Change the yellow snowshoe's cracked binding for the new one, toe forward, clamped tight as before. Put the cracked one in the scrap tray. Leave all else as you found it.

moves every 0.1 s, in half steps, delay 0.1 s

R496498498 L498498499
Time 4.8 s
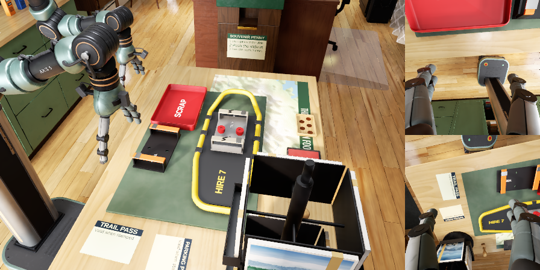C542 R449626394500600500532500595126t500425646i512574647m488574647e374593408 L431659510500600500468500405126t500575645i512426647m488426647e360616543

B503500495
B512500483
B525501465
B537501449
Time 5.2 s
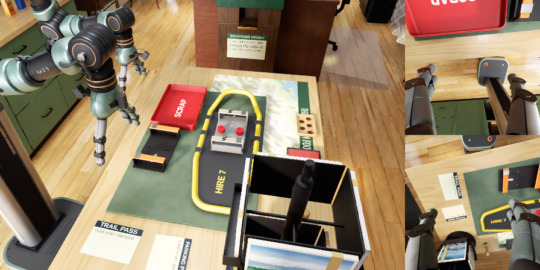C542 R448626390500600500535500594126t500425646i512574647m488574647e375593407 L434659506500600500465500406126t500575645i512426647m488426647e363616541

B546500437
B550499431
B552499428
B548500432
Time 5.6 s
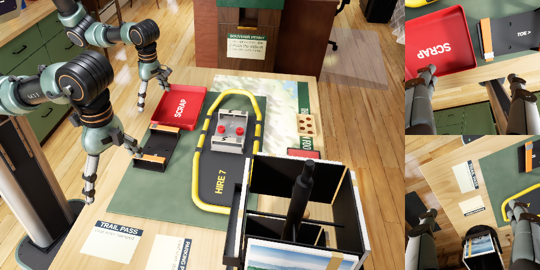C542 R451627360499600500551500586126t500425646i512574647m488574647e381593392 L459659477499600500449500414126t500575645i512426647m488426647e392616526

B541500442
B531500456
B519500472
hold
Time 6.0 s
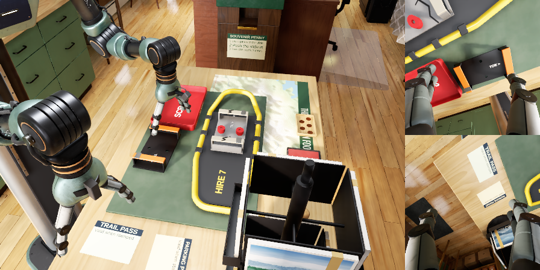C542 R448627334500600501564500577126t500425646i512574647m488574647e383593376 L474659449499600500436500423126t500575645i512426647m488426647e417616507

hold
hold
hold
hold
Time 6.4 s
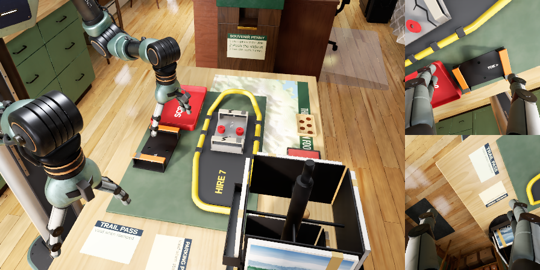C542 R446626334500600500564500577126t500425646i512574647m488574647e383593375 L473659449500600500436500423126t500575645i512426647m488426647e419615505

hold
hold
hold
L494496504
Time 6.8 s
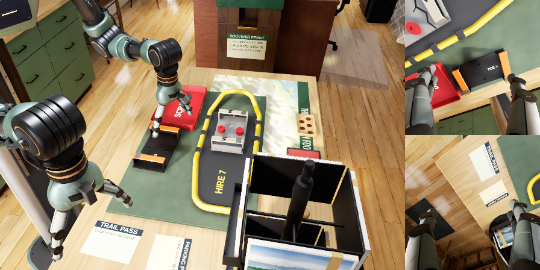C542 R447627333500600500564500577126t500425646i512574647m488574647e383593374 L474659448500600500436500423126t500575645i512426647m488426647e420616504

hold
Lt500498500i500502500m500502500
L504500502500514500500t500490500i500510500m500510500
L512502503500532500500t500488500i500512500m500512500
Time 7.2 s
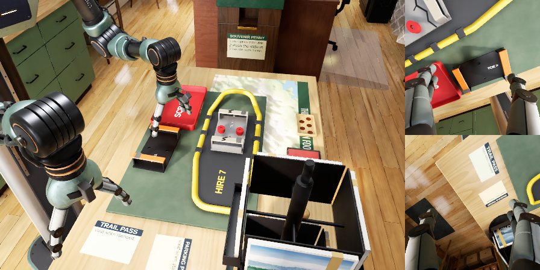C542 R447626334500600500564500577126t500425646i512574647m488574647e383593375 L474659449500600500433500425125t500572646i512429647m488429647e420615505

L523504508500560500500t500489500i500511500m500511500
L531506514500586500500t500492500i500511500m500511500
L538508518500606500500t500494500i500511500m500511500
L540510519500612500500t500495500i500511500m500511500
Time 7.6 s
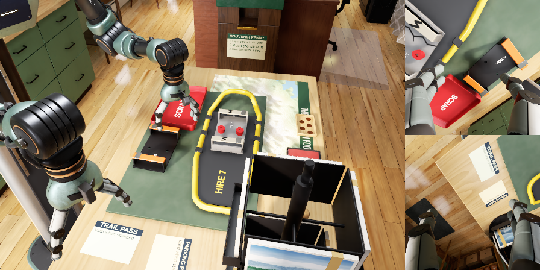C542 R447626333500600500564500577126t500425646i512574647m488574647e383593375 L479660450499600500407500462101t500560646i512442647m488442647e423614506

L543508518500614500500t500494500i500511500m500511500
L541508517498612499500t500493500i500511500m500511500
L543508518499616497500t500492500i500511500m500511500
L540510519499616497500t500492500i500511500m500511500
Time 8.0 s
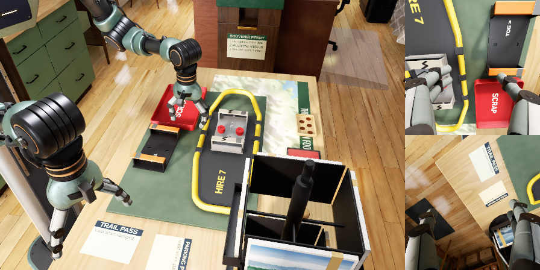C542 R447626334500600500564500577126t500425646i512574647m488574647e383593375 L488663454500600500408500540080t500553646i512456647m488456647e430611508

L540508519500614500500t500491500i500510500m500510500
L540508519500612500500t500491500i500505500m500505500
L539508516501610498500t500491500i500504500m500504500
L539508516501610498500t500490500
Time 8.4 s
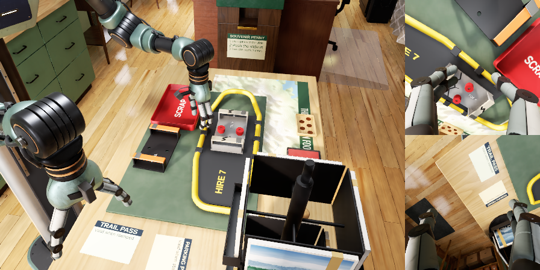C542 R447626334500600500564500577126t500425646i512574647m488574647e383593375 L497665458500600500465500594060t500543646i512465647m488465647e435609509

L539506516501610498500t500492499i500509499m500509499
L539506516500610500500t500498500i500501500m500501500
L538508518500610500500t500498500
L539508516500610500500
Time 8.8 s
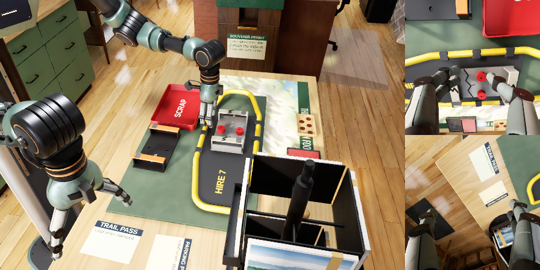C542 R447626334500600500564500577126t500425646i512574647m488574647e383593375 L506667461500600500541500591048t500535646i512470647m488470647e440607508

L536510517501608498500i500498500m500498500
L533512513501610498500
L522516510500600500500
L511516505500578500500
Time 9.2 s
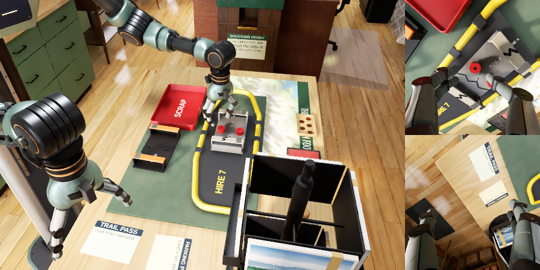C542 R447626334500600500564500577126t500425646i512574647m488574647e383593375 L514670464500600500592500538049t500534646i512467647m488467647e444605505

L501512503501550498500
L496506500501524498500
hold
hold
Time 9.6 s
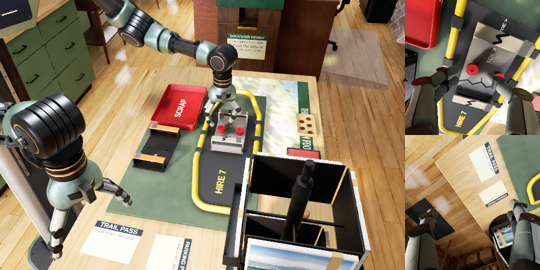C542 R447626334500600500564500577126t500425646i512574647m488574647e383593375 L515673465500600500600500508050t500534646i512467647m488467647e445605503

hold
hold
hold
L496494500
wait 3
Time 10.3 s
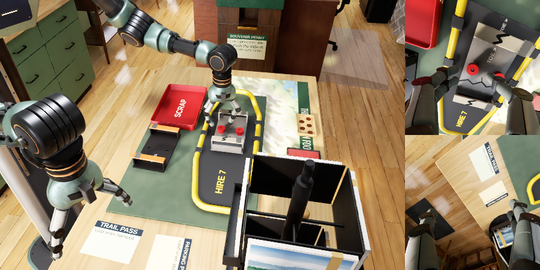C542 R447626334500600500564500577126t500425646i512574647m488574647e383593375 L514672465500600500600500508050t500534646i512467647m488467647e445605504

L498506499t500497500i500503500m500503500
L498516499t500494500i500505500m500505500
L498526499i500505500m500505500
L498532499498502499500t500494500i500505500m500505500
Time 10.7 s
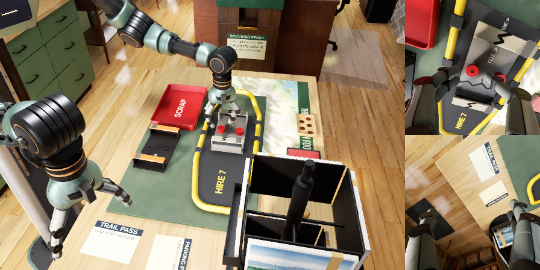C542 R447626334500600500564500577126t500425646i512574647m488574647e383593375 L515675465500600500600500508043t500530646i512470647m488470647e445605503

L498530499t500494500i500506500m500506500
L498524499t500494500i500506500m500506500
L498512499t500494500i500506500m500506500
L497504501t500494500i500506500m500506500
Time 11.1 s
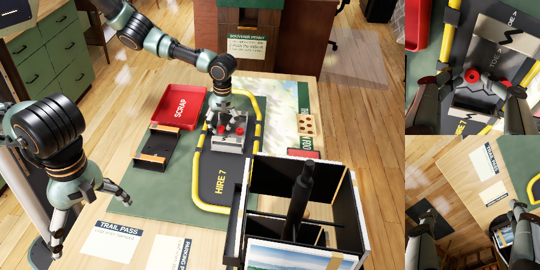C542 R447626334500600500564500577126t500425646i512574647m488574647e383593375 L515681465500600500600500507028t500523646i512477647m488477647e444606500

L497500501t500494500i500506500m500506500
Lt500494500i500506500m500506500
Lt500499500i500506500m500506500
Lt500494498i500504499m500504499
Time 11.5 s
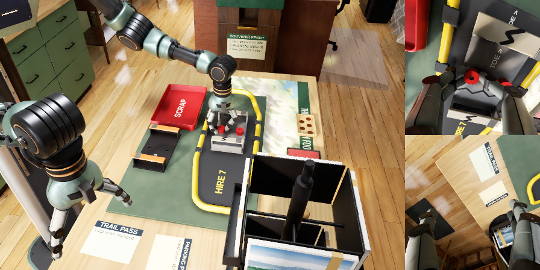C542 R447626334500600500564500577126t500425646i512574647m488574647e383593375 L515681465500600500600500507020t500519647i512482647m488482647e444606500

Lt500484493i500511495m500511495
Lt500474487i500517492m500518492
L498498499500498500500t500472485i500519491m500520491
L496496500500490500500t500473486i500519492
L496496500500478500500t500474487
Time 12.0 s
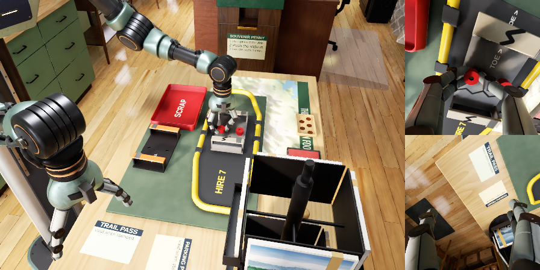C542 R447627334500600500564500577126t500425646i512574647m488574647e383593375 L515682465500600500600500508016t500517645i512484646m488483646e444606499

L496496500500458500500
L496494500500434500500
L496496500500410500500
L495496502500390500500
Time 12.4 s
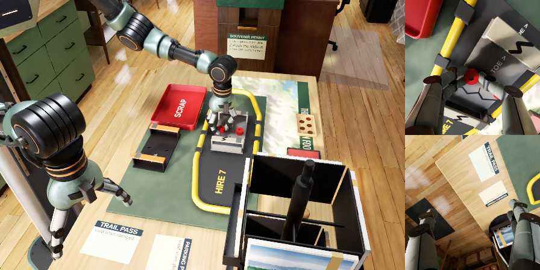C542 R447626334500600500564500577126t500425646i512574647m488574647e383593375 L515682465500600500593500536016t500517645i512484646m488484646e444606500

L495494502500378500500
L495496502500374500500
L496496500500376500500
L494494499500376500500
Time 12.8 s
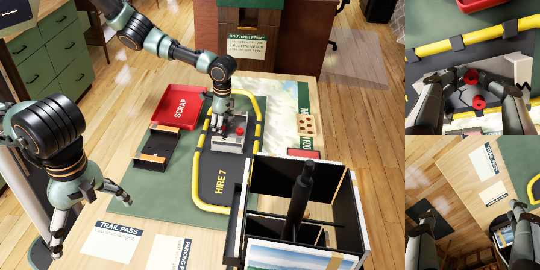C542 R447626334500600500564500577126t500425646i512574647m488574647e383593375 L515682465500600500538500592016t500517645i512484646m488483646e444606500

L494494499500376500500
L496496500500378500500
L494496499500376500500
L494494499500378500500
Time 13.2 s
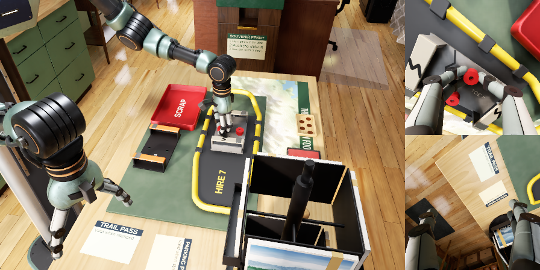C542 R447626334500600500564500577126t500425646i512574647m488574647e383593375 L514682465500600500454500589016t500517645i512484646m488483646e444606500

L496496498500376500500
L496496498500376500500
L496494498500378500500
L496496498500374500500
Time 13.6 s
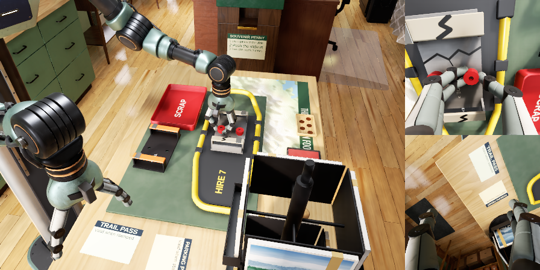C542 R447626334500600500564500577126t500425646i512574647m488574647e383593375 L514682465500600500403500523016t500516645i512484646m488483646e444607500

L496496498500374500500
L496494498500376500500
L498494499500376500500
L498496499500378500500
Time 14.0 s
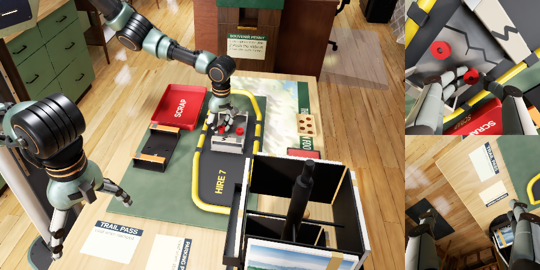C542 R447626333500600500564500577126t500425646i512574647m488574647e383593375 L514682464500600500420500440016t500516645i512484646m488483646e444607500

L498496499500376500500
L497494501500374500500
L497494501500378500500
L497496501500386500500
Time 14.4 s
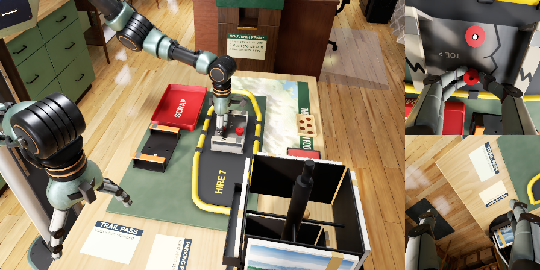C542 R447626333500600500564500577126t500425646i512574647m488574647e383593375 L514682464500600500495500400016t500517645i512484646m488483646e444607499

L497496501500426500500
L496494500500468500500
hold
L496496500
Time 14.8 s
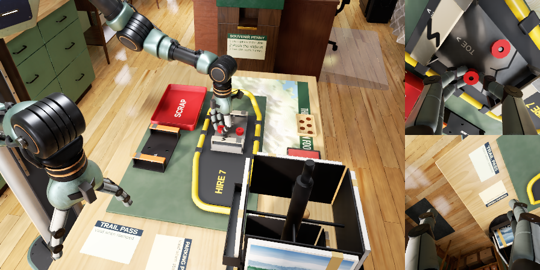C542 R447626334500600500564500577126t500425646i512574647m488574647e383593375 L515681464500600500547500412016t500517645i512484646m488483646e444606499

Lt500480491i500515494m500515494
L496496500500504500500t500493497i500505498m500505498
L496496500500512500500t500501500i500499500m500499500
L496496500498530499500t500502500i500498500m500498500
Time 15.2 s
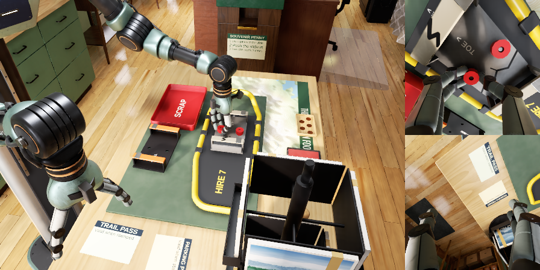C542 R447626334500600500564500577126t500425646i512574647m488574647e383593375 L515681464500600500546500411017t500518645i512483646m488483646e444606499

L496496500498552499500t500503500i500497500m500497500
L496496500500580500500t500503500i500496500m500496500
L496496500501604498500
L496496500501618498500t500502500
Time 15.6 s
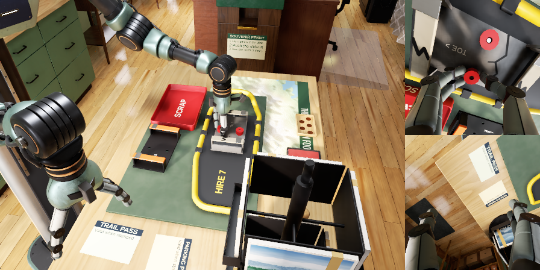C542 R447626334500600500564500577126t500425646i512574647m488574647e383593375 L514681464500600500504500400025t500521645i512479647m488479647e444606499

L495496502500620500500
L496496503500620500500
L497496501500622500500
L497496501500620500500
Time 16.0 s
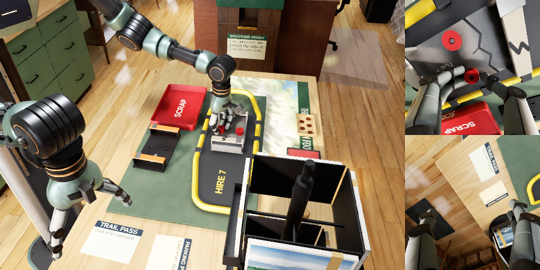C542 R447626334500600500564500577126t500425646i512574647m488574647e383593375 L514681465500600500428500431028t500523646i512478647m488478647e444607500

L497496501500620500500
L497496501500620500500
L497496501500622500500
L497496501500620500500t500501500
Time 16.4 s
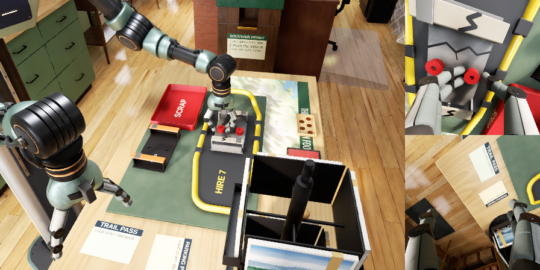C542 R447626334500600500564500577126t500425646i512574647m488574647e383593375 L514681465500600500400500507028t500523646i512478647m488478647e444607500

L497498501500622500500
L497498501500618500500
L497498501498622499500
L499496502498620499500
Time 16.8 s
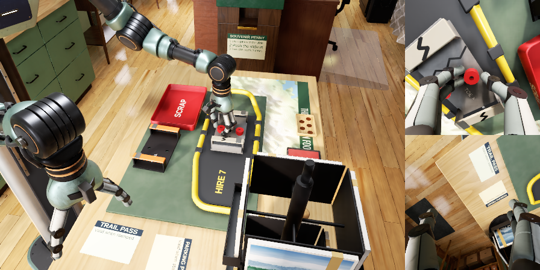C542 R447626334500600500564500577126t500425646i512574647m488574647e383593375 L514681465500600500440500580029t500524646i512478647m488478647e444606500

L499496502501622498500
L498498499501620498500
L496498498500618500500
L498498499500620500500
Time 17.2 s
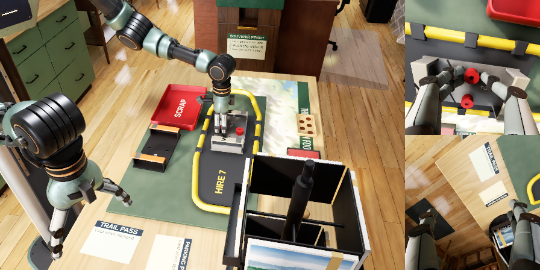C542 R447626334500600500564500577126t500425646i512574647m488574647e383593375 L514681465500600500521500598029t500524646i512478647m488478647e444606500

L500496500500620500500
L498496499501622498500
L498496499501622498500
L496498498500618500500
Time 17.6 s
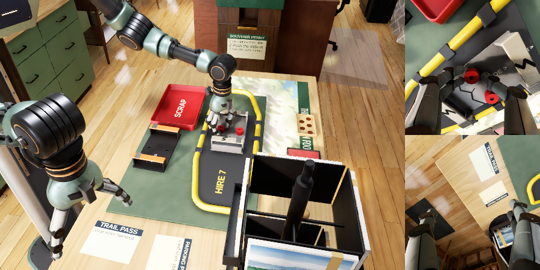C542 R447626334500600500564500577126t500425646i512574647m488574647e383593375 L515681465500600500587500550029t500524646i512478647m488478647e444606500

L498498499500578500500
L498498499500532500500
hold
L496496500
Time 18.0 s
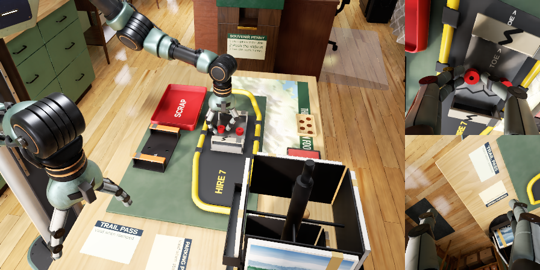C542 R447626334500600500564500577126t500425646i512574647m488574647e383593375 L515681465500600500600500506029t500524646i512478647m488478647e445606500

L496496500
Lt500496500i500503500m500503500
L497496501500498500500t500495500i500505500m500505500
L497498501500496500500t500495500i500505500m500505500
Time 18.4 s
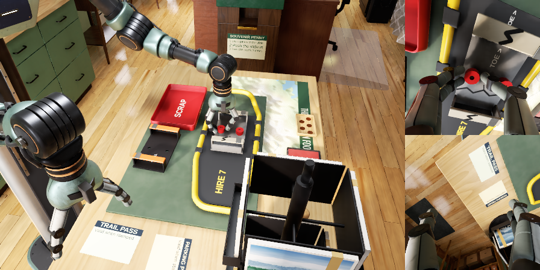C542 R447626334500600500564500577126t500425646i512574647m488574647e383593375 L515681465500600500600500506026t500522646i512479647m488479647e444606500

L497498501500490500500t500499500i500505500m500505500
L496498498500482500500t500497499i500502499m500502499
L496496500500464500500t500491497i500506498m500506498
L497498501500442500500t500484494i500510496m500510496
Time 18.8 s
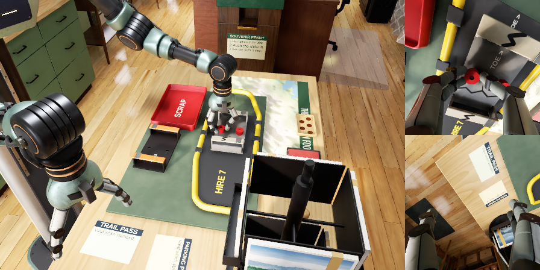C542 R447626334500600500564500577126t500425646i512574647m488574647e383593375 L515681465500600500599500516021t500521646i512483647m488482647e445606500

L497498501500416500500t500483493i500510496m500511496
L496496500501396498500t500483493i500511496m500512496
L496496500501384498500
L496496500500382500500t500484494
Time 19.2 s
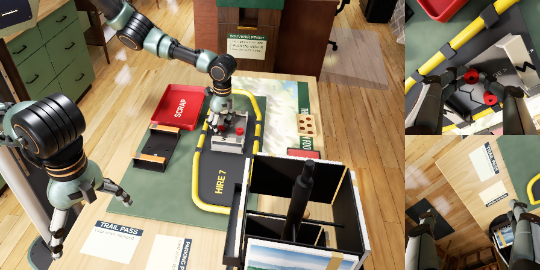C542 R447626334500600500564500577126t500425646i512574647m488574647e383593375 L515681465500600500571500570018t500518645i512483646m488483646e444606500

L496496500498382499500i500511496
L496496500500384500500
L496496500500382500500
L496496498500380500500
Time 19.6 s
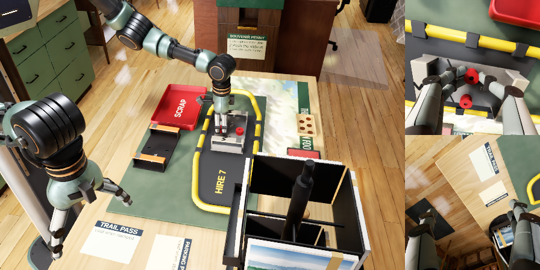C542 R447626334500600500564500577126t500425646i512574647m488574647e383593375 L514681465500600500497500600018t500518645i512483646m488483646e444606501

L496496498500380500500t500487495i500510497m500511496
L496496498500382500500t500489496i500508498m500509497
L496496498500380500500
L496496498500380500500
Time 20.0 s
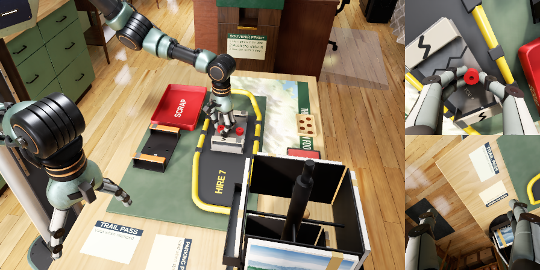C542 R447626334500600500564500577126t500425646i512574647m488574647e383593375 L514681465500600500423500564018t500519645i512483646m488483646e444606500

L498496499500378500500
L498496499500376500500
L498496499500374500500
L498496499500374500500
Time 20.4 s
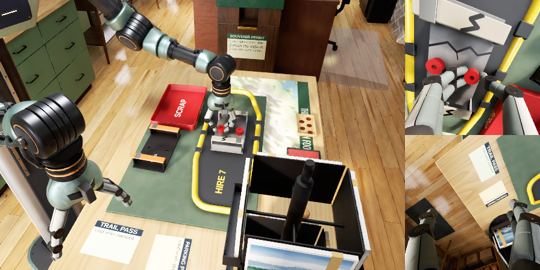C542 R447626333500600500564500577126t500425646i512574647m488574647e383593375 L514681465500600500401500484019t500519645i512483646m488483646e444607500

L498496499500374500500
L497496501500374500500
L497496501500374500500
L497496501500376500500i500508497
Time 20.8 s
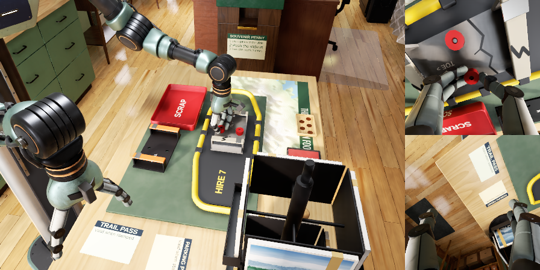C542 R447626334500600500564500577126t500425646i512574647m488574647e383593375 L514681464500600500449500414019t500519645i512483647m488483646e444606500

L497496501500374500500t500488495
L497496501500376500500t500487495i500509497m500510497
L497496501500396500500t500489496i500508497m500509497
L497496501500444500500
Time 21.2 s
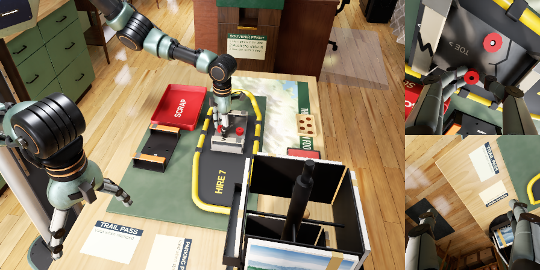C542 R447626334500600500564500577126t500425646i512574647m488574647e383593375 L515681464500600500534500406018t500519645i512483646m488483646e444606500

hold
hold
L496496500500504500500t500491497i500506498m500507498
L496496500500510500500t500496499i500502499m500503499
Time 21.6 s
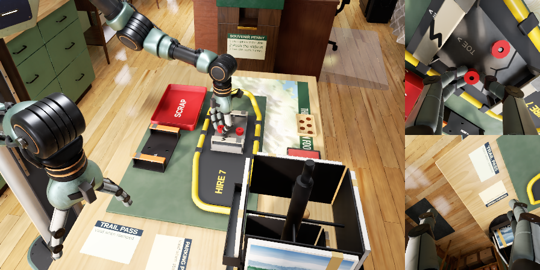C542 R447626334500600500564500577126t500425646i512574647m488574647e383593375 L515681464500600500547500412019t500519645i512484646m488483646e444606500

L496496500500528500500t500501500i500499500m500499500
L496496500500552500500t500502500i500498500m500498500
L496498500500582500500t500503500i500497500m500496500
L496498500501606498500t500503500i500497500m500496500
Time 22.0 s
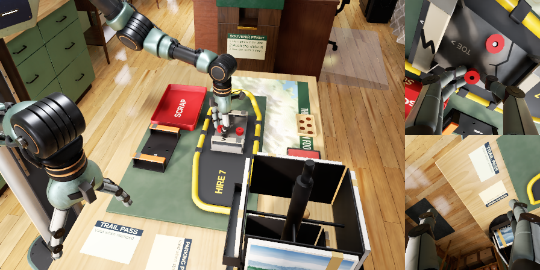C542 R447626334500600500564500577126t500425646i512574647m488574647e383593375 L514681465499600500523500403023t500521646i512481647m488481646e444606500

L496498498501618498500t500502500
L496498498500620500500i500498500
L496496500500618500500
L496496500500620500500i500499500
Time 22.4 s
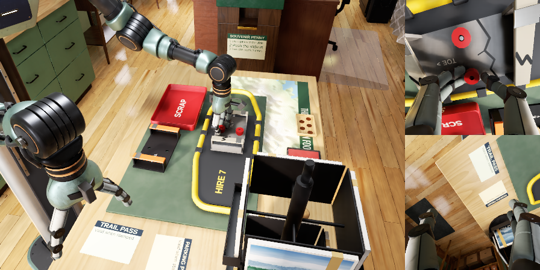C542 R447626334500600500564500577126t500425646i512574647m488574647e383593375 L514681464500600500444500417028t500524646i512479647m488478646e444607500

L495496502500620500500
L496498503500622500500
L496498503500620500500
L497498501500620500500
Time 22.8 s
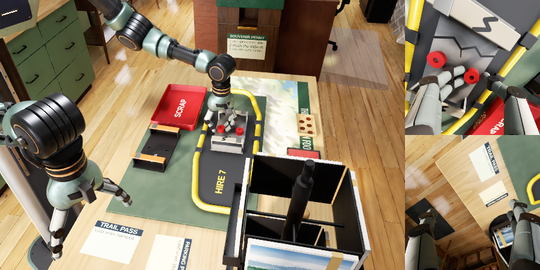C542 R447626334500600500564500577126t500425646i512574647m488574647e383593375 L514681465500600500401500487028t500524646i512478647m488478647e444607500

L497498501500620500500
L497498501500620500500
L497496501500622500500
L497496501500620500500
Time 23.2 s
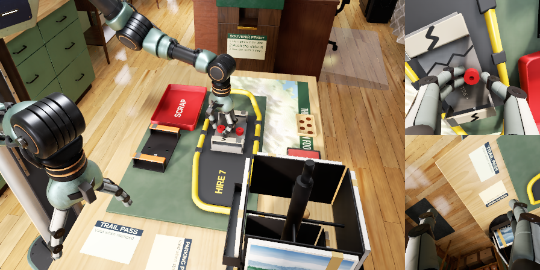C542 R447626334500600500564500577126t500425646i512574647m488574647e383593375 L514681465500600500424500565028t500524646i512478647m488478647e444607500

L499496502501622498500
L499498502501620498500
L498498499500622500500
L498498499500620500500
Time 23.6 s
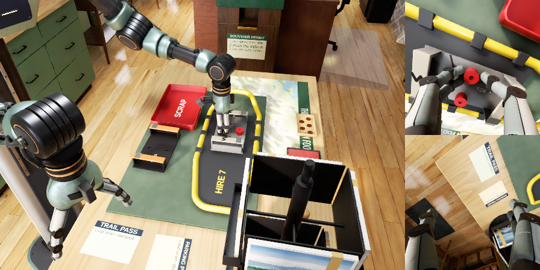C542 R447626334500600500564500577126t500425646i512574647m488574647e383593375 L514681465501600500500500600028t500524646i512478647m488478647e444606501

L498496499500620500500
L498496499500622500500
L498496499500618500500
L498498499500618500500
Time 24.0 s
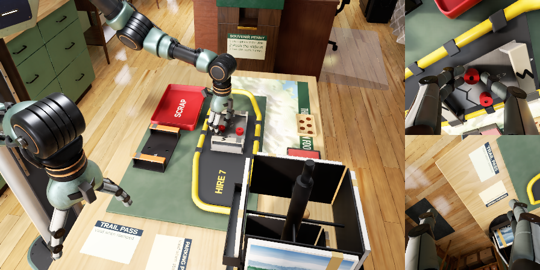C542 R447626334500600500564500577126t500425646i512574647m488574647e383593375 L515681465500600500575500566028t500524646i512478647m488478647e444606500

L498498499501614498500
L496498498501580498500
L496496498
L498496499500506500500
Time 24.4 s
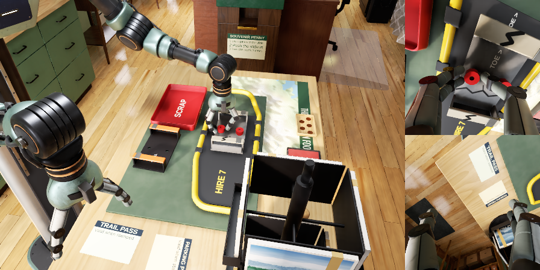C542 R447626334500600500564500577126t500425646i512574647m488574647e383593375 L515681465500600500600500507028t500524646i512478647m488478647e444606500

hold
hold
L496498500500498500500t500496500i500503500m500503500
L496496500500496500500t500494500i500505500m500505500
L496496500500490500500t500494500i500505500
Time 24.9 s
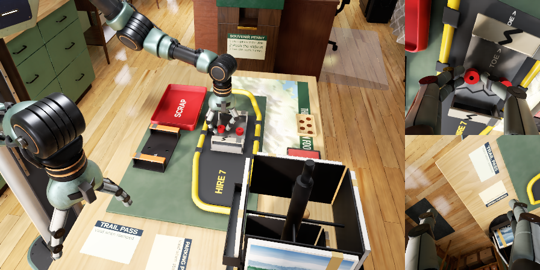C542 R447626334500600500564500577126t500425646i512574647m488574647e383593375 L515681465500600500600500507027t500523646i512478647m488478646e444606500

L497496501500480500500t500497500i500505500m500505500
L497498501500460500500t500496498i500502499m500502499
L497498501500440500500t500490496i500506498m500505498
L497498501500412500500t500484493i500511496m500510496
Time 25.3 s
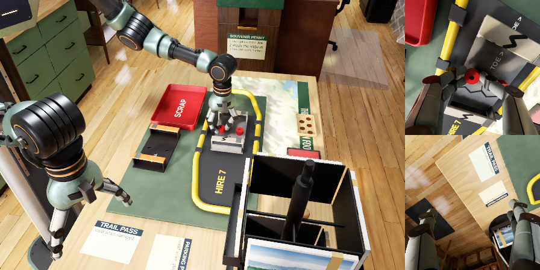C542 R447626334500600500564500577126t500425646i512574647m488574647e383593375 L515681465500600500598500522020t500520646i512482647m488483647e444606500

L496496500500390500500t500483493i500512496m500511496
L496496500500380500500i500512495
L496496500500374500500
L496496500500376500500i500512496
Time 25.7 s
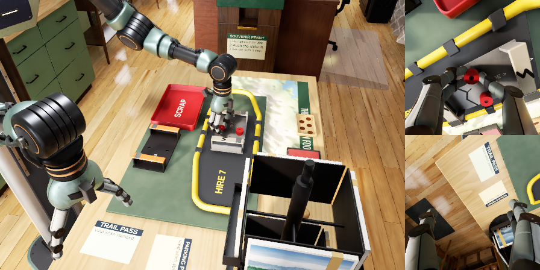C542 R447626334500600500564500577126t500425646i512574647m488574647e383593375 L515681465500600500559500580017t500518645i512483646m488484646e444606500

L496496500501376498500
L496496500501374498500
L496496498500378500500
L496496498500378500500
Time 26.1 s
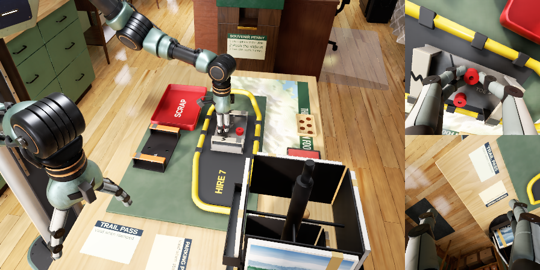C542 R447626334500600500564500577126t500425646i512574647m488574647e383593375 L514681465500600500476500597017t500517645i512483646m488484646e444606500

L496496498500376500500
L496496498500376500500
L496496498500374500500
L498496499500376500500
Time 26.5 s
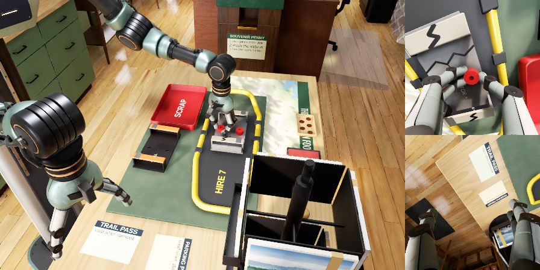C542 R447626334500600500564500577126t500425646i512574647m488574647e383593375 L514681465500600500407500536017t500517645i512483646m488484646e444606500

L498496499500374500500
L498496499500374500500
L498496499500376500500
L498496499500376500500
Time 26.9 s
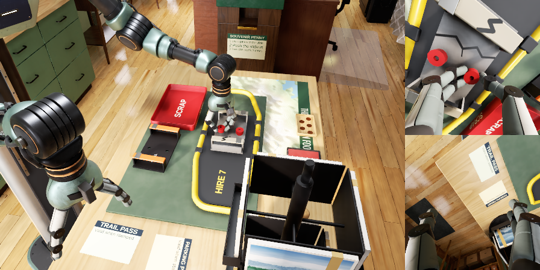C542 R447626333500600500564500577126t500425646i512574647m488574647e383593375 L514681465500600500408500460017t500518645i512483646m488484646e444606500

L498496499500378500500
L497496501500378500500
L499496502500378500500
L499496502500376500500
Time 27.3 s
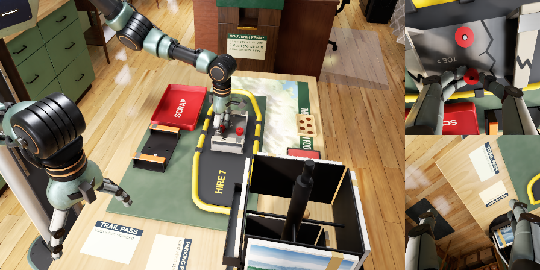C542 R447626334500600500564500577126t500425646i512574647m488574647e383593375 L514681464500600500471500404017t500517645i512483646m488484646e444606500

L497496501500384500500
L497496501500422500500
hold
hold
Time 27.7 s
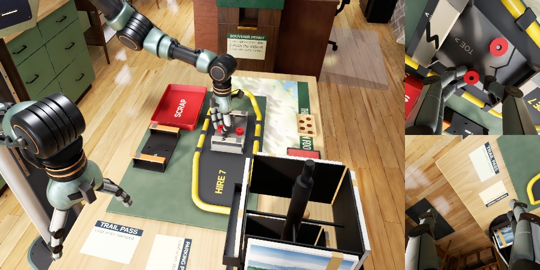C542 R447626333500600500564500577126t500425646i512574647m488574647e383593375 L515681464500600500544500410017t500518645i512483646m488484646e444606500

hold
L497496501500504500500t500492497i500506498m500505498
L497496501500510500500t500501500i500501500m500501500
L496496500501528498500t500502500i500499500m500498500
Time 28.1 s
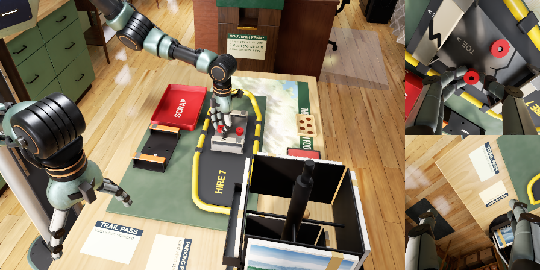C542 R447626334500600500564500577126t500425646i512574647m488574647e383593375 L515681464499600500545500411018t500518645i512483646m488483646e444606500

L496496500501552498500t500502500i500497500m500497500
L496496500500582500500t500503500i500496500m500496500
L496498500500604500500
L496498500500618500500
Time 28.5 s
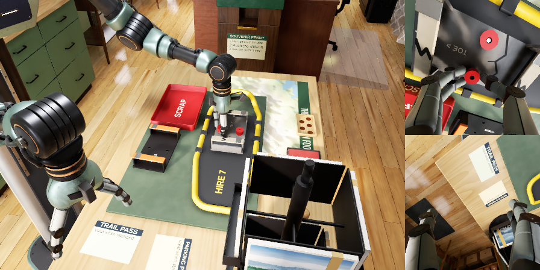C542 R447626334500600500564500577126t500425646i512574647m488574647e383593375 L514680465500600500503500400025t500522646i512480646m488480646e444606500

L496498500500620500500
L496496500500622500500m500499500
L496496500500622500500
L496496500500620500500t500501500i500499500m500499500
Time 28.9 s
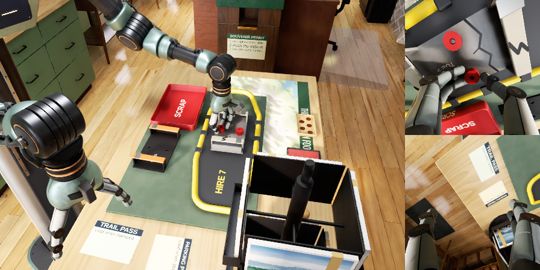C542 R447626334500600500564500577126t500425646i512574647m488574647e383593375 L514681465500600500428500431027t500523646i512478647m488479646e444606500

L497498501500620500500
L496498503500622500500
L496498503500620500500
L497496501498620499500
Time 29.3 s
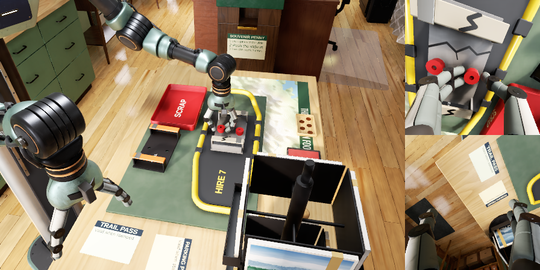C542 R447626334500600500564500577126t500425646i512574647m488574647e383593375 L514681465500600500400500509028t500524646i512477647m488478646e444606500

L497496501498618499500
L497496501501618498500
L497498501501620498500
L497498501500622500500
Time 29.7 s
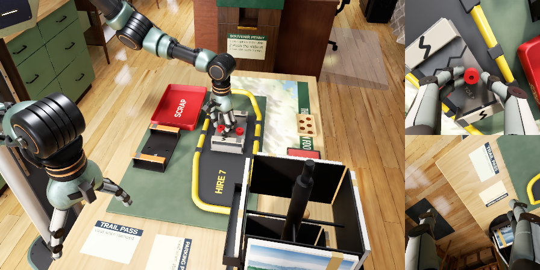C542 R447626334500600500564500577126t500425646i512574647m488574647e383593375 L514680465501600500440500580029t500524646i512477647m488478646e444606501

L499498502500622500500
L500498500500620500500
L498498499501620498500
L498496499501620498500
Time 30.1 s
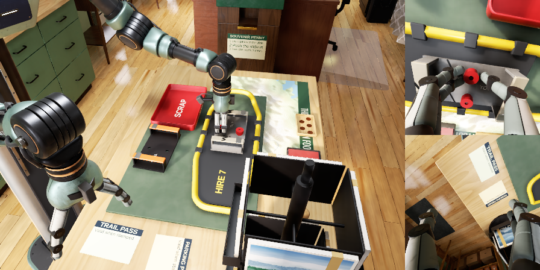C542 R447626334500600500564500577126t500425646i512574647m488574647e383593375 L514681465500600499521501598029t500524646i512477647m488478646e444606501

L498496499500618500500
L498496499500620500500
L498498499500620500500
L497498496501614498500
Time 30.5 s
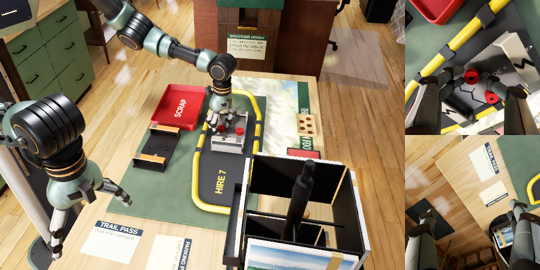C542 R447626334500600500564500577126t500425646i512574647m488574647e383593375 L515681465500600499587500550029t500524646i512477647m488478646e444606500

L496496498500578500500
L496496498500532500500
hold
hold
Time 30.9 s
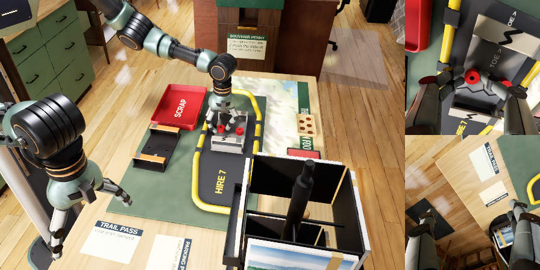C542 R447626334500600500564500577126t500425646i512574647m488574647e383593375 L515681465500600500600500506029t500524646i512477647m488478646e445606500

Lt500496500i500504500m500502501
L497496501500496500500t500495500i500505500m500504501
L497496501500488500500t500495500i500505500m500504500
L497498501500480500500t500499500i500505500m500506500
L497498501500462500500t500496498i500502499m500503499
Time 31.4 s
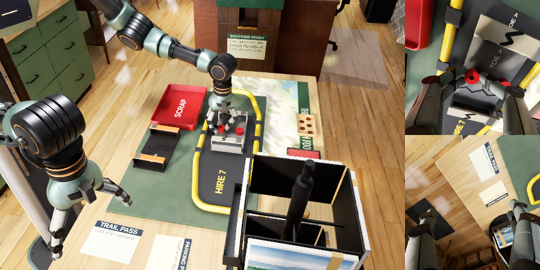C542 R447626334500600500564500577126t500425646i512574647m488574647e383593375 L515681465500600500599501512021t500520646i512482647m488481647e445606500

L497496501501440498500t500490496i500506497m500507497
L497496501501412498500t500484493i500509496m500511495
L497496501500392500500i500510496m500512495
L496496500498380499500t500485495m500512496
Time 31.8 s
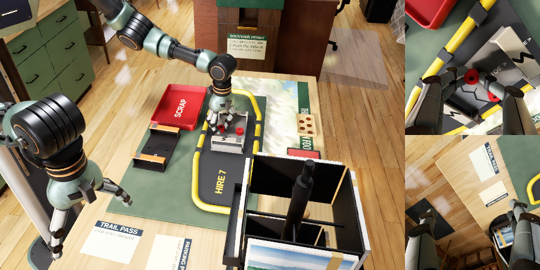C542 R447626334500600500564500577126t500425646i512574647m488574647e383593375 L515681465500600500582500557017t500518645i512484646m488482646e444606500

L496494500500382500500t500486495i500510497m500512496
L496494500500382500500
L496496498500380500500
L496496498500382500500
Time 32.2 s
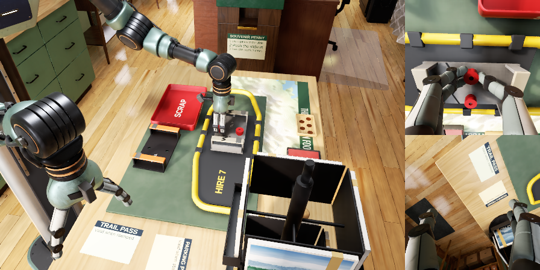C542 R447626334500600500564500577126t500425646i512574647m488574647e383593375 L514681465500600500513500599017t500517645i512484646m488482646e444606501

L496496498500380500500
L498496499500382500500
L498496499500378500500
L498496499500378500500
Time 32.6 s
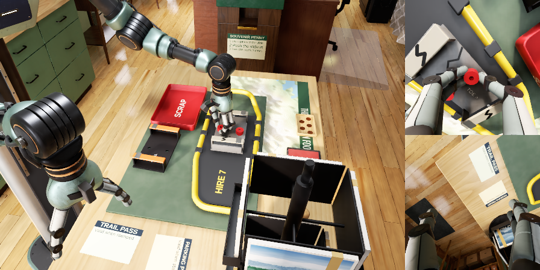C542 R447626334500600500564500577126t500425646i512574647m488574647e383593375 L514681465500600500435500576017t500517645i512484646m488483646e444606500

L498496499501376498500
L498496499501376498500
L497496501500374500500
L497496501500374500500
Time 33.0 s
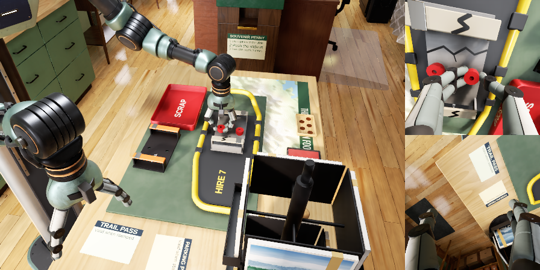C542 R447626333500600500564500577126t500425646i512574647m488574647e383593375 L514681465500600500400500498017t500517645i512484646m488483646e444607500

L497496501500378500500
L497496501500376500500
L497496501500374500500
L497496501500376500500
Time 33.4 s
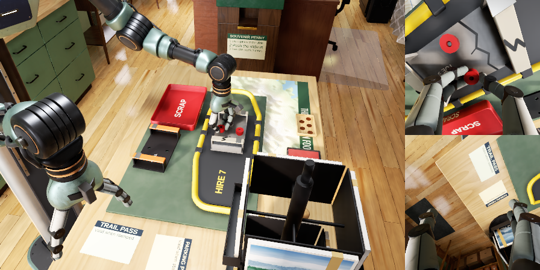C542 R447626333500600500564500577126t500425646i512574647m488574647e383593375 L514681464500600500437500422017t500517645i512484646m488483646e444606500

L497496501500376500500
L497494501500378500500
L497492501500382500500
L497492501500412500500
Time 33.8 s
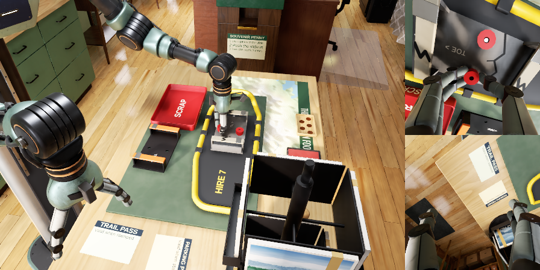C542 R447626334500600500564500577126t500425646i512574647m488574647e383593375 L515680464500600500518500402017t500517645i512484646m488483646e444606500

L497494501500454500500
hold
hold
L496494500
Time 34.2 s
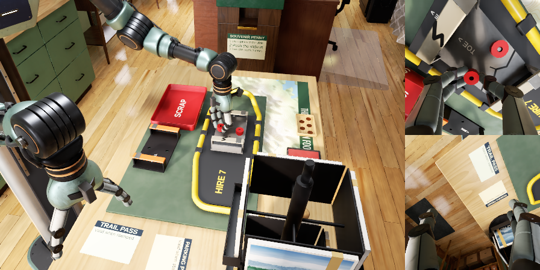C542 R447626334500600500564500577126t500425646i512574647m488574647e383593375 L515680465500600500547500412017t500517645i512484646m488483646e444606500

L496478500500510500500
L496460498501524498500
L494444489501554498500
L489438471500582500500
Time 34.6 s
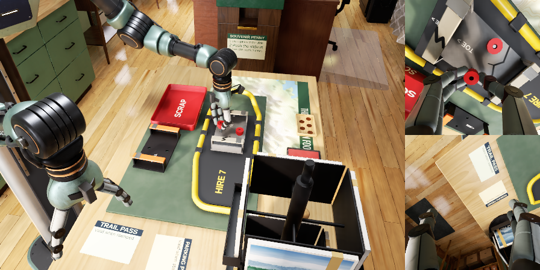C542 R447626334500600500564500577126t500425646i512574647m488574647e383593375 L515675464500600500536500407017t500517645i512484646m488483646e445606502

L484454440500602500500
L480480411500606500500
L476494396500610500500
L476498391500614500500
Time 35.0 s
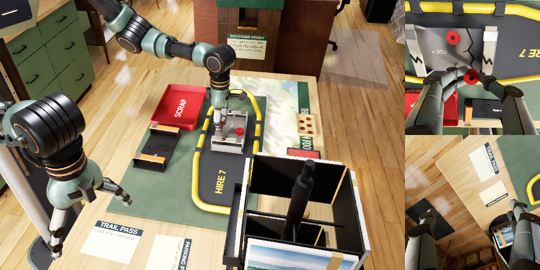C542 R447626334500600500564500577126t500425646i512574647m488574647e383593375 L512668451500600500467500406017t500517645i512484646m488483646e444607496

L475498398500610500500
L474498395500612500500
L474498400501610498500
L477502403501612498500
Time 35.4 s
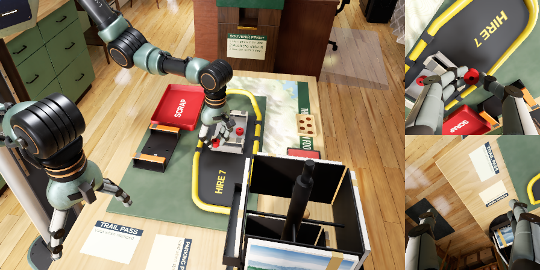C542 R447626333500600500564500577126t500425646i512574647m488574647e383593375 L507668429500600500410500457017t500517645i512484646m488483646e442610478

L482520425500608500500
L486540449500602500500
L492558474498594499500
L495562491498580499500
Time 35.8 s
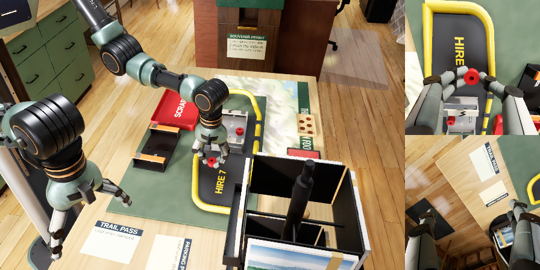C542 R447627333500600500564500577126t500425646i512574647m488574647e383593375 L504674415500600500405500530017t500517645i512484646m488483646e440608463

L498550504500552500500
L496534503500528500500
L497514501
L496504500498502499500
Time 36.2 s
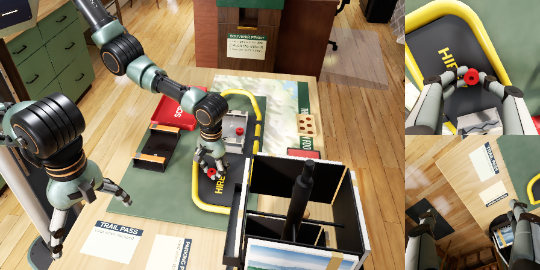C542 R447626334500600500564500577126t500425646i512574647m488574647e383593375 L504684415500600500419500559017t500517645i512484646m488483646e441607461

L497498501
hold
Lt500489496i500508497m500509497
L497496501t500496499i500503499m500503499
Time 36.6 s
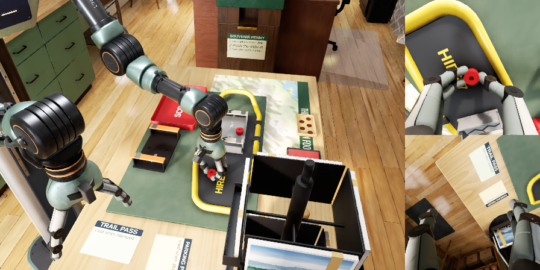C542 R447626333500600500564500577126t500425646i512574647m488574647e383593375 L504684415500600500419500559017t500517645i512484646m488483646e441607461

L497494501t500501500i500499500m500499500
Lt500502500i500498500m500498500
L497492501500502500500t500503500i500497500m500497500
L497474501500514500500t500504500i500496500m500496500
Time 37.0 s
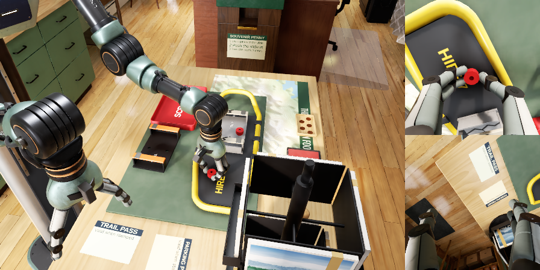C542 R447626333500600500564500577126t500425646i512574647m488574647e383593375 L504683415500600500419500559021t500520645i512482646m488481647e441607461

L499454502501532498500t500512500i500486500m500487500
L504436511501562498500t500513500i500486500
L510428527500588500500t500510500
L528444557500606500500i500495500
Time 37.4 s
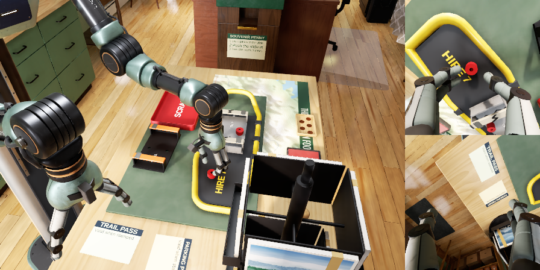C542 R447626333500600500564500577126t500425646i512574647m488574647e383593375 L505674416501600500442501581044t500531646i512470646m488470647e440608463

L543476582502608501500
L554494601502610501500
L556498601500608500500
L556498601500608500500
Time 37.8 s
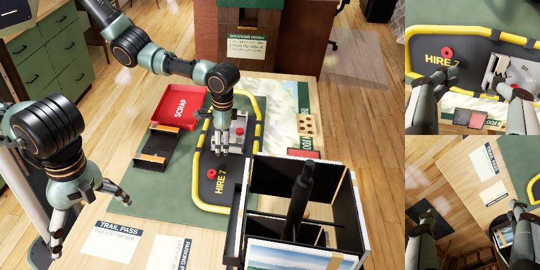C542 R447626334500600500564500577126t500425646i512574647m488574647e383593375 L514669433500600500513500599049t500534646i512468646m488467647e446607474

L555496599500608500500
L553496595501604498500
L549498594501602498500
L540506576501590498500
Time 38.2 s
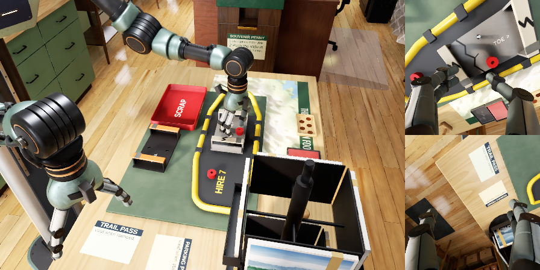C542 R447626334500600500564500577126t500425646i512574647m488574647e383593375 L526669453500600500577500564049t500534646i512468646m488467647e453602486

L524516549500570500500
L507518519500544500500
L500508504501522498500
hold
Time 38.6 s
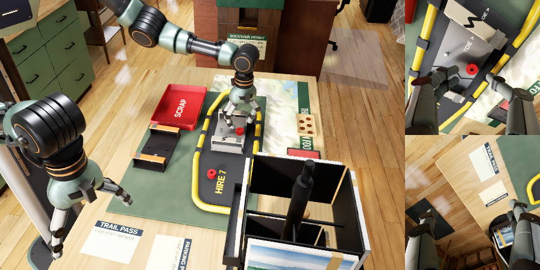C542 R447626334500600500564500577126t500425646i512574647m488574647e383593375 L531672462500600499597501526049t500534646i512468646m488467647e457598489

hold
hold
hold
L496506500t500496500i500504500m500504500
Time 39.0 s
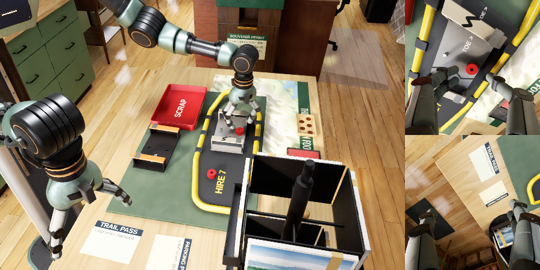C542 R447626334500600500564500577126t500425646i512574647m488574647e383593375 L531672462500600500597500525049t500534646i512468646m488467647e457599489

L496516500t500495500m500505500
L496526500500498500500t500495500i500504500m500505500
L496532500t500495500i500504500m500505500
L496532500t500495500i500504500m500505500
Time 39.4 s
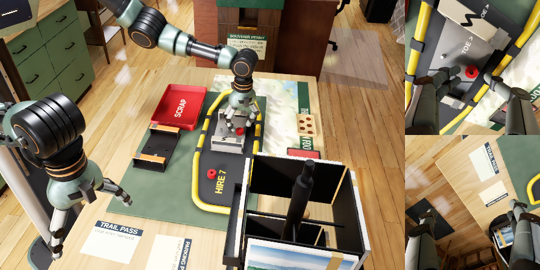C542 R447626334500600500564500577126t500425646i512574647m488574647e383593375 L531677462500600500597500525041t500529646i512471646m488472647e457599488

L496524500500500500500t500495500i500504500m500505500
L497512501t500495500i500504500m500505500
L497504501t500495500i500504500m500505500
Lt500495500i500504500m500505500
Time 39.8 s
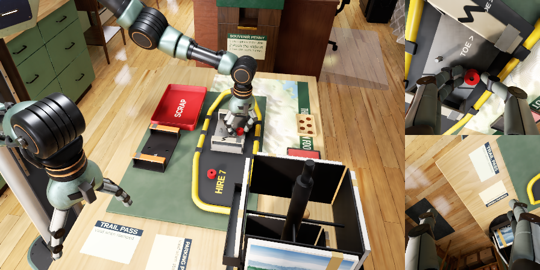C542 R447626334500600500564500577126t500425646i512574647m488574647e383593375 L531682462500600500597500525029t500523646i512476646m488478647e458598484

L496498498t500495500i500504500m500505500
Lt500495500i500504500m500505500
Lt500499500i500504501m500500499
Li500504501
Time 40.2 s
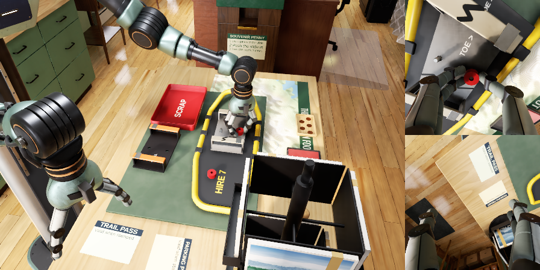C542 R447626334500600500564500577126t500425646i512574647m488574647e383593375 L531682462500600500597500525021t500519646i512480646m488481647e458597484

Li500505500m500500499
L496496500500498500500i500506499
L496498500500490500500t500494498i500504498m500503499
L496498500500478500500t500484494i500510496m500510497
L495496502500458500500t500483493i500511496m500511497
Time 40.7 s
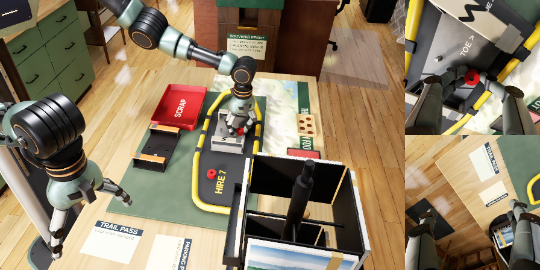C542 R447626334500600500564500577126t500425646i512574647m488574647e383593375 L531682462500600500596500528020t500519646i512484647m488481646e458598484

L495496502500436500500t500482492i500513495m500512496
L495496502500410500500t500481492i500514495m500512496
L493496501500390500500t500481492m500513496
L494494499500378500500i500515494m500514495
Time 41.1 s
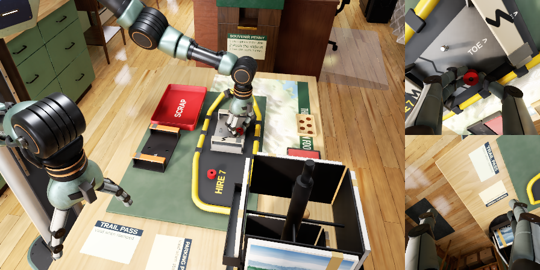C542 R447626334500600500564500577126t500425646i512574647m488574647e383593375 L531682462500600500576500565017t500517645i512484646m488482646e458598484

L494496499500376500500t500481491
L494496499500376500500t500479490i500516493m500515494
L494494499500376500500i500517493
L496496498500376500500t500478490m500516494
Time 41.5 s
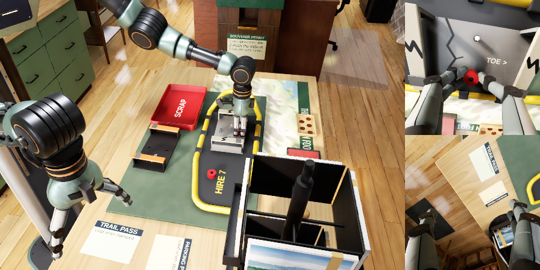C542 R447626334500600500564500577126t500425646i512574647m488574647e383593375 L530682462500600500500500600016t500517645i512484646m488482646e457598485

L496496498500374500500t500478489
L496494498501376498500t500476488i500519492m500517493
L496494498500376500500t500475488m500518493
L498496499500376500500
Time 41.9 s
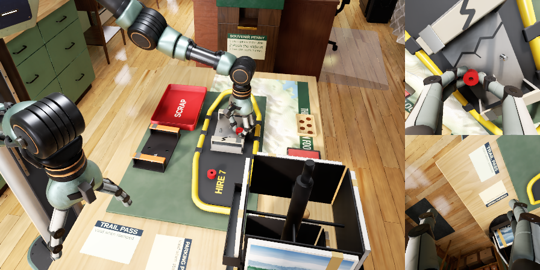C542 R447626333500600500564500577126t500425646i512574647m488574647e383593375 L530682461500600500424500565016t500517645i512484646m488482646e457599485

L498494499500374500500
L498494499501374498500
L498496499500376500500
L500494500500376500500
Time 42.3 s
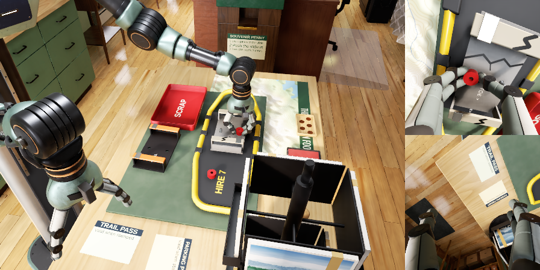C542 R447626333500600500564500577126t500425646i512574647m488574647e383593375 L530682461500600500401500484016t500516645i512484646m488483646e457599485

L499494502500378500500
L499494502500376500500
L499494502500376500500
L498494504500376500500
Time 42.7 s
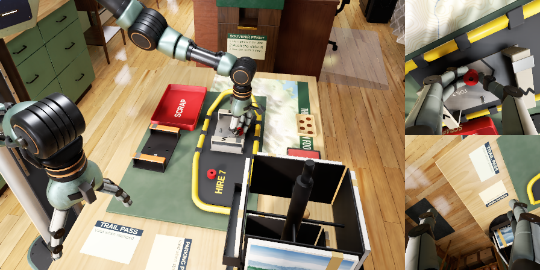C542 R447626333500600500564500577126t500425646i512574647m488574647e383593375 L530682461500600500448500415016t500516645i512484646m488483646e457598484

L498494504500378500500
L496494503500376500500
L496494503500382500500
L496496503500426500500
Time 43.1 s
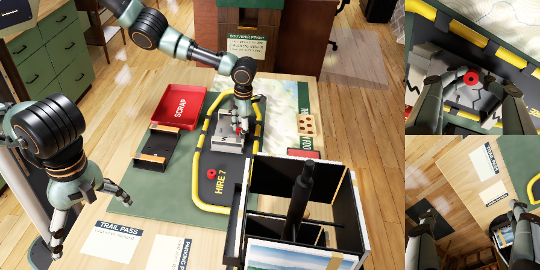C542 R447626333500600500564500577126t500425646i512574647m488574647e383593375 L531682461500600500532500405016t500517645i512484646m488483646e458598484

L495496502500468500500
hold
hold
L495496502500504500500t500481492i500515495m500514495
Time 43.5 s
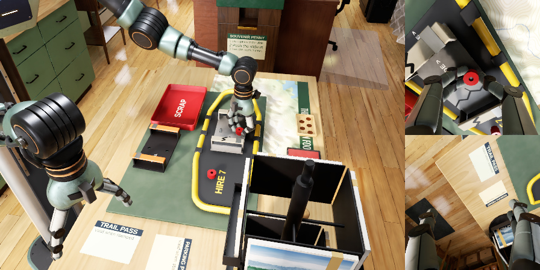C542 R447626334500600500564500577126t500425646i512574647m488574647e383593375 L531682461500600500562500421016t500517645i512484646m488483646e458597484

L495494502500512500500t500493498i500505499m500505499
L495494502500530500500t500501500i500499500m500499500
L496496500500552500500t500502500i500498500m500498500
L494496499501580498500t500502499i500497499m500497499
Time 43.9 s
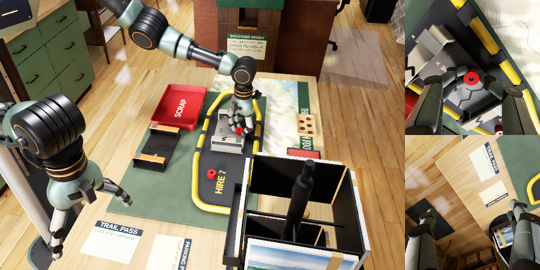C542 R447626334500600500564500577126t500425646i512574647m488574647e383593375 L531681461500600500554500416018t500518646i512484647m488482646e458598484

L494496499501606498500t500502499i500496500m500496500
L494496499500620500500i500497500
L494496499500618500500m500499500
L494496499500618500500m500501500
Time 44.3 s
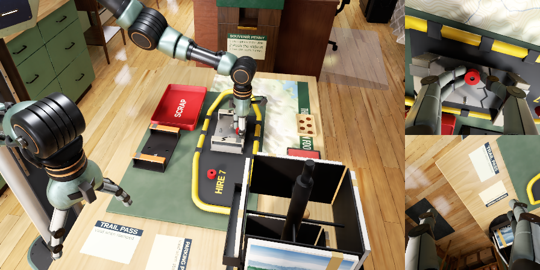C542 R447626334500600500564500577126t500425646i512574647m488574647e383593375 L531681461500600500489500401025t500522645i512480646m488478646e458598484

L493496501500622500500t500501500i500498500
L495496502500622500500m500500501
L495496502500622500500
L497496501500620500500t500501500
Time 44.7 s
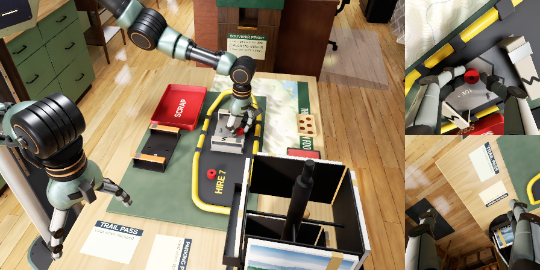C542 R447626334500600500564500577126t500425646i512574647m488574647e383593375 L530681461500600500418500442026t500522645i512479646m488479646e457599485

L497496501500618500500m500499500
L496496503500620500500
L496496503500622500500
L496496503500622500500
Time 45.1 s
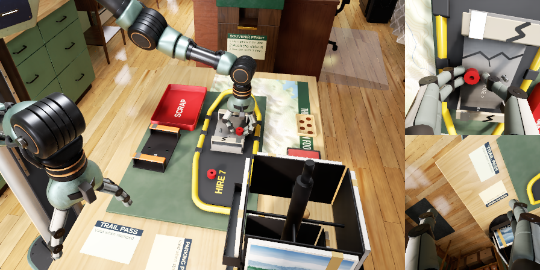C542 R447626334500600500564500577126t500425646i512574647m488574647e383593375 L530681461500600500403500522028t500523645i512478646m488478646e457598485

L497496501500620500500
L497496501500618500500
L498496499500618500500
L498496499500620500500
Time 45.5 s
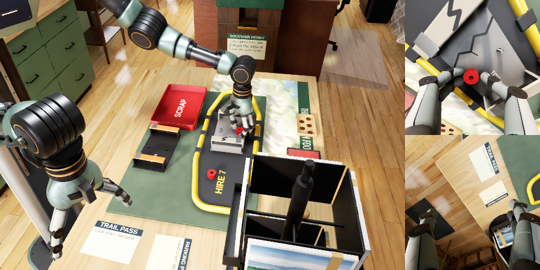C542 R447626334500600500564500577126t500425646i512574647m488574647e383593375 L530681462500600500452500588028t500523645i512478646m488477646e457598485

L498496499500622500500
L497496501500622500500
L498496499498622499500
L498498499498618499500
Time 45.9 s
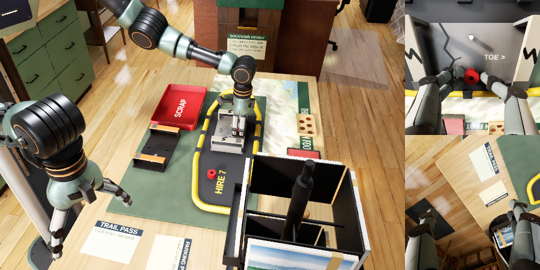C542 R447626334500600500564500577126t500425646i512574647m488574647e383593375 L531681462499600500535500594028t500523645i512478646m488477646e458598484

L498496499500622500500
L496496498501616498500
L496496498501578498500
L496498500500532500500
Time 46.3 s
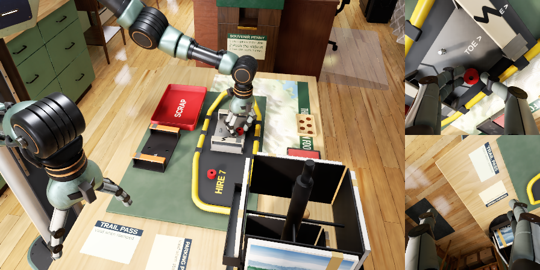C542 R447626334500600500564500577126t500425646i512574647m488574647e383593375 L531681462500600500593500537028t500523645i512478646m488477646e458598484

hold
L496496500
hold
Lt500498500i500503500m500503500
Lt500496500i500505500m500505500
L496496500500496500500
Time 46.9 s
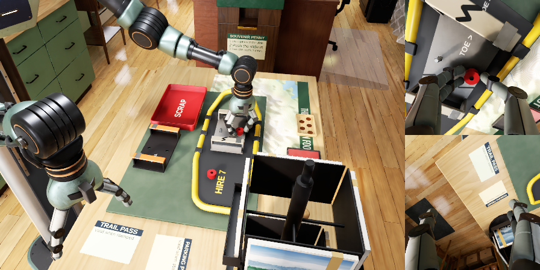C542 R447626334500600500564500577126t500425646i512574647m488574647e383593375 L531681462500600500597500523028t500523645i512478646m488478646e458598484

L496496500500490500500t500496500i500505500m500505500
L497496501500482500500t500501500i500500501m500501500
L497496501501464498500t500495499i500503499m500504499
L497496501501442498500t500489496i500508497m500509497
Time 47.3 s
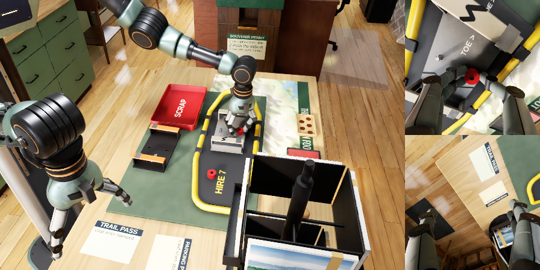C542 R447626334500600500564500577126t500425646i512574647m488574647e383593375 L531681462499600500596501530021t500520645i512483647m488481647e458597484

L496498500500416500500t500487495i500509496m500511496
L496496500500396500500t500487495i500511496m500512496
L496496500500386500500m500512496
L496496500500382500500t500487495
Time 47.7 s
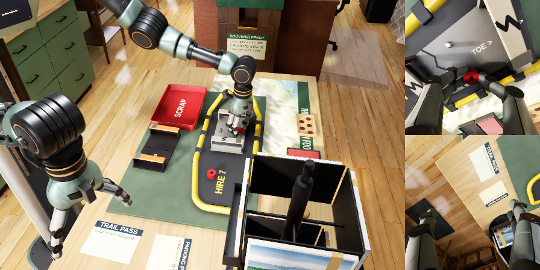C542 R447626334500600500564500577126t500425646i512574647m488574647e383593375 L531681462499600500566500575017t500518644i512484646m488482646e458598484

L496496500500382500500
L496496500501380498500t500486495m500512496
L496496500501380498500
L496496500500380500500i500511496
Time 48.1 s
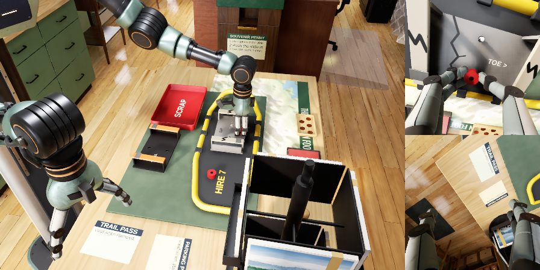C542 R447626334500600500564500577126t500425646i512574647m488574647e383593375 L530681462500600500490500599017t500518645i512484646m488483646e458598485

L497496501498382499500
L497496501500384500500
L497496501501382498500
L497496501500380500500
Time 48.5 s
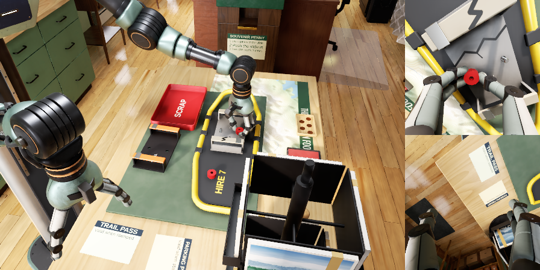C542 R447626333500600500564500577126t500425646i512574647m488574647e383593375 L530681461500600500420500559017t500517645i512484646m488483646e457598485

L497496501500380500500
L497496501500378500500
L497496501501378498500
L497496501501374498500
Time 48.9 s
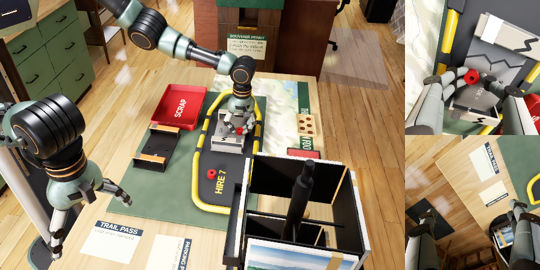C542 R447626333500600500564500577126t500425646i512574647m488574647e383593375 L530681461500600500402500480017t500518645i512485646m488483646e457598485

L496496503500376500500
L496496503500376500500
L496496503500376500500
L495496502500374500500
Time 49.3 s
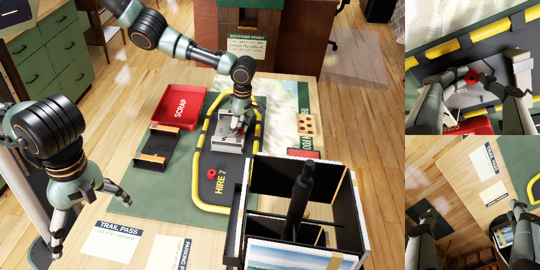C542 R447626333500600500564500577126t500425646i512574647m488574647e383593375 L530681461500600500452500412017t500518645i512485646m488483646e457598485

L495496502500376500500
L495496502500376500500
L495496502500392500500
L496496500500436500500t500485494i500510497
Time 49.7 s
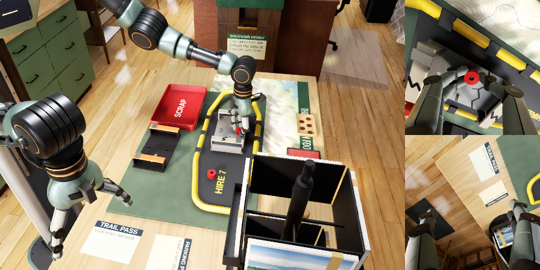C542 R447626334500600500564500577126t500425646i512574647m488574647e383593375 L531681461500600500537500407017t500518645i512485646m488483646e458598485

hold
hold
L496496500502504501500t500487495i500508497m500510497
L496496500502512501500t500495498i500504499m500504499
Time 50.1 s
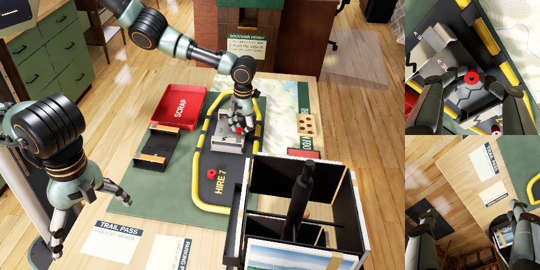C542 R447626334500600500564500577126t500425646i512574647m488574647e383593375 L531681461500600500561500421017t500518645i512485646m488483646e458598484

L494496499500530500500t500501500i500499500m500499500
L493496501500552500500t500502500i500498500m500498500
L493496501500580500500t500503500i500497500m500497500
L496496500500606500500t500503500i500497500m500496500
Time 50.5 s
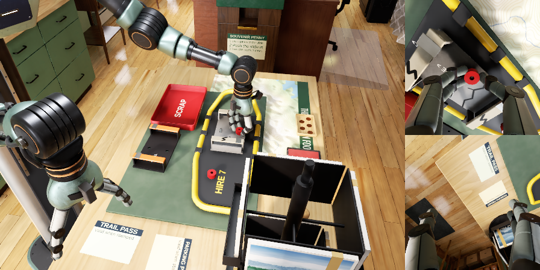C542 R447626334500600500564500577126t500425646i512574647m488574647e383593375 L531681461500600501544501410020t500520645i512483647m488482647e458598484

L494498499500618500500i500497500
L496496500500620500500
L496496500500620500500i500497500
L496496500498622499500
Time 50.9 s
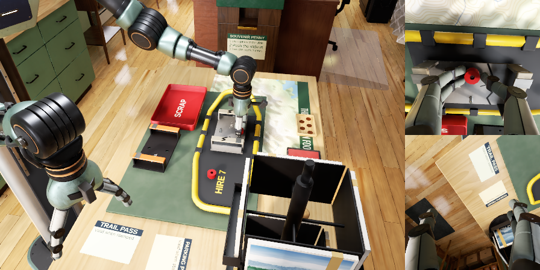C542 R447626334500600500564500577126t500425646i512574647m488574647e383593375 L530681461500600501469501405026t500523645i512480647m488478647e457598484

L496498500498620499500
L496496503500622500500
L496496503500618500500t500501500
L496496503500620500500
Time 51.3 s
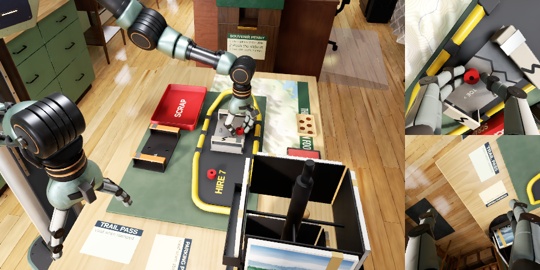C542 R447626334500600500564500577126t500425646i512574647m488574647e383593375 L530681461500600500408500461028t500523645i512478647m488478647e457599485

L495498502500622500500
L496496503501620498500
L497496501501622498500
L497496501500622500500
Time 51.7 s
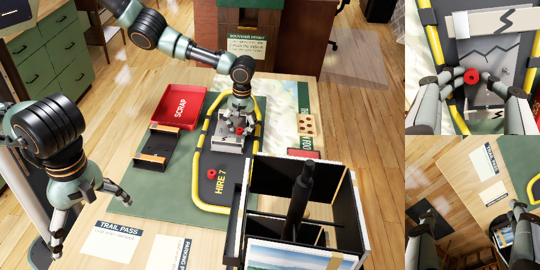C542 R447626334500600500564500577126t500425646i512574647m488574647e383593375 L530681462500600500410500543029t500524645i512478647m488478647e457599485

L498496499500622500500
L497496501500620500500
L497496501500620500500
L497496501500620500500
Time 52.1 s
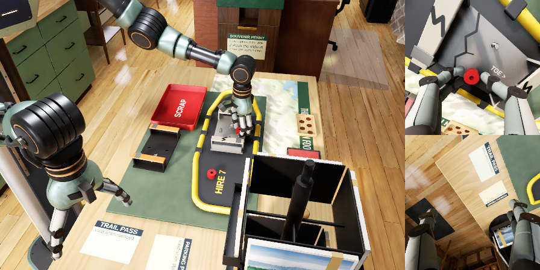C542 R447626334500600500564500577126t500425646i512574647m488574647e383593375 L530681462500600500473500596029t500524645i512478647m488478647e457598485

L498496499500622500500
L498496499501622498500
L498496499501620498500
L496498498500620500500
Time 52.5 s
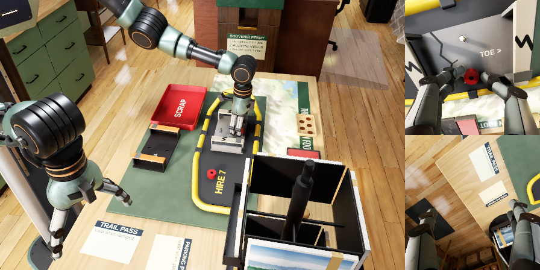C542 R447626334500600500564500577126t500425646i512574647m488574647e383593375 L531681462500600500554500584029t500524645i512478647m488478647e458598485

L496496498500618500500
L496496498500580500500
L496496500500534500500
hold
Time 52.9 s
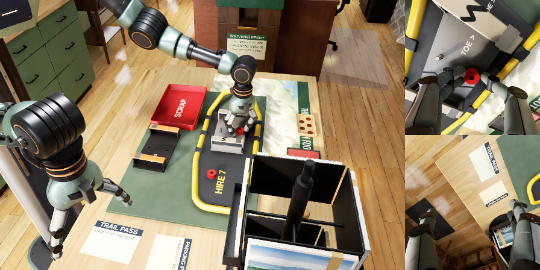C542 R447626334500600500564500577126t500425646i512574647m488574647e383593375 L531681462500600500597500525029t500524645i512478647m488478647e458598484

hold
hold
hold
L497498501501498498500t500495500i500505500m500505500
L497498501501494498500
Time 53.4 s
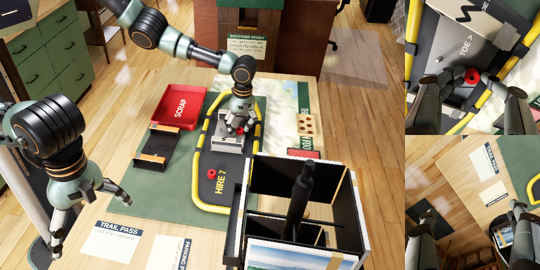C542 R447626334500600500564500577126t500425646i512574647m488574647e383593375 L531681461500600500597501522028t500524645i512478647m488478647e458598484

L496496500500488500500i500505500m500505500
L496496500500480500500t500495500i500505500m500501500
L497496501500462500500t500495498i500503499m500505498
L496496500500440500500t500489496i500507497m500509497
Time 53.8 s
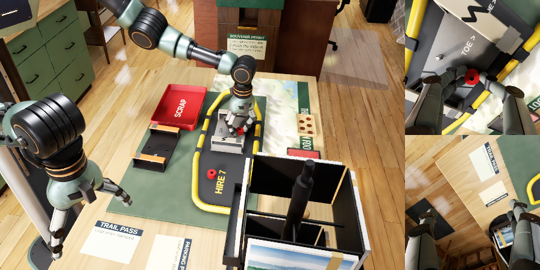C542 R447626334500600500564500577126t500425646i512574647m488574647e383593375 L531681462500600500595500533020t500519646i512483647m488481647e458598484

L496496500500414500500t500485493i500511495m500514494
L496496500500394500500i500510496m500514495
L496494500500384500500t500485494i500510496m500514495
L496494500501380498500
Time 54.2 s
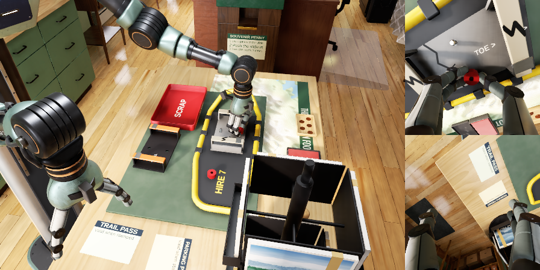C542 R447626334500600500564500577126t500425646i512574647m488574647e383593375 L530681462499600500557500582017t500518645i512485646m488482646e458598484

L496494500501382498500
L497494501499384497500
L497494501498382499500
L497494501500382500500
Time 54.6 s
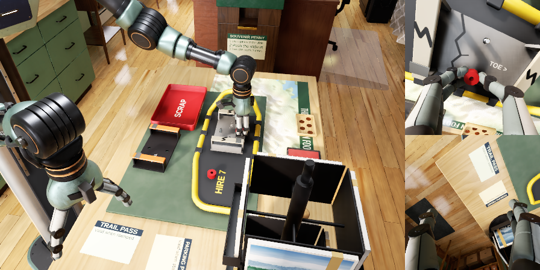C542 R447626333500600500564500577126t500425646i512574647m488574647e383593375 L530681462500600500478500598017t500518645i512485646m488482646e457599485

L497494501500380500500
L497494501500380500500
L497494501500380500500
L497494501500382500500
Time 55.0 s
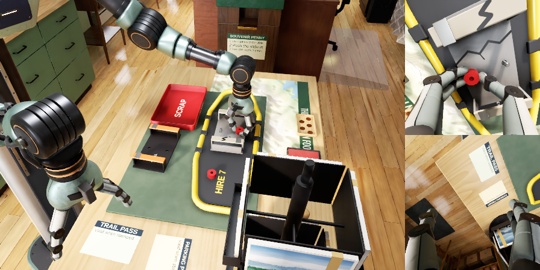C542 R447626333500600500564500577126t500425646i512574647m488574647e383593375 L530681461500600500413500549017t500518645i512485646m488482646e457599485

L497494501501380498500
L496494503501378498500
L496494503500376500500
L496494503500374500500
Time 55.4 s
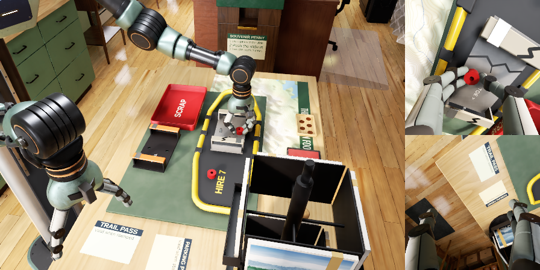C542 R447626333500600500564500577126t500425646i512574647m488574647e383593375 L530681461501600500406501467017t500518645i512485646m488482646e457599485

L496494503500376500500
L495494502500376500500
L495494502500376500500
L495494502500374500500
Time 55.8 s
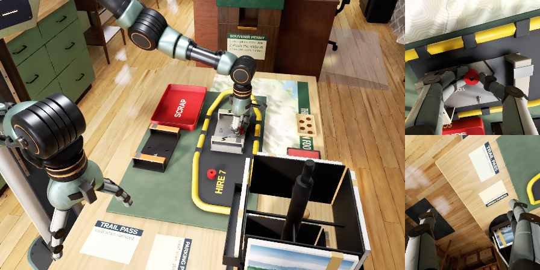C542 R447626334500600500564500577126t500425646i512574647m488574647e383593375 L531681461500600500475500403017t500518645i512485646m488482646e457599485

L496494500500376500500
L496494500500374500500
L496494500500398500500
L496494500500444500500
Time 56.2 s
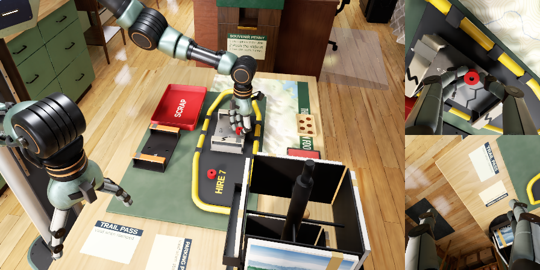C542 R447626334500600500564500577126t500425646i512574647m488574647e383593375 L531681461500600500549500413017t500518645i512485646m488482646e457598485

hold
hold
L494494499500504500500t500488496i500507498m500511497
L494494499500510500500t500495498i500503499m500504499
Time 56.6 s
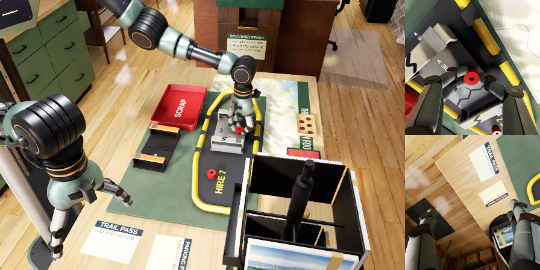C542 R447626334500600500564500577126t500425646i512574647m488574647e383593375 L531681461500600500561500420017t500518645i512485646m488482646e458598484

L494494499500530500500t500501500i500499500m500499500
L494496499500552500500t500502500i500498500m500498500
L494496499500580500500t500503500i500497500m500497500
L494496499500604500500m500497500
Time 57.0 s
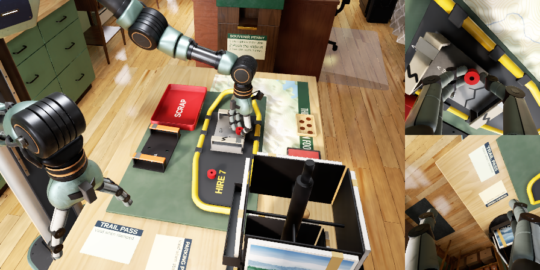C542 R447626334500600500564500577126t500425646i512574647m488574647e383593375 L531681461500600500538500407022t500521645i512482646m488480647e458598484

L494496499500618500500
L496496500501620498500
L495496502501620498500
L495498502500622500500i500499500
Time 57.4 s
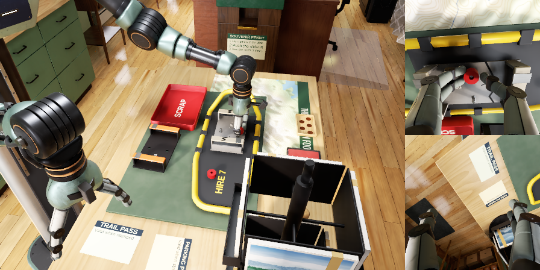C542 R447626334500600500564500577126t500425646i512574647m488574647e383593375 L530680461501600501459501409025t500522645i512481646m488478647e457598485

L496496503500622500500i500498500
L497496501500618500500
L495496502500620500500t500501500
L496496500500622500500i500499500
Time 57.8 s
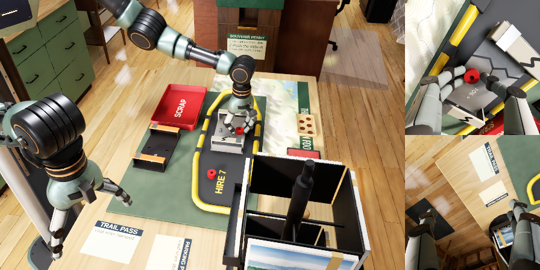C542 R447626334500600500564500577126t500425646i512574647m488574647e383593375 L530681461501600500404501471026t500522645i512479646m488478647e457599486

L496496503500618500500
L499496502500620500500t500501500i500499500
L497496501501618498500
L497496501501620498500
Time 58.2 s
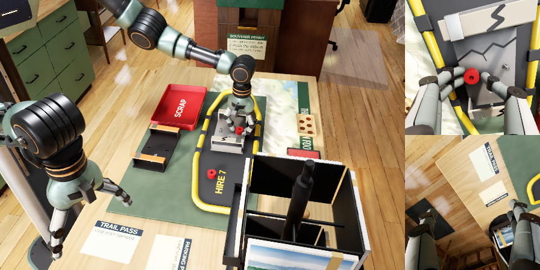C542 R447626334500600500564500577126t500425646i512574647m488574647e383593375 L530680462500600500415500552028t500523645i512478646m488478647e457599486

L496496503500622500500
L499496502500618500500
L498496499500620500500
L498496499500620500500
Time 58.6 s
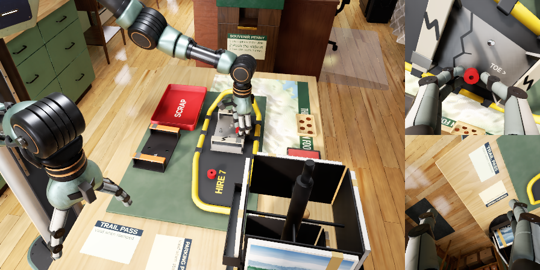C542 R447626334500600500564500577126t500425646i512574647m488574647e383593375 L530680462500600499483501599028t500524645i512478646m488478647e457598486

L497496501500620500500
L496498500501622498500
L496496498501622498500
L496496498500618500500
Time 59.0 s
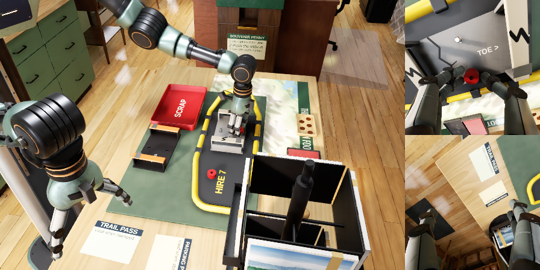C542 R447626334500600500564500577126t500425646i512574647m488574647e383593375 L531681462500600500563500578028t500524645i512478646m488478647e458598485

L498496499502616501500
L498498499500580500500
L496496498501534498500
hold
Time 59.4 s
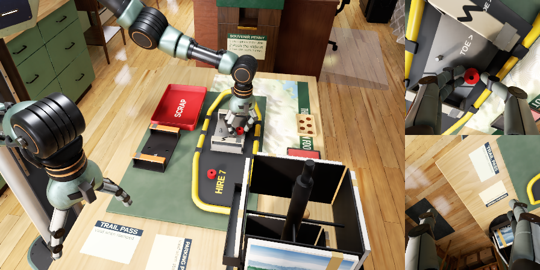C542 R447626334500600500564500577126t500425646i512574647m488574647e383593375 L531681461499600500597501523028t500524645i512478646m488478647e458598484

L496496500500500500500
hold
hold
L497496501500498500500t500497500i500503500m500504500
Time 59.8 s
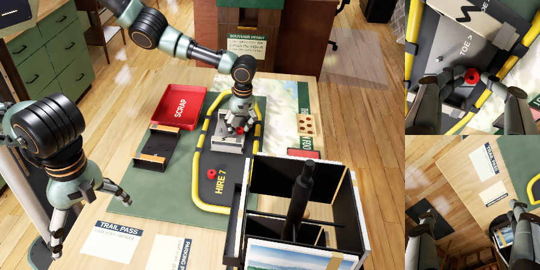C542 R447626334500600500564500577126t500425646i512574647m488574647e383593375 L531680461500600500597500522028t500524645i512478646m488478647e458598484

L497496501500496500500t500495500i500504500m500505500
L496496500500490500500i500504500m500505500
L496498500501480498500t500496500i500504500m500505500
L496498500501460498500t500501500i500504500m500501500
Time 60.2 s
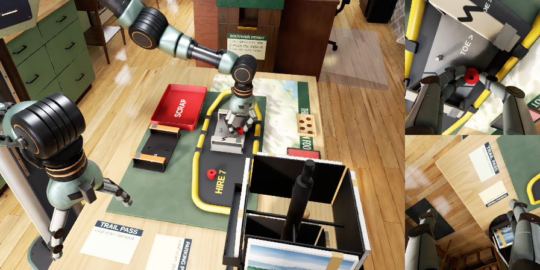C542 R447626334500600500564500577126t500425646i512574647m488574647e383593375 L531680462499600500596501527022t500520646i512481646m488481647e458598484

L496496500500440500500t500497499i500501500m500503499
L495496502500414500500t500490497i500505498m500508497
L497496501500394500500t500487495i500506497m500510496
L496496503500382500500t500490497i500505498m500509497
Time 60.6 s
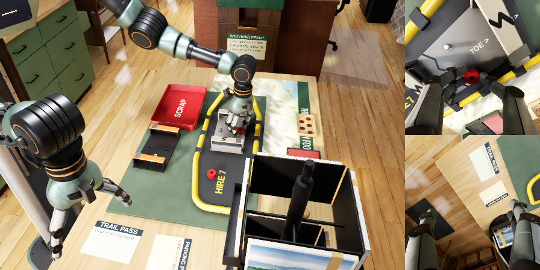C542 R447626334500600500564500577126t500425646i512574647m488574647e383593375 L531680462500600500572500569019t500519645i512483646m488482647e458598485

L495496502498384499500t500490496i500506498m500510497
L496496500501380498500
L496496500500382500500t500490496i500507498m500511496
L496496500500382500500i500506498m500510496
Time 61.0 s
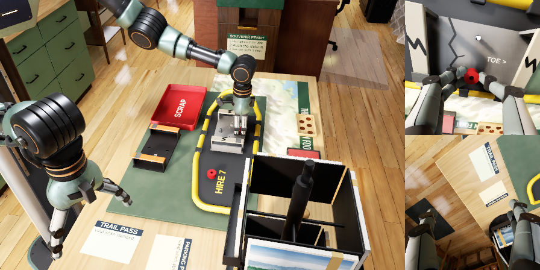C542 R447626334500600500564500577126t500425646i512574647m488574647e383593375 L530680462500600500499500600018t500518645i512483646m488482647e457598485

L496496500500380500500
L496496500500382500500
L496496500500380500500
L496496500501382498500
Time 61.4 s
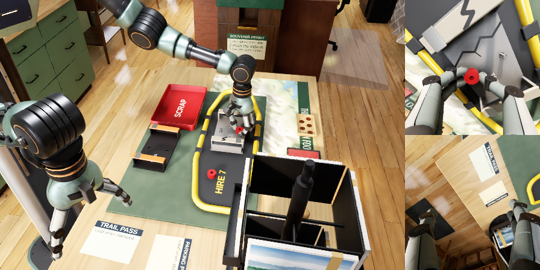C542 R447626334500600500564500577126t500425646i512574647m488574647e383593375 L530680462500600500425500566018t500518645i512484646m488482646e457598485

L496496500501382498500
L496496500500380500500
L496496498500378500500
L496496498500378500500t500489496i500507498m500511497
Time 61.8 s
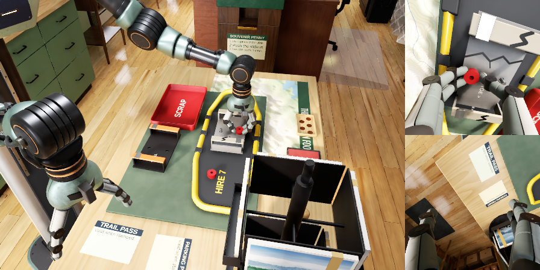C542 R447626333500600500564500577126t500425646i512574647m488574647e383593375 L530680461500600500401500489018t500518645i512484646m488483646e457599486

L496496498500374500500t500490496i500506498m500510497
L497496501498376499500m500509497
L497496501501376498500
L497496501501376498500
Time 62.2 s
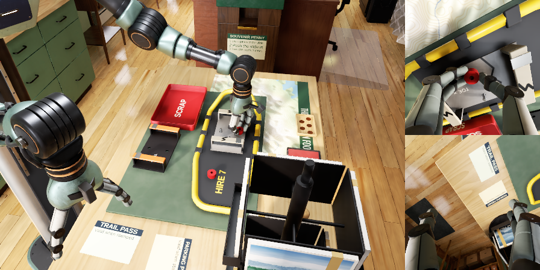C542 R447626334500600500564500577126t500425646i512574647m488574647e383593375 L530680461500600500445500417018t500518645i512484646m488483647e457599485

L497496501500376500500t500489496m500510497
L497494501500376500500t500490496m500509497
L497492501500378500500
L497490501500396500500t500489496m500510496
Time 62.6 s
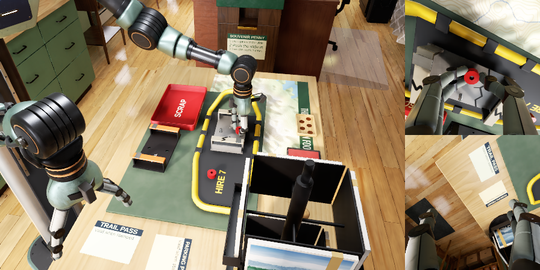C542 R447626334500600500564500577126t500425646i512574647m488574647e383593375 L531680461500600501528501404018t500518645i512484646m488483647e457598485

L496492500500442500500t500488495i500507498m500511496
Lt500486494i500508497m500512495
hold
Lt500486495
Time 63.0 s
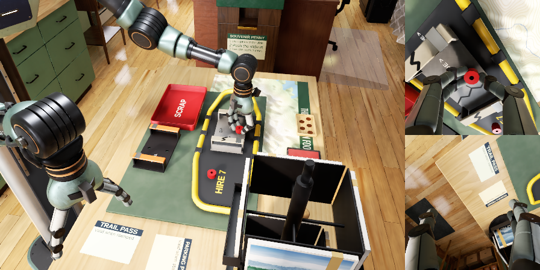C542 R447626334500600500564500577126t500425646i512574647m488574647e383593375 L531679461500600501561501420017t500518645i512484646m488483646e458598485

Lm500512496
hold
hold
hold
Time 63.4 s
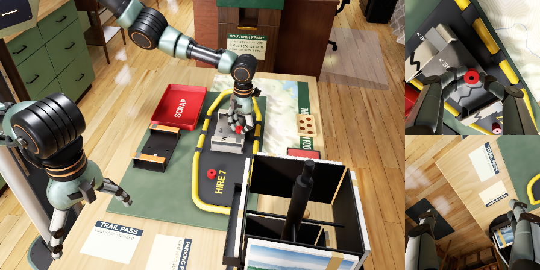C542 R447626334500600500564500577126t500425646i512574647m488574647e383593375 L531679461500600501560501420017t500518645i512484646m488483646e457598485

L496476500498510499500t500489496i500506498m500511496
L495454497498524499500t500491497i500505499m500509497
L491438487501556498500
L484438468500586500500
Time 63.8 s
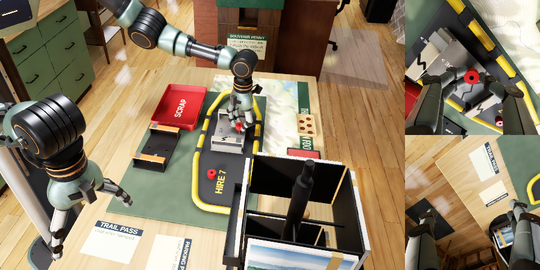C542 R447626334500600500564500577126t500425646i512574647m488574647e383593375 L530674461500600500550500414018t500518645i512484646m488483646e457599487

L475460440500606500500t500490496i500506498
L472484418500614500500t500488495i500507497m500511496
L468496408500616500500t500487495i500508497m500512496
L468496408500614500500t500486494i500509497m500513495
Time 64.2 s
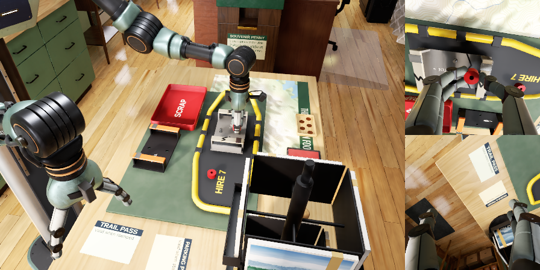C542 R447626334500600500564500577126t500425646i512574647m488574647e383593375 L526668448500600500478500402017t500518645i512484646m488483646e454601484

L466498407500616500500
L468500412500616500500
L471514425500614500500
L478532443500610500500
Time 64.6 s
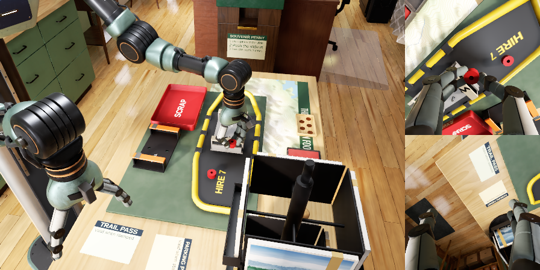C542 R447626333500600500564500577126t500425646i512574647m488574647e383593375 L520668429500600500414500450017t500518645i512484646m488483646e451602471

L486554469500598500500
L493566488500586500500
L496560498500560500500
L499536502498528499500
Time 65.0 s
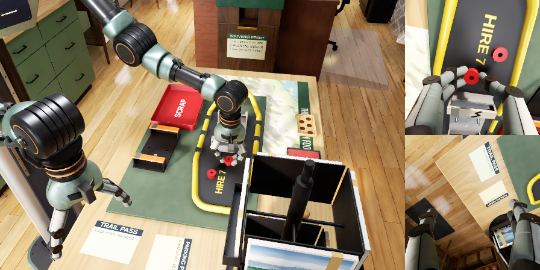C542 R447626333500600500564500577126t500425646i512574647m488574647e383593375 L518680423499600501401499513017t500518645i512484646m488483646e451600463

L497516501499510497500
hold
hold
hold
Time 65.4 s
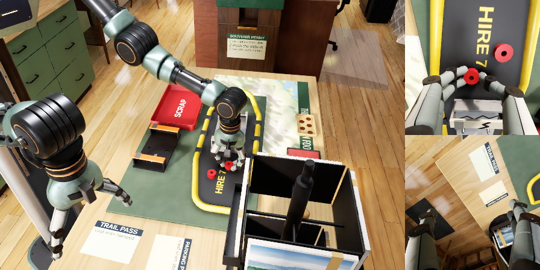C542 R447626334500600500564500577126t500425646i512574647m488574647e383593375 L518684423500600500402500521017t500518645i512484646m488483646e452599461

hold
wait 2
L498498504
hold
hold
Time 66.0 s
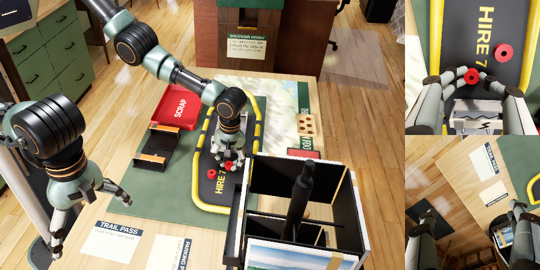C542 R447626333500600500564500577126t500425646i512574647m488574647e383593375 L518684423500600500402500520017t500518645i512484646m488483646e452599461

hold
L496496500t500493498i500505499m500507498
L496494500t500501500i500501500m500501500
L496494500t500502500i500499500m500499500
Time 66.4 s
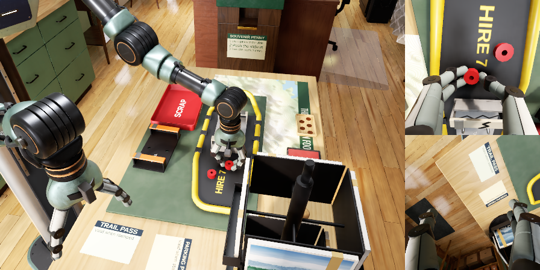C542 R447626333500600500564500577126t500425646i512574647m488574647e383593375 L518684423501600500402500520018t500518645i512483646m488482647e452599461

L497490501t500502500i500497500m500497500
L497472501t500503500i500496500m500496500
L496450505t500508500i500491500m500491500
L496428518t500516500i500483500m500484500
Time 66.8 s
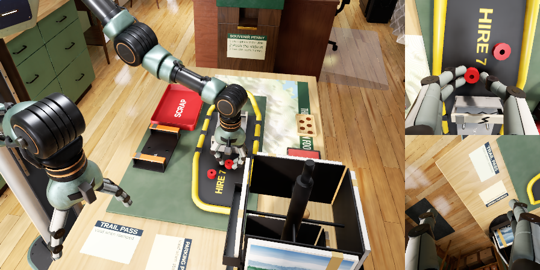C542 R447626333500600500564500577126t500425646i512574647m488574647e383593375 L518680423501600500402500520025t500522645i512480646m488479647e452600462

L497416540t500522500i500477500m500478500
L499440577t500526500i500473500m500474500
L499476601t500528500i500472500m500472500
L499510588t500527500i500472500m500473499
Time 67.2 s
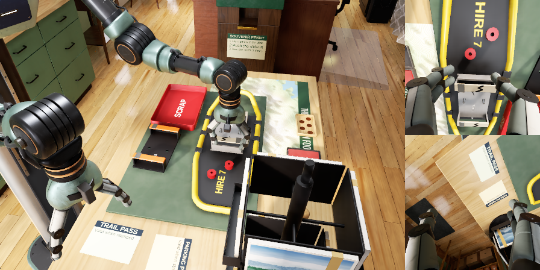C542 R447626333500600500564500577126t500425646i512574647m488574647e383593375 L518668434501600500402501520075t500547646i512455647m488454647e449604473

L499522555499500502500t500518500
L498518519m500490499
hold
L495498496
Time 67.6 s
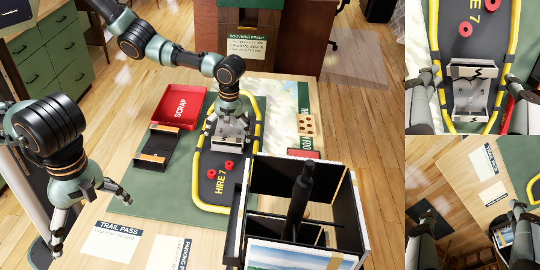C542 R447626334500600500564500577126t500425646i512574647m488574647e383593375 L518671444500600500402500520120t500569646i512432647m488432647e449605483

hold
hold
L497498501
L498500499
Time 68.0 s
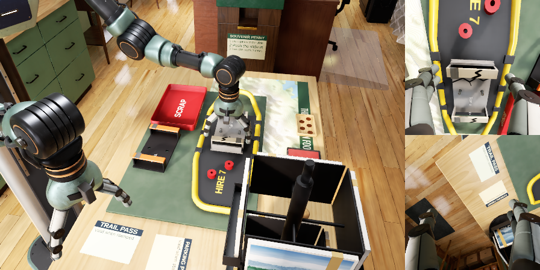C542 R447626333500600500564500577126t500425646i512574647m488574647e383593375 L518671444500600500402500520121t500570646i512432647m488431646e449606483

L497504496
L497508496
L497516496
L496522498
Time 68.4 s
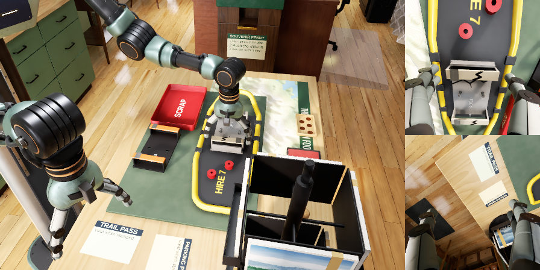C542 R447626334500600500564500577126t500425646i512574647m488574647e383593375 L518673443500600500402500520121t500570646i512432647m488431646e449606482

L496524500
L496520503
L497514501
L498508499
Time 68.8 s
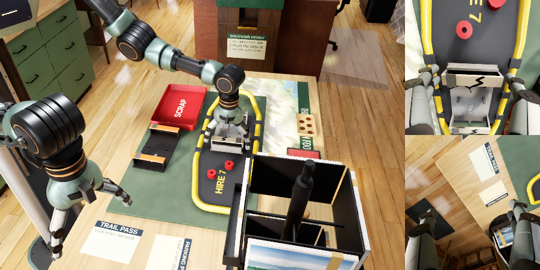C542 R447626334500600500564500577126t500425646i512574647m488574647e383593375 L518678443500600500402500520121t500570646i512432647m488431646e449606480

hold
hold
L496496500
hold
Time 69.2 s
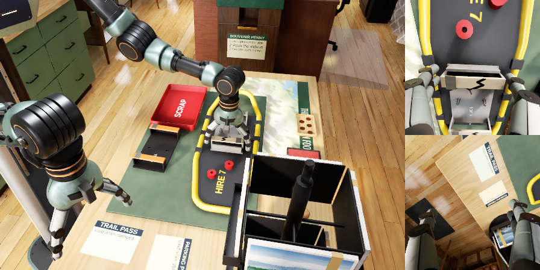C542 R447626334500600500564500577126t500425646i512574647m488574647e383593375 L518679443500600500402500520121t500570646i512432647m488431646e449605480

hold
Lt500496500i500504500m500505500
Lt500488500i500512500m500512500
Lm500512500
Lt500491500i500510500m500510500
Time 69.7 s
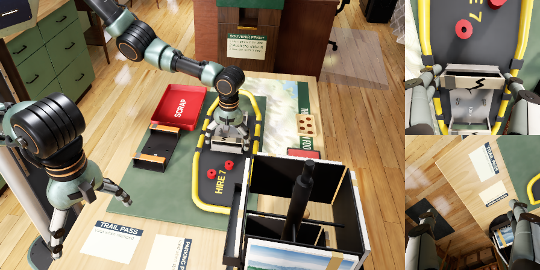C542 R447626334500600500564500577126t500425646i512574647m488574647e383593375 L518679443500600500402500520106t500562646i512439647m488439647e449605480

Lt500505500i500504500m500499500
Lt500500501i500503500m500506501
Lt500484503i500512501m500516502
Lt500467500i500525499m500528500
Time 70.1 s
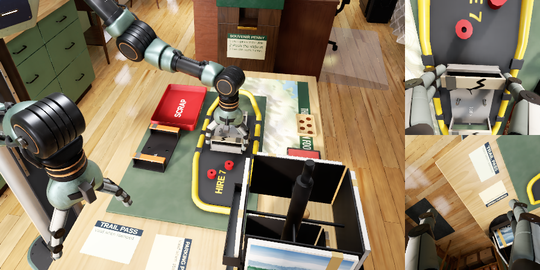C542 R447626334500600500564500577126t500425646i512574647m488574647e383593375 L518679443500600500402500520104t500564646i512444647m488441646e449605480

L497494501t500463499i500528499m500531500
L497482501t500463498i500528499m500533499
L497466501
L495446502
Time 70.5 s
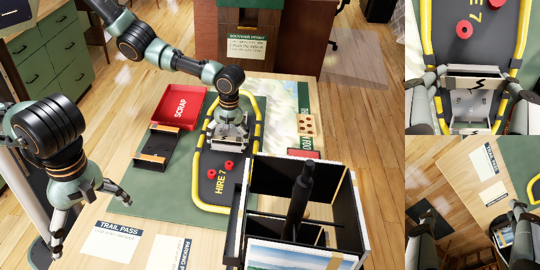C542 R447626334500600500564500577126t500425646i512574647m488574647e383593375 L518677443500600500402500520099t500560646i512446647m488442647e449606480

L488436507i500528498
L461448537
L429470566
L410490588t500465499m500532499
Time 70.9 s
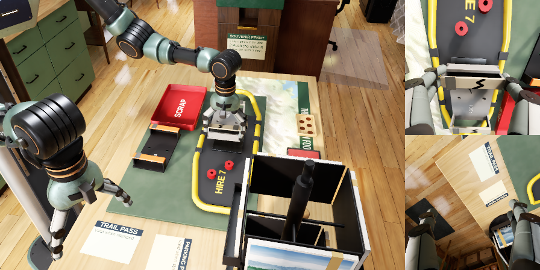C542 R447627333500600500564500577126t500425646i512574647m488574647e383593375 L514667448500600500402500520099t500560646i512446647m488442647e447607487

L407494589
L409496590t500466499i500526499m500531499
L411498586
L411498586
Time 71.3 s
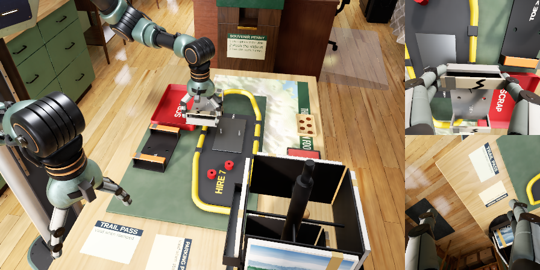C542 R447626334500600500564500577126t500425646i512574647m488574647e383593375 L495666466501600500402501521099t500560646i512446647m488442647e436606515

L412498585t500467499
L415498582
L423502574m500530499
L441514554502502501500t500468499i500525499
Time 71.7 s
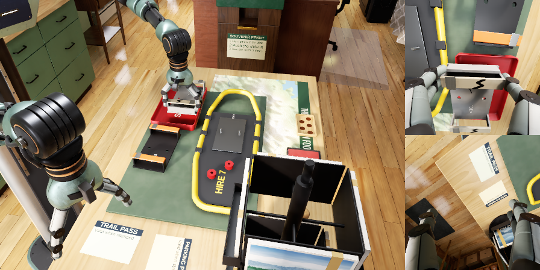C542 R447626334500600500564500577126t500425646i512574647m488574647e383593374 L478667483501600500402501521099t500560646i512446647m488442647e433586542

L466528530
L484524510
hold
Lt500469500i500524499m500529499
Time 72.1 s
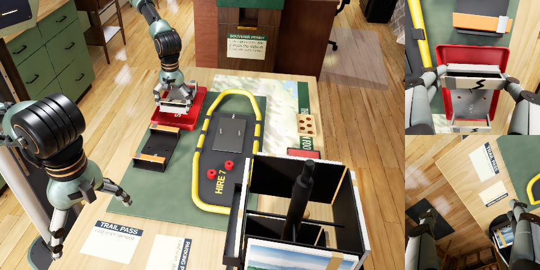C542 R447626334500600500564500577126t500425646i512574647m488574647e383593374 L472671488500600500402500521099t500560646i512447647m488442647e432577548

hold
Lt500470500i500523499m500528499
L499508502505500498500
L500522500510500498500
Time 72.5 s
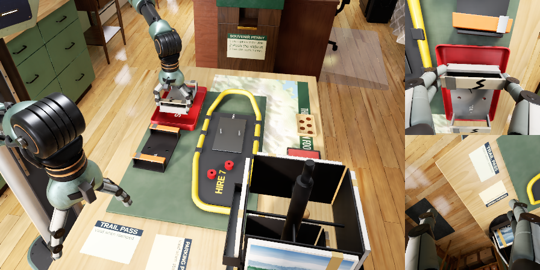C542 R447626334500600500564500577126t500425646i512574647m488574647e383593374 L472671488500600500402500521099t500561646i512447647m488442647e432577548

L499538497508498497500m500527500
L498546499505498498500t500471501i500522500
L497542501504500497500m500526500
L498528499
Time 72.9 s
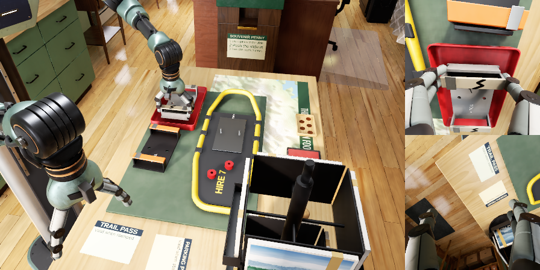C542 R447626334500600500564500577126t500425646i512574647m488574647e383593374 L473680488501600505402500521099t500561646i512447647m488442647e424591542

L496512498
hold
L497500501
L497500501
Lt500475501i500519500m500523500
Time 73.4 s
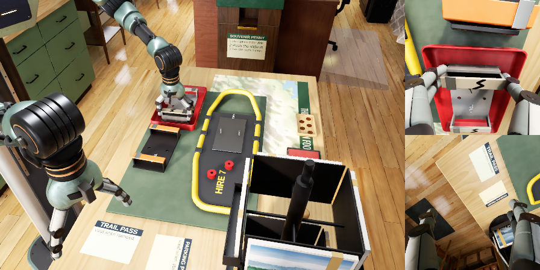C542 R447626334500600500564500577126t500425646i512574647m488574647e383593374 L473683488502600505402501521099t500561646i512447647m488442647e421595539

Lt500489502i500508501m500509501
L497498501t500501500i500499500m500499500
Lt500502500i500498500m500498500
L497496501t500502500i500497500m500497500
L497480501497500501500t500503500i500496500m500496500
L497462501492502503500t500509500i500486500m500490500
L499450502492530503500t500506500i500488500m500493500
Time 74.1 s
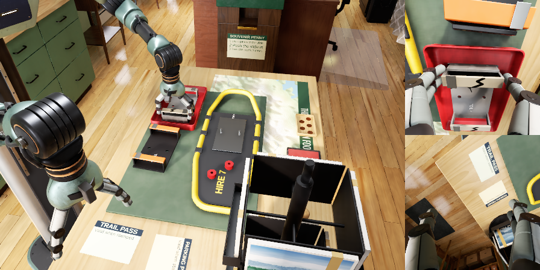C542 R447626334500600500564500577126t500425646i512574647m488574647e383593374 L473680488501600504402500521108t500565645i512442647m488437647e422593540

L497448501494568504500t500503500
L495450497497596501500
L494456493499606502500
L489468481500610500500
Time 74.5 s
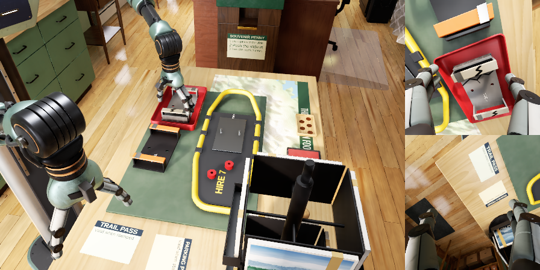C542 R447626334500600500564500577126t500425646i512574647m488574647e383593374 L473671488501600500424500565122t500570645i512431647m488431646e432579547

L485482471500610500500
L480492462500610500500
L479496459500608500500
L480498458500612500500
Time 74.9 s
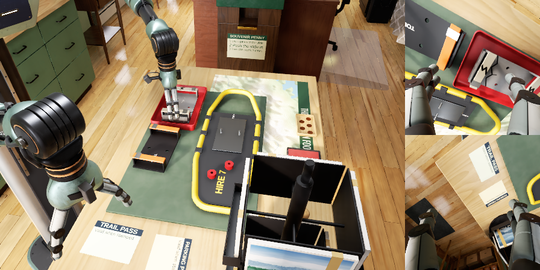C542 R447626334500600500564500577126t500425646i512574647m488574647e383593374 L470668482500600500491500600122t500570645i512431647m488431646e431580546

L480498458500612500500
L480498458500610500500
L480498458500610500500
L482504463501610498500
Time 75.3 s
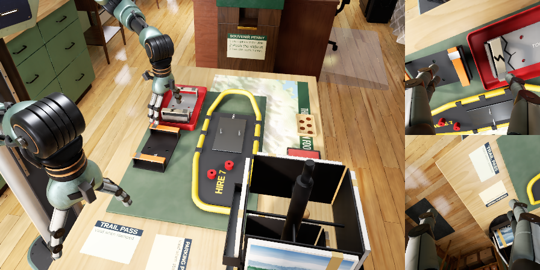C542 R447626334500600500564500577126t500425646i512574647m488574647e383593374 L466668473500600500564500577122t500570645i512431647m488431646e423594539

L483512470501610498500
L489524481500608500500
L494532493500602500500
L498530499500584500500
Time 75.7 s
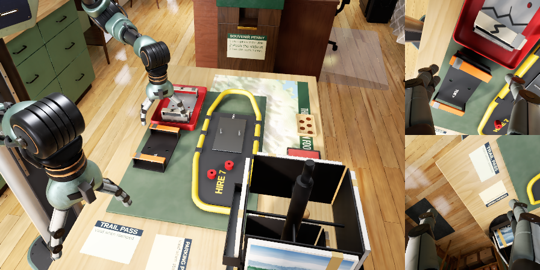C542 R447626333500600500564500577126t500425646i512574647m488574647e383593374 L464671468500600500599500511122t500570645i512431647m488431646e415604530

L498522499500558500500
L497512501500534500500
hold
hold
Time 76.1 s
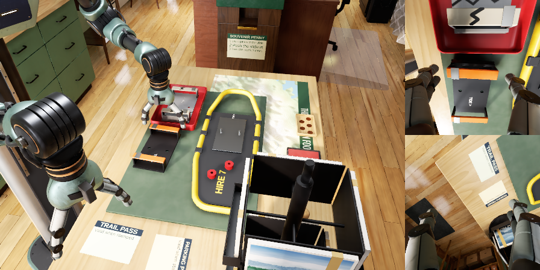C542 R447626334500600500564500577126t500425646i512574647m488574647e384593374 L464676468500600500597500474122t500570645i512431647m488431646e412607527

hold
L496506498
L496516498501500498500
L496526498
L498530499
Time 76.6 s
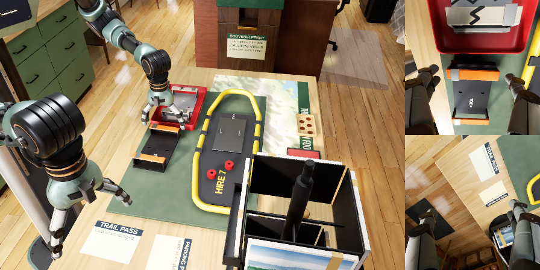C542 R447626334500600500564500577126t500425646i512574647m488574647e384593374 L464678468500600500597500474122t500570645i512431647m488431646e411607526

L498526499
L498516499
L498508499
hold
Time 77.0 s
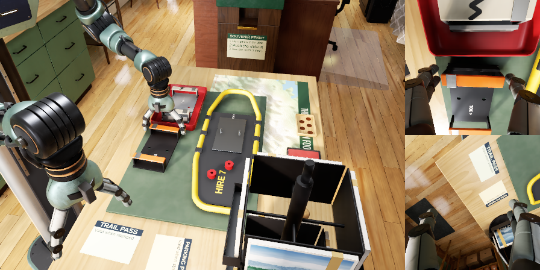C542 R447626334500600500564500577126t500425646i512574647m488574647e383593374 L464683468500600501597500474122t500570645i512431647m488431646e409610523

hold
hold
Lt500491500i500508500m500509500
Lt500487500i500512500m500513500
Li500511500m500512500
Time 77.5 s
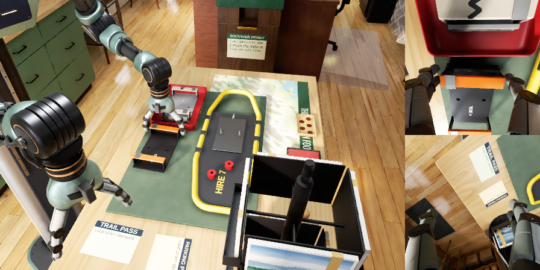C542 R447626334500600500564500577126t500425646i512574647m488574647e383593374 L464684468500600500597500474113t500566646i512435647m488436647e409610523

Li500504500m500505500
Lt500500501i500503500m500505501
Lt500485503i500513501m500515502
Lt500471502i500524501m500526501
Lt500464501i500525501m500528501
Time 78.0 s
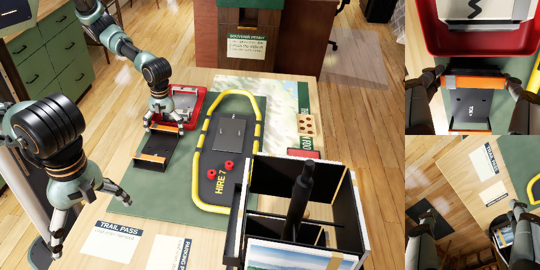C542 R447626334500600500564500577126t500425646i512574647m488574647e383593374 L464683468500600500597500474103t500562646i512443647m488441647e409610523

L497488501t500463499i500525499m500532499
L497470501t500463498i500525499m500533499
L497444501500498500500
L497418501500494500500i500526499
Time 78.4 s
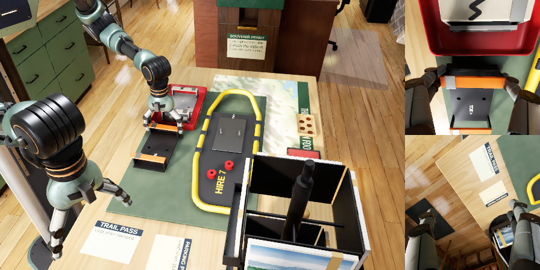C542 R447626334500600500564500577126t500425646i512574647m488574647e383593374 L464681468500600500597500474099t500560647i512446647m488441647e409609524

L497420505497478501500
L497446512497450501500
L496474514499428502500
L497490507500422500500
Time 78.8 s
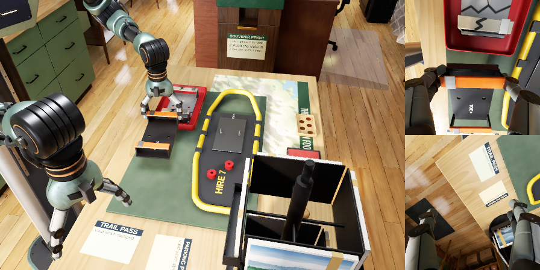C542 R447626334500600500564500577126t500425646i512574647m488574647e383593374 L464667469501600500600499491099t500560646i512446647m488441647e417601533

L498496499500420500500
L502496492500420500500
L505496485498422499500
L508498477498420499500
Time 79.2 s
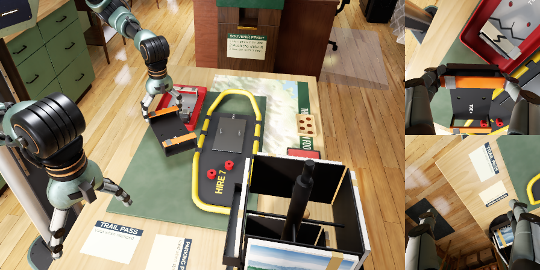C542 R447626334500600500564500577126t500425646i512574647m488574647e383593374 L464666469500600500589500545099t500560646i512446647m488441647e418601534

L515498474500420500500
L519496469500422500500
L525496465498422499500
L532498460498420499500
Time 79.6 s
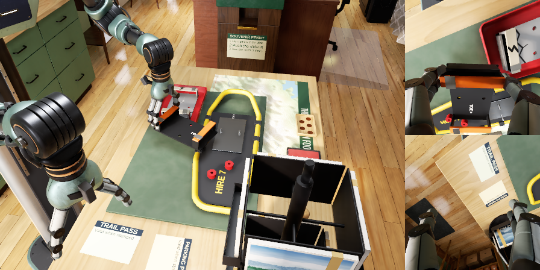C542 R447626334500600500564500577126t500425646i512574647m488574647e383593374 L468666464500600500551500586099t500560646i512446647m488441647e418606526

L541498460500420500500
L549496457501420498500
L558496456499420497500
L563496459499420497500
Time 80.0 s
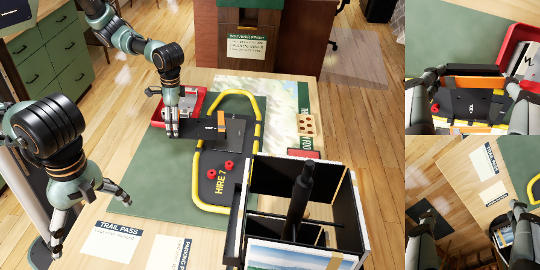C542 R447626334500600500564500577126t500425646i512574647m488574647e383593375 L476667456500600500496500600099t500560646i512446647m488441647e421612513

L571496462498420499500
L578496466500422500500
L585496469501422498500
L592496473501420498500
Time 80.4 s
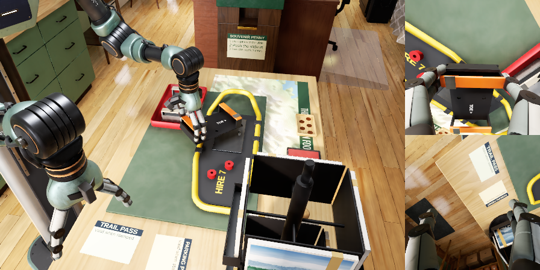C542 R447626334500600500564500577126t500425646i512574647m488574647e383593375 L491667448499600500443500582099t500560646i512446647m488441647e430613500

L593496482499422497500
L592496488499426497500
L579500493501438498500
L552510498501458498500
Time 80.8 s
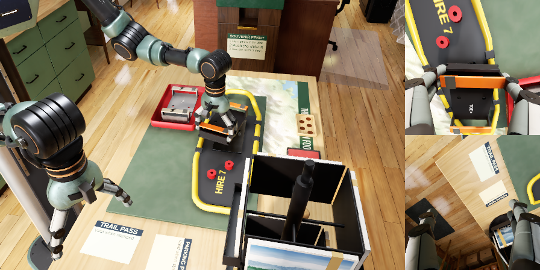C542 R447626333500600500564500577126t500425646i512574647m488574647e383593375 L511667444500600499408500540099t500560646i512446647m488441647e444609488

L522514499501478498500
L506508501
hold
hold
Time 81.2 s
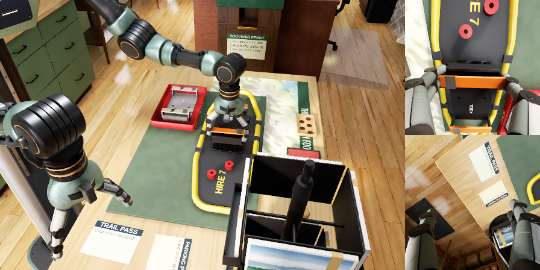C542 R447626334500600500564500577126t500425646i512574647m488574647e383593375 L518669443500600500402500520099t500560646i512446647m488441647e449605483

hold
L496498500503500499500
L496502500
L496506498504500500500
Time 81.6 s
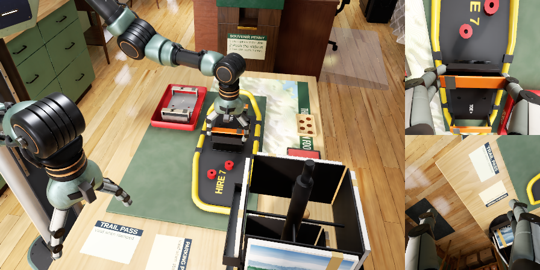C542 R447626334500600500564500577126t500425646i512574647m488574647e383593375 L518669443500600500402500521099t500560646i512446647m488441647e449606483

L496508498507502499500
L496508498
L496508500504502500500
L496508500
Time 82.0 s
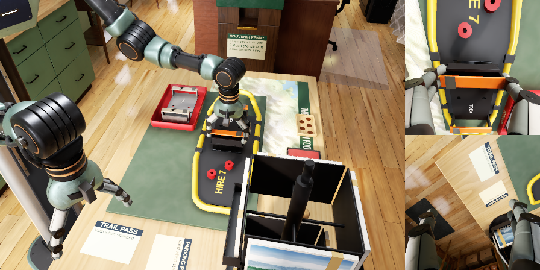C542 R447626333500600500564500577126t500425646i512574647m488574647e383593375 L518672443500600503402500522099t500560646i512446647m488441647e449606480

L496510500503500499500
L497508501
L497508501
L497508501
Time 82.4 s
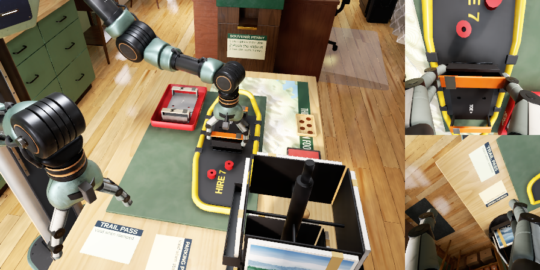C542 R447626334500600500564500577126t500425646i512574647m488574647e383593375 L518674443500600505402499522099t500560646i512446647m488441647e448606479

L496508498
L496508498
L496508500
L497508501
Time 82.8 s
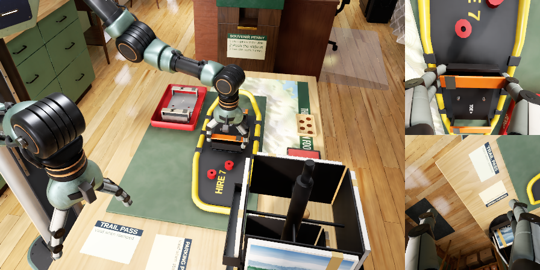C542 R447626334500600500564500577126t500425646i512574647m488574647e383593375 L518677443500600505402499522099t500560646i512446647m488441647e448606478

L497508501
L497506501
hold
L496496500
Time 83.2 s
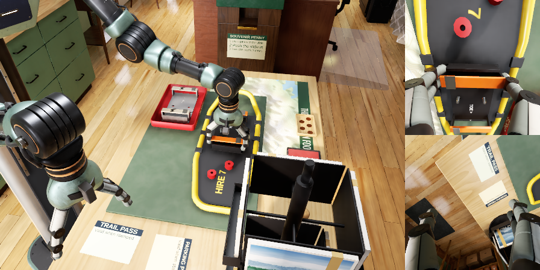C542 R447626334500600500564500577126t500425646i512574647m488574647e383593375 L518679443500600505402499522099t500560646i512446647m488442647e449605478

hold
hold
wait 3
Lt500475500i500519500m500524500
L498494499t500493501i500505501m500507501
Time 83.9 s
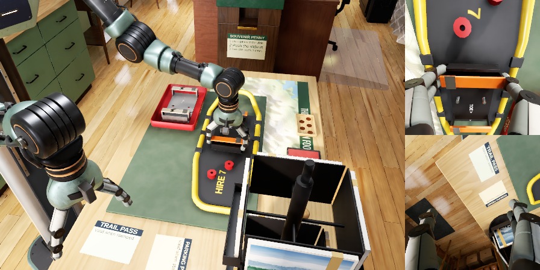C542 R447626334500600500564500577126t500425646i512574647m488574647e383593375 L518679443500600505402499522099t500560646i512446647m488441647e448605478

Lt500501500i500499500m500499500
L497490501500500500500t500502500i500498500m500498500
L496478500497500501500t500503500i500497500m500497500
L496464500496500500500t500503500i500495500m500496500
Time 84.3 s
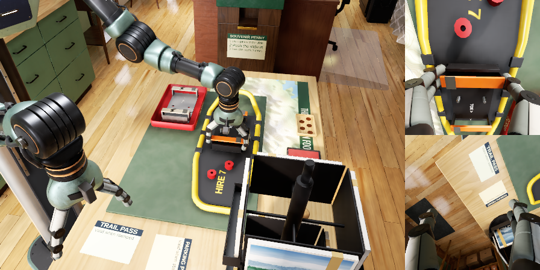C542 R447626333500600500564500577126t500425646i512574647m488574647e383593375 L518678443500600504402499522104t500563646i512443647m488439646e449605478

L497458501494500499500t500507500i500490500m500492500
L497460501493500501500t500505500m500495500
L496476503t500502500m500498500
hold
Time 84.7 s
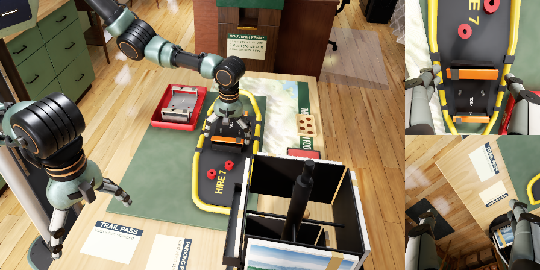C542 R447626334500600500564500577126t500425646i512574647m488574647e383593375 L518671443500600500402500522119t500569646i512434647m488432646e449606482

hold
L496496498
L495496496500498500500t500495500i500503500m500504500
L487496481500482500500t500488500i500511500m500512500
L477496459501462498500m500512500
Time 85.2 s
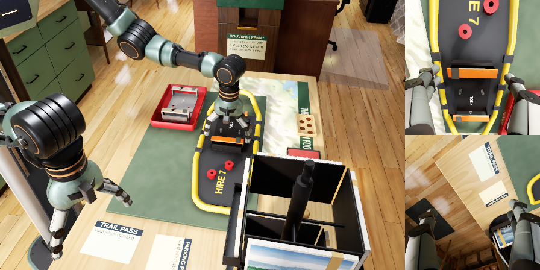C542 R447626333500600500564500577126t500425646i512574647m488574647e383593375 L518670443500600500402500521116t500567646i512434647m488434647e449605482

L463494428501436498500t500492500i500510500m500512500
L452492405500416500500t500495500i500511500m500512500
L445492390500406500500t500496500i500511500m500512500
L449496397500408500500t500495500i500511500m500512500
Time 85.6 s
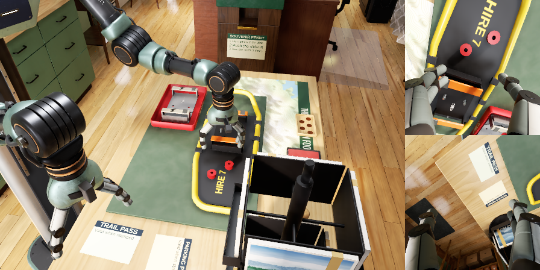C542 R447626334500600500564500577126t500425646i512574647m488574647e383593375 L511670427500600500404500472088t500555646i512449647m488451647e443608469

L461510427500422500500t500493500i500511500m500512500
L479522464501442498500t500492500i500511500m500511500
L492518489500468500500t500491500i500510500m500505500
Lt500491500i500505500m500504500
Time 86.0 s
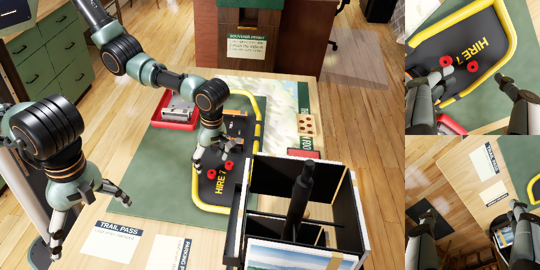C542 R447627333500600500564500577126t500425646i512574647m488574647e383593375 L504672414500600501427500432070t500548646i512460647m488463647e440607462

Lt500491500i500504500
Lt500499500i500501500m500501500
L496498500t500492499i500509499m500508499
Lt500497500i500501500m500501500
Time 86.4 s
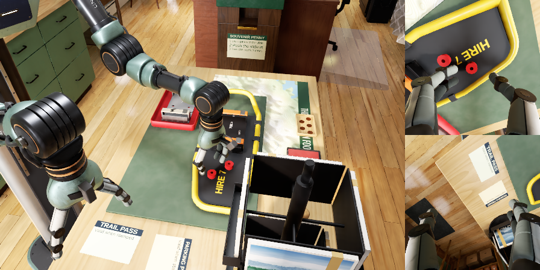C542 R447626334500600500564500577126t500425646i512574647m488574647e383593375 L504673414500600500430500428056t500539646i512466647m488466647e441607461

Lt500495500
L497502501t500495499i500504499m500504500
L498512504t500495500i500506500
L498524504499500497500t500495500m500505500
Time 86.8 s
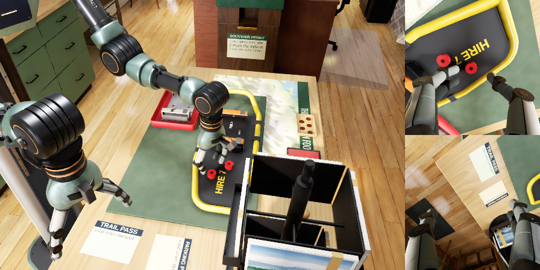C542 R447626333500600500564500577126t500425646i512574647m488574647e383593375 L504673414500600500430500428049t500534646i512468647m488468647e440607461

L497534501t500496500i500505500m500505500
L496540500t500495500i500505500m500505500
L497536501t500495500i500505500m500505500
L499526502t500495500i500505500m500505500
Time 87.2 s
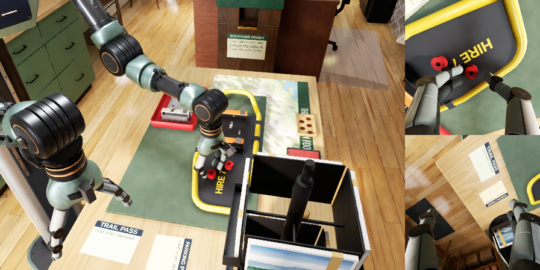C542 R447626333500600500564500577126t500425646i512574647m488574647e383593375 L504680414500600500430500428036t500529645i512475647m488475646e440607461

L498512499t500495500i500505500m500504500
L497504501t500495500i500505500m500505500
Lt500495500i500505500m500504500
Lt500495500i500505500m500505500
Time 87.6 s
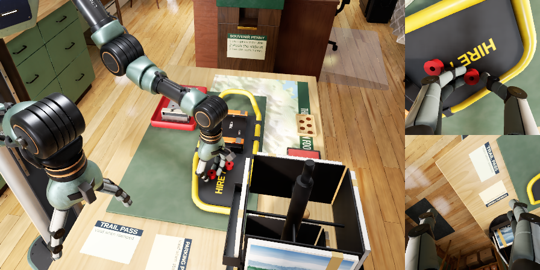C542 R447626333500600500564500577126t500425646i512574647m488574647e383593375 L504684414500600500430500428024t500522645i512481647m488480646e441606460

Lt500501500i500505500m500505500
Lt500496499i500503499m500503499
Lt500489496i500507497m500507497
Lt500482493i500510495m500510496
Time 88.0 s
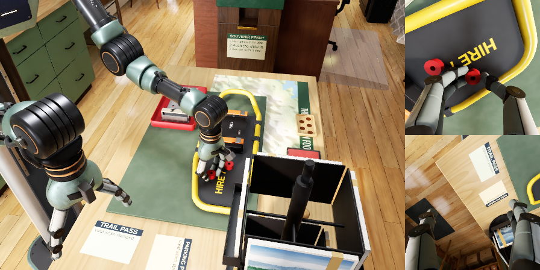C542 R447626334500600500564500577126t500425646i512574647m488574647e383593375 L504684414501600500430500428020t500522646i512485647m488484647e441606460

L498490499500496500500i500511495m500510496
L498472499500486500500t500484494i500512496m500512496
L498448504500470500500i500512496
L499420515500450500500
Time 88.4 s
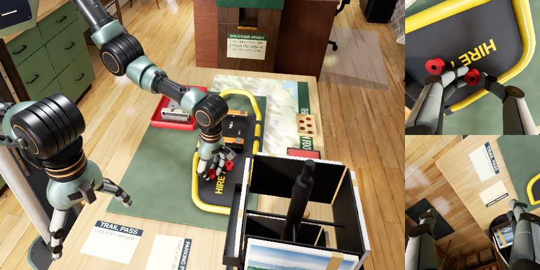C542 R447626333500600500564500577126t500425646i512574647m488574647e383593375 L505682414500600500433500426017t500519645i512485646m488484646e441607460

L505416537500436500500
L512444574500430500500
L517478605501430503500
L523494621499430502500
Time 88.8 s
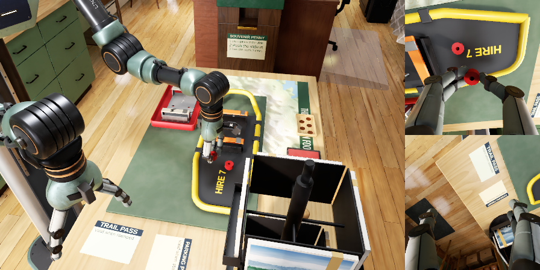C542 R447626333500600500564500577126t500425646i512574647m488574647e383593375 L506668424501600500474500404017t500518645i512485646m488484646e441610473

L525496622500430500500
L523498621500432500500
L519500615500432500500
L518508608500432500500
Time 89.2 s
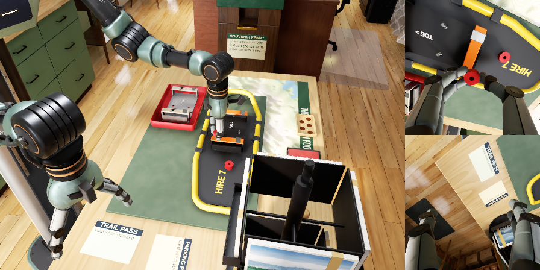C542 R447626334500600500564500577126t500425646i512574647m488574647e383593375 L511668446500600500516500401017t500518645i512485646m488484646e443609489

L514520588500436500500
L508532554500450500500
L501532521500468500500
L498520504
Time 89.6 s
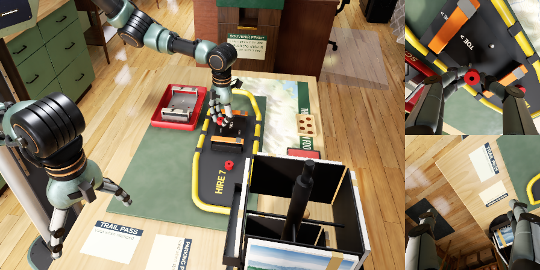C542 R447626334500600500564500577126t500425646i512574647m488574647e383593375 L514672464500600500556500417017t500518645i512485646m488484646e445605503

hold
L496496498501500498500
hold
hold
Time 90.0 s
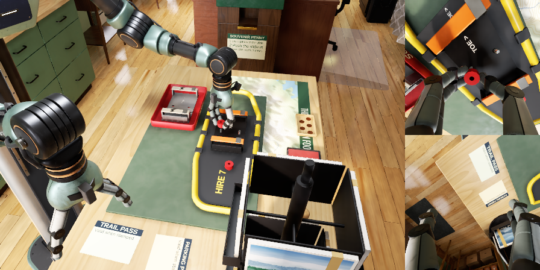C542 R447626333500600500564500577126t500425646i512574647m488574647e383593374 L514675464500600500561500421017t500518645i512485646m488484646e445606502

L497500501
L497504501
L497506501
L497508501
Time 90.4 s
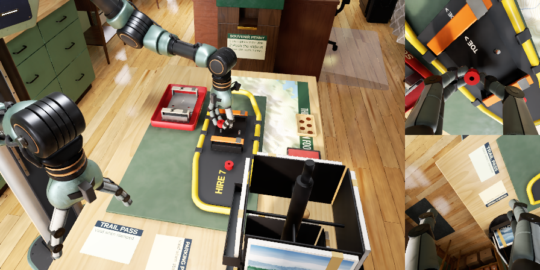C542 R447626334500600500564500577126t500425646i512574647m488574647e383593375 L514675464500600500561500421017t500518645i512485646m488484646e444606502

L497510501
L496510500
L496508500
L496510500
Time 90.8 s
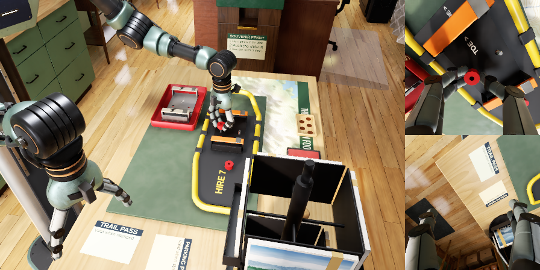C542 R447626334500600500564500577126t500425646i512574647m488574647e383593375 L514678464500600500561500421017t500518645i512485646m488484646e444606501

L497510501
L497508501
L497508501
hold
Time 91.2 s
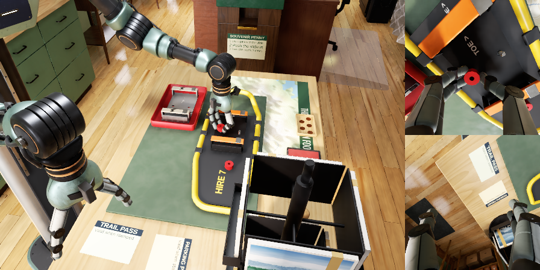C542 R447626334500600500564500577126t500425646i512574647m488574647e383593375 L514680465500600500561500421017t500518645i512485646m488484646e444606500

hold
hold
L497498501500510500500
L497498501500522500500
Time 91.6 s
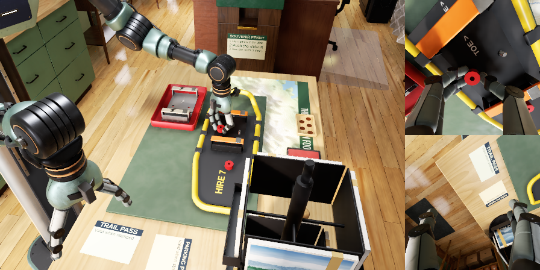C542 R447626333500600500564500577126t500425646i512574647m488574647e383593375 L514681464500600500561500421017t500519645i512485646m488484646e444607500

L497498501500544500500
L497498501500564500500
L496498500500588500500
L496498500500604500500
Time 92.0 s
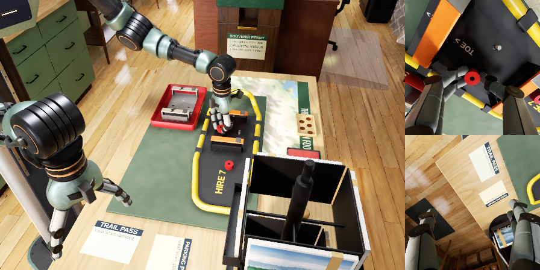C542 R447626333500600500564500577126t500425646i512574647m488574647e383593375 L514681464500600500536500407017t500519645i512485646m488484646e444606500

L496500500500614500500
L496498500500618500500
L496498500500618500500
L495500502500620500500
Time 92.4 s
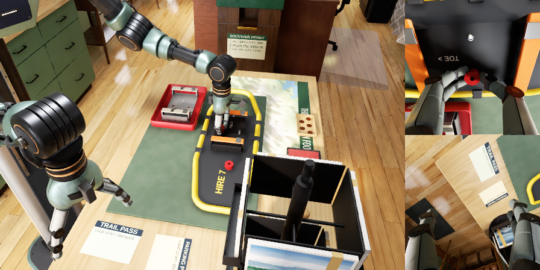C542 R447626334500600500564500577126t500425646i512574647m488574647e383593375 L514681464500600500462500407017t500519645i512485646m488484646e444607500

L495498502500618500500
L495498502500618500500
L495500502500616500500
L496500503500618500500
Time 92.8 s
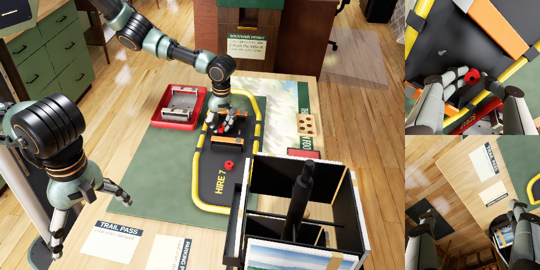C542 R447626334500600500564500577126t500425646i512574647m488574647e383593375 L514681465500600500406500466017t500519645i512485646m488484646e444607500

L496498503500616500500
L496498503500618500500
L496500503500620500500
L496500503502618501500
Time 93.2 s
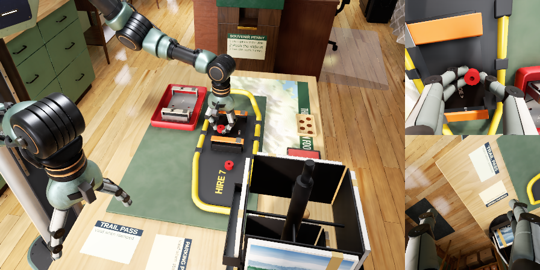C542 R447626333500600500564500577126t500425646i512574647m488574647e383593375 L514681465500600500411501547017t500519645i512485646m488484646e444607500

L496498503502618501500
L496500503502616501500
L498500504500616500500
L498498504500618500500
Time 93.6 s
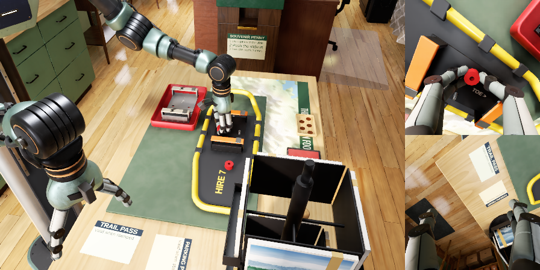C542 R447626333500600500564500577126t500425646i512574647m488574647e383593375 L514681465500600500475500597017t500518645i512485646m488484646e444606500

L499498502500618500500
L497500501501620498500
L497500501501620498500
L497500501501618498500
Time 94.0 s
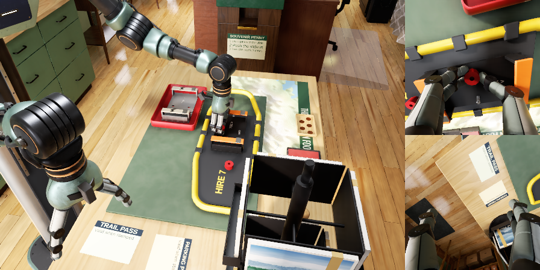C542 R447626333500600500564500577126t500425646i512574647m488574647e383593375 L514681465500600500554500584017t500518645i512485646m488484646e444606500

L497500501502616501500
L497500501502612501500
L497500501500572500500
L497498501501528498500
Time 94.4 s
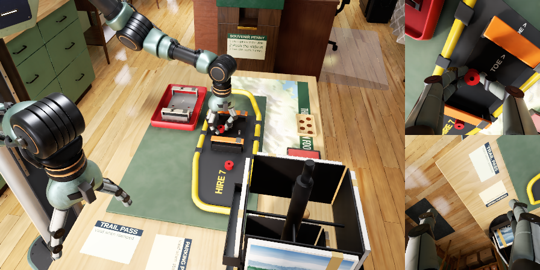C542 R447626334500600500564500577126t500425646i512574647m488574647e383593375 L514681465500600500598500518017t500518645i512485646m488484646e444606499

hold
hold
L497500501500496500500t500489496i500509497m500510496
L497500501500490500500t500496499i500503499m500503499
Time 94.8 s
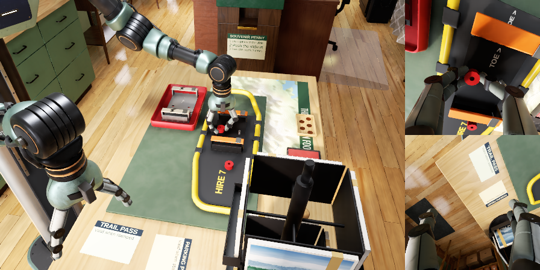C542 R447626334500600500564500577126t500425646i512574647m488574647e383593375 L514681465500600500600500506017t500519645i512485646m488484646e444607500

L497498501500470500500t500501500i500499500m500499500
L499498502500448500500t500502500i500498500m500498500
L498498504498416499500t500503500i500496500m500497500
L497498501498394499500t500503500i500496500m500497500
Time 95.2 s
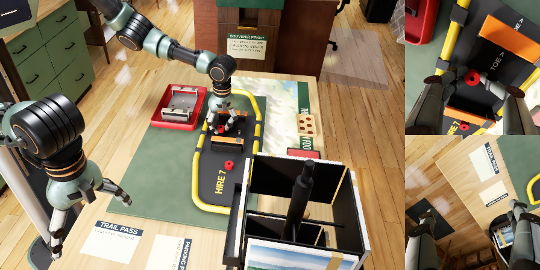C542 R447626334500600500564500577126t500425646i512574647m488574647e383593375 L514681465500600501597500525020t500521645i512484647m488482647e444606499

L498496499501382498500i500496500m500498500
L496496498500380500500t500500499m500498500
L496496498500380500500t500499500i500499500m500499500
L496496500500378500500i500498500
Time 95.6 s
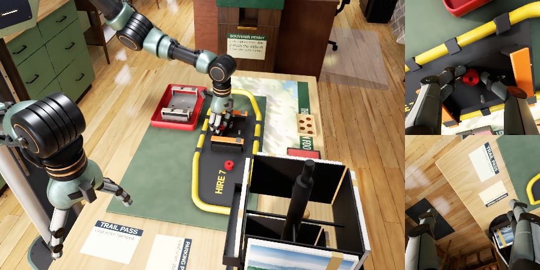C542 R447626334500600500564500577126t500425646i512574647m488574647e383593375 L514681465500600500552500586027t500523645i512480647m488479647e444606500

L496496500500378500500t500501500
L496498500500378500500t500501500
L497498501500380500500
L496496500500380500500
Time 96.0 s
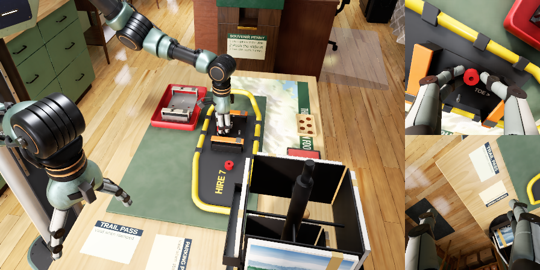C542 R447626334500600500564500577126t500425646i512574647m488574647e383593375 L514681465500600500469500595028t500523645i512478647m488478647e444606500

L496496498500378500500
L496496498500382500500
L496496498500378500500
L496496498501382498500
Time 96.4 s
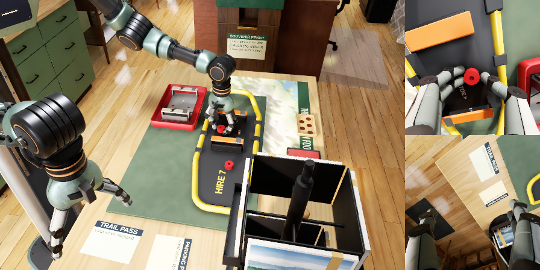C542 R447626334500600500564500577126t500425646i512574647m488574647e383593375 L514681465500600500408500539028t500523645i512478647m488478647e444606500

L496498498501380498500
L496498498500380500500
L498498499500378500500
L498496499500380500500
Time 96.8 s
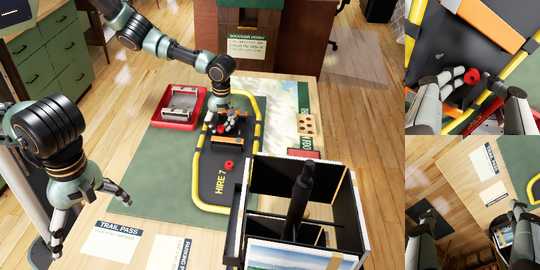C542 R447626334500600500564500577126t500425646i512574647m488574647e383593375 L514681465500600500409500458028t500523645i512478647m488478647e444607500

L498498499500382500500
L498496499498378499500
L498496499500378500500
L497496501500378500500
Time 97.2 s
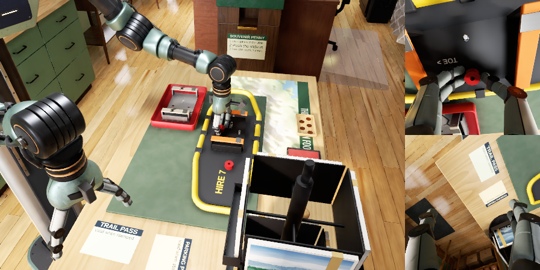C542 R447626334500600500564500577126t500425646i512574647m488574647e383593375 L514681464500600500471500404028t500523645i512478647m488478647e444607500

L498498499501384498500
L498498499501424498500
L498498499500466500500
hold
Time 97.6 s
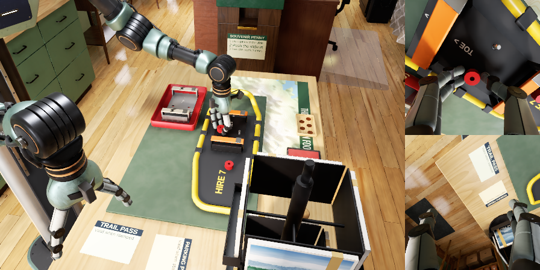C542 R447626334500600500564500577126t500425646i512574647m488574647e383593375 L514681464500600500544500410028t500523645i512478647m488478647e444607500

hold
L497496501500502500500t500497500i500503500m500504500
L497496501500506500500t500496500i500505500m500505500
L496496500500512500500t500496500i500505500m500505500
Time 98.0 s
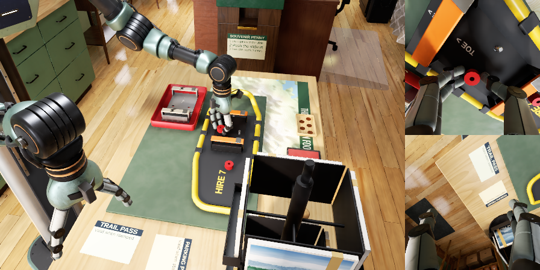C542 R447626334500600500564500577126t500425646i512574647m488574647e383593375 L514681465500600500546500411025t500522645i512479647m488480647e444606500

L496498500501520498500t500501500i500505500m500505500
L496498500501538498500t500497499i500502499m500502499
L496498500500560500500t500492497i500505498m500505498
L496496498500588500500t500486495i500508497m500508497
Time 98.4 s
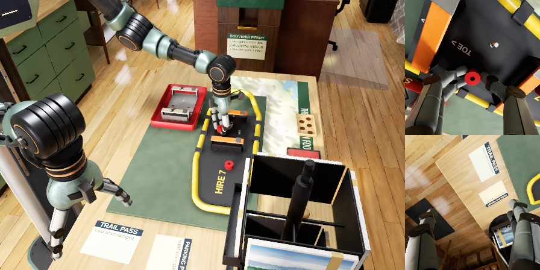C542 R447626334500600500564500577126t500425646i512574647m488574647e383593375 L514681465500600500527500404020t500521645i512483646m488484647e444607500

L498496499500610500500t500486495i500509497m500508497
L497496501500620500500t500486495i500510497m500510497
L497496501500622500500t500486495
L497496501500624500500t500485494i500511496m500511496
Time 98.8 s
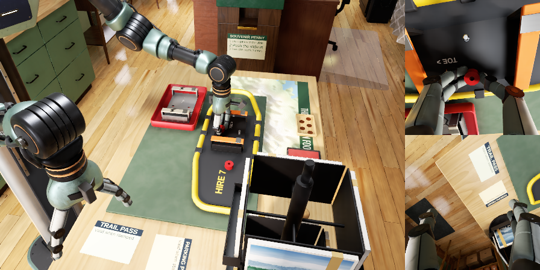C542 R447626333500600500564500577126t500425646i512574647m488574647e383593375 L514681464500600500453500412017t500518645i512484646m488484646e444607500

L497496501500626500500
L497496501500624500500
L496496503500626500500
L496496503500624500500
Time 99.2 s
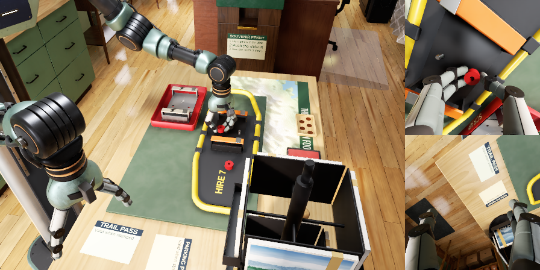C542 R447626334500600500564500577126t500425646i512574647m488574647e383593375 L514681465500600500402500479017t500518645i512484646m488485646e444607500

L496496503500626500500
L497496501500624500500t500487495i500509497m500509497
L497496501500626500500t500490497i500507498m500507498
L497496501500622500500t500488496i500508497m500508497
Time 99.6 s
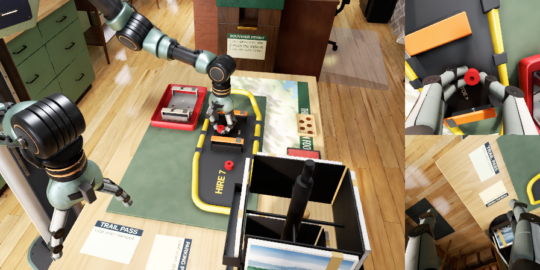C542 R447626333500600500564500577126t500425646i512574647m488574647e383593375 L514681465500600500422500563017t500518645i512484646m488484646e444607500

L497496501500622500500t500490496i500507497m500507497
L497498501500624500500t500490496m500508497
L497498501500626500500
L497496501500626500500
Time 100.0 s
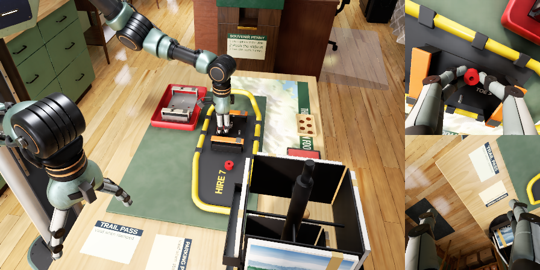C542 R447626334500600500564500577126t500425646i512574647m488574647e383593375 L514681465500600500496500600017t500518645i512483646m488484646e444607500

L498496499500626500500
L498496499500622500500t500489496i500509497m500509497
L498496499501624498500m500510497
L497496501501626498500t500488496
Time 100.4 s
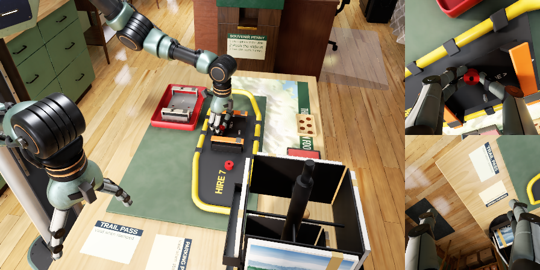C542 R447626334500600500564500577126t500425646i512574647m488574647e383593375 L515681465500600500574500567017t500518645i512483646m488484646e444606500

L497496501500618500500t500488495i500510497m500510496
L497496501500576500500
L497496501500532500500t500486494i500511496m500512495
hold
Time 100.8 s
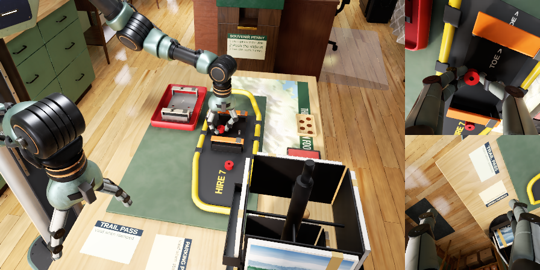C542 R447626333500600500564500577126t500425646i512574647m488574647e383593375 L515682465500600500600500507017t500518645i512484646m488484646e444606500

Lm500512496
Lt500489496i500508497m500509497
L497496501501496498500t500496499i500503499m500503499
L497496501501488498500t500501500i500499500m500499500
L497496501500470500500t500502500i500498500m500498500
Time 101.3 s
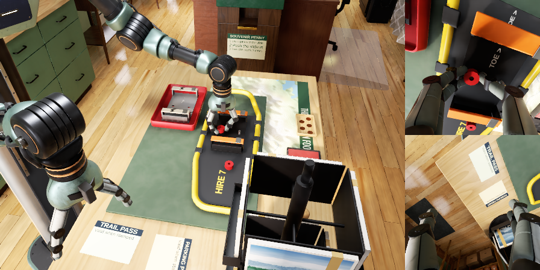C542 R447626333500600500564500577126t500425646i512574647m488574647e383593375 L515681465500600500600500508018t500518645i512483646m488483646e444606500

L497498501500450500500t500503500i500497500m500497500
L496498500500420500500t500503500i500497500m500497500
L496496500500396500500i500497500
L496496500500382500500
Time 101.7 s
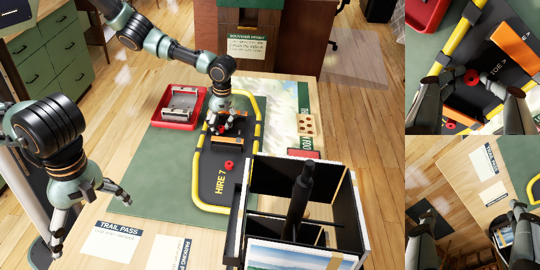C542 R447626334500600500564500577126t500425646i512574647m488574647e383593375 L514681465500600500587500549025t500522645i512480646m488480647e444606500

L496496500500378500500m500499500
L496496500498380499500i500499500m500499500
L496496500498380499500t500501500
L495496502500378500500m500499500
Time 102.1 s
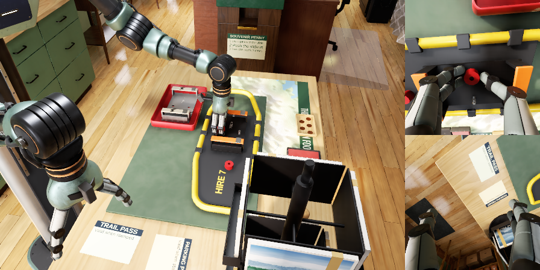C542 R447626334500600500564500577126t500425646i512574647m488574647e383593375 L514681465500600500522500598027t500522645i512478646m488478647e444606500

L496496500500378500500
L496496500500380500500
L496496498500378500500
L496498498500382500500
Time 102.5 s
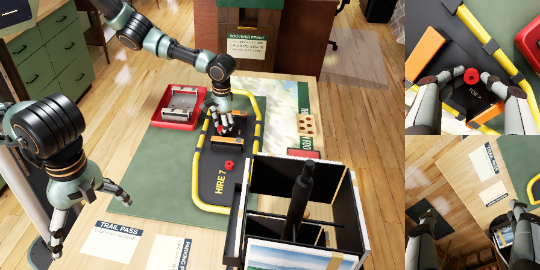C542 R447626334500600500564500577126t500425646i512574647m488574647e383593375 L514681465500600500440500580028t500523645i512478646m488478647e444606500

L496498498500382500500
L496498500500380500500
L496496498500378500500
L496496498500378500500
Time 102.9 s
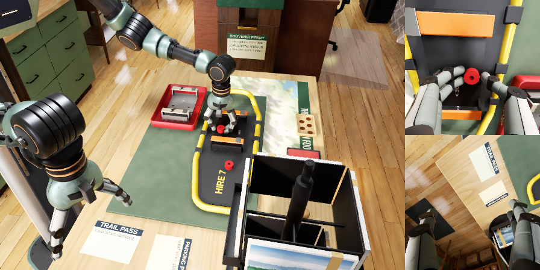C542 R447626334500600500564500577126t500425646i512574647m488574647e383593375 L514681465500600500400500509028t500523645i512478646m488478647e444607500

L498496499500380500500
L498498499500380500500
L498498499500380500500
L498496499501378498500
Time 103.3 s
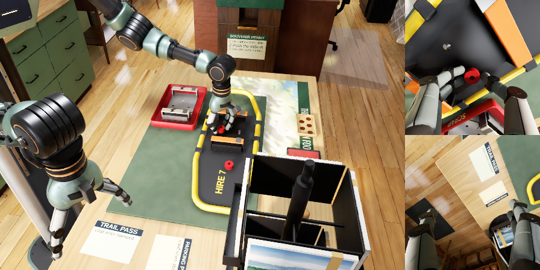C542 R447626334500600500564500577126t500425646i512574647m488574647e383593375 L514681465500600500427500431028t500523645i512478646m488478647e444607500

L498496499501380498500
L498496499500380500500
L498498499500380500500
L498496499500386500500
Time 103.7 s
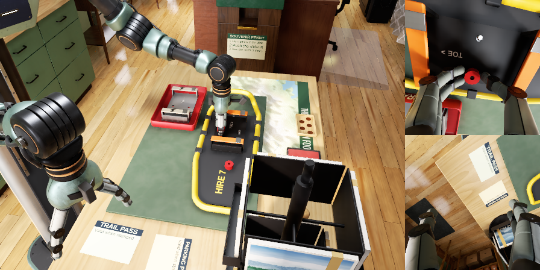C542 R447626334500600500564500577126t500425646i512574647m488574647e383593375 L514681464500600500503500400028t500523645i512478646m488478647e444607500

L498498499500420500500
hold
hold
L496496500
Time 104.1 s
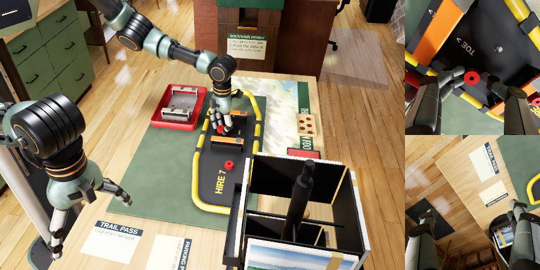C542 R447626334500600500564500577126t500425646i512574647m488574647e383593375 L514681464500600500547500412028t500523645i512478646m488478647e444606499

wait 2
Lt500497500i500503500m500504500
L497498501501504498500t500495500i500504500m500505500
L497498501501510498500i500504500m500505500
L496498500500520500500t500501500i500504500m500505500
L496498500500538500500t500499500i500501500m500501500
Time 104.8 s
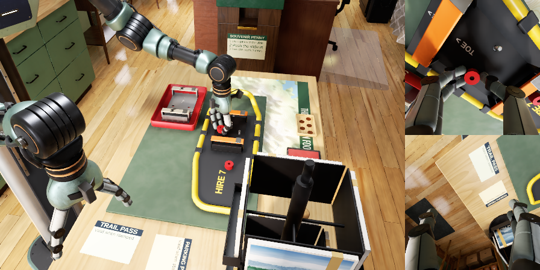C542 R447626334500600500564500577126t500425646i512574647m488574647e383593375 L514681464500600500544500410022t500521646i512481646m488482647e444607500

L496496500500560500500t500493498i500503499m500505498
L498496499500588500500t500486495i500508497m500508497
L498496499500612500500t500483493i500512496m500511496
L496496500500622500500
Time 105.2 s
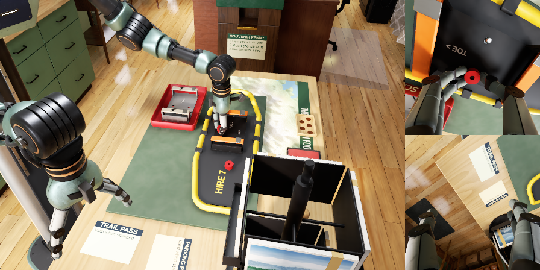C542 R447626334500600500564500577126t500425646i512574647m488574647e383593375 L514681464500600500505500400019t500519645i512482646m488484646e444607500

L496496500500624500500t500485494i500512496m500511496
L497496501500624500500t500485494
L497496501500624500500
L497496501500624500500i500511496
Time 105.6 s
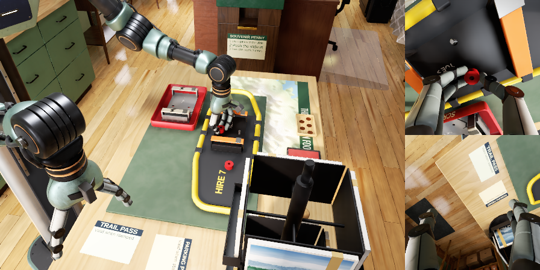C542 R447626334500600500564500577126t500425646i512574647m488574647e383593375 L514681464500600500427500432017t500518645i512483646m488485646e444607500

L497496501500626500500
L497496501500624500500
L497496501500626500500
L497496501500624500500
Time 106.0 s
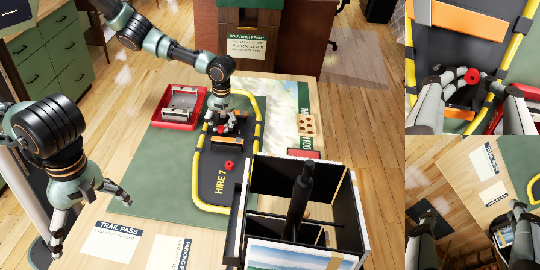C542 R447626334500600500564500577126t500425646i512574647m488574647e383593375 L514681465500600500401500512017t500518645i512483646m488485646e444607500

L497496501500624500500
L497496501500624500500
L497496501500626500500
L497496501500624500500
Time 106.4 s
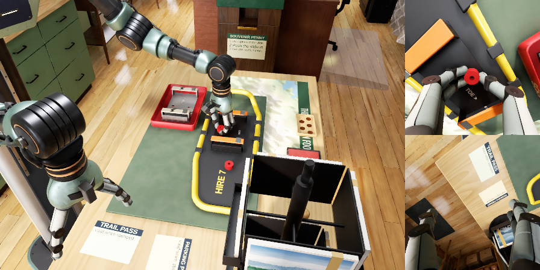C542 R447626334500600500564500577126t500425646i512574647m488574647e383593375 L514681465500600500445500583017t500518645i512483646m488485646e444607500

L497496501500620500500
L497496501500622500500
L497496501501624498500
L497496501501624498500
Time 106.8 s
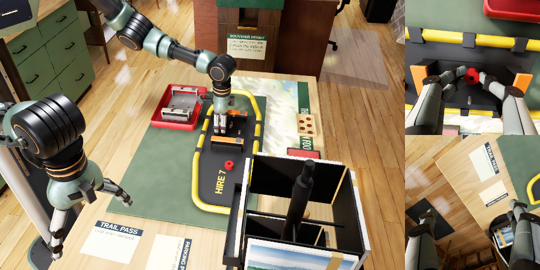C542 R447626333500600500564500577126t500425646i512574647m488574647e383593375 L514681465500600499527501596017t500518645i512483646m488485646e444606500

L498496499501624498500
L498496499502626501500
L496496500502620501500
L497496501500580500500
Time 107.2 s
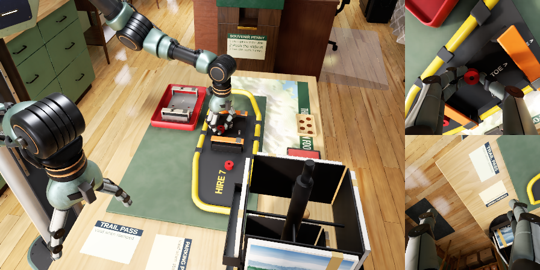C542 R447626333500600500564500577126t500425646i512574647m488574647e383593375 L515681465500600500591500541017t500518645i512483646m488485646e444606500

L497496501501534498500
hold
hold
L497496501500496500500t500488496i500509497m500509497
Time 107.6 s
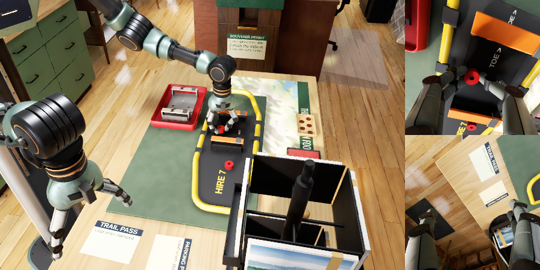C542 R447626333500600500564500577126t500425646i512574647m488574647e383593375 L515681465500600500600500506017t500518645i512483646m488485646e444607499

L497496501500488500500t500495499i500504499m500503499
L497496501498470499500t500501500i500499500m500499500
L496496503498450499500t500502500i500498500m500498500
L496498503500418500500t500503500i500497500m500497500
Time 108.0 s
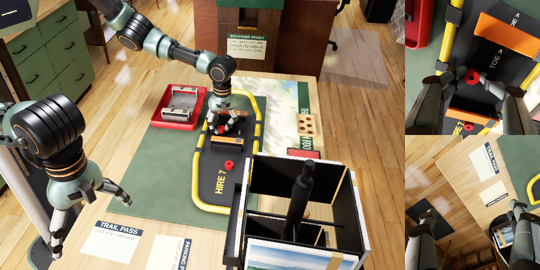C542 R447626334500600500564500577126t500425646i512574647m488574647e383593375 L515681465500600500598500520020t500520645i512482646m488483646e444606500

L497498501500394500500i500497500
L496496498500380500500
L496496500500380500500t500500499m500500499
L496496500500380500500m500499500
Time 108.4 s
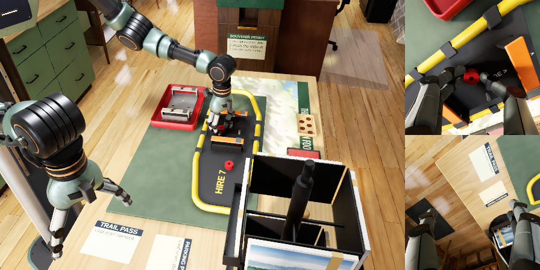C542 R447626334500600500564500577126t500425646i512574647m488574647e383593375 L514681465500600500567500574025t500522645i512479646m488480647e444606500

L496498500500380500500t500501500i500499500m500498500
L496498500500380500500m500498500
L496498500500380500500t500502501i500499500m500498500
L496496500500378500500
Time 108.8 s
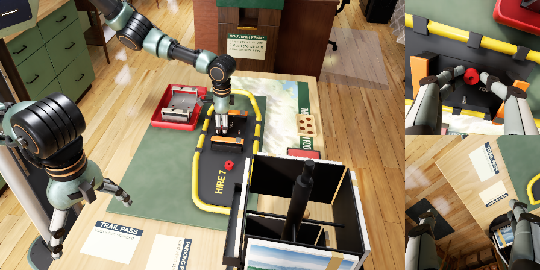C542 R447626334500600500564500577126t500425646i512574647m488574647e383593375 L514681465500600500489500599026t500522645i512478646m488479646e444606500

L496496498500378500500
L496496498500380500500
L496496498500378500500
L496496498501380498500
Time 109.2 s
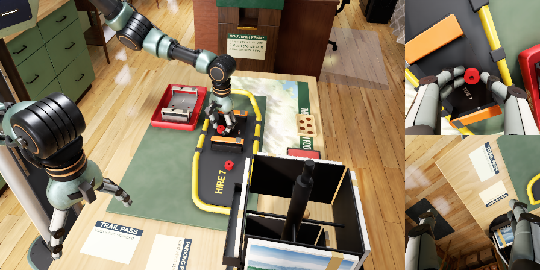C542 R447626334500600500564500577126t500425646i512574647m488574647e383593375 L514681465500600500418500557028t500523646i512478646m488478646e444607500

L496498498501380498500
L496498498498380499500
L496498500498378499500
L497496501500378500500
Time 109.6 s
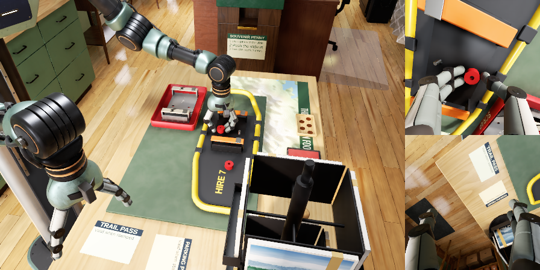C542 R447626334500600500564500577126t500425646i512574647m488574647e383593375 L514681464500600500403500476028t500523646i512478646m488478646e444607500

L498496499500380500500
L499496497500378500500
L498498499500380500500
L498498499500380500500
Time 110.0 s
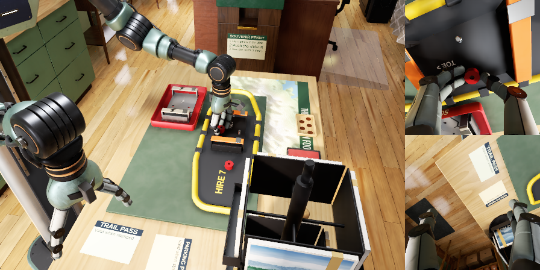C542 R447626334500600500564500577126t500425646i512574647m488574647e383593375 L514681464500600500455500411028t500523646i512478646m488478646e444607500

L498496499500380500500
L498496499500380500500
L497498501500388500500
L499498502501424498500
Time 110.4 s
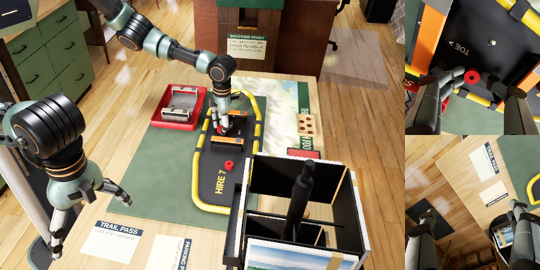C542 R447626334500600500564500577126t500425646i512574647m488574647e383593375 L514681464500600500536500407028t500523646i512478646m488478646e444607500

L497496501501470498500
hold
hold
L497498501500502500500t500495500i500504500m500504500
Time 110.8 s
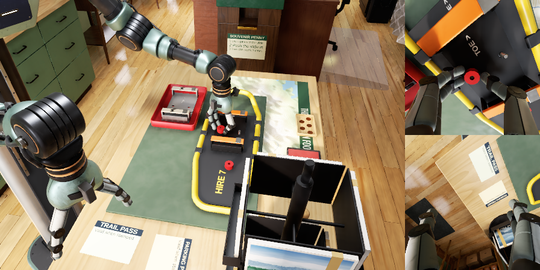C542 R447626334500600500564500577126t500425646i512574647m488574647e383593375 L514681464500600500565500424028t500523646i512478646m488478646e444607500

L497498501500506500500i500505500
L498496499500512500500t500495500m500504500
L498496499500520500500t500500499i500505500m500504500
L496498500500538500500t500498499i500501500m500501500
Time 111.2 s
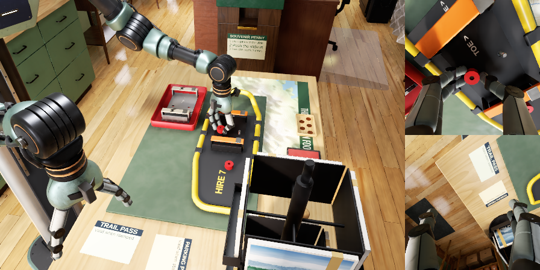C542 R447626334500600500564500577126t500425646i512574647m488574647e383593375 L515681464500600500561500421021t500520646i512482646m488481647e444607500

L496498500500560500500t500489496i500507498m500507498
L496496500500586500500t500478491i500513494m500514494
L496496500500606500500t500478491i500514494
L496496500500616500500t500480491m500514495
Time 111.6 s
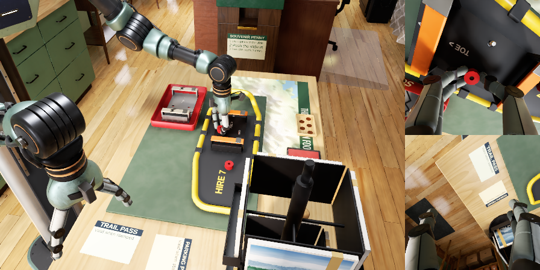C542 R447626334500600500564500577126t500425646i512574647m488574647e383593375 L514681464500600500518500402018t500518645i512484646m488483646e444607499

L495496502500618500500t500478490i500514494m500516494
L495496502500620500500t500482492i500511495m500513495
L495496502500618500500t500481492i500512495m500514495
L495496502500618500500t500478490i500515494m500516494
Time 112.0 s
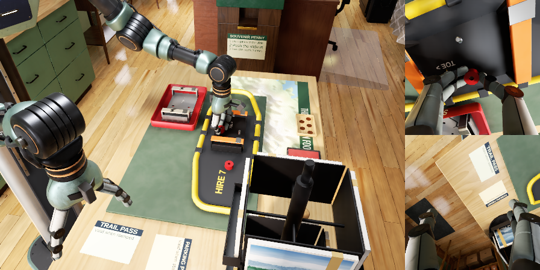C542 R447626333500600500564500577126t500425646i512574647m488574647e383593375 L514681464500600500438500421017t500518645i512484646m488483646e444607500

L496496503500616500500t500476488i500517493m500518492
L496496503500618500500t500475488i500518493m500519492
L496496503498618499500
L498496504498620499500
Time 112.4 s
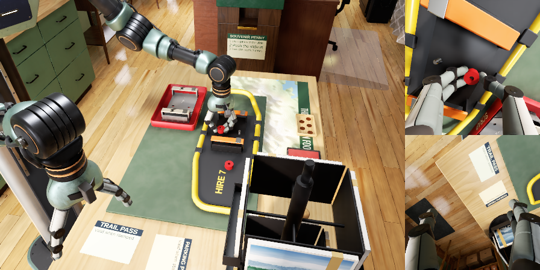C542 R447626333500600500564500577126t500425646i512574647m488574647e383593375 L514681464500600500400500491017t500517645i512484646m488483646e444607500

L498496504501620498500t500478489i500516493m500517493
L499496502501618498500t500477489i500517493m500518493
L499496502500618500500t500475488m500519492
L499496502500616500500t500478489i500516493m500517493
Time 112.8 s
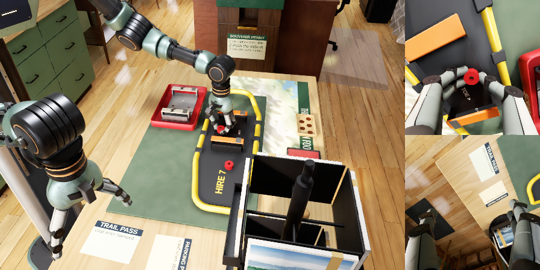C542 R447626334500600500564500577126t500425646i512574647m488574647e383593375 L514681465500600500427500568017t500517645i512484646m488483646e444607500

L499496502500616500500t500483493i500512496m500513495
L500496500501600498500
L498496499501582498500t500480491i500514494m500516494
L498496499500564500500t500482492i500513495m500515495
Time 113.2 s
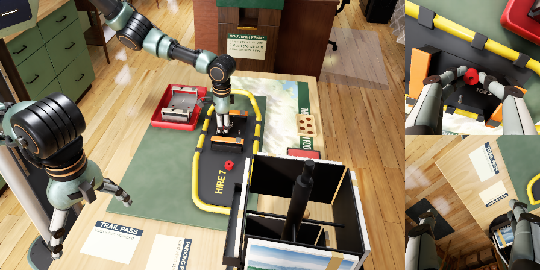C542 R447626334500600500564500577126t500425646i512574647m488574647e383593375 L514681465500600500493500600017t500517645i512484646m488482646e444606500

L498496499500552500500t500483493m500514495
L498496499500548500500i500512495
L498496499500546500500
L498496499500546500500
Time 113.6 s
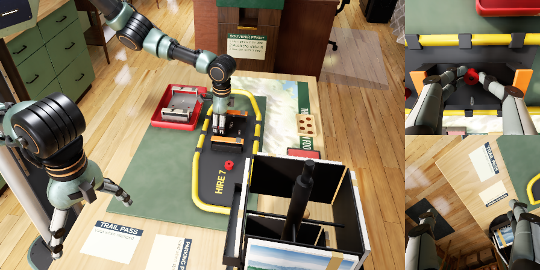C542 R447626334500600500564500577126t500425646i512574647m488574647e383593375 L514681465500600500530500595017t500518645i512484646m488482646e444606500

L498496499500546500500
L498496499501546498500
L498496499501546498500
L496496498500544500500
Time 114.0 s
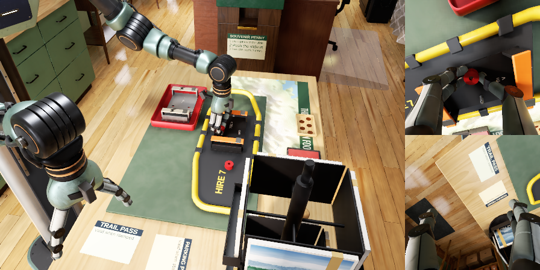C542 R447626334500600500564500577126t500425646i512574647m488574647e383593375 L514682465500600500559500580017t500518645i512484646m488482646e444606500

L496496498500546500500t500480491i500515494m500516494
L498496499500546500500t500478490i500516494m500518493
L496496498500546500500t500475488i500518492m500520492
L496496498500534500500
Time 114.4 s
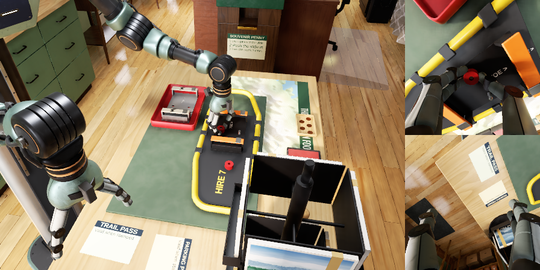C542 R447626334500600500564500577126t500425646i512574647m488574647e383593375 L515682465500600500582500558017t500517645i512484646m488482646e444606500

L496496498500524500500t500476488
L496496498500518500500
L496496500500498500500
hold
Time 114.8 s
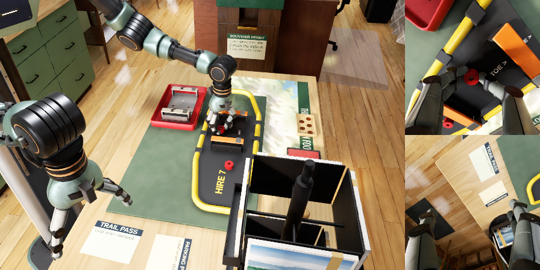C542 R447626334500600500564500577126t500425646i512574647m488574647e383593375 L515682465500600500590500544017t500517645i512484646m488483646e444606500

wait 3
Lt500481492i500513495m500515494
L496494498t500493498i500505499m500505499
Lt500501500i500499500m500499500
L496490498500498500500t500502500i500498500m500498500
L497476501500484500500t500503500i500497500m500497500
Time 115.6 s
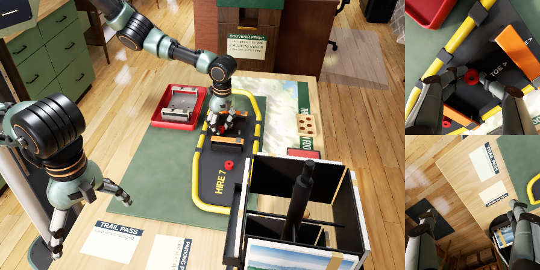C542 R447626334500600500564500577126t500425646i512574647m488574647e383593375 L514681465500600500588500548019t500519646i512483646m488482646e444606500

L498458499501466498500t500503500i500496500m500496500
L498444490501434498500t500512499i500488500m500488500
L498440475498406499500t500512500i500487500m500488500
L502456448498390499500
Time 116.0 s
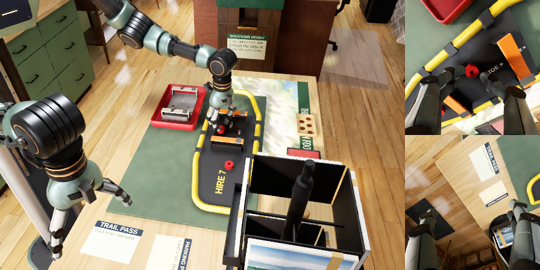C542 R447626334500600500564500577126t500425646i512574647m488574647e383593375 L515674464500600500574499568030t500524646i512478646m488477646e445606502

L503478422500384500500i500494500
L505494405500384500500t500502500
L506498397500380500500
L507498400500382500500
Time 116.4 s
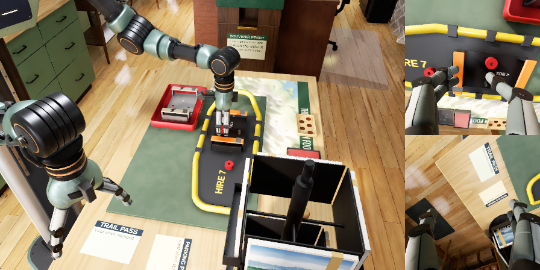C542 R447626334500600500564500577126t500425646i512574647m488574647e383593375 L516669450500600500503500600048t500533646i512468646m488467646e447607490

L506496403500384500500
L504500411498388499500
L502504419498392499500
L500514447500412500500
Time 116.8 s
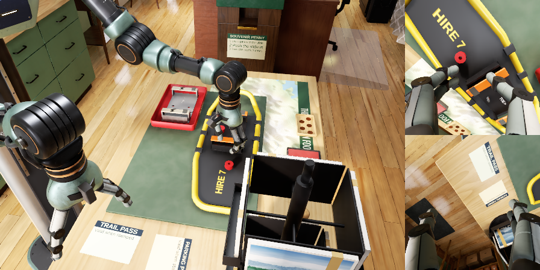C542 R447626333500600500564500577126t500425646i512574647m488574647e383593375 L518669430500600500429500571049t500534646i512467646m488467646e449604471

L498520475501440498500
L496516494501468498500
L497504501498488499500
hold
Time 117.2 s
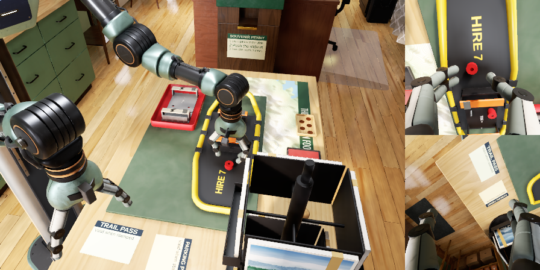C542 R447627333500600500564500577126t500425646i512574647m488574647e383593375 L518673423500600501405500531049t500534646i512467646m488467646e451601464

hold
L497506501t500496500i500504500m500504500
L496518503t500495500m500505500
L496532503t500495500i500504500
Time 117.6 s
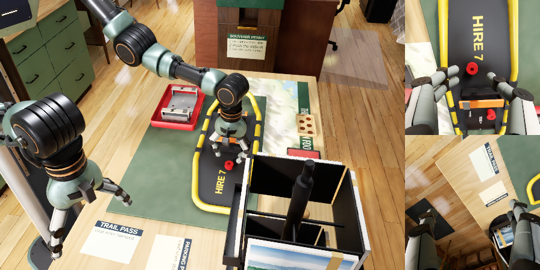C542 R447626334500600500564500577126t500425646i512574647m488574647e383593375 L518674423500600500405500530048t500534646i512468646m488468646e451601464

L498540504501502498500t500495500i500504500m500505500
L499536502t500495500i500504500m500505500
L497528501t500495500i500504500m500505500
L496514500500500500500t500495500i500504500m500505500
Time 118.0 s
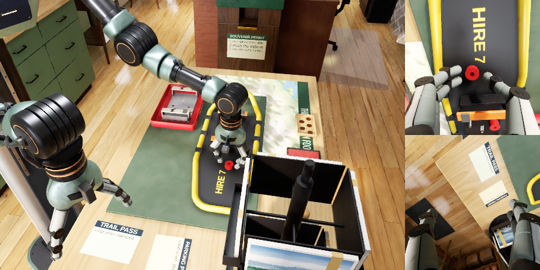C542 R447626333500600500564500577126t500425646i512574647m488574647e383593375 L519681424500600500405500531037t500527646i512473646m488474646e452599462

L495506502t500495500i500504500m500505500
Lt500495500i500504500m500505500
Lt500495500i500504500m500505500
Lt500495500i500504500m500505500
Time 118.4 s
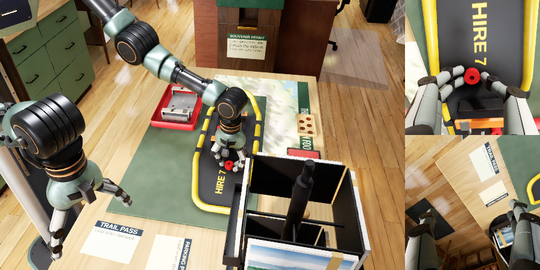C542 R447626333500600500564500577126t500425646i512574647m488574647e383593375 L518684424500600500405500531026t500521646i512477646m488479646e453598461

Lt500499500i500504500m500502500
Li500504501m500499500
Li500504500
L496496500500496500500t500494498i500501499m500504499
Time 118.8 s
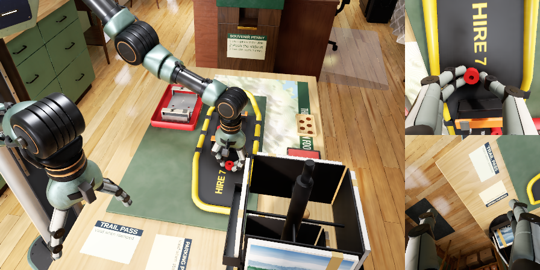C542 R447626334500600500564500577126t500425646i512574647m488574647e383593375 L519684424500600500405500531021t500520646i512481647m488481647e453598461

L496482500500480500500t500488496i500505498m500509498
L497464501500460500500
L497442501500432500500t500489496i500507497m500509497
L497426505500406500500t500489496i500508497m500510496
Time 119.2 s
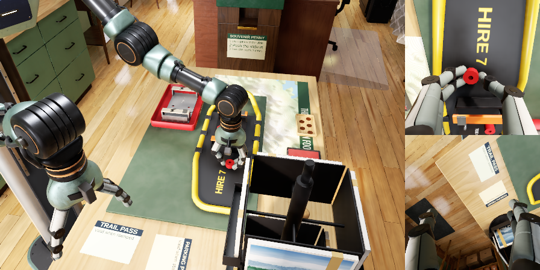C542 R447626333500600500564500577126t500425646i512574647m488574647e383593375 L519681423500600500402500518018t500517645i512481646m488482647e452599462

L502432523498392499500t500488496i500509497m500511496
L510452544500386500500t500487495i500510497m500511496
L518476566500386500500t500485494i500511496m500512496
L524490580500384500500
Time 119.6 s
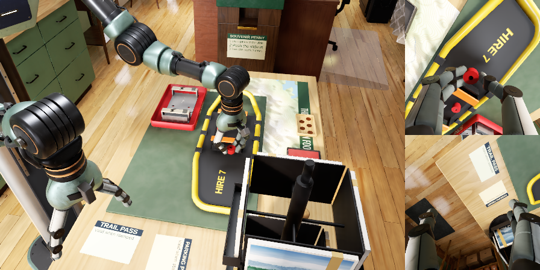C542 R447626333500600500564500577126t500425646i512574647m488574647e383593375 L520669428500600500414500449018t500517645i512482646m488482646e451602469

L525498589500384500500
L525498589500384500500
L525498589500382500500
L525498584500384500500
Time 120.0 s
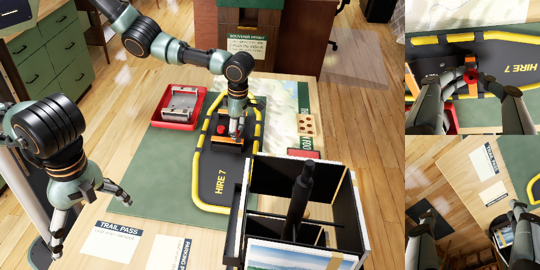C542 R447626334500600500564500577126t500425646i512574647m488574647e383593375 L525668445500600500477500403017t500517645i512482646m488482646e454602480

L520510571500388500500
L515522553500396500500
L506530529501416498500
L500528509501444498500
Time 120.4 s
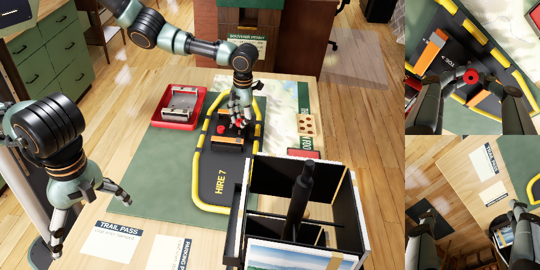C542 R447626334500600500564500577126t500425646i512574647m488574647e383593375 L530671460500600500554500416017t500517645i512482646m488482646e456599488

L496518500500470500500
hold
hold
hold
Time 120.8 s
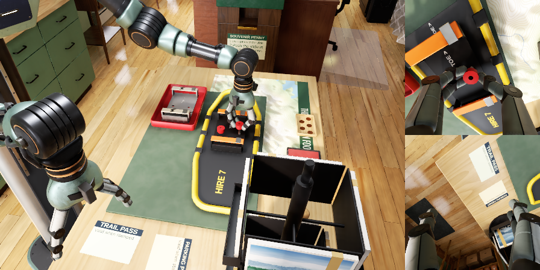C542 R447626333500600500564500577126t500425646i512574647m488574647e383593375 L530675461500600500574500433017t500517645i512482646m488482646e457599487

hold
L497502501
L498506499
L499508497
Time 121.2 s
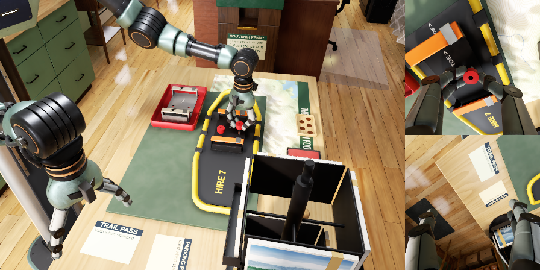C542 R447626334500600500564500577126t500425646i512574647m488574647e383593375 L531675461500600500574500433017t500517645i512482646m488482646e457599487

L499508497
L498508499
L496508500
L495508502
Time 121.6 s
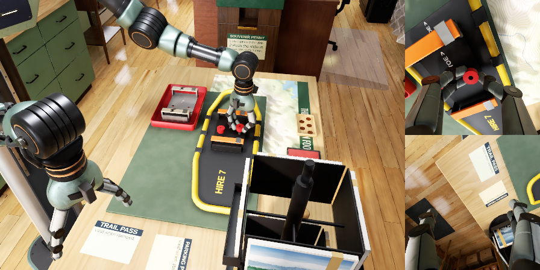C542 R447626334500600500564500577126t500425646i512574647m488574647e383593375 L531678461500600500574500433017t500517645i512482646m488482646e458598485

L497510501
L497510501
L496508498
hold
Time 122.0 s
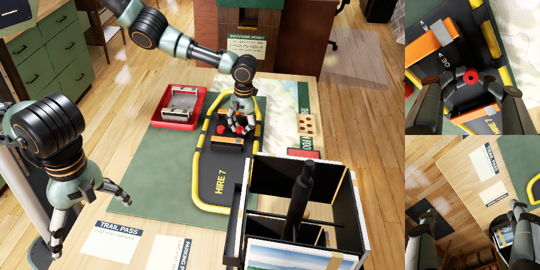C542 R447626334500600500564500577126t500425646i512574647m488574647e383593375 L531680461500600500574500433017t500517645i512482646m488482646e458598484

hold
L497498501
hold
L497498501501502498500
L497498501501510498500
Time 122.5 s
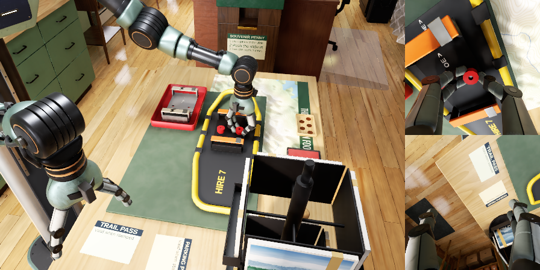C542 R447626334500600500564500577126t500425646i512574647m488574647e383593375 L531681461500600500574500433017t500517645i512482646m488482646e458597483

L496498500500524500500
L496498500500544500500
L496498500500566500500
L496498500500590500500
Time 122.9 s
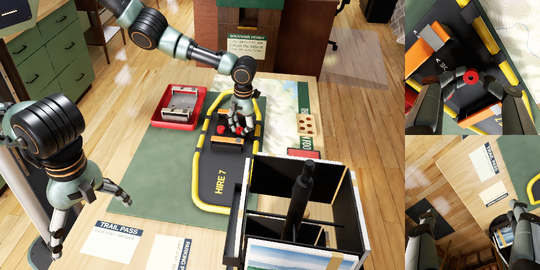C542 R447626334500600500564500577126t500425646i512574647m488574647e383593375 L531681461500600500557500418017t500517645i512482646m488482646e458598484

L494498499498608499500
L494498499498616499500
L496498500500620500500
L495498502501618498500
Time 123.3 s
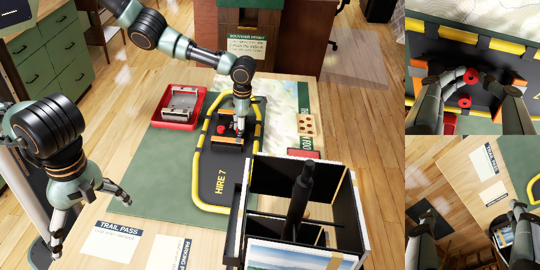C542 R447626334500600500564500577126t500425646i512574647m488574647e383593375 L530681461500600500476500403017t500517645i512482646m488482646e457598484

L495498502501618498500
L495498502500618500500
L495498502500618500500
L496498503500618500500
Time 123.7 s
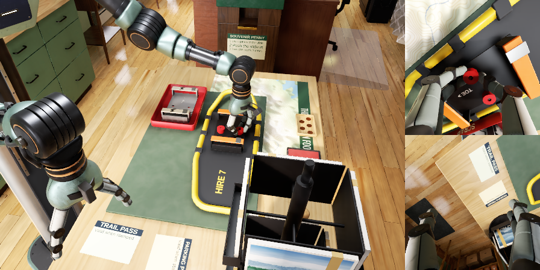C542 R447626334500600500564500577126t500425646i512574647m488574647e383593375 L530681461500600500418501443017t500517645i512482646m488482646e457599485

L496498503500618500500i500511496m500513495
L496498503500616500500
L496498503500616500500
L497498501500620500500
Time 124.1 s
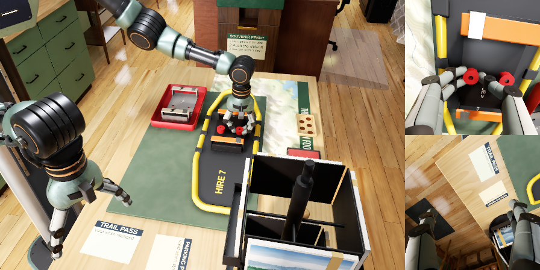C542 R447626334500600500564500577126t500425646i512574647m488574647e383593375 L530681462501600500402501522017t500517645i512482646m488483646e457599486

L499498502502620501500
L499498502500618500500
L499498502500618500500
L499498502500616500500
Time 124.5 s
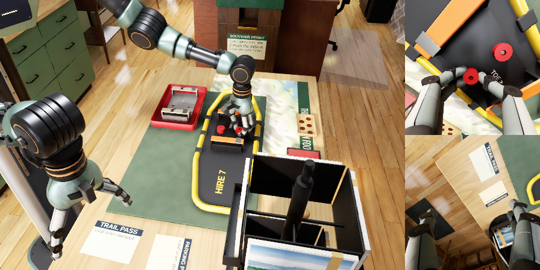C542 R447626334500600500564500577126t500425646i512574647m488574647e383593375 L530681462500600500451501587017t500517645i512482646m488483646e457599485

L500498500501618498500
L498498499501618498500
L498498499501618498500
L498498499502618501500
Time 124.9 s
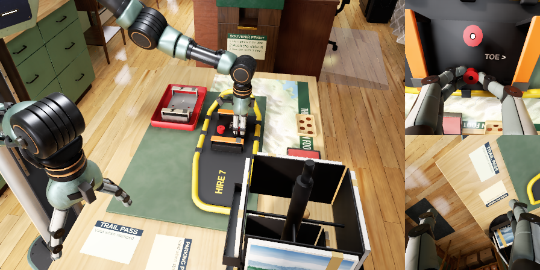C542 R447626334500600500564500577126t500425646i512574647m488574647e383593375 L531681462501600500531500595017t500517645i512482646m488483646e457598485

L498498499502618501500
L499498497500620500500
L496498498501610498500
L496498498501566498500
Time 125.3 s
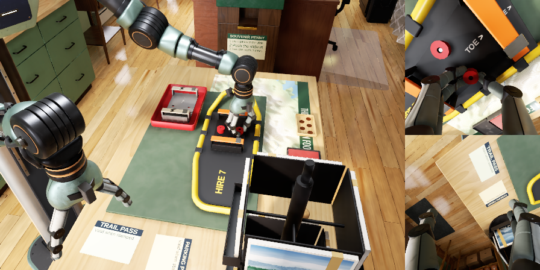C542 R447626333500600500564500577126t500425646i512574647m488574647e383593375 L531681461500600500591500542017t500517645i512482646m488483646e458597484

hold
L497498501500504500500
hold
hold
L497498501500496500500t500490496i500508497m500509497
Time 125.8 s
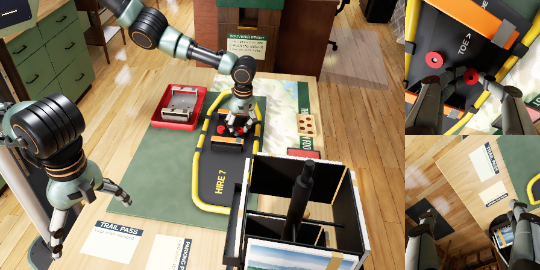C542 R447626334500600500564500577126t500425646i512574647m488574647e383593375 L531681461500600500597500523017t500517645i512482646m488483646e458597484

L497498501500490500500t500497499i500502499m500503499
L497498501500470500500t500501500i500499500m500499500
L496498503500448500500t500502500i500498500m500498500
L495498502500418500500t500503500i500497500m500497500
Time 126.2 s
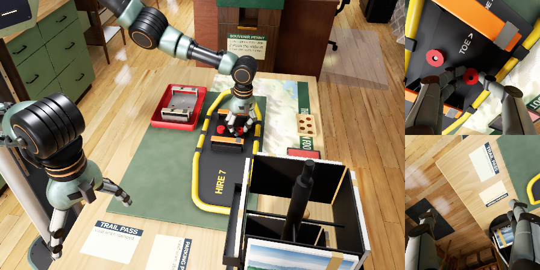C542 R447626334500600500564500577126t500425646i512574647m488574647e383593375 L531681461500600500595500532019t500518645i512481646m488481646e458597484

L495498502500396500500t500503500i500497500
L496496500500382500500i500497500m500498500
L496494500501380498500t500503500m500499500
L493496501501380498500i500500501
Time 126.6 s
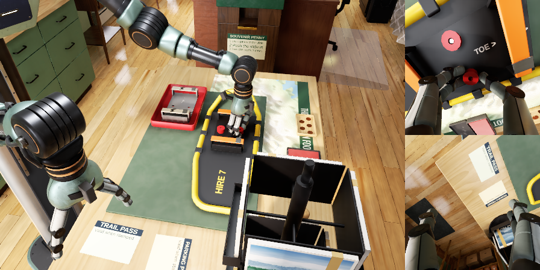C542 R447626334500600500564500577126t500425646i512574647m488574647e383593375 L531681462500600500554500584025t500521645i512478646m488479646e458598484

L491496500500382500500t500502500
L494496499498378499500
L496496498498380499500
L496498500500382500500
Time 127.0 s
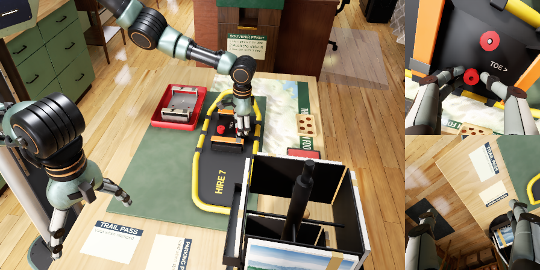C542 R447626334500600500564500577126t500425646i512574647m488574647e383593375 L530681462500600500472500596028t500523646i512478647m488478646e457598485

L496496498500380500500
L495496497500380500500m500499500
L495496497500380500500
L494498499500380500500
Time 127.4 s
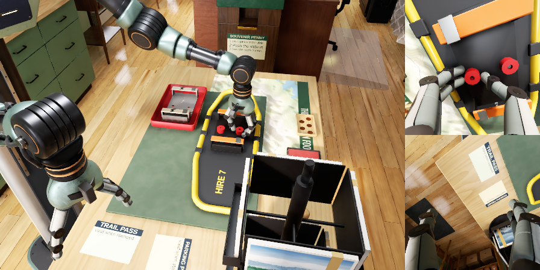C542 R447626334500600500564500577126t500425646i512574647m488574647e383593375 L530681461500600500410500543028t500523646i512478647m488478646e457598485

L496496498498378499500
L496496498498382499500
L498496499500382500500
L498498499500380500500
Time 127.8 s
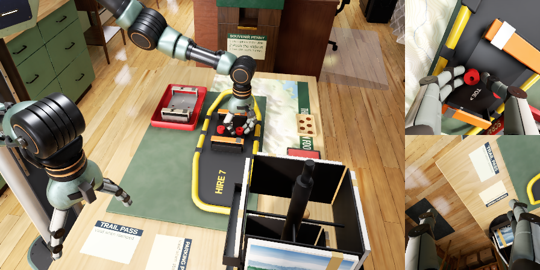C542 R447626334500600500564500577126t500425646i512574647m488574647e383593375 L530681461500600500408500462028t500523646i512478647m488477647e457599485

L498496499500380500500
L496496498500378500500
L498496499500380500500
L498496499500380500500
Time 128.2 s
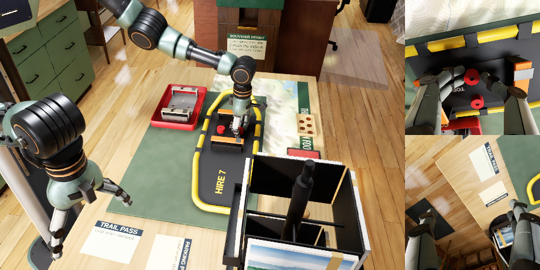C542 R447626334500600500564500577126t500425646i512574647m488574647e383593375 L530681461500600500478500402028t500523646i512478647m488477647e458598484

L497496501500380500500
L497496501500384500500
L497496501500422500500
L497496501501466498500
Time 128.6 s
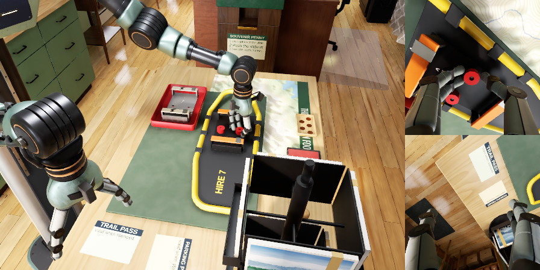C542 R447626334500600500564500577126t500425646i512574647m488574647e383593375 L531681461500600500548500412028t500523646i512478647m488477647e458598484

L496496500
L496498500500500500500
hold
hold
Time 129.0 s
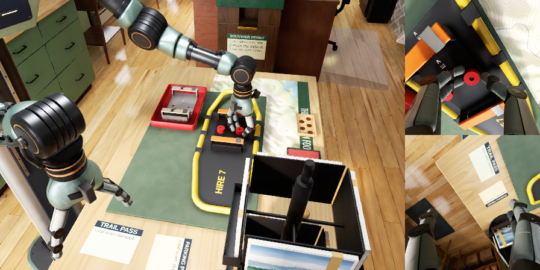C542 R447626334500600500564500577126t500425646i512574647m488574647e383593375 L531681461500600500561500421028t500523646i512478647m488477647e458598484

L496496500500502500500t500497500i500504500m500503500
L496496500500506500500t500495500i500505500m500505500
L496496500500510500500t500495500i500505500
L496496500500520500500t500495500i500505500m500505500
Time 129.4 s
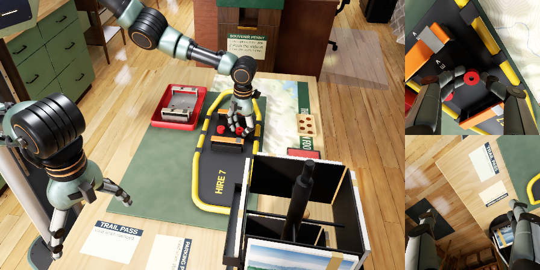C542 R447626334500600500564500577126t500425646i512574647m488574647e383593375 L531681461500600500560500420024t500521646i512480647m488479647e458598484

L496496500501538498500t500499500i500502500m500501500
L496496500501560498500t500493498i500506498m500504499
L496496500500588500500t500488495i500509496m500508497
L496496500500610500500
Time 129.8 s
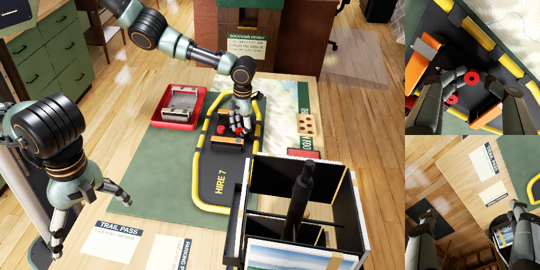C542 R447626334500600500564500577126t500425646i512574647m488574647e383593375 L531681461500600500537500407020t500519646i512482647m488482647e457598484

L496496500500620500500t500488495i500509497m500508497
L496496500500626500500
L496496500500624500500
L495496502501626498500
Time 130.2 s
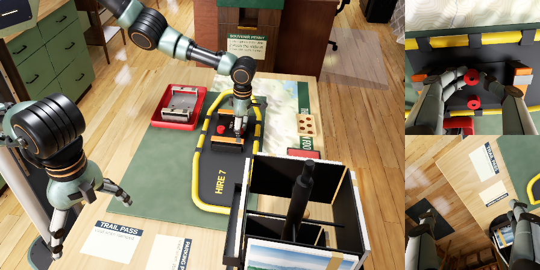C542 R447626333500600500564500577126t500425646i512574647m488574647e383593375 L530681461500600500458500409017t500518645i512483646m488483646e458598484

L495496502501624498500
L496496503500622500500
L496496503500624500500
L497496501500622500500
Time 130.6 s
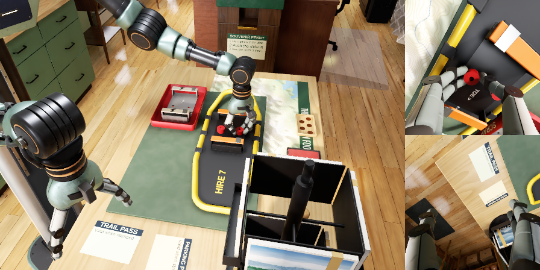C542 R447626334500600500564500577126t500425646i512574647m488574647e383593375 L530681461500600500403500474017t500518645i512483646m488483646e457599485

L497496501500624500500
L497496501500618500500
L497496501500620500500
L497496501500618500500
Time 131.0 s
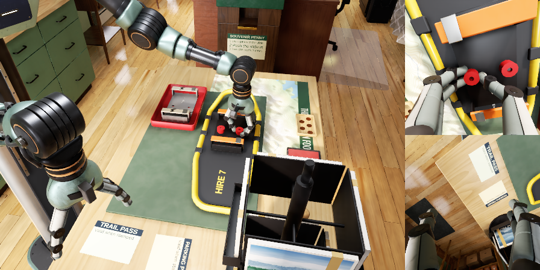C542 R447626334500600500564500577126t500425646i512574647m488574647e383593375 L530681461500600500423500564017t500518645i512484646m488483646e457598485

L497496501501620498500
L498496499501618498500
L498496499500620500500
L498496499500616500500
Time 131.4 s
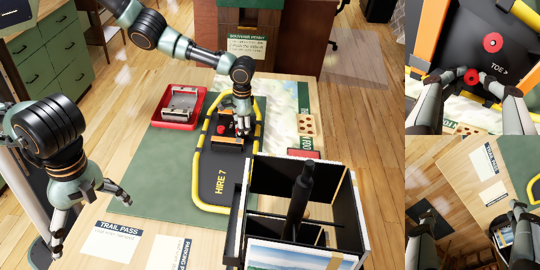C542 R447626334500600500564500577126t500425646i512574647m488574647e383593375 L530681462501600500486500599017t500518645i512483646m488483646e457599485

L498496499500620500500
L498496499501618498500
L498496499501620498500
L496496498500624500500
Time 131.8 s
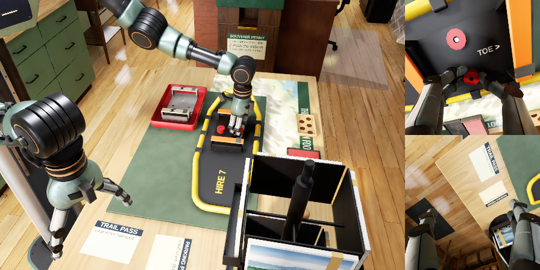C542 R447626334500600500564500577126t500425646i512574647m488574647e383593375 L531681462500600500563500578017t500518645i512483646m488483646e458598485

L496496498502598501500
L496496498500550500500t500487495i500510497m500509497
Lt500488496i500509497m500508498
hold
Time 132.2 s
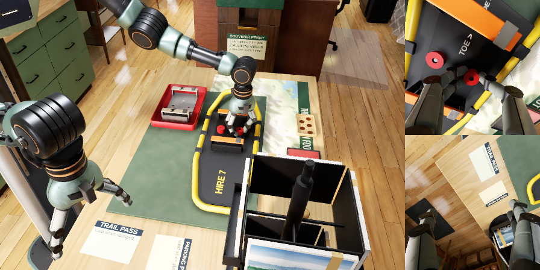C542 R447626334500600500564500577126t500425646i512574647m488574647e383593375 L531681461500600500597500523017t500518645i512483647m488483646e458598484

hold
L496496498501496498500t500494498i500505499m500504499
L496496498501488498500t500500499i500501500m500500499
L496496500500470500500t500502500i500499500m500499500
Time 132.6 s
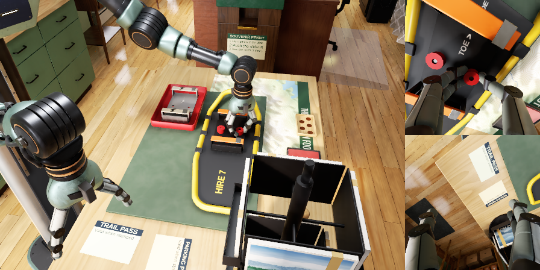C542 R447626334500600500564500577126t500425646i512574647m488574647e383593375 L531681461500600500597500523017t500518645i512483647m488483647e458598484

L496496500500450500500t500503500i500497500m500497500
L497496501500420500500t500503500i500496500m500496500
L496496500500394500500i500496500
L496496500500382500500
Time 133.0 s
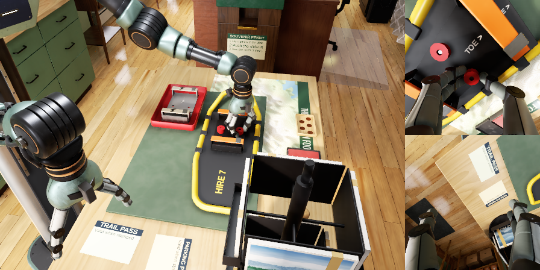C542 R447626334500600500564500577126t500425646i512574647m488574647e383593375 L531681461500600500584500555024t500521646i512480647m488480647e458598484

L495496502500380500500t500501500i500498500
L495496502500380500500t500501500
L495496502500380500500
L496496500500382500500
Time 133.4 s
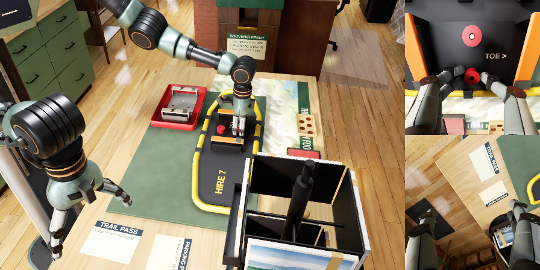C542 R447626333500600500564500577126t500425646i512574647m488574647e383593375 L531681461500600500515500599027t500523646i512478647m488478646e458598484

L496496500500382500500
L496496500498380499500
L494496499499378497500
L496496500500378500500m500499500
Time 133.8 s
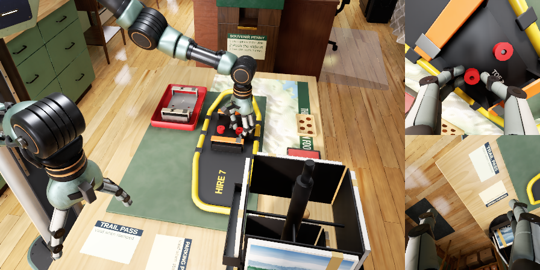C542 R447626334500600500564500577126t500425646i512574647m488574647e383593375 L530681461500600500437500577028t500523646i512478647m488478646e457598485

L496496500500380500500
L496496498500380500500
L495498497500380500500
L496496498500380500500
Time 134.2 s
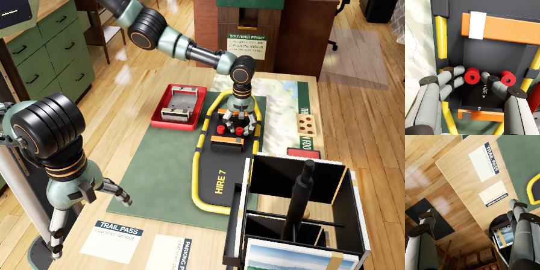C542 R447626334500600500564500577126t500425646i512574647m488574647e383593375 L530681461500600500400500503028t500523646i512478647m488477646e457599485

L496496498500380500500
L496496498500380500500
L496498498500378500500
L498496499501382498500
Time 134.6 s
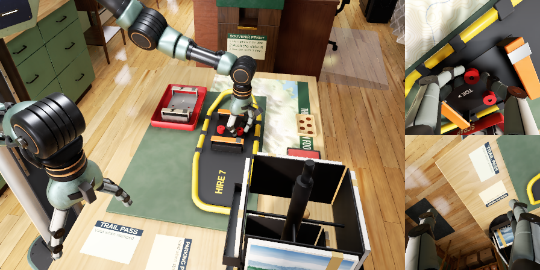C542 R447626334500600500564500577126t500425646i512574647m488574647e383593375 L530681461500600500432500426028t500523646i512478647m488477646e457598484

L498496499501380498500
L498496499498380499500
L498496499498380499500
L499496502500384500500
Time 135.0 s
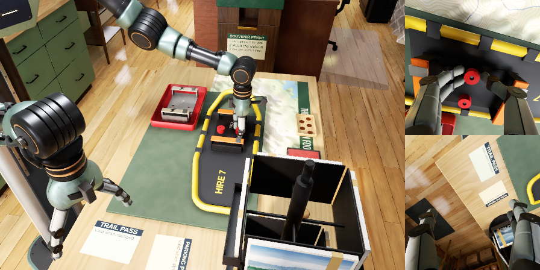C542 R447626334500600500564500577126t500425646i512574647m488574647e383593375 L530681461500600500509500400028t500523646i512478647m488477646e457598484

L497496501500424500500
L496496500500464500500
hold
hold
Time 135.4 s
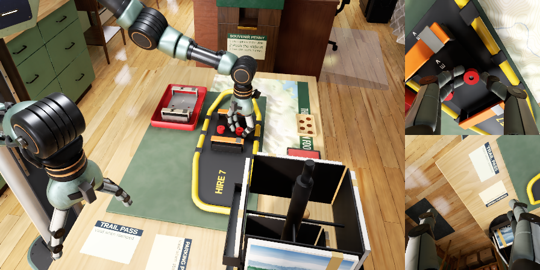C542 R447626334500600500564500577126t500425646i512574647m488574647e383593375 L531681461500600500561500421028t500523646i512478647m488477646e458598484

L497496501500504500500t500496500i500504500m500503500
L497496501500506500500t500495500i500506500m500505500
L496496498501510498500t500495500
L496498500501520498500t500499500i500505500m500505500
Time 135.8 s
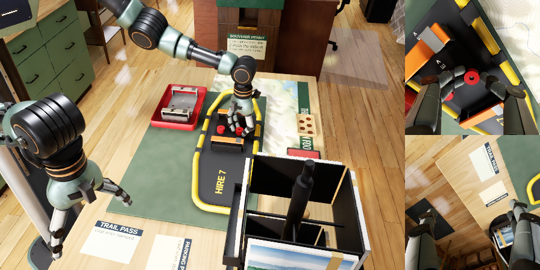C542 R447626334500600500564500577126t500425646i512574647m488574647e383593375 L531681461500600500560500420024t500521646i512480647m488479646e458598484

L496498500500540500500t500499499i500502499m500502500
L496498500500560500500t500493498i500506498m500503499
L496496498500588500500t500486495i500510496m500507497
L496496500500610500500t500483493i500513495m500510496
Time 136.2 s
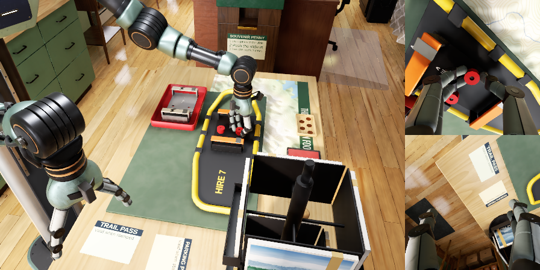C542 R447626334500600500564500577126t500425646i512574647m488574647e383593375 L531681461500600500537500407020t500520645i512482647m488483647e458598484

L496496500500624500500t500489496i500509497m500506498
L495496502500624500500m500506498
L495496502500624500500
L495496502500624500500
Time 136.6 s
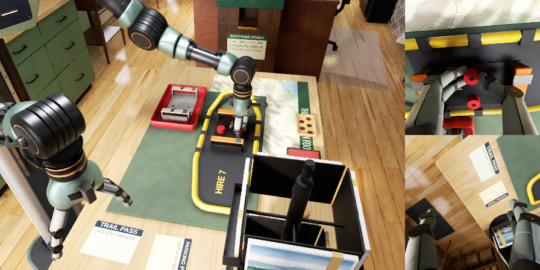C542 R447626333500600500564500577126t500425646i512574647m488574647e383593375 L530681461500600500458500409017t500518645i512483646m488483646e457598484

L495496502500624500500
L496496503500624500500
L496496503500624500500t500489496i500509497m500507498
L497496501501626498500
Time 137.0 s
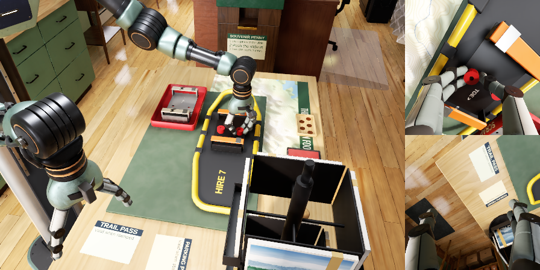C542 R447626334500600500564500577126t500425646i512574647m488574647e383593375 L530681461500600500404500473017t500518645i512483647m488483646e457598485

L497496501501622498500t500487495i500511496m500508497
L497496501500620500500t500486494i500512496m500509497
L499496502500622500500t500485494m500510497
L499496502500618500500
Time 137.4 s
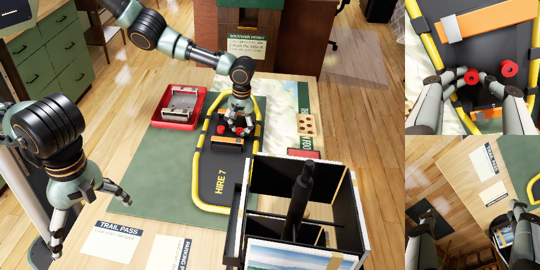C542 R447626334500600500564500577126t500425646i512574647m488574647e383593375 L530681461500600500417500556017t500518645i512483646m488483646e457599485

L497496501500618500500
L498496499500618500500
L498496499500618500500
L498496499500618500500
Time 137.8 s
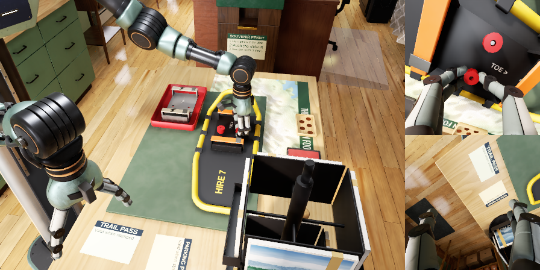C542 R447626334500600500564500577126t500425646i512574647m488574647e383593375 L530681462500600500486500599017t500517645i512484646m488483646e457598485

L498496499501620498500
L498496499501618498500
L498496499500620500500
L496496498500618500500
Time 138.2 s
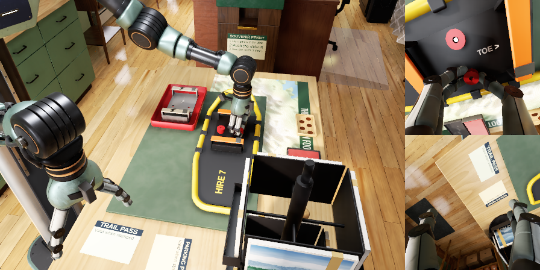C542 R447626334500600500564500577126t500425646i512574647m488574647e383593375 L531681462501600500564500577017t500517645i512483647m488483646e457598485

L496496498500598500500
L496496498501554498500
hold
hold
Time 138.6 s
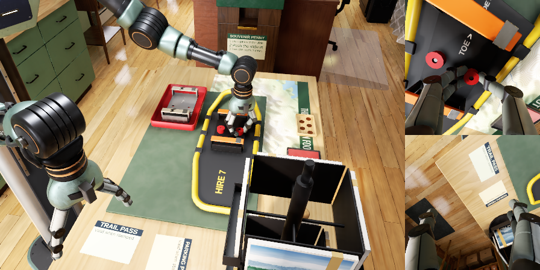C542 R447626334500600500564500577126t500425646i512574647m488574647e383593375 L531681461500600500597500523017t500517645i512483647m488483646e458598484

L496496500500500500500
hold
L496496500500498500500t500492497i500507498m500506498
L496496500500494500500t500499500i500501500m500501500
L496496500500482500500t500501500i500499500m500499500
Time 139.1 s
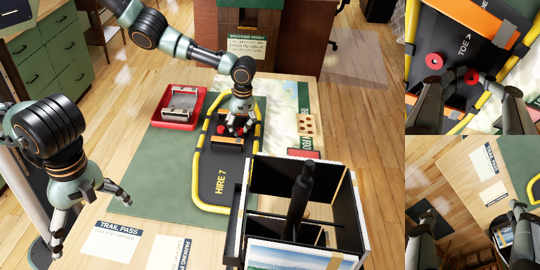C542 R447626334500600500564500577126t500425646i512574647m488574647e383593375 L531681461500600500597500522017t500517645i512483647m488483646e458598484

L496496500500464500500t500502500i500497500m500497500
L496496500500438500500t500503500i500496500m500496500
L496496500500408500500
L496496500500388500500t500502500i500497500
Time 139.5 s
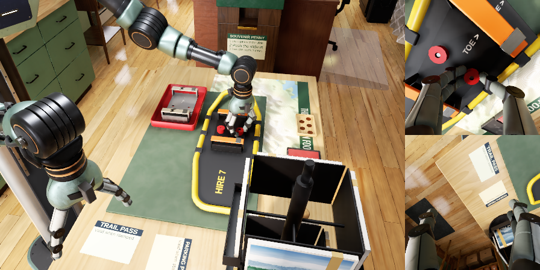C542 R447626334500600500564500577126t500425646i512574647m488574647e383593375 L531681461500600500589500546023t500521646i512480647m488481646e458598484

L495496502500378500500i500499500
L495496502500376500500i500499500m500499500
L495496502500378500500t500501500
L496496500500380500500
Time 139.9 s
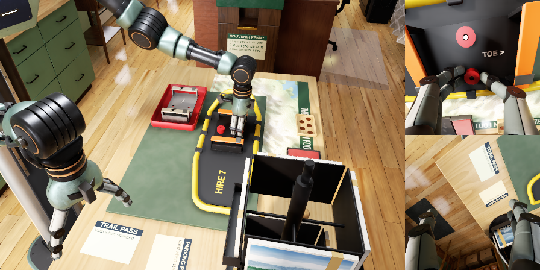C542 R447626334500600500564500577126t500425646i512574647m488574647e383593375 L530681462500600500527500596027t500523646i512478647m488479647e457598485

L496496500500380500500
L496496498500378500500
L496498498500378500500
L496498500500378500500
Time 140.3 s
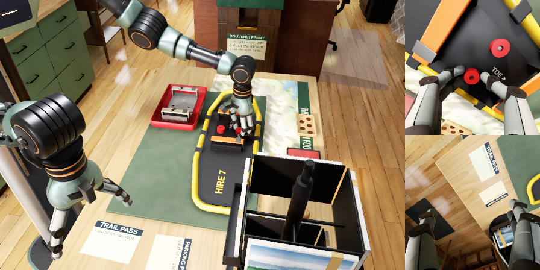C542 R447626334500600500564500577126t500425646i512574647m488574647e383593375 L530681462500600500446500584028t500523646i512478647m488478647e457598485

L496496500500378500500
L496496500500380500500
L496496498501378498500
L496496498501380498500
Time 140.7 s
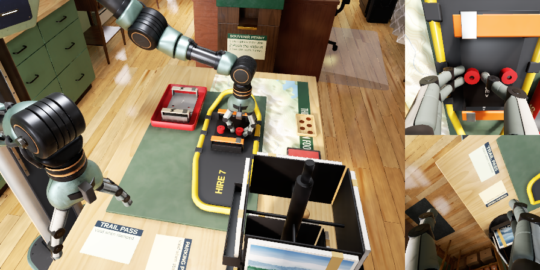C542 R447626334500600500564500577126t500425646i512574647m488574647e383593375 L530681461500600500401500514028t500523646i512478647m488478647e457598485

L496496498500380500500
L496496498498376499500
L496496498498378499500
L498496499500378500500
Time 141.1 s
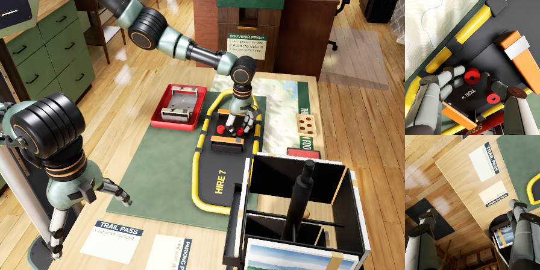C542 R447626334500600500564500577126t500425646i512574647m488574647e383593375 L530681461500600500424500435028t500523646i512478647m488478647e457598484

L497496501500380500500
L498496499500378500500
L496498500500378500500
L498496499500376500500
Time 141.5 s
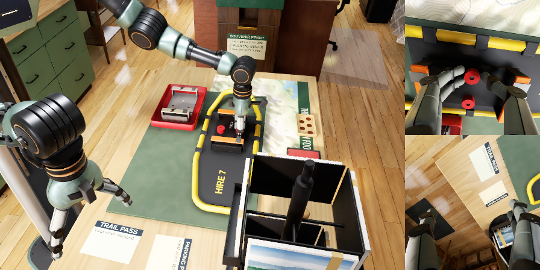C542 R447626334500600500564500577126t500425646i512574647m488574647e383593375 L530681461500600500498500400028t500523646i512478647m488478647e458598484

L497498501500378500500
L497496501500398500500
L496496500500446500500
hold
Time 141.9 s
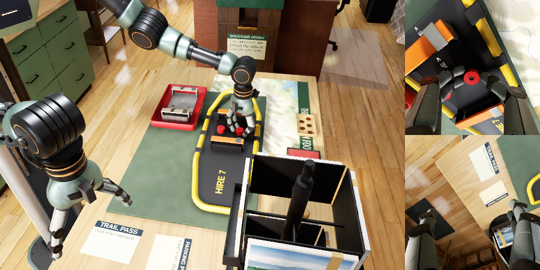C542 R447626334500600500564500577126t500425646i512574647m488574647e383593375 L531681461500600500571500430028t500523646i512478647m488478647e458598484

hold
L496496500501502498500t500496500i500504500m500503500
L496496500501504498500t500494500i500506500m500505500
L496496500500510500500m500505500
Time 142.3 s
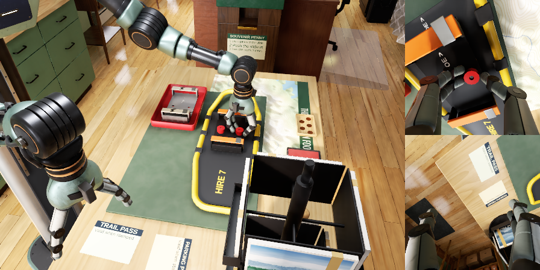C542 R447626334500600500564500577126t500425646i512574647m488574647e383593375 L531681461500600500577500436027t500523646i512478647m488478647e458598484

L497496501500520500500t500498500i500505500m500505500
L497498501500540500500t500494497i500504498m500504498
L496498500500560500500t500484493i500512495m500511496
L496496498500586500500t500476488i500517492m500517492
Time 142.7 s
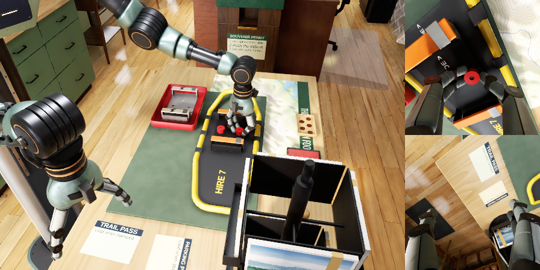C542 R447626334500600500564500577126t500425646i512574647m488574647e383593375 L531681461500600500566500425020t500520646i512483647m488482647e458598484

L496496500500606500500t500475488i500518492m500518492
L496496500500614500500t500475488i500518492m500519492
L496494500501618498500
L495494502501620498500
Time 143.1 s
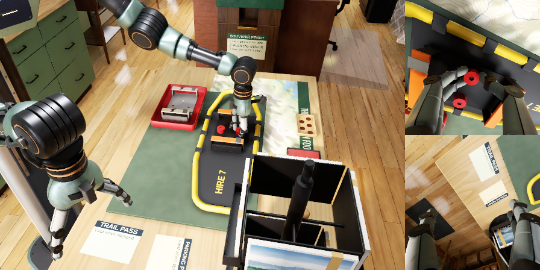C542 R447626333500600500564500577126t500425646i512574647m488574647e383593375 L531681461500600500504500400016t500517645i512485646m488483646e458598484

L495494502500620500500
L495494502500618500500
L496494503500620500500
L496494503500620500500
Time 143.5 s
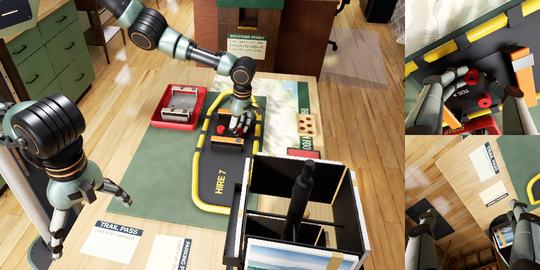C542 R447626333500600500564500577126t500425646i512574647m488574647e383593375 L530682461500600500422500438016t500517645i512485646m488483646e457599485

L496494503500616500500
L496494503501616498500
L497496501501620498500
L499496502500616500500
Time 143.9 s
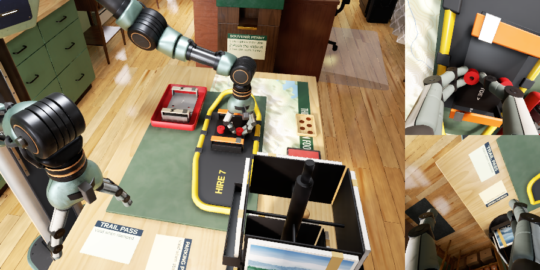C542 R447626333500600500564500577126t500425646i512574647m488574647e383593375 L530682461500600500400500506016t500517645i512485646m488483646e457599485

L499494502500618500500
L499494502500618500500
L499496502500614500500
L499494502500598500500
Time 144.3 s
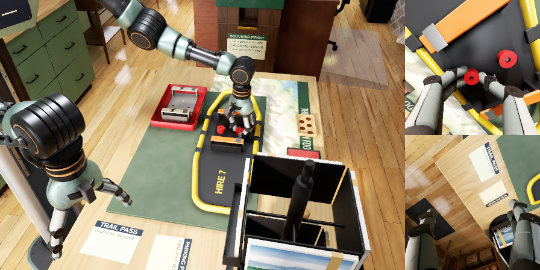C542 R447626334500600500564500577126t500425646i512574647m488574647e383593375 L530682462500600500436500577016t500517645i512485646m488483646e457599485

L498494499501582498500
L498494499501562498500
L498494499500554500500
L498494499500546500500
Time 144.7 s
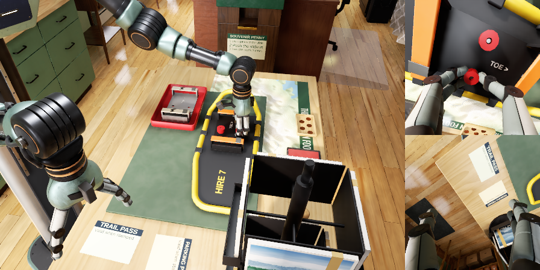C542 R447626334500600500564500577126t500425646i512574647m488574647e383593375 L530682462501600500491500600016t500517645i512484646m488483646e457599485

L498494499500546500500
L498494499501546498500
L498494499500548500500
L498494499500546500500
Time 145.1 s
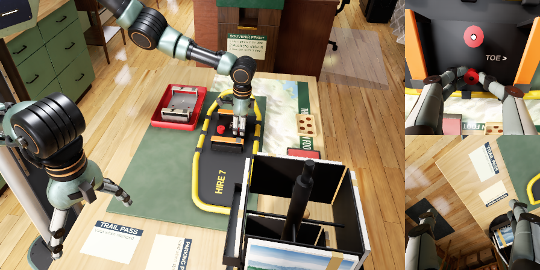C542 R447626334500600500564500577126t500425646i512574647m488574647e383593375 L530682462500600500524500597016t500517645i512484646m488483646e457598485

L498494499500546500500
L498494499501548498500
L498494499501548498500
L496494498500548500500
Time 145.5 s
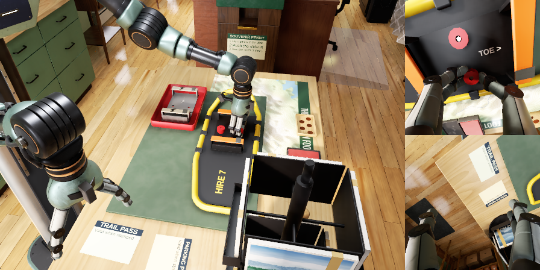C542 R447626334500600500564500577126t500425646i512574647m488574647e383593375 L531682462500600500554500584016t500517645i512484646m488483646e458598485

L496494498500544500500
L496494498500534500500
L496494498501524498500
L496494498500518500500
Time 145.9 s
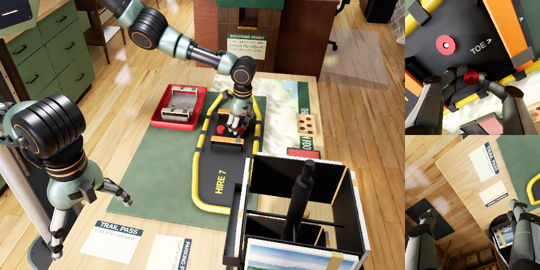C542 R447626334500600500564500577126t500425646i512574647m488574647e383593375 L531682462500600500577500563017t500517645i512484646m488483646e458598484

L496496500500496500500
hold
hold
hold
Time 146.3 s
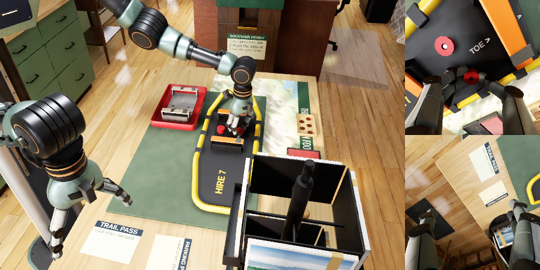C542 R447626334500600500564500577126t500425646i512574647m488574647e383593375 L531682462500600500577500564016t500517645i512484646m488483646e458598484

hold
L496494500t500484493i500512495m500513495
Lt500496499i500503499m500503499
L496492500t500501500i500499500m500499500
L496488500t500502500i500498500m500498500
L496476500t500503500i500497500m500497500
L496460500t500505500i500494500m500495500
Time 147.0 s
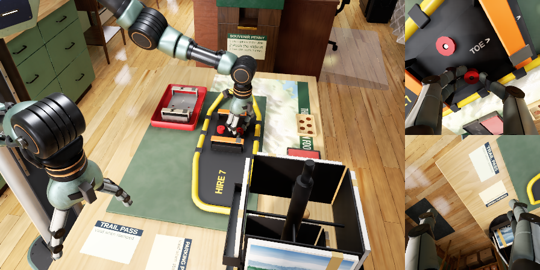C542 R447626334500600500564500577126t500425646i512574647m488574647e383593375 L531681462500600500577500564022t500520645i512482646m488480646e457598485

L488438503t500514500i500485500m500486500
L478420505t500521500i500478500m500479500
L454422509t500524500i500476500m500477500
L431432512m500483500
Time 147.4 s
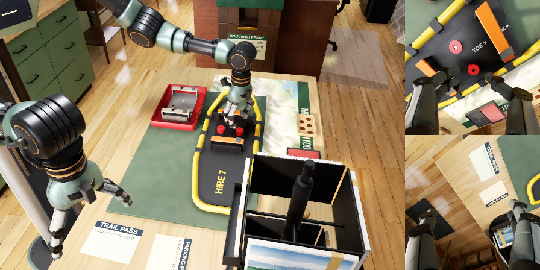C542 R447627334500600500564500577126t500425646i512574647m488574647e383593375 L528668462501600500577499563053t500536646i512466647m488465647e455600492

L416440514i500490500
L414442515
L416446514
L421450514
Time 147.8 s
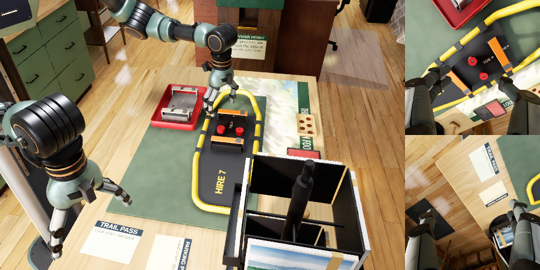C542 R447626334500600500564500577126t500425646i512574647m488574647e383593375 L512655465501600500577499563079t500549645i512453647m488452647e447601509

L438460511
L455472506
L477486502
L490494502
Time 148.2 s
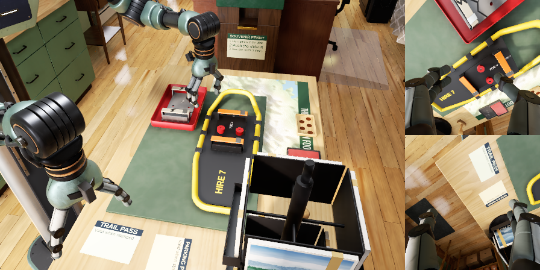C542 R447626334500600500564500577126t500425646i512574647m488574647e383593374 L501648466501600500577499563079t500549645i512452647m488452646e444596522

hold
hold
hold
hold
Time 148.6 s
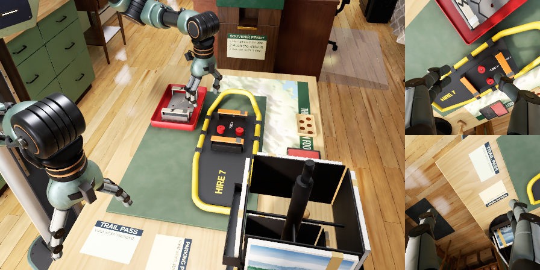C542 R447626333500600500564500577126t500425646i512574647m488574647e383593374 L500648467500600500577500563079t500549645i512452647m488452646e444596523

hold
hold
hold
hold
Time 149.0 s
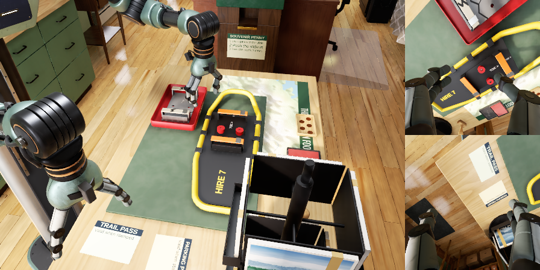C542 R447626334500600500564500577126t500425646i512574647m488574647e383593375 L500648467500600500577500563079t500549645i512452647m488452646e444596523

hold
hold
hold
hold
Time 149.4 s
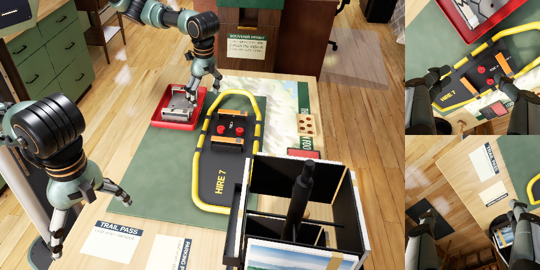C542 R447626334500600500564500577126t500425646i512574647m488574647e383593375 L500648467500600500577500563079t500549645i512452647m488452646e444596523

done
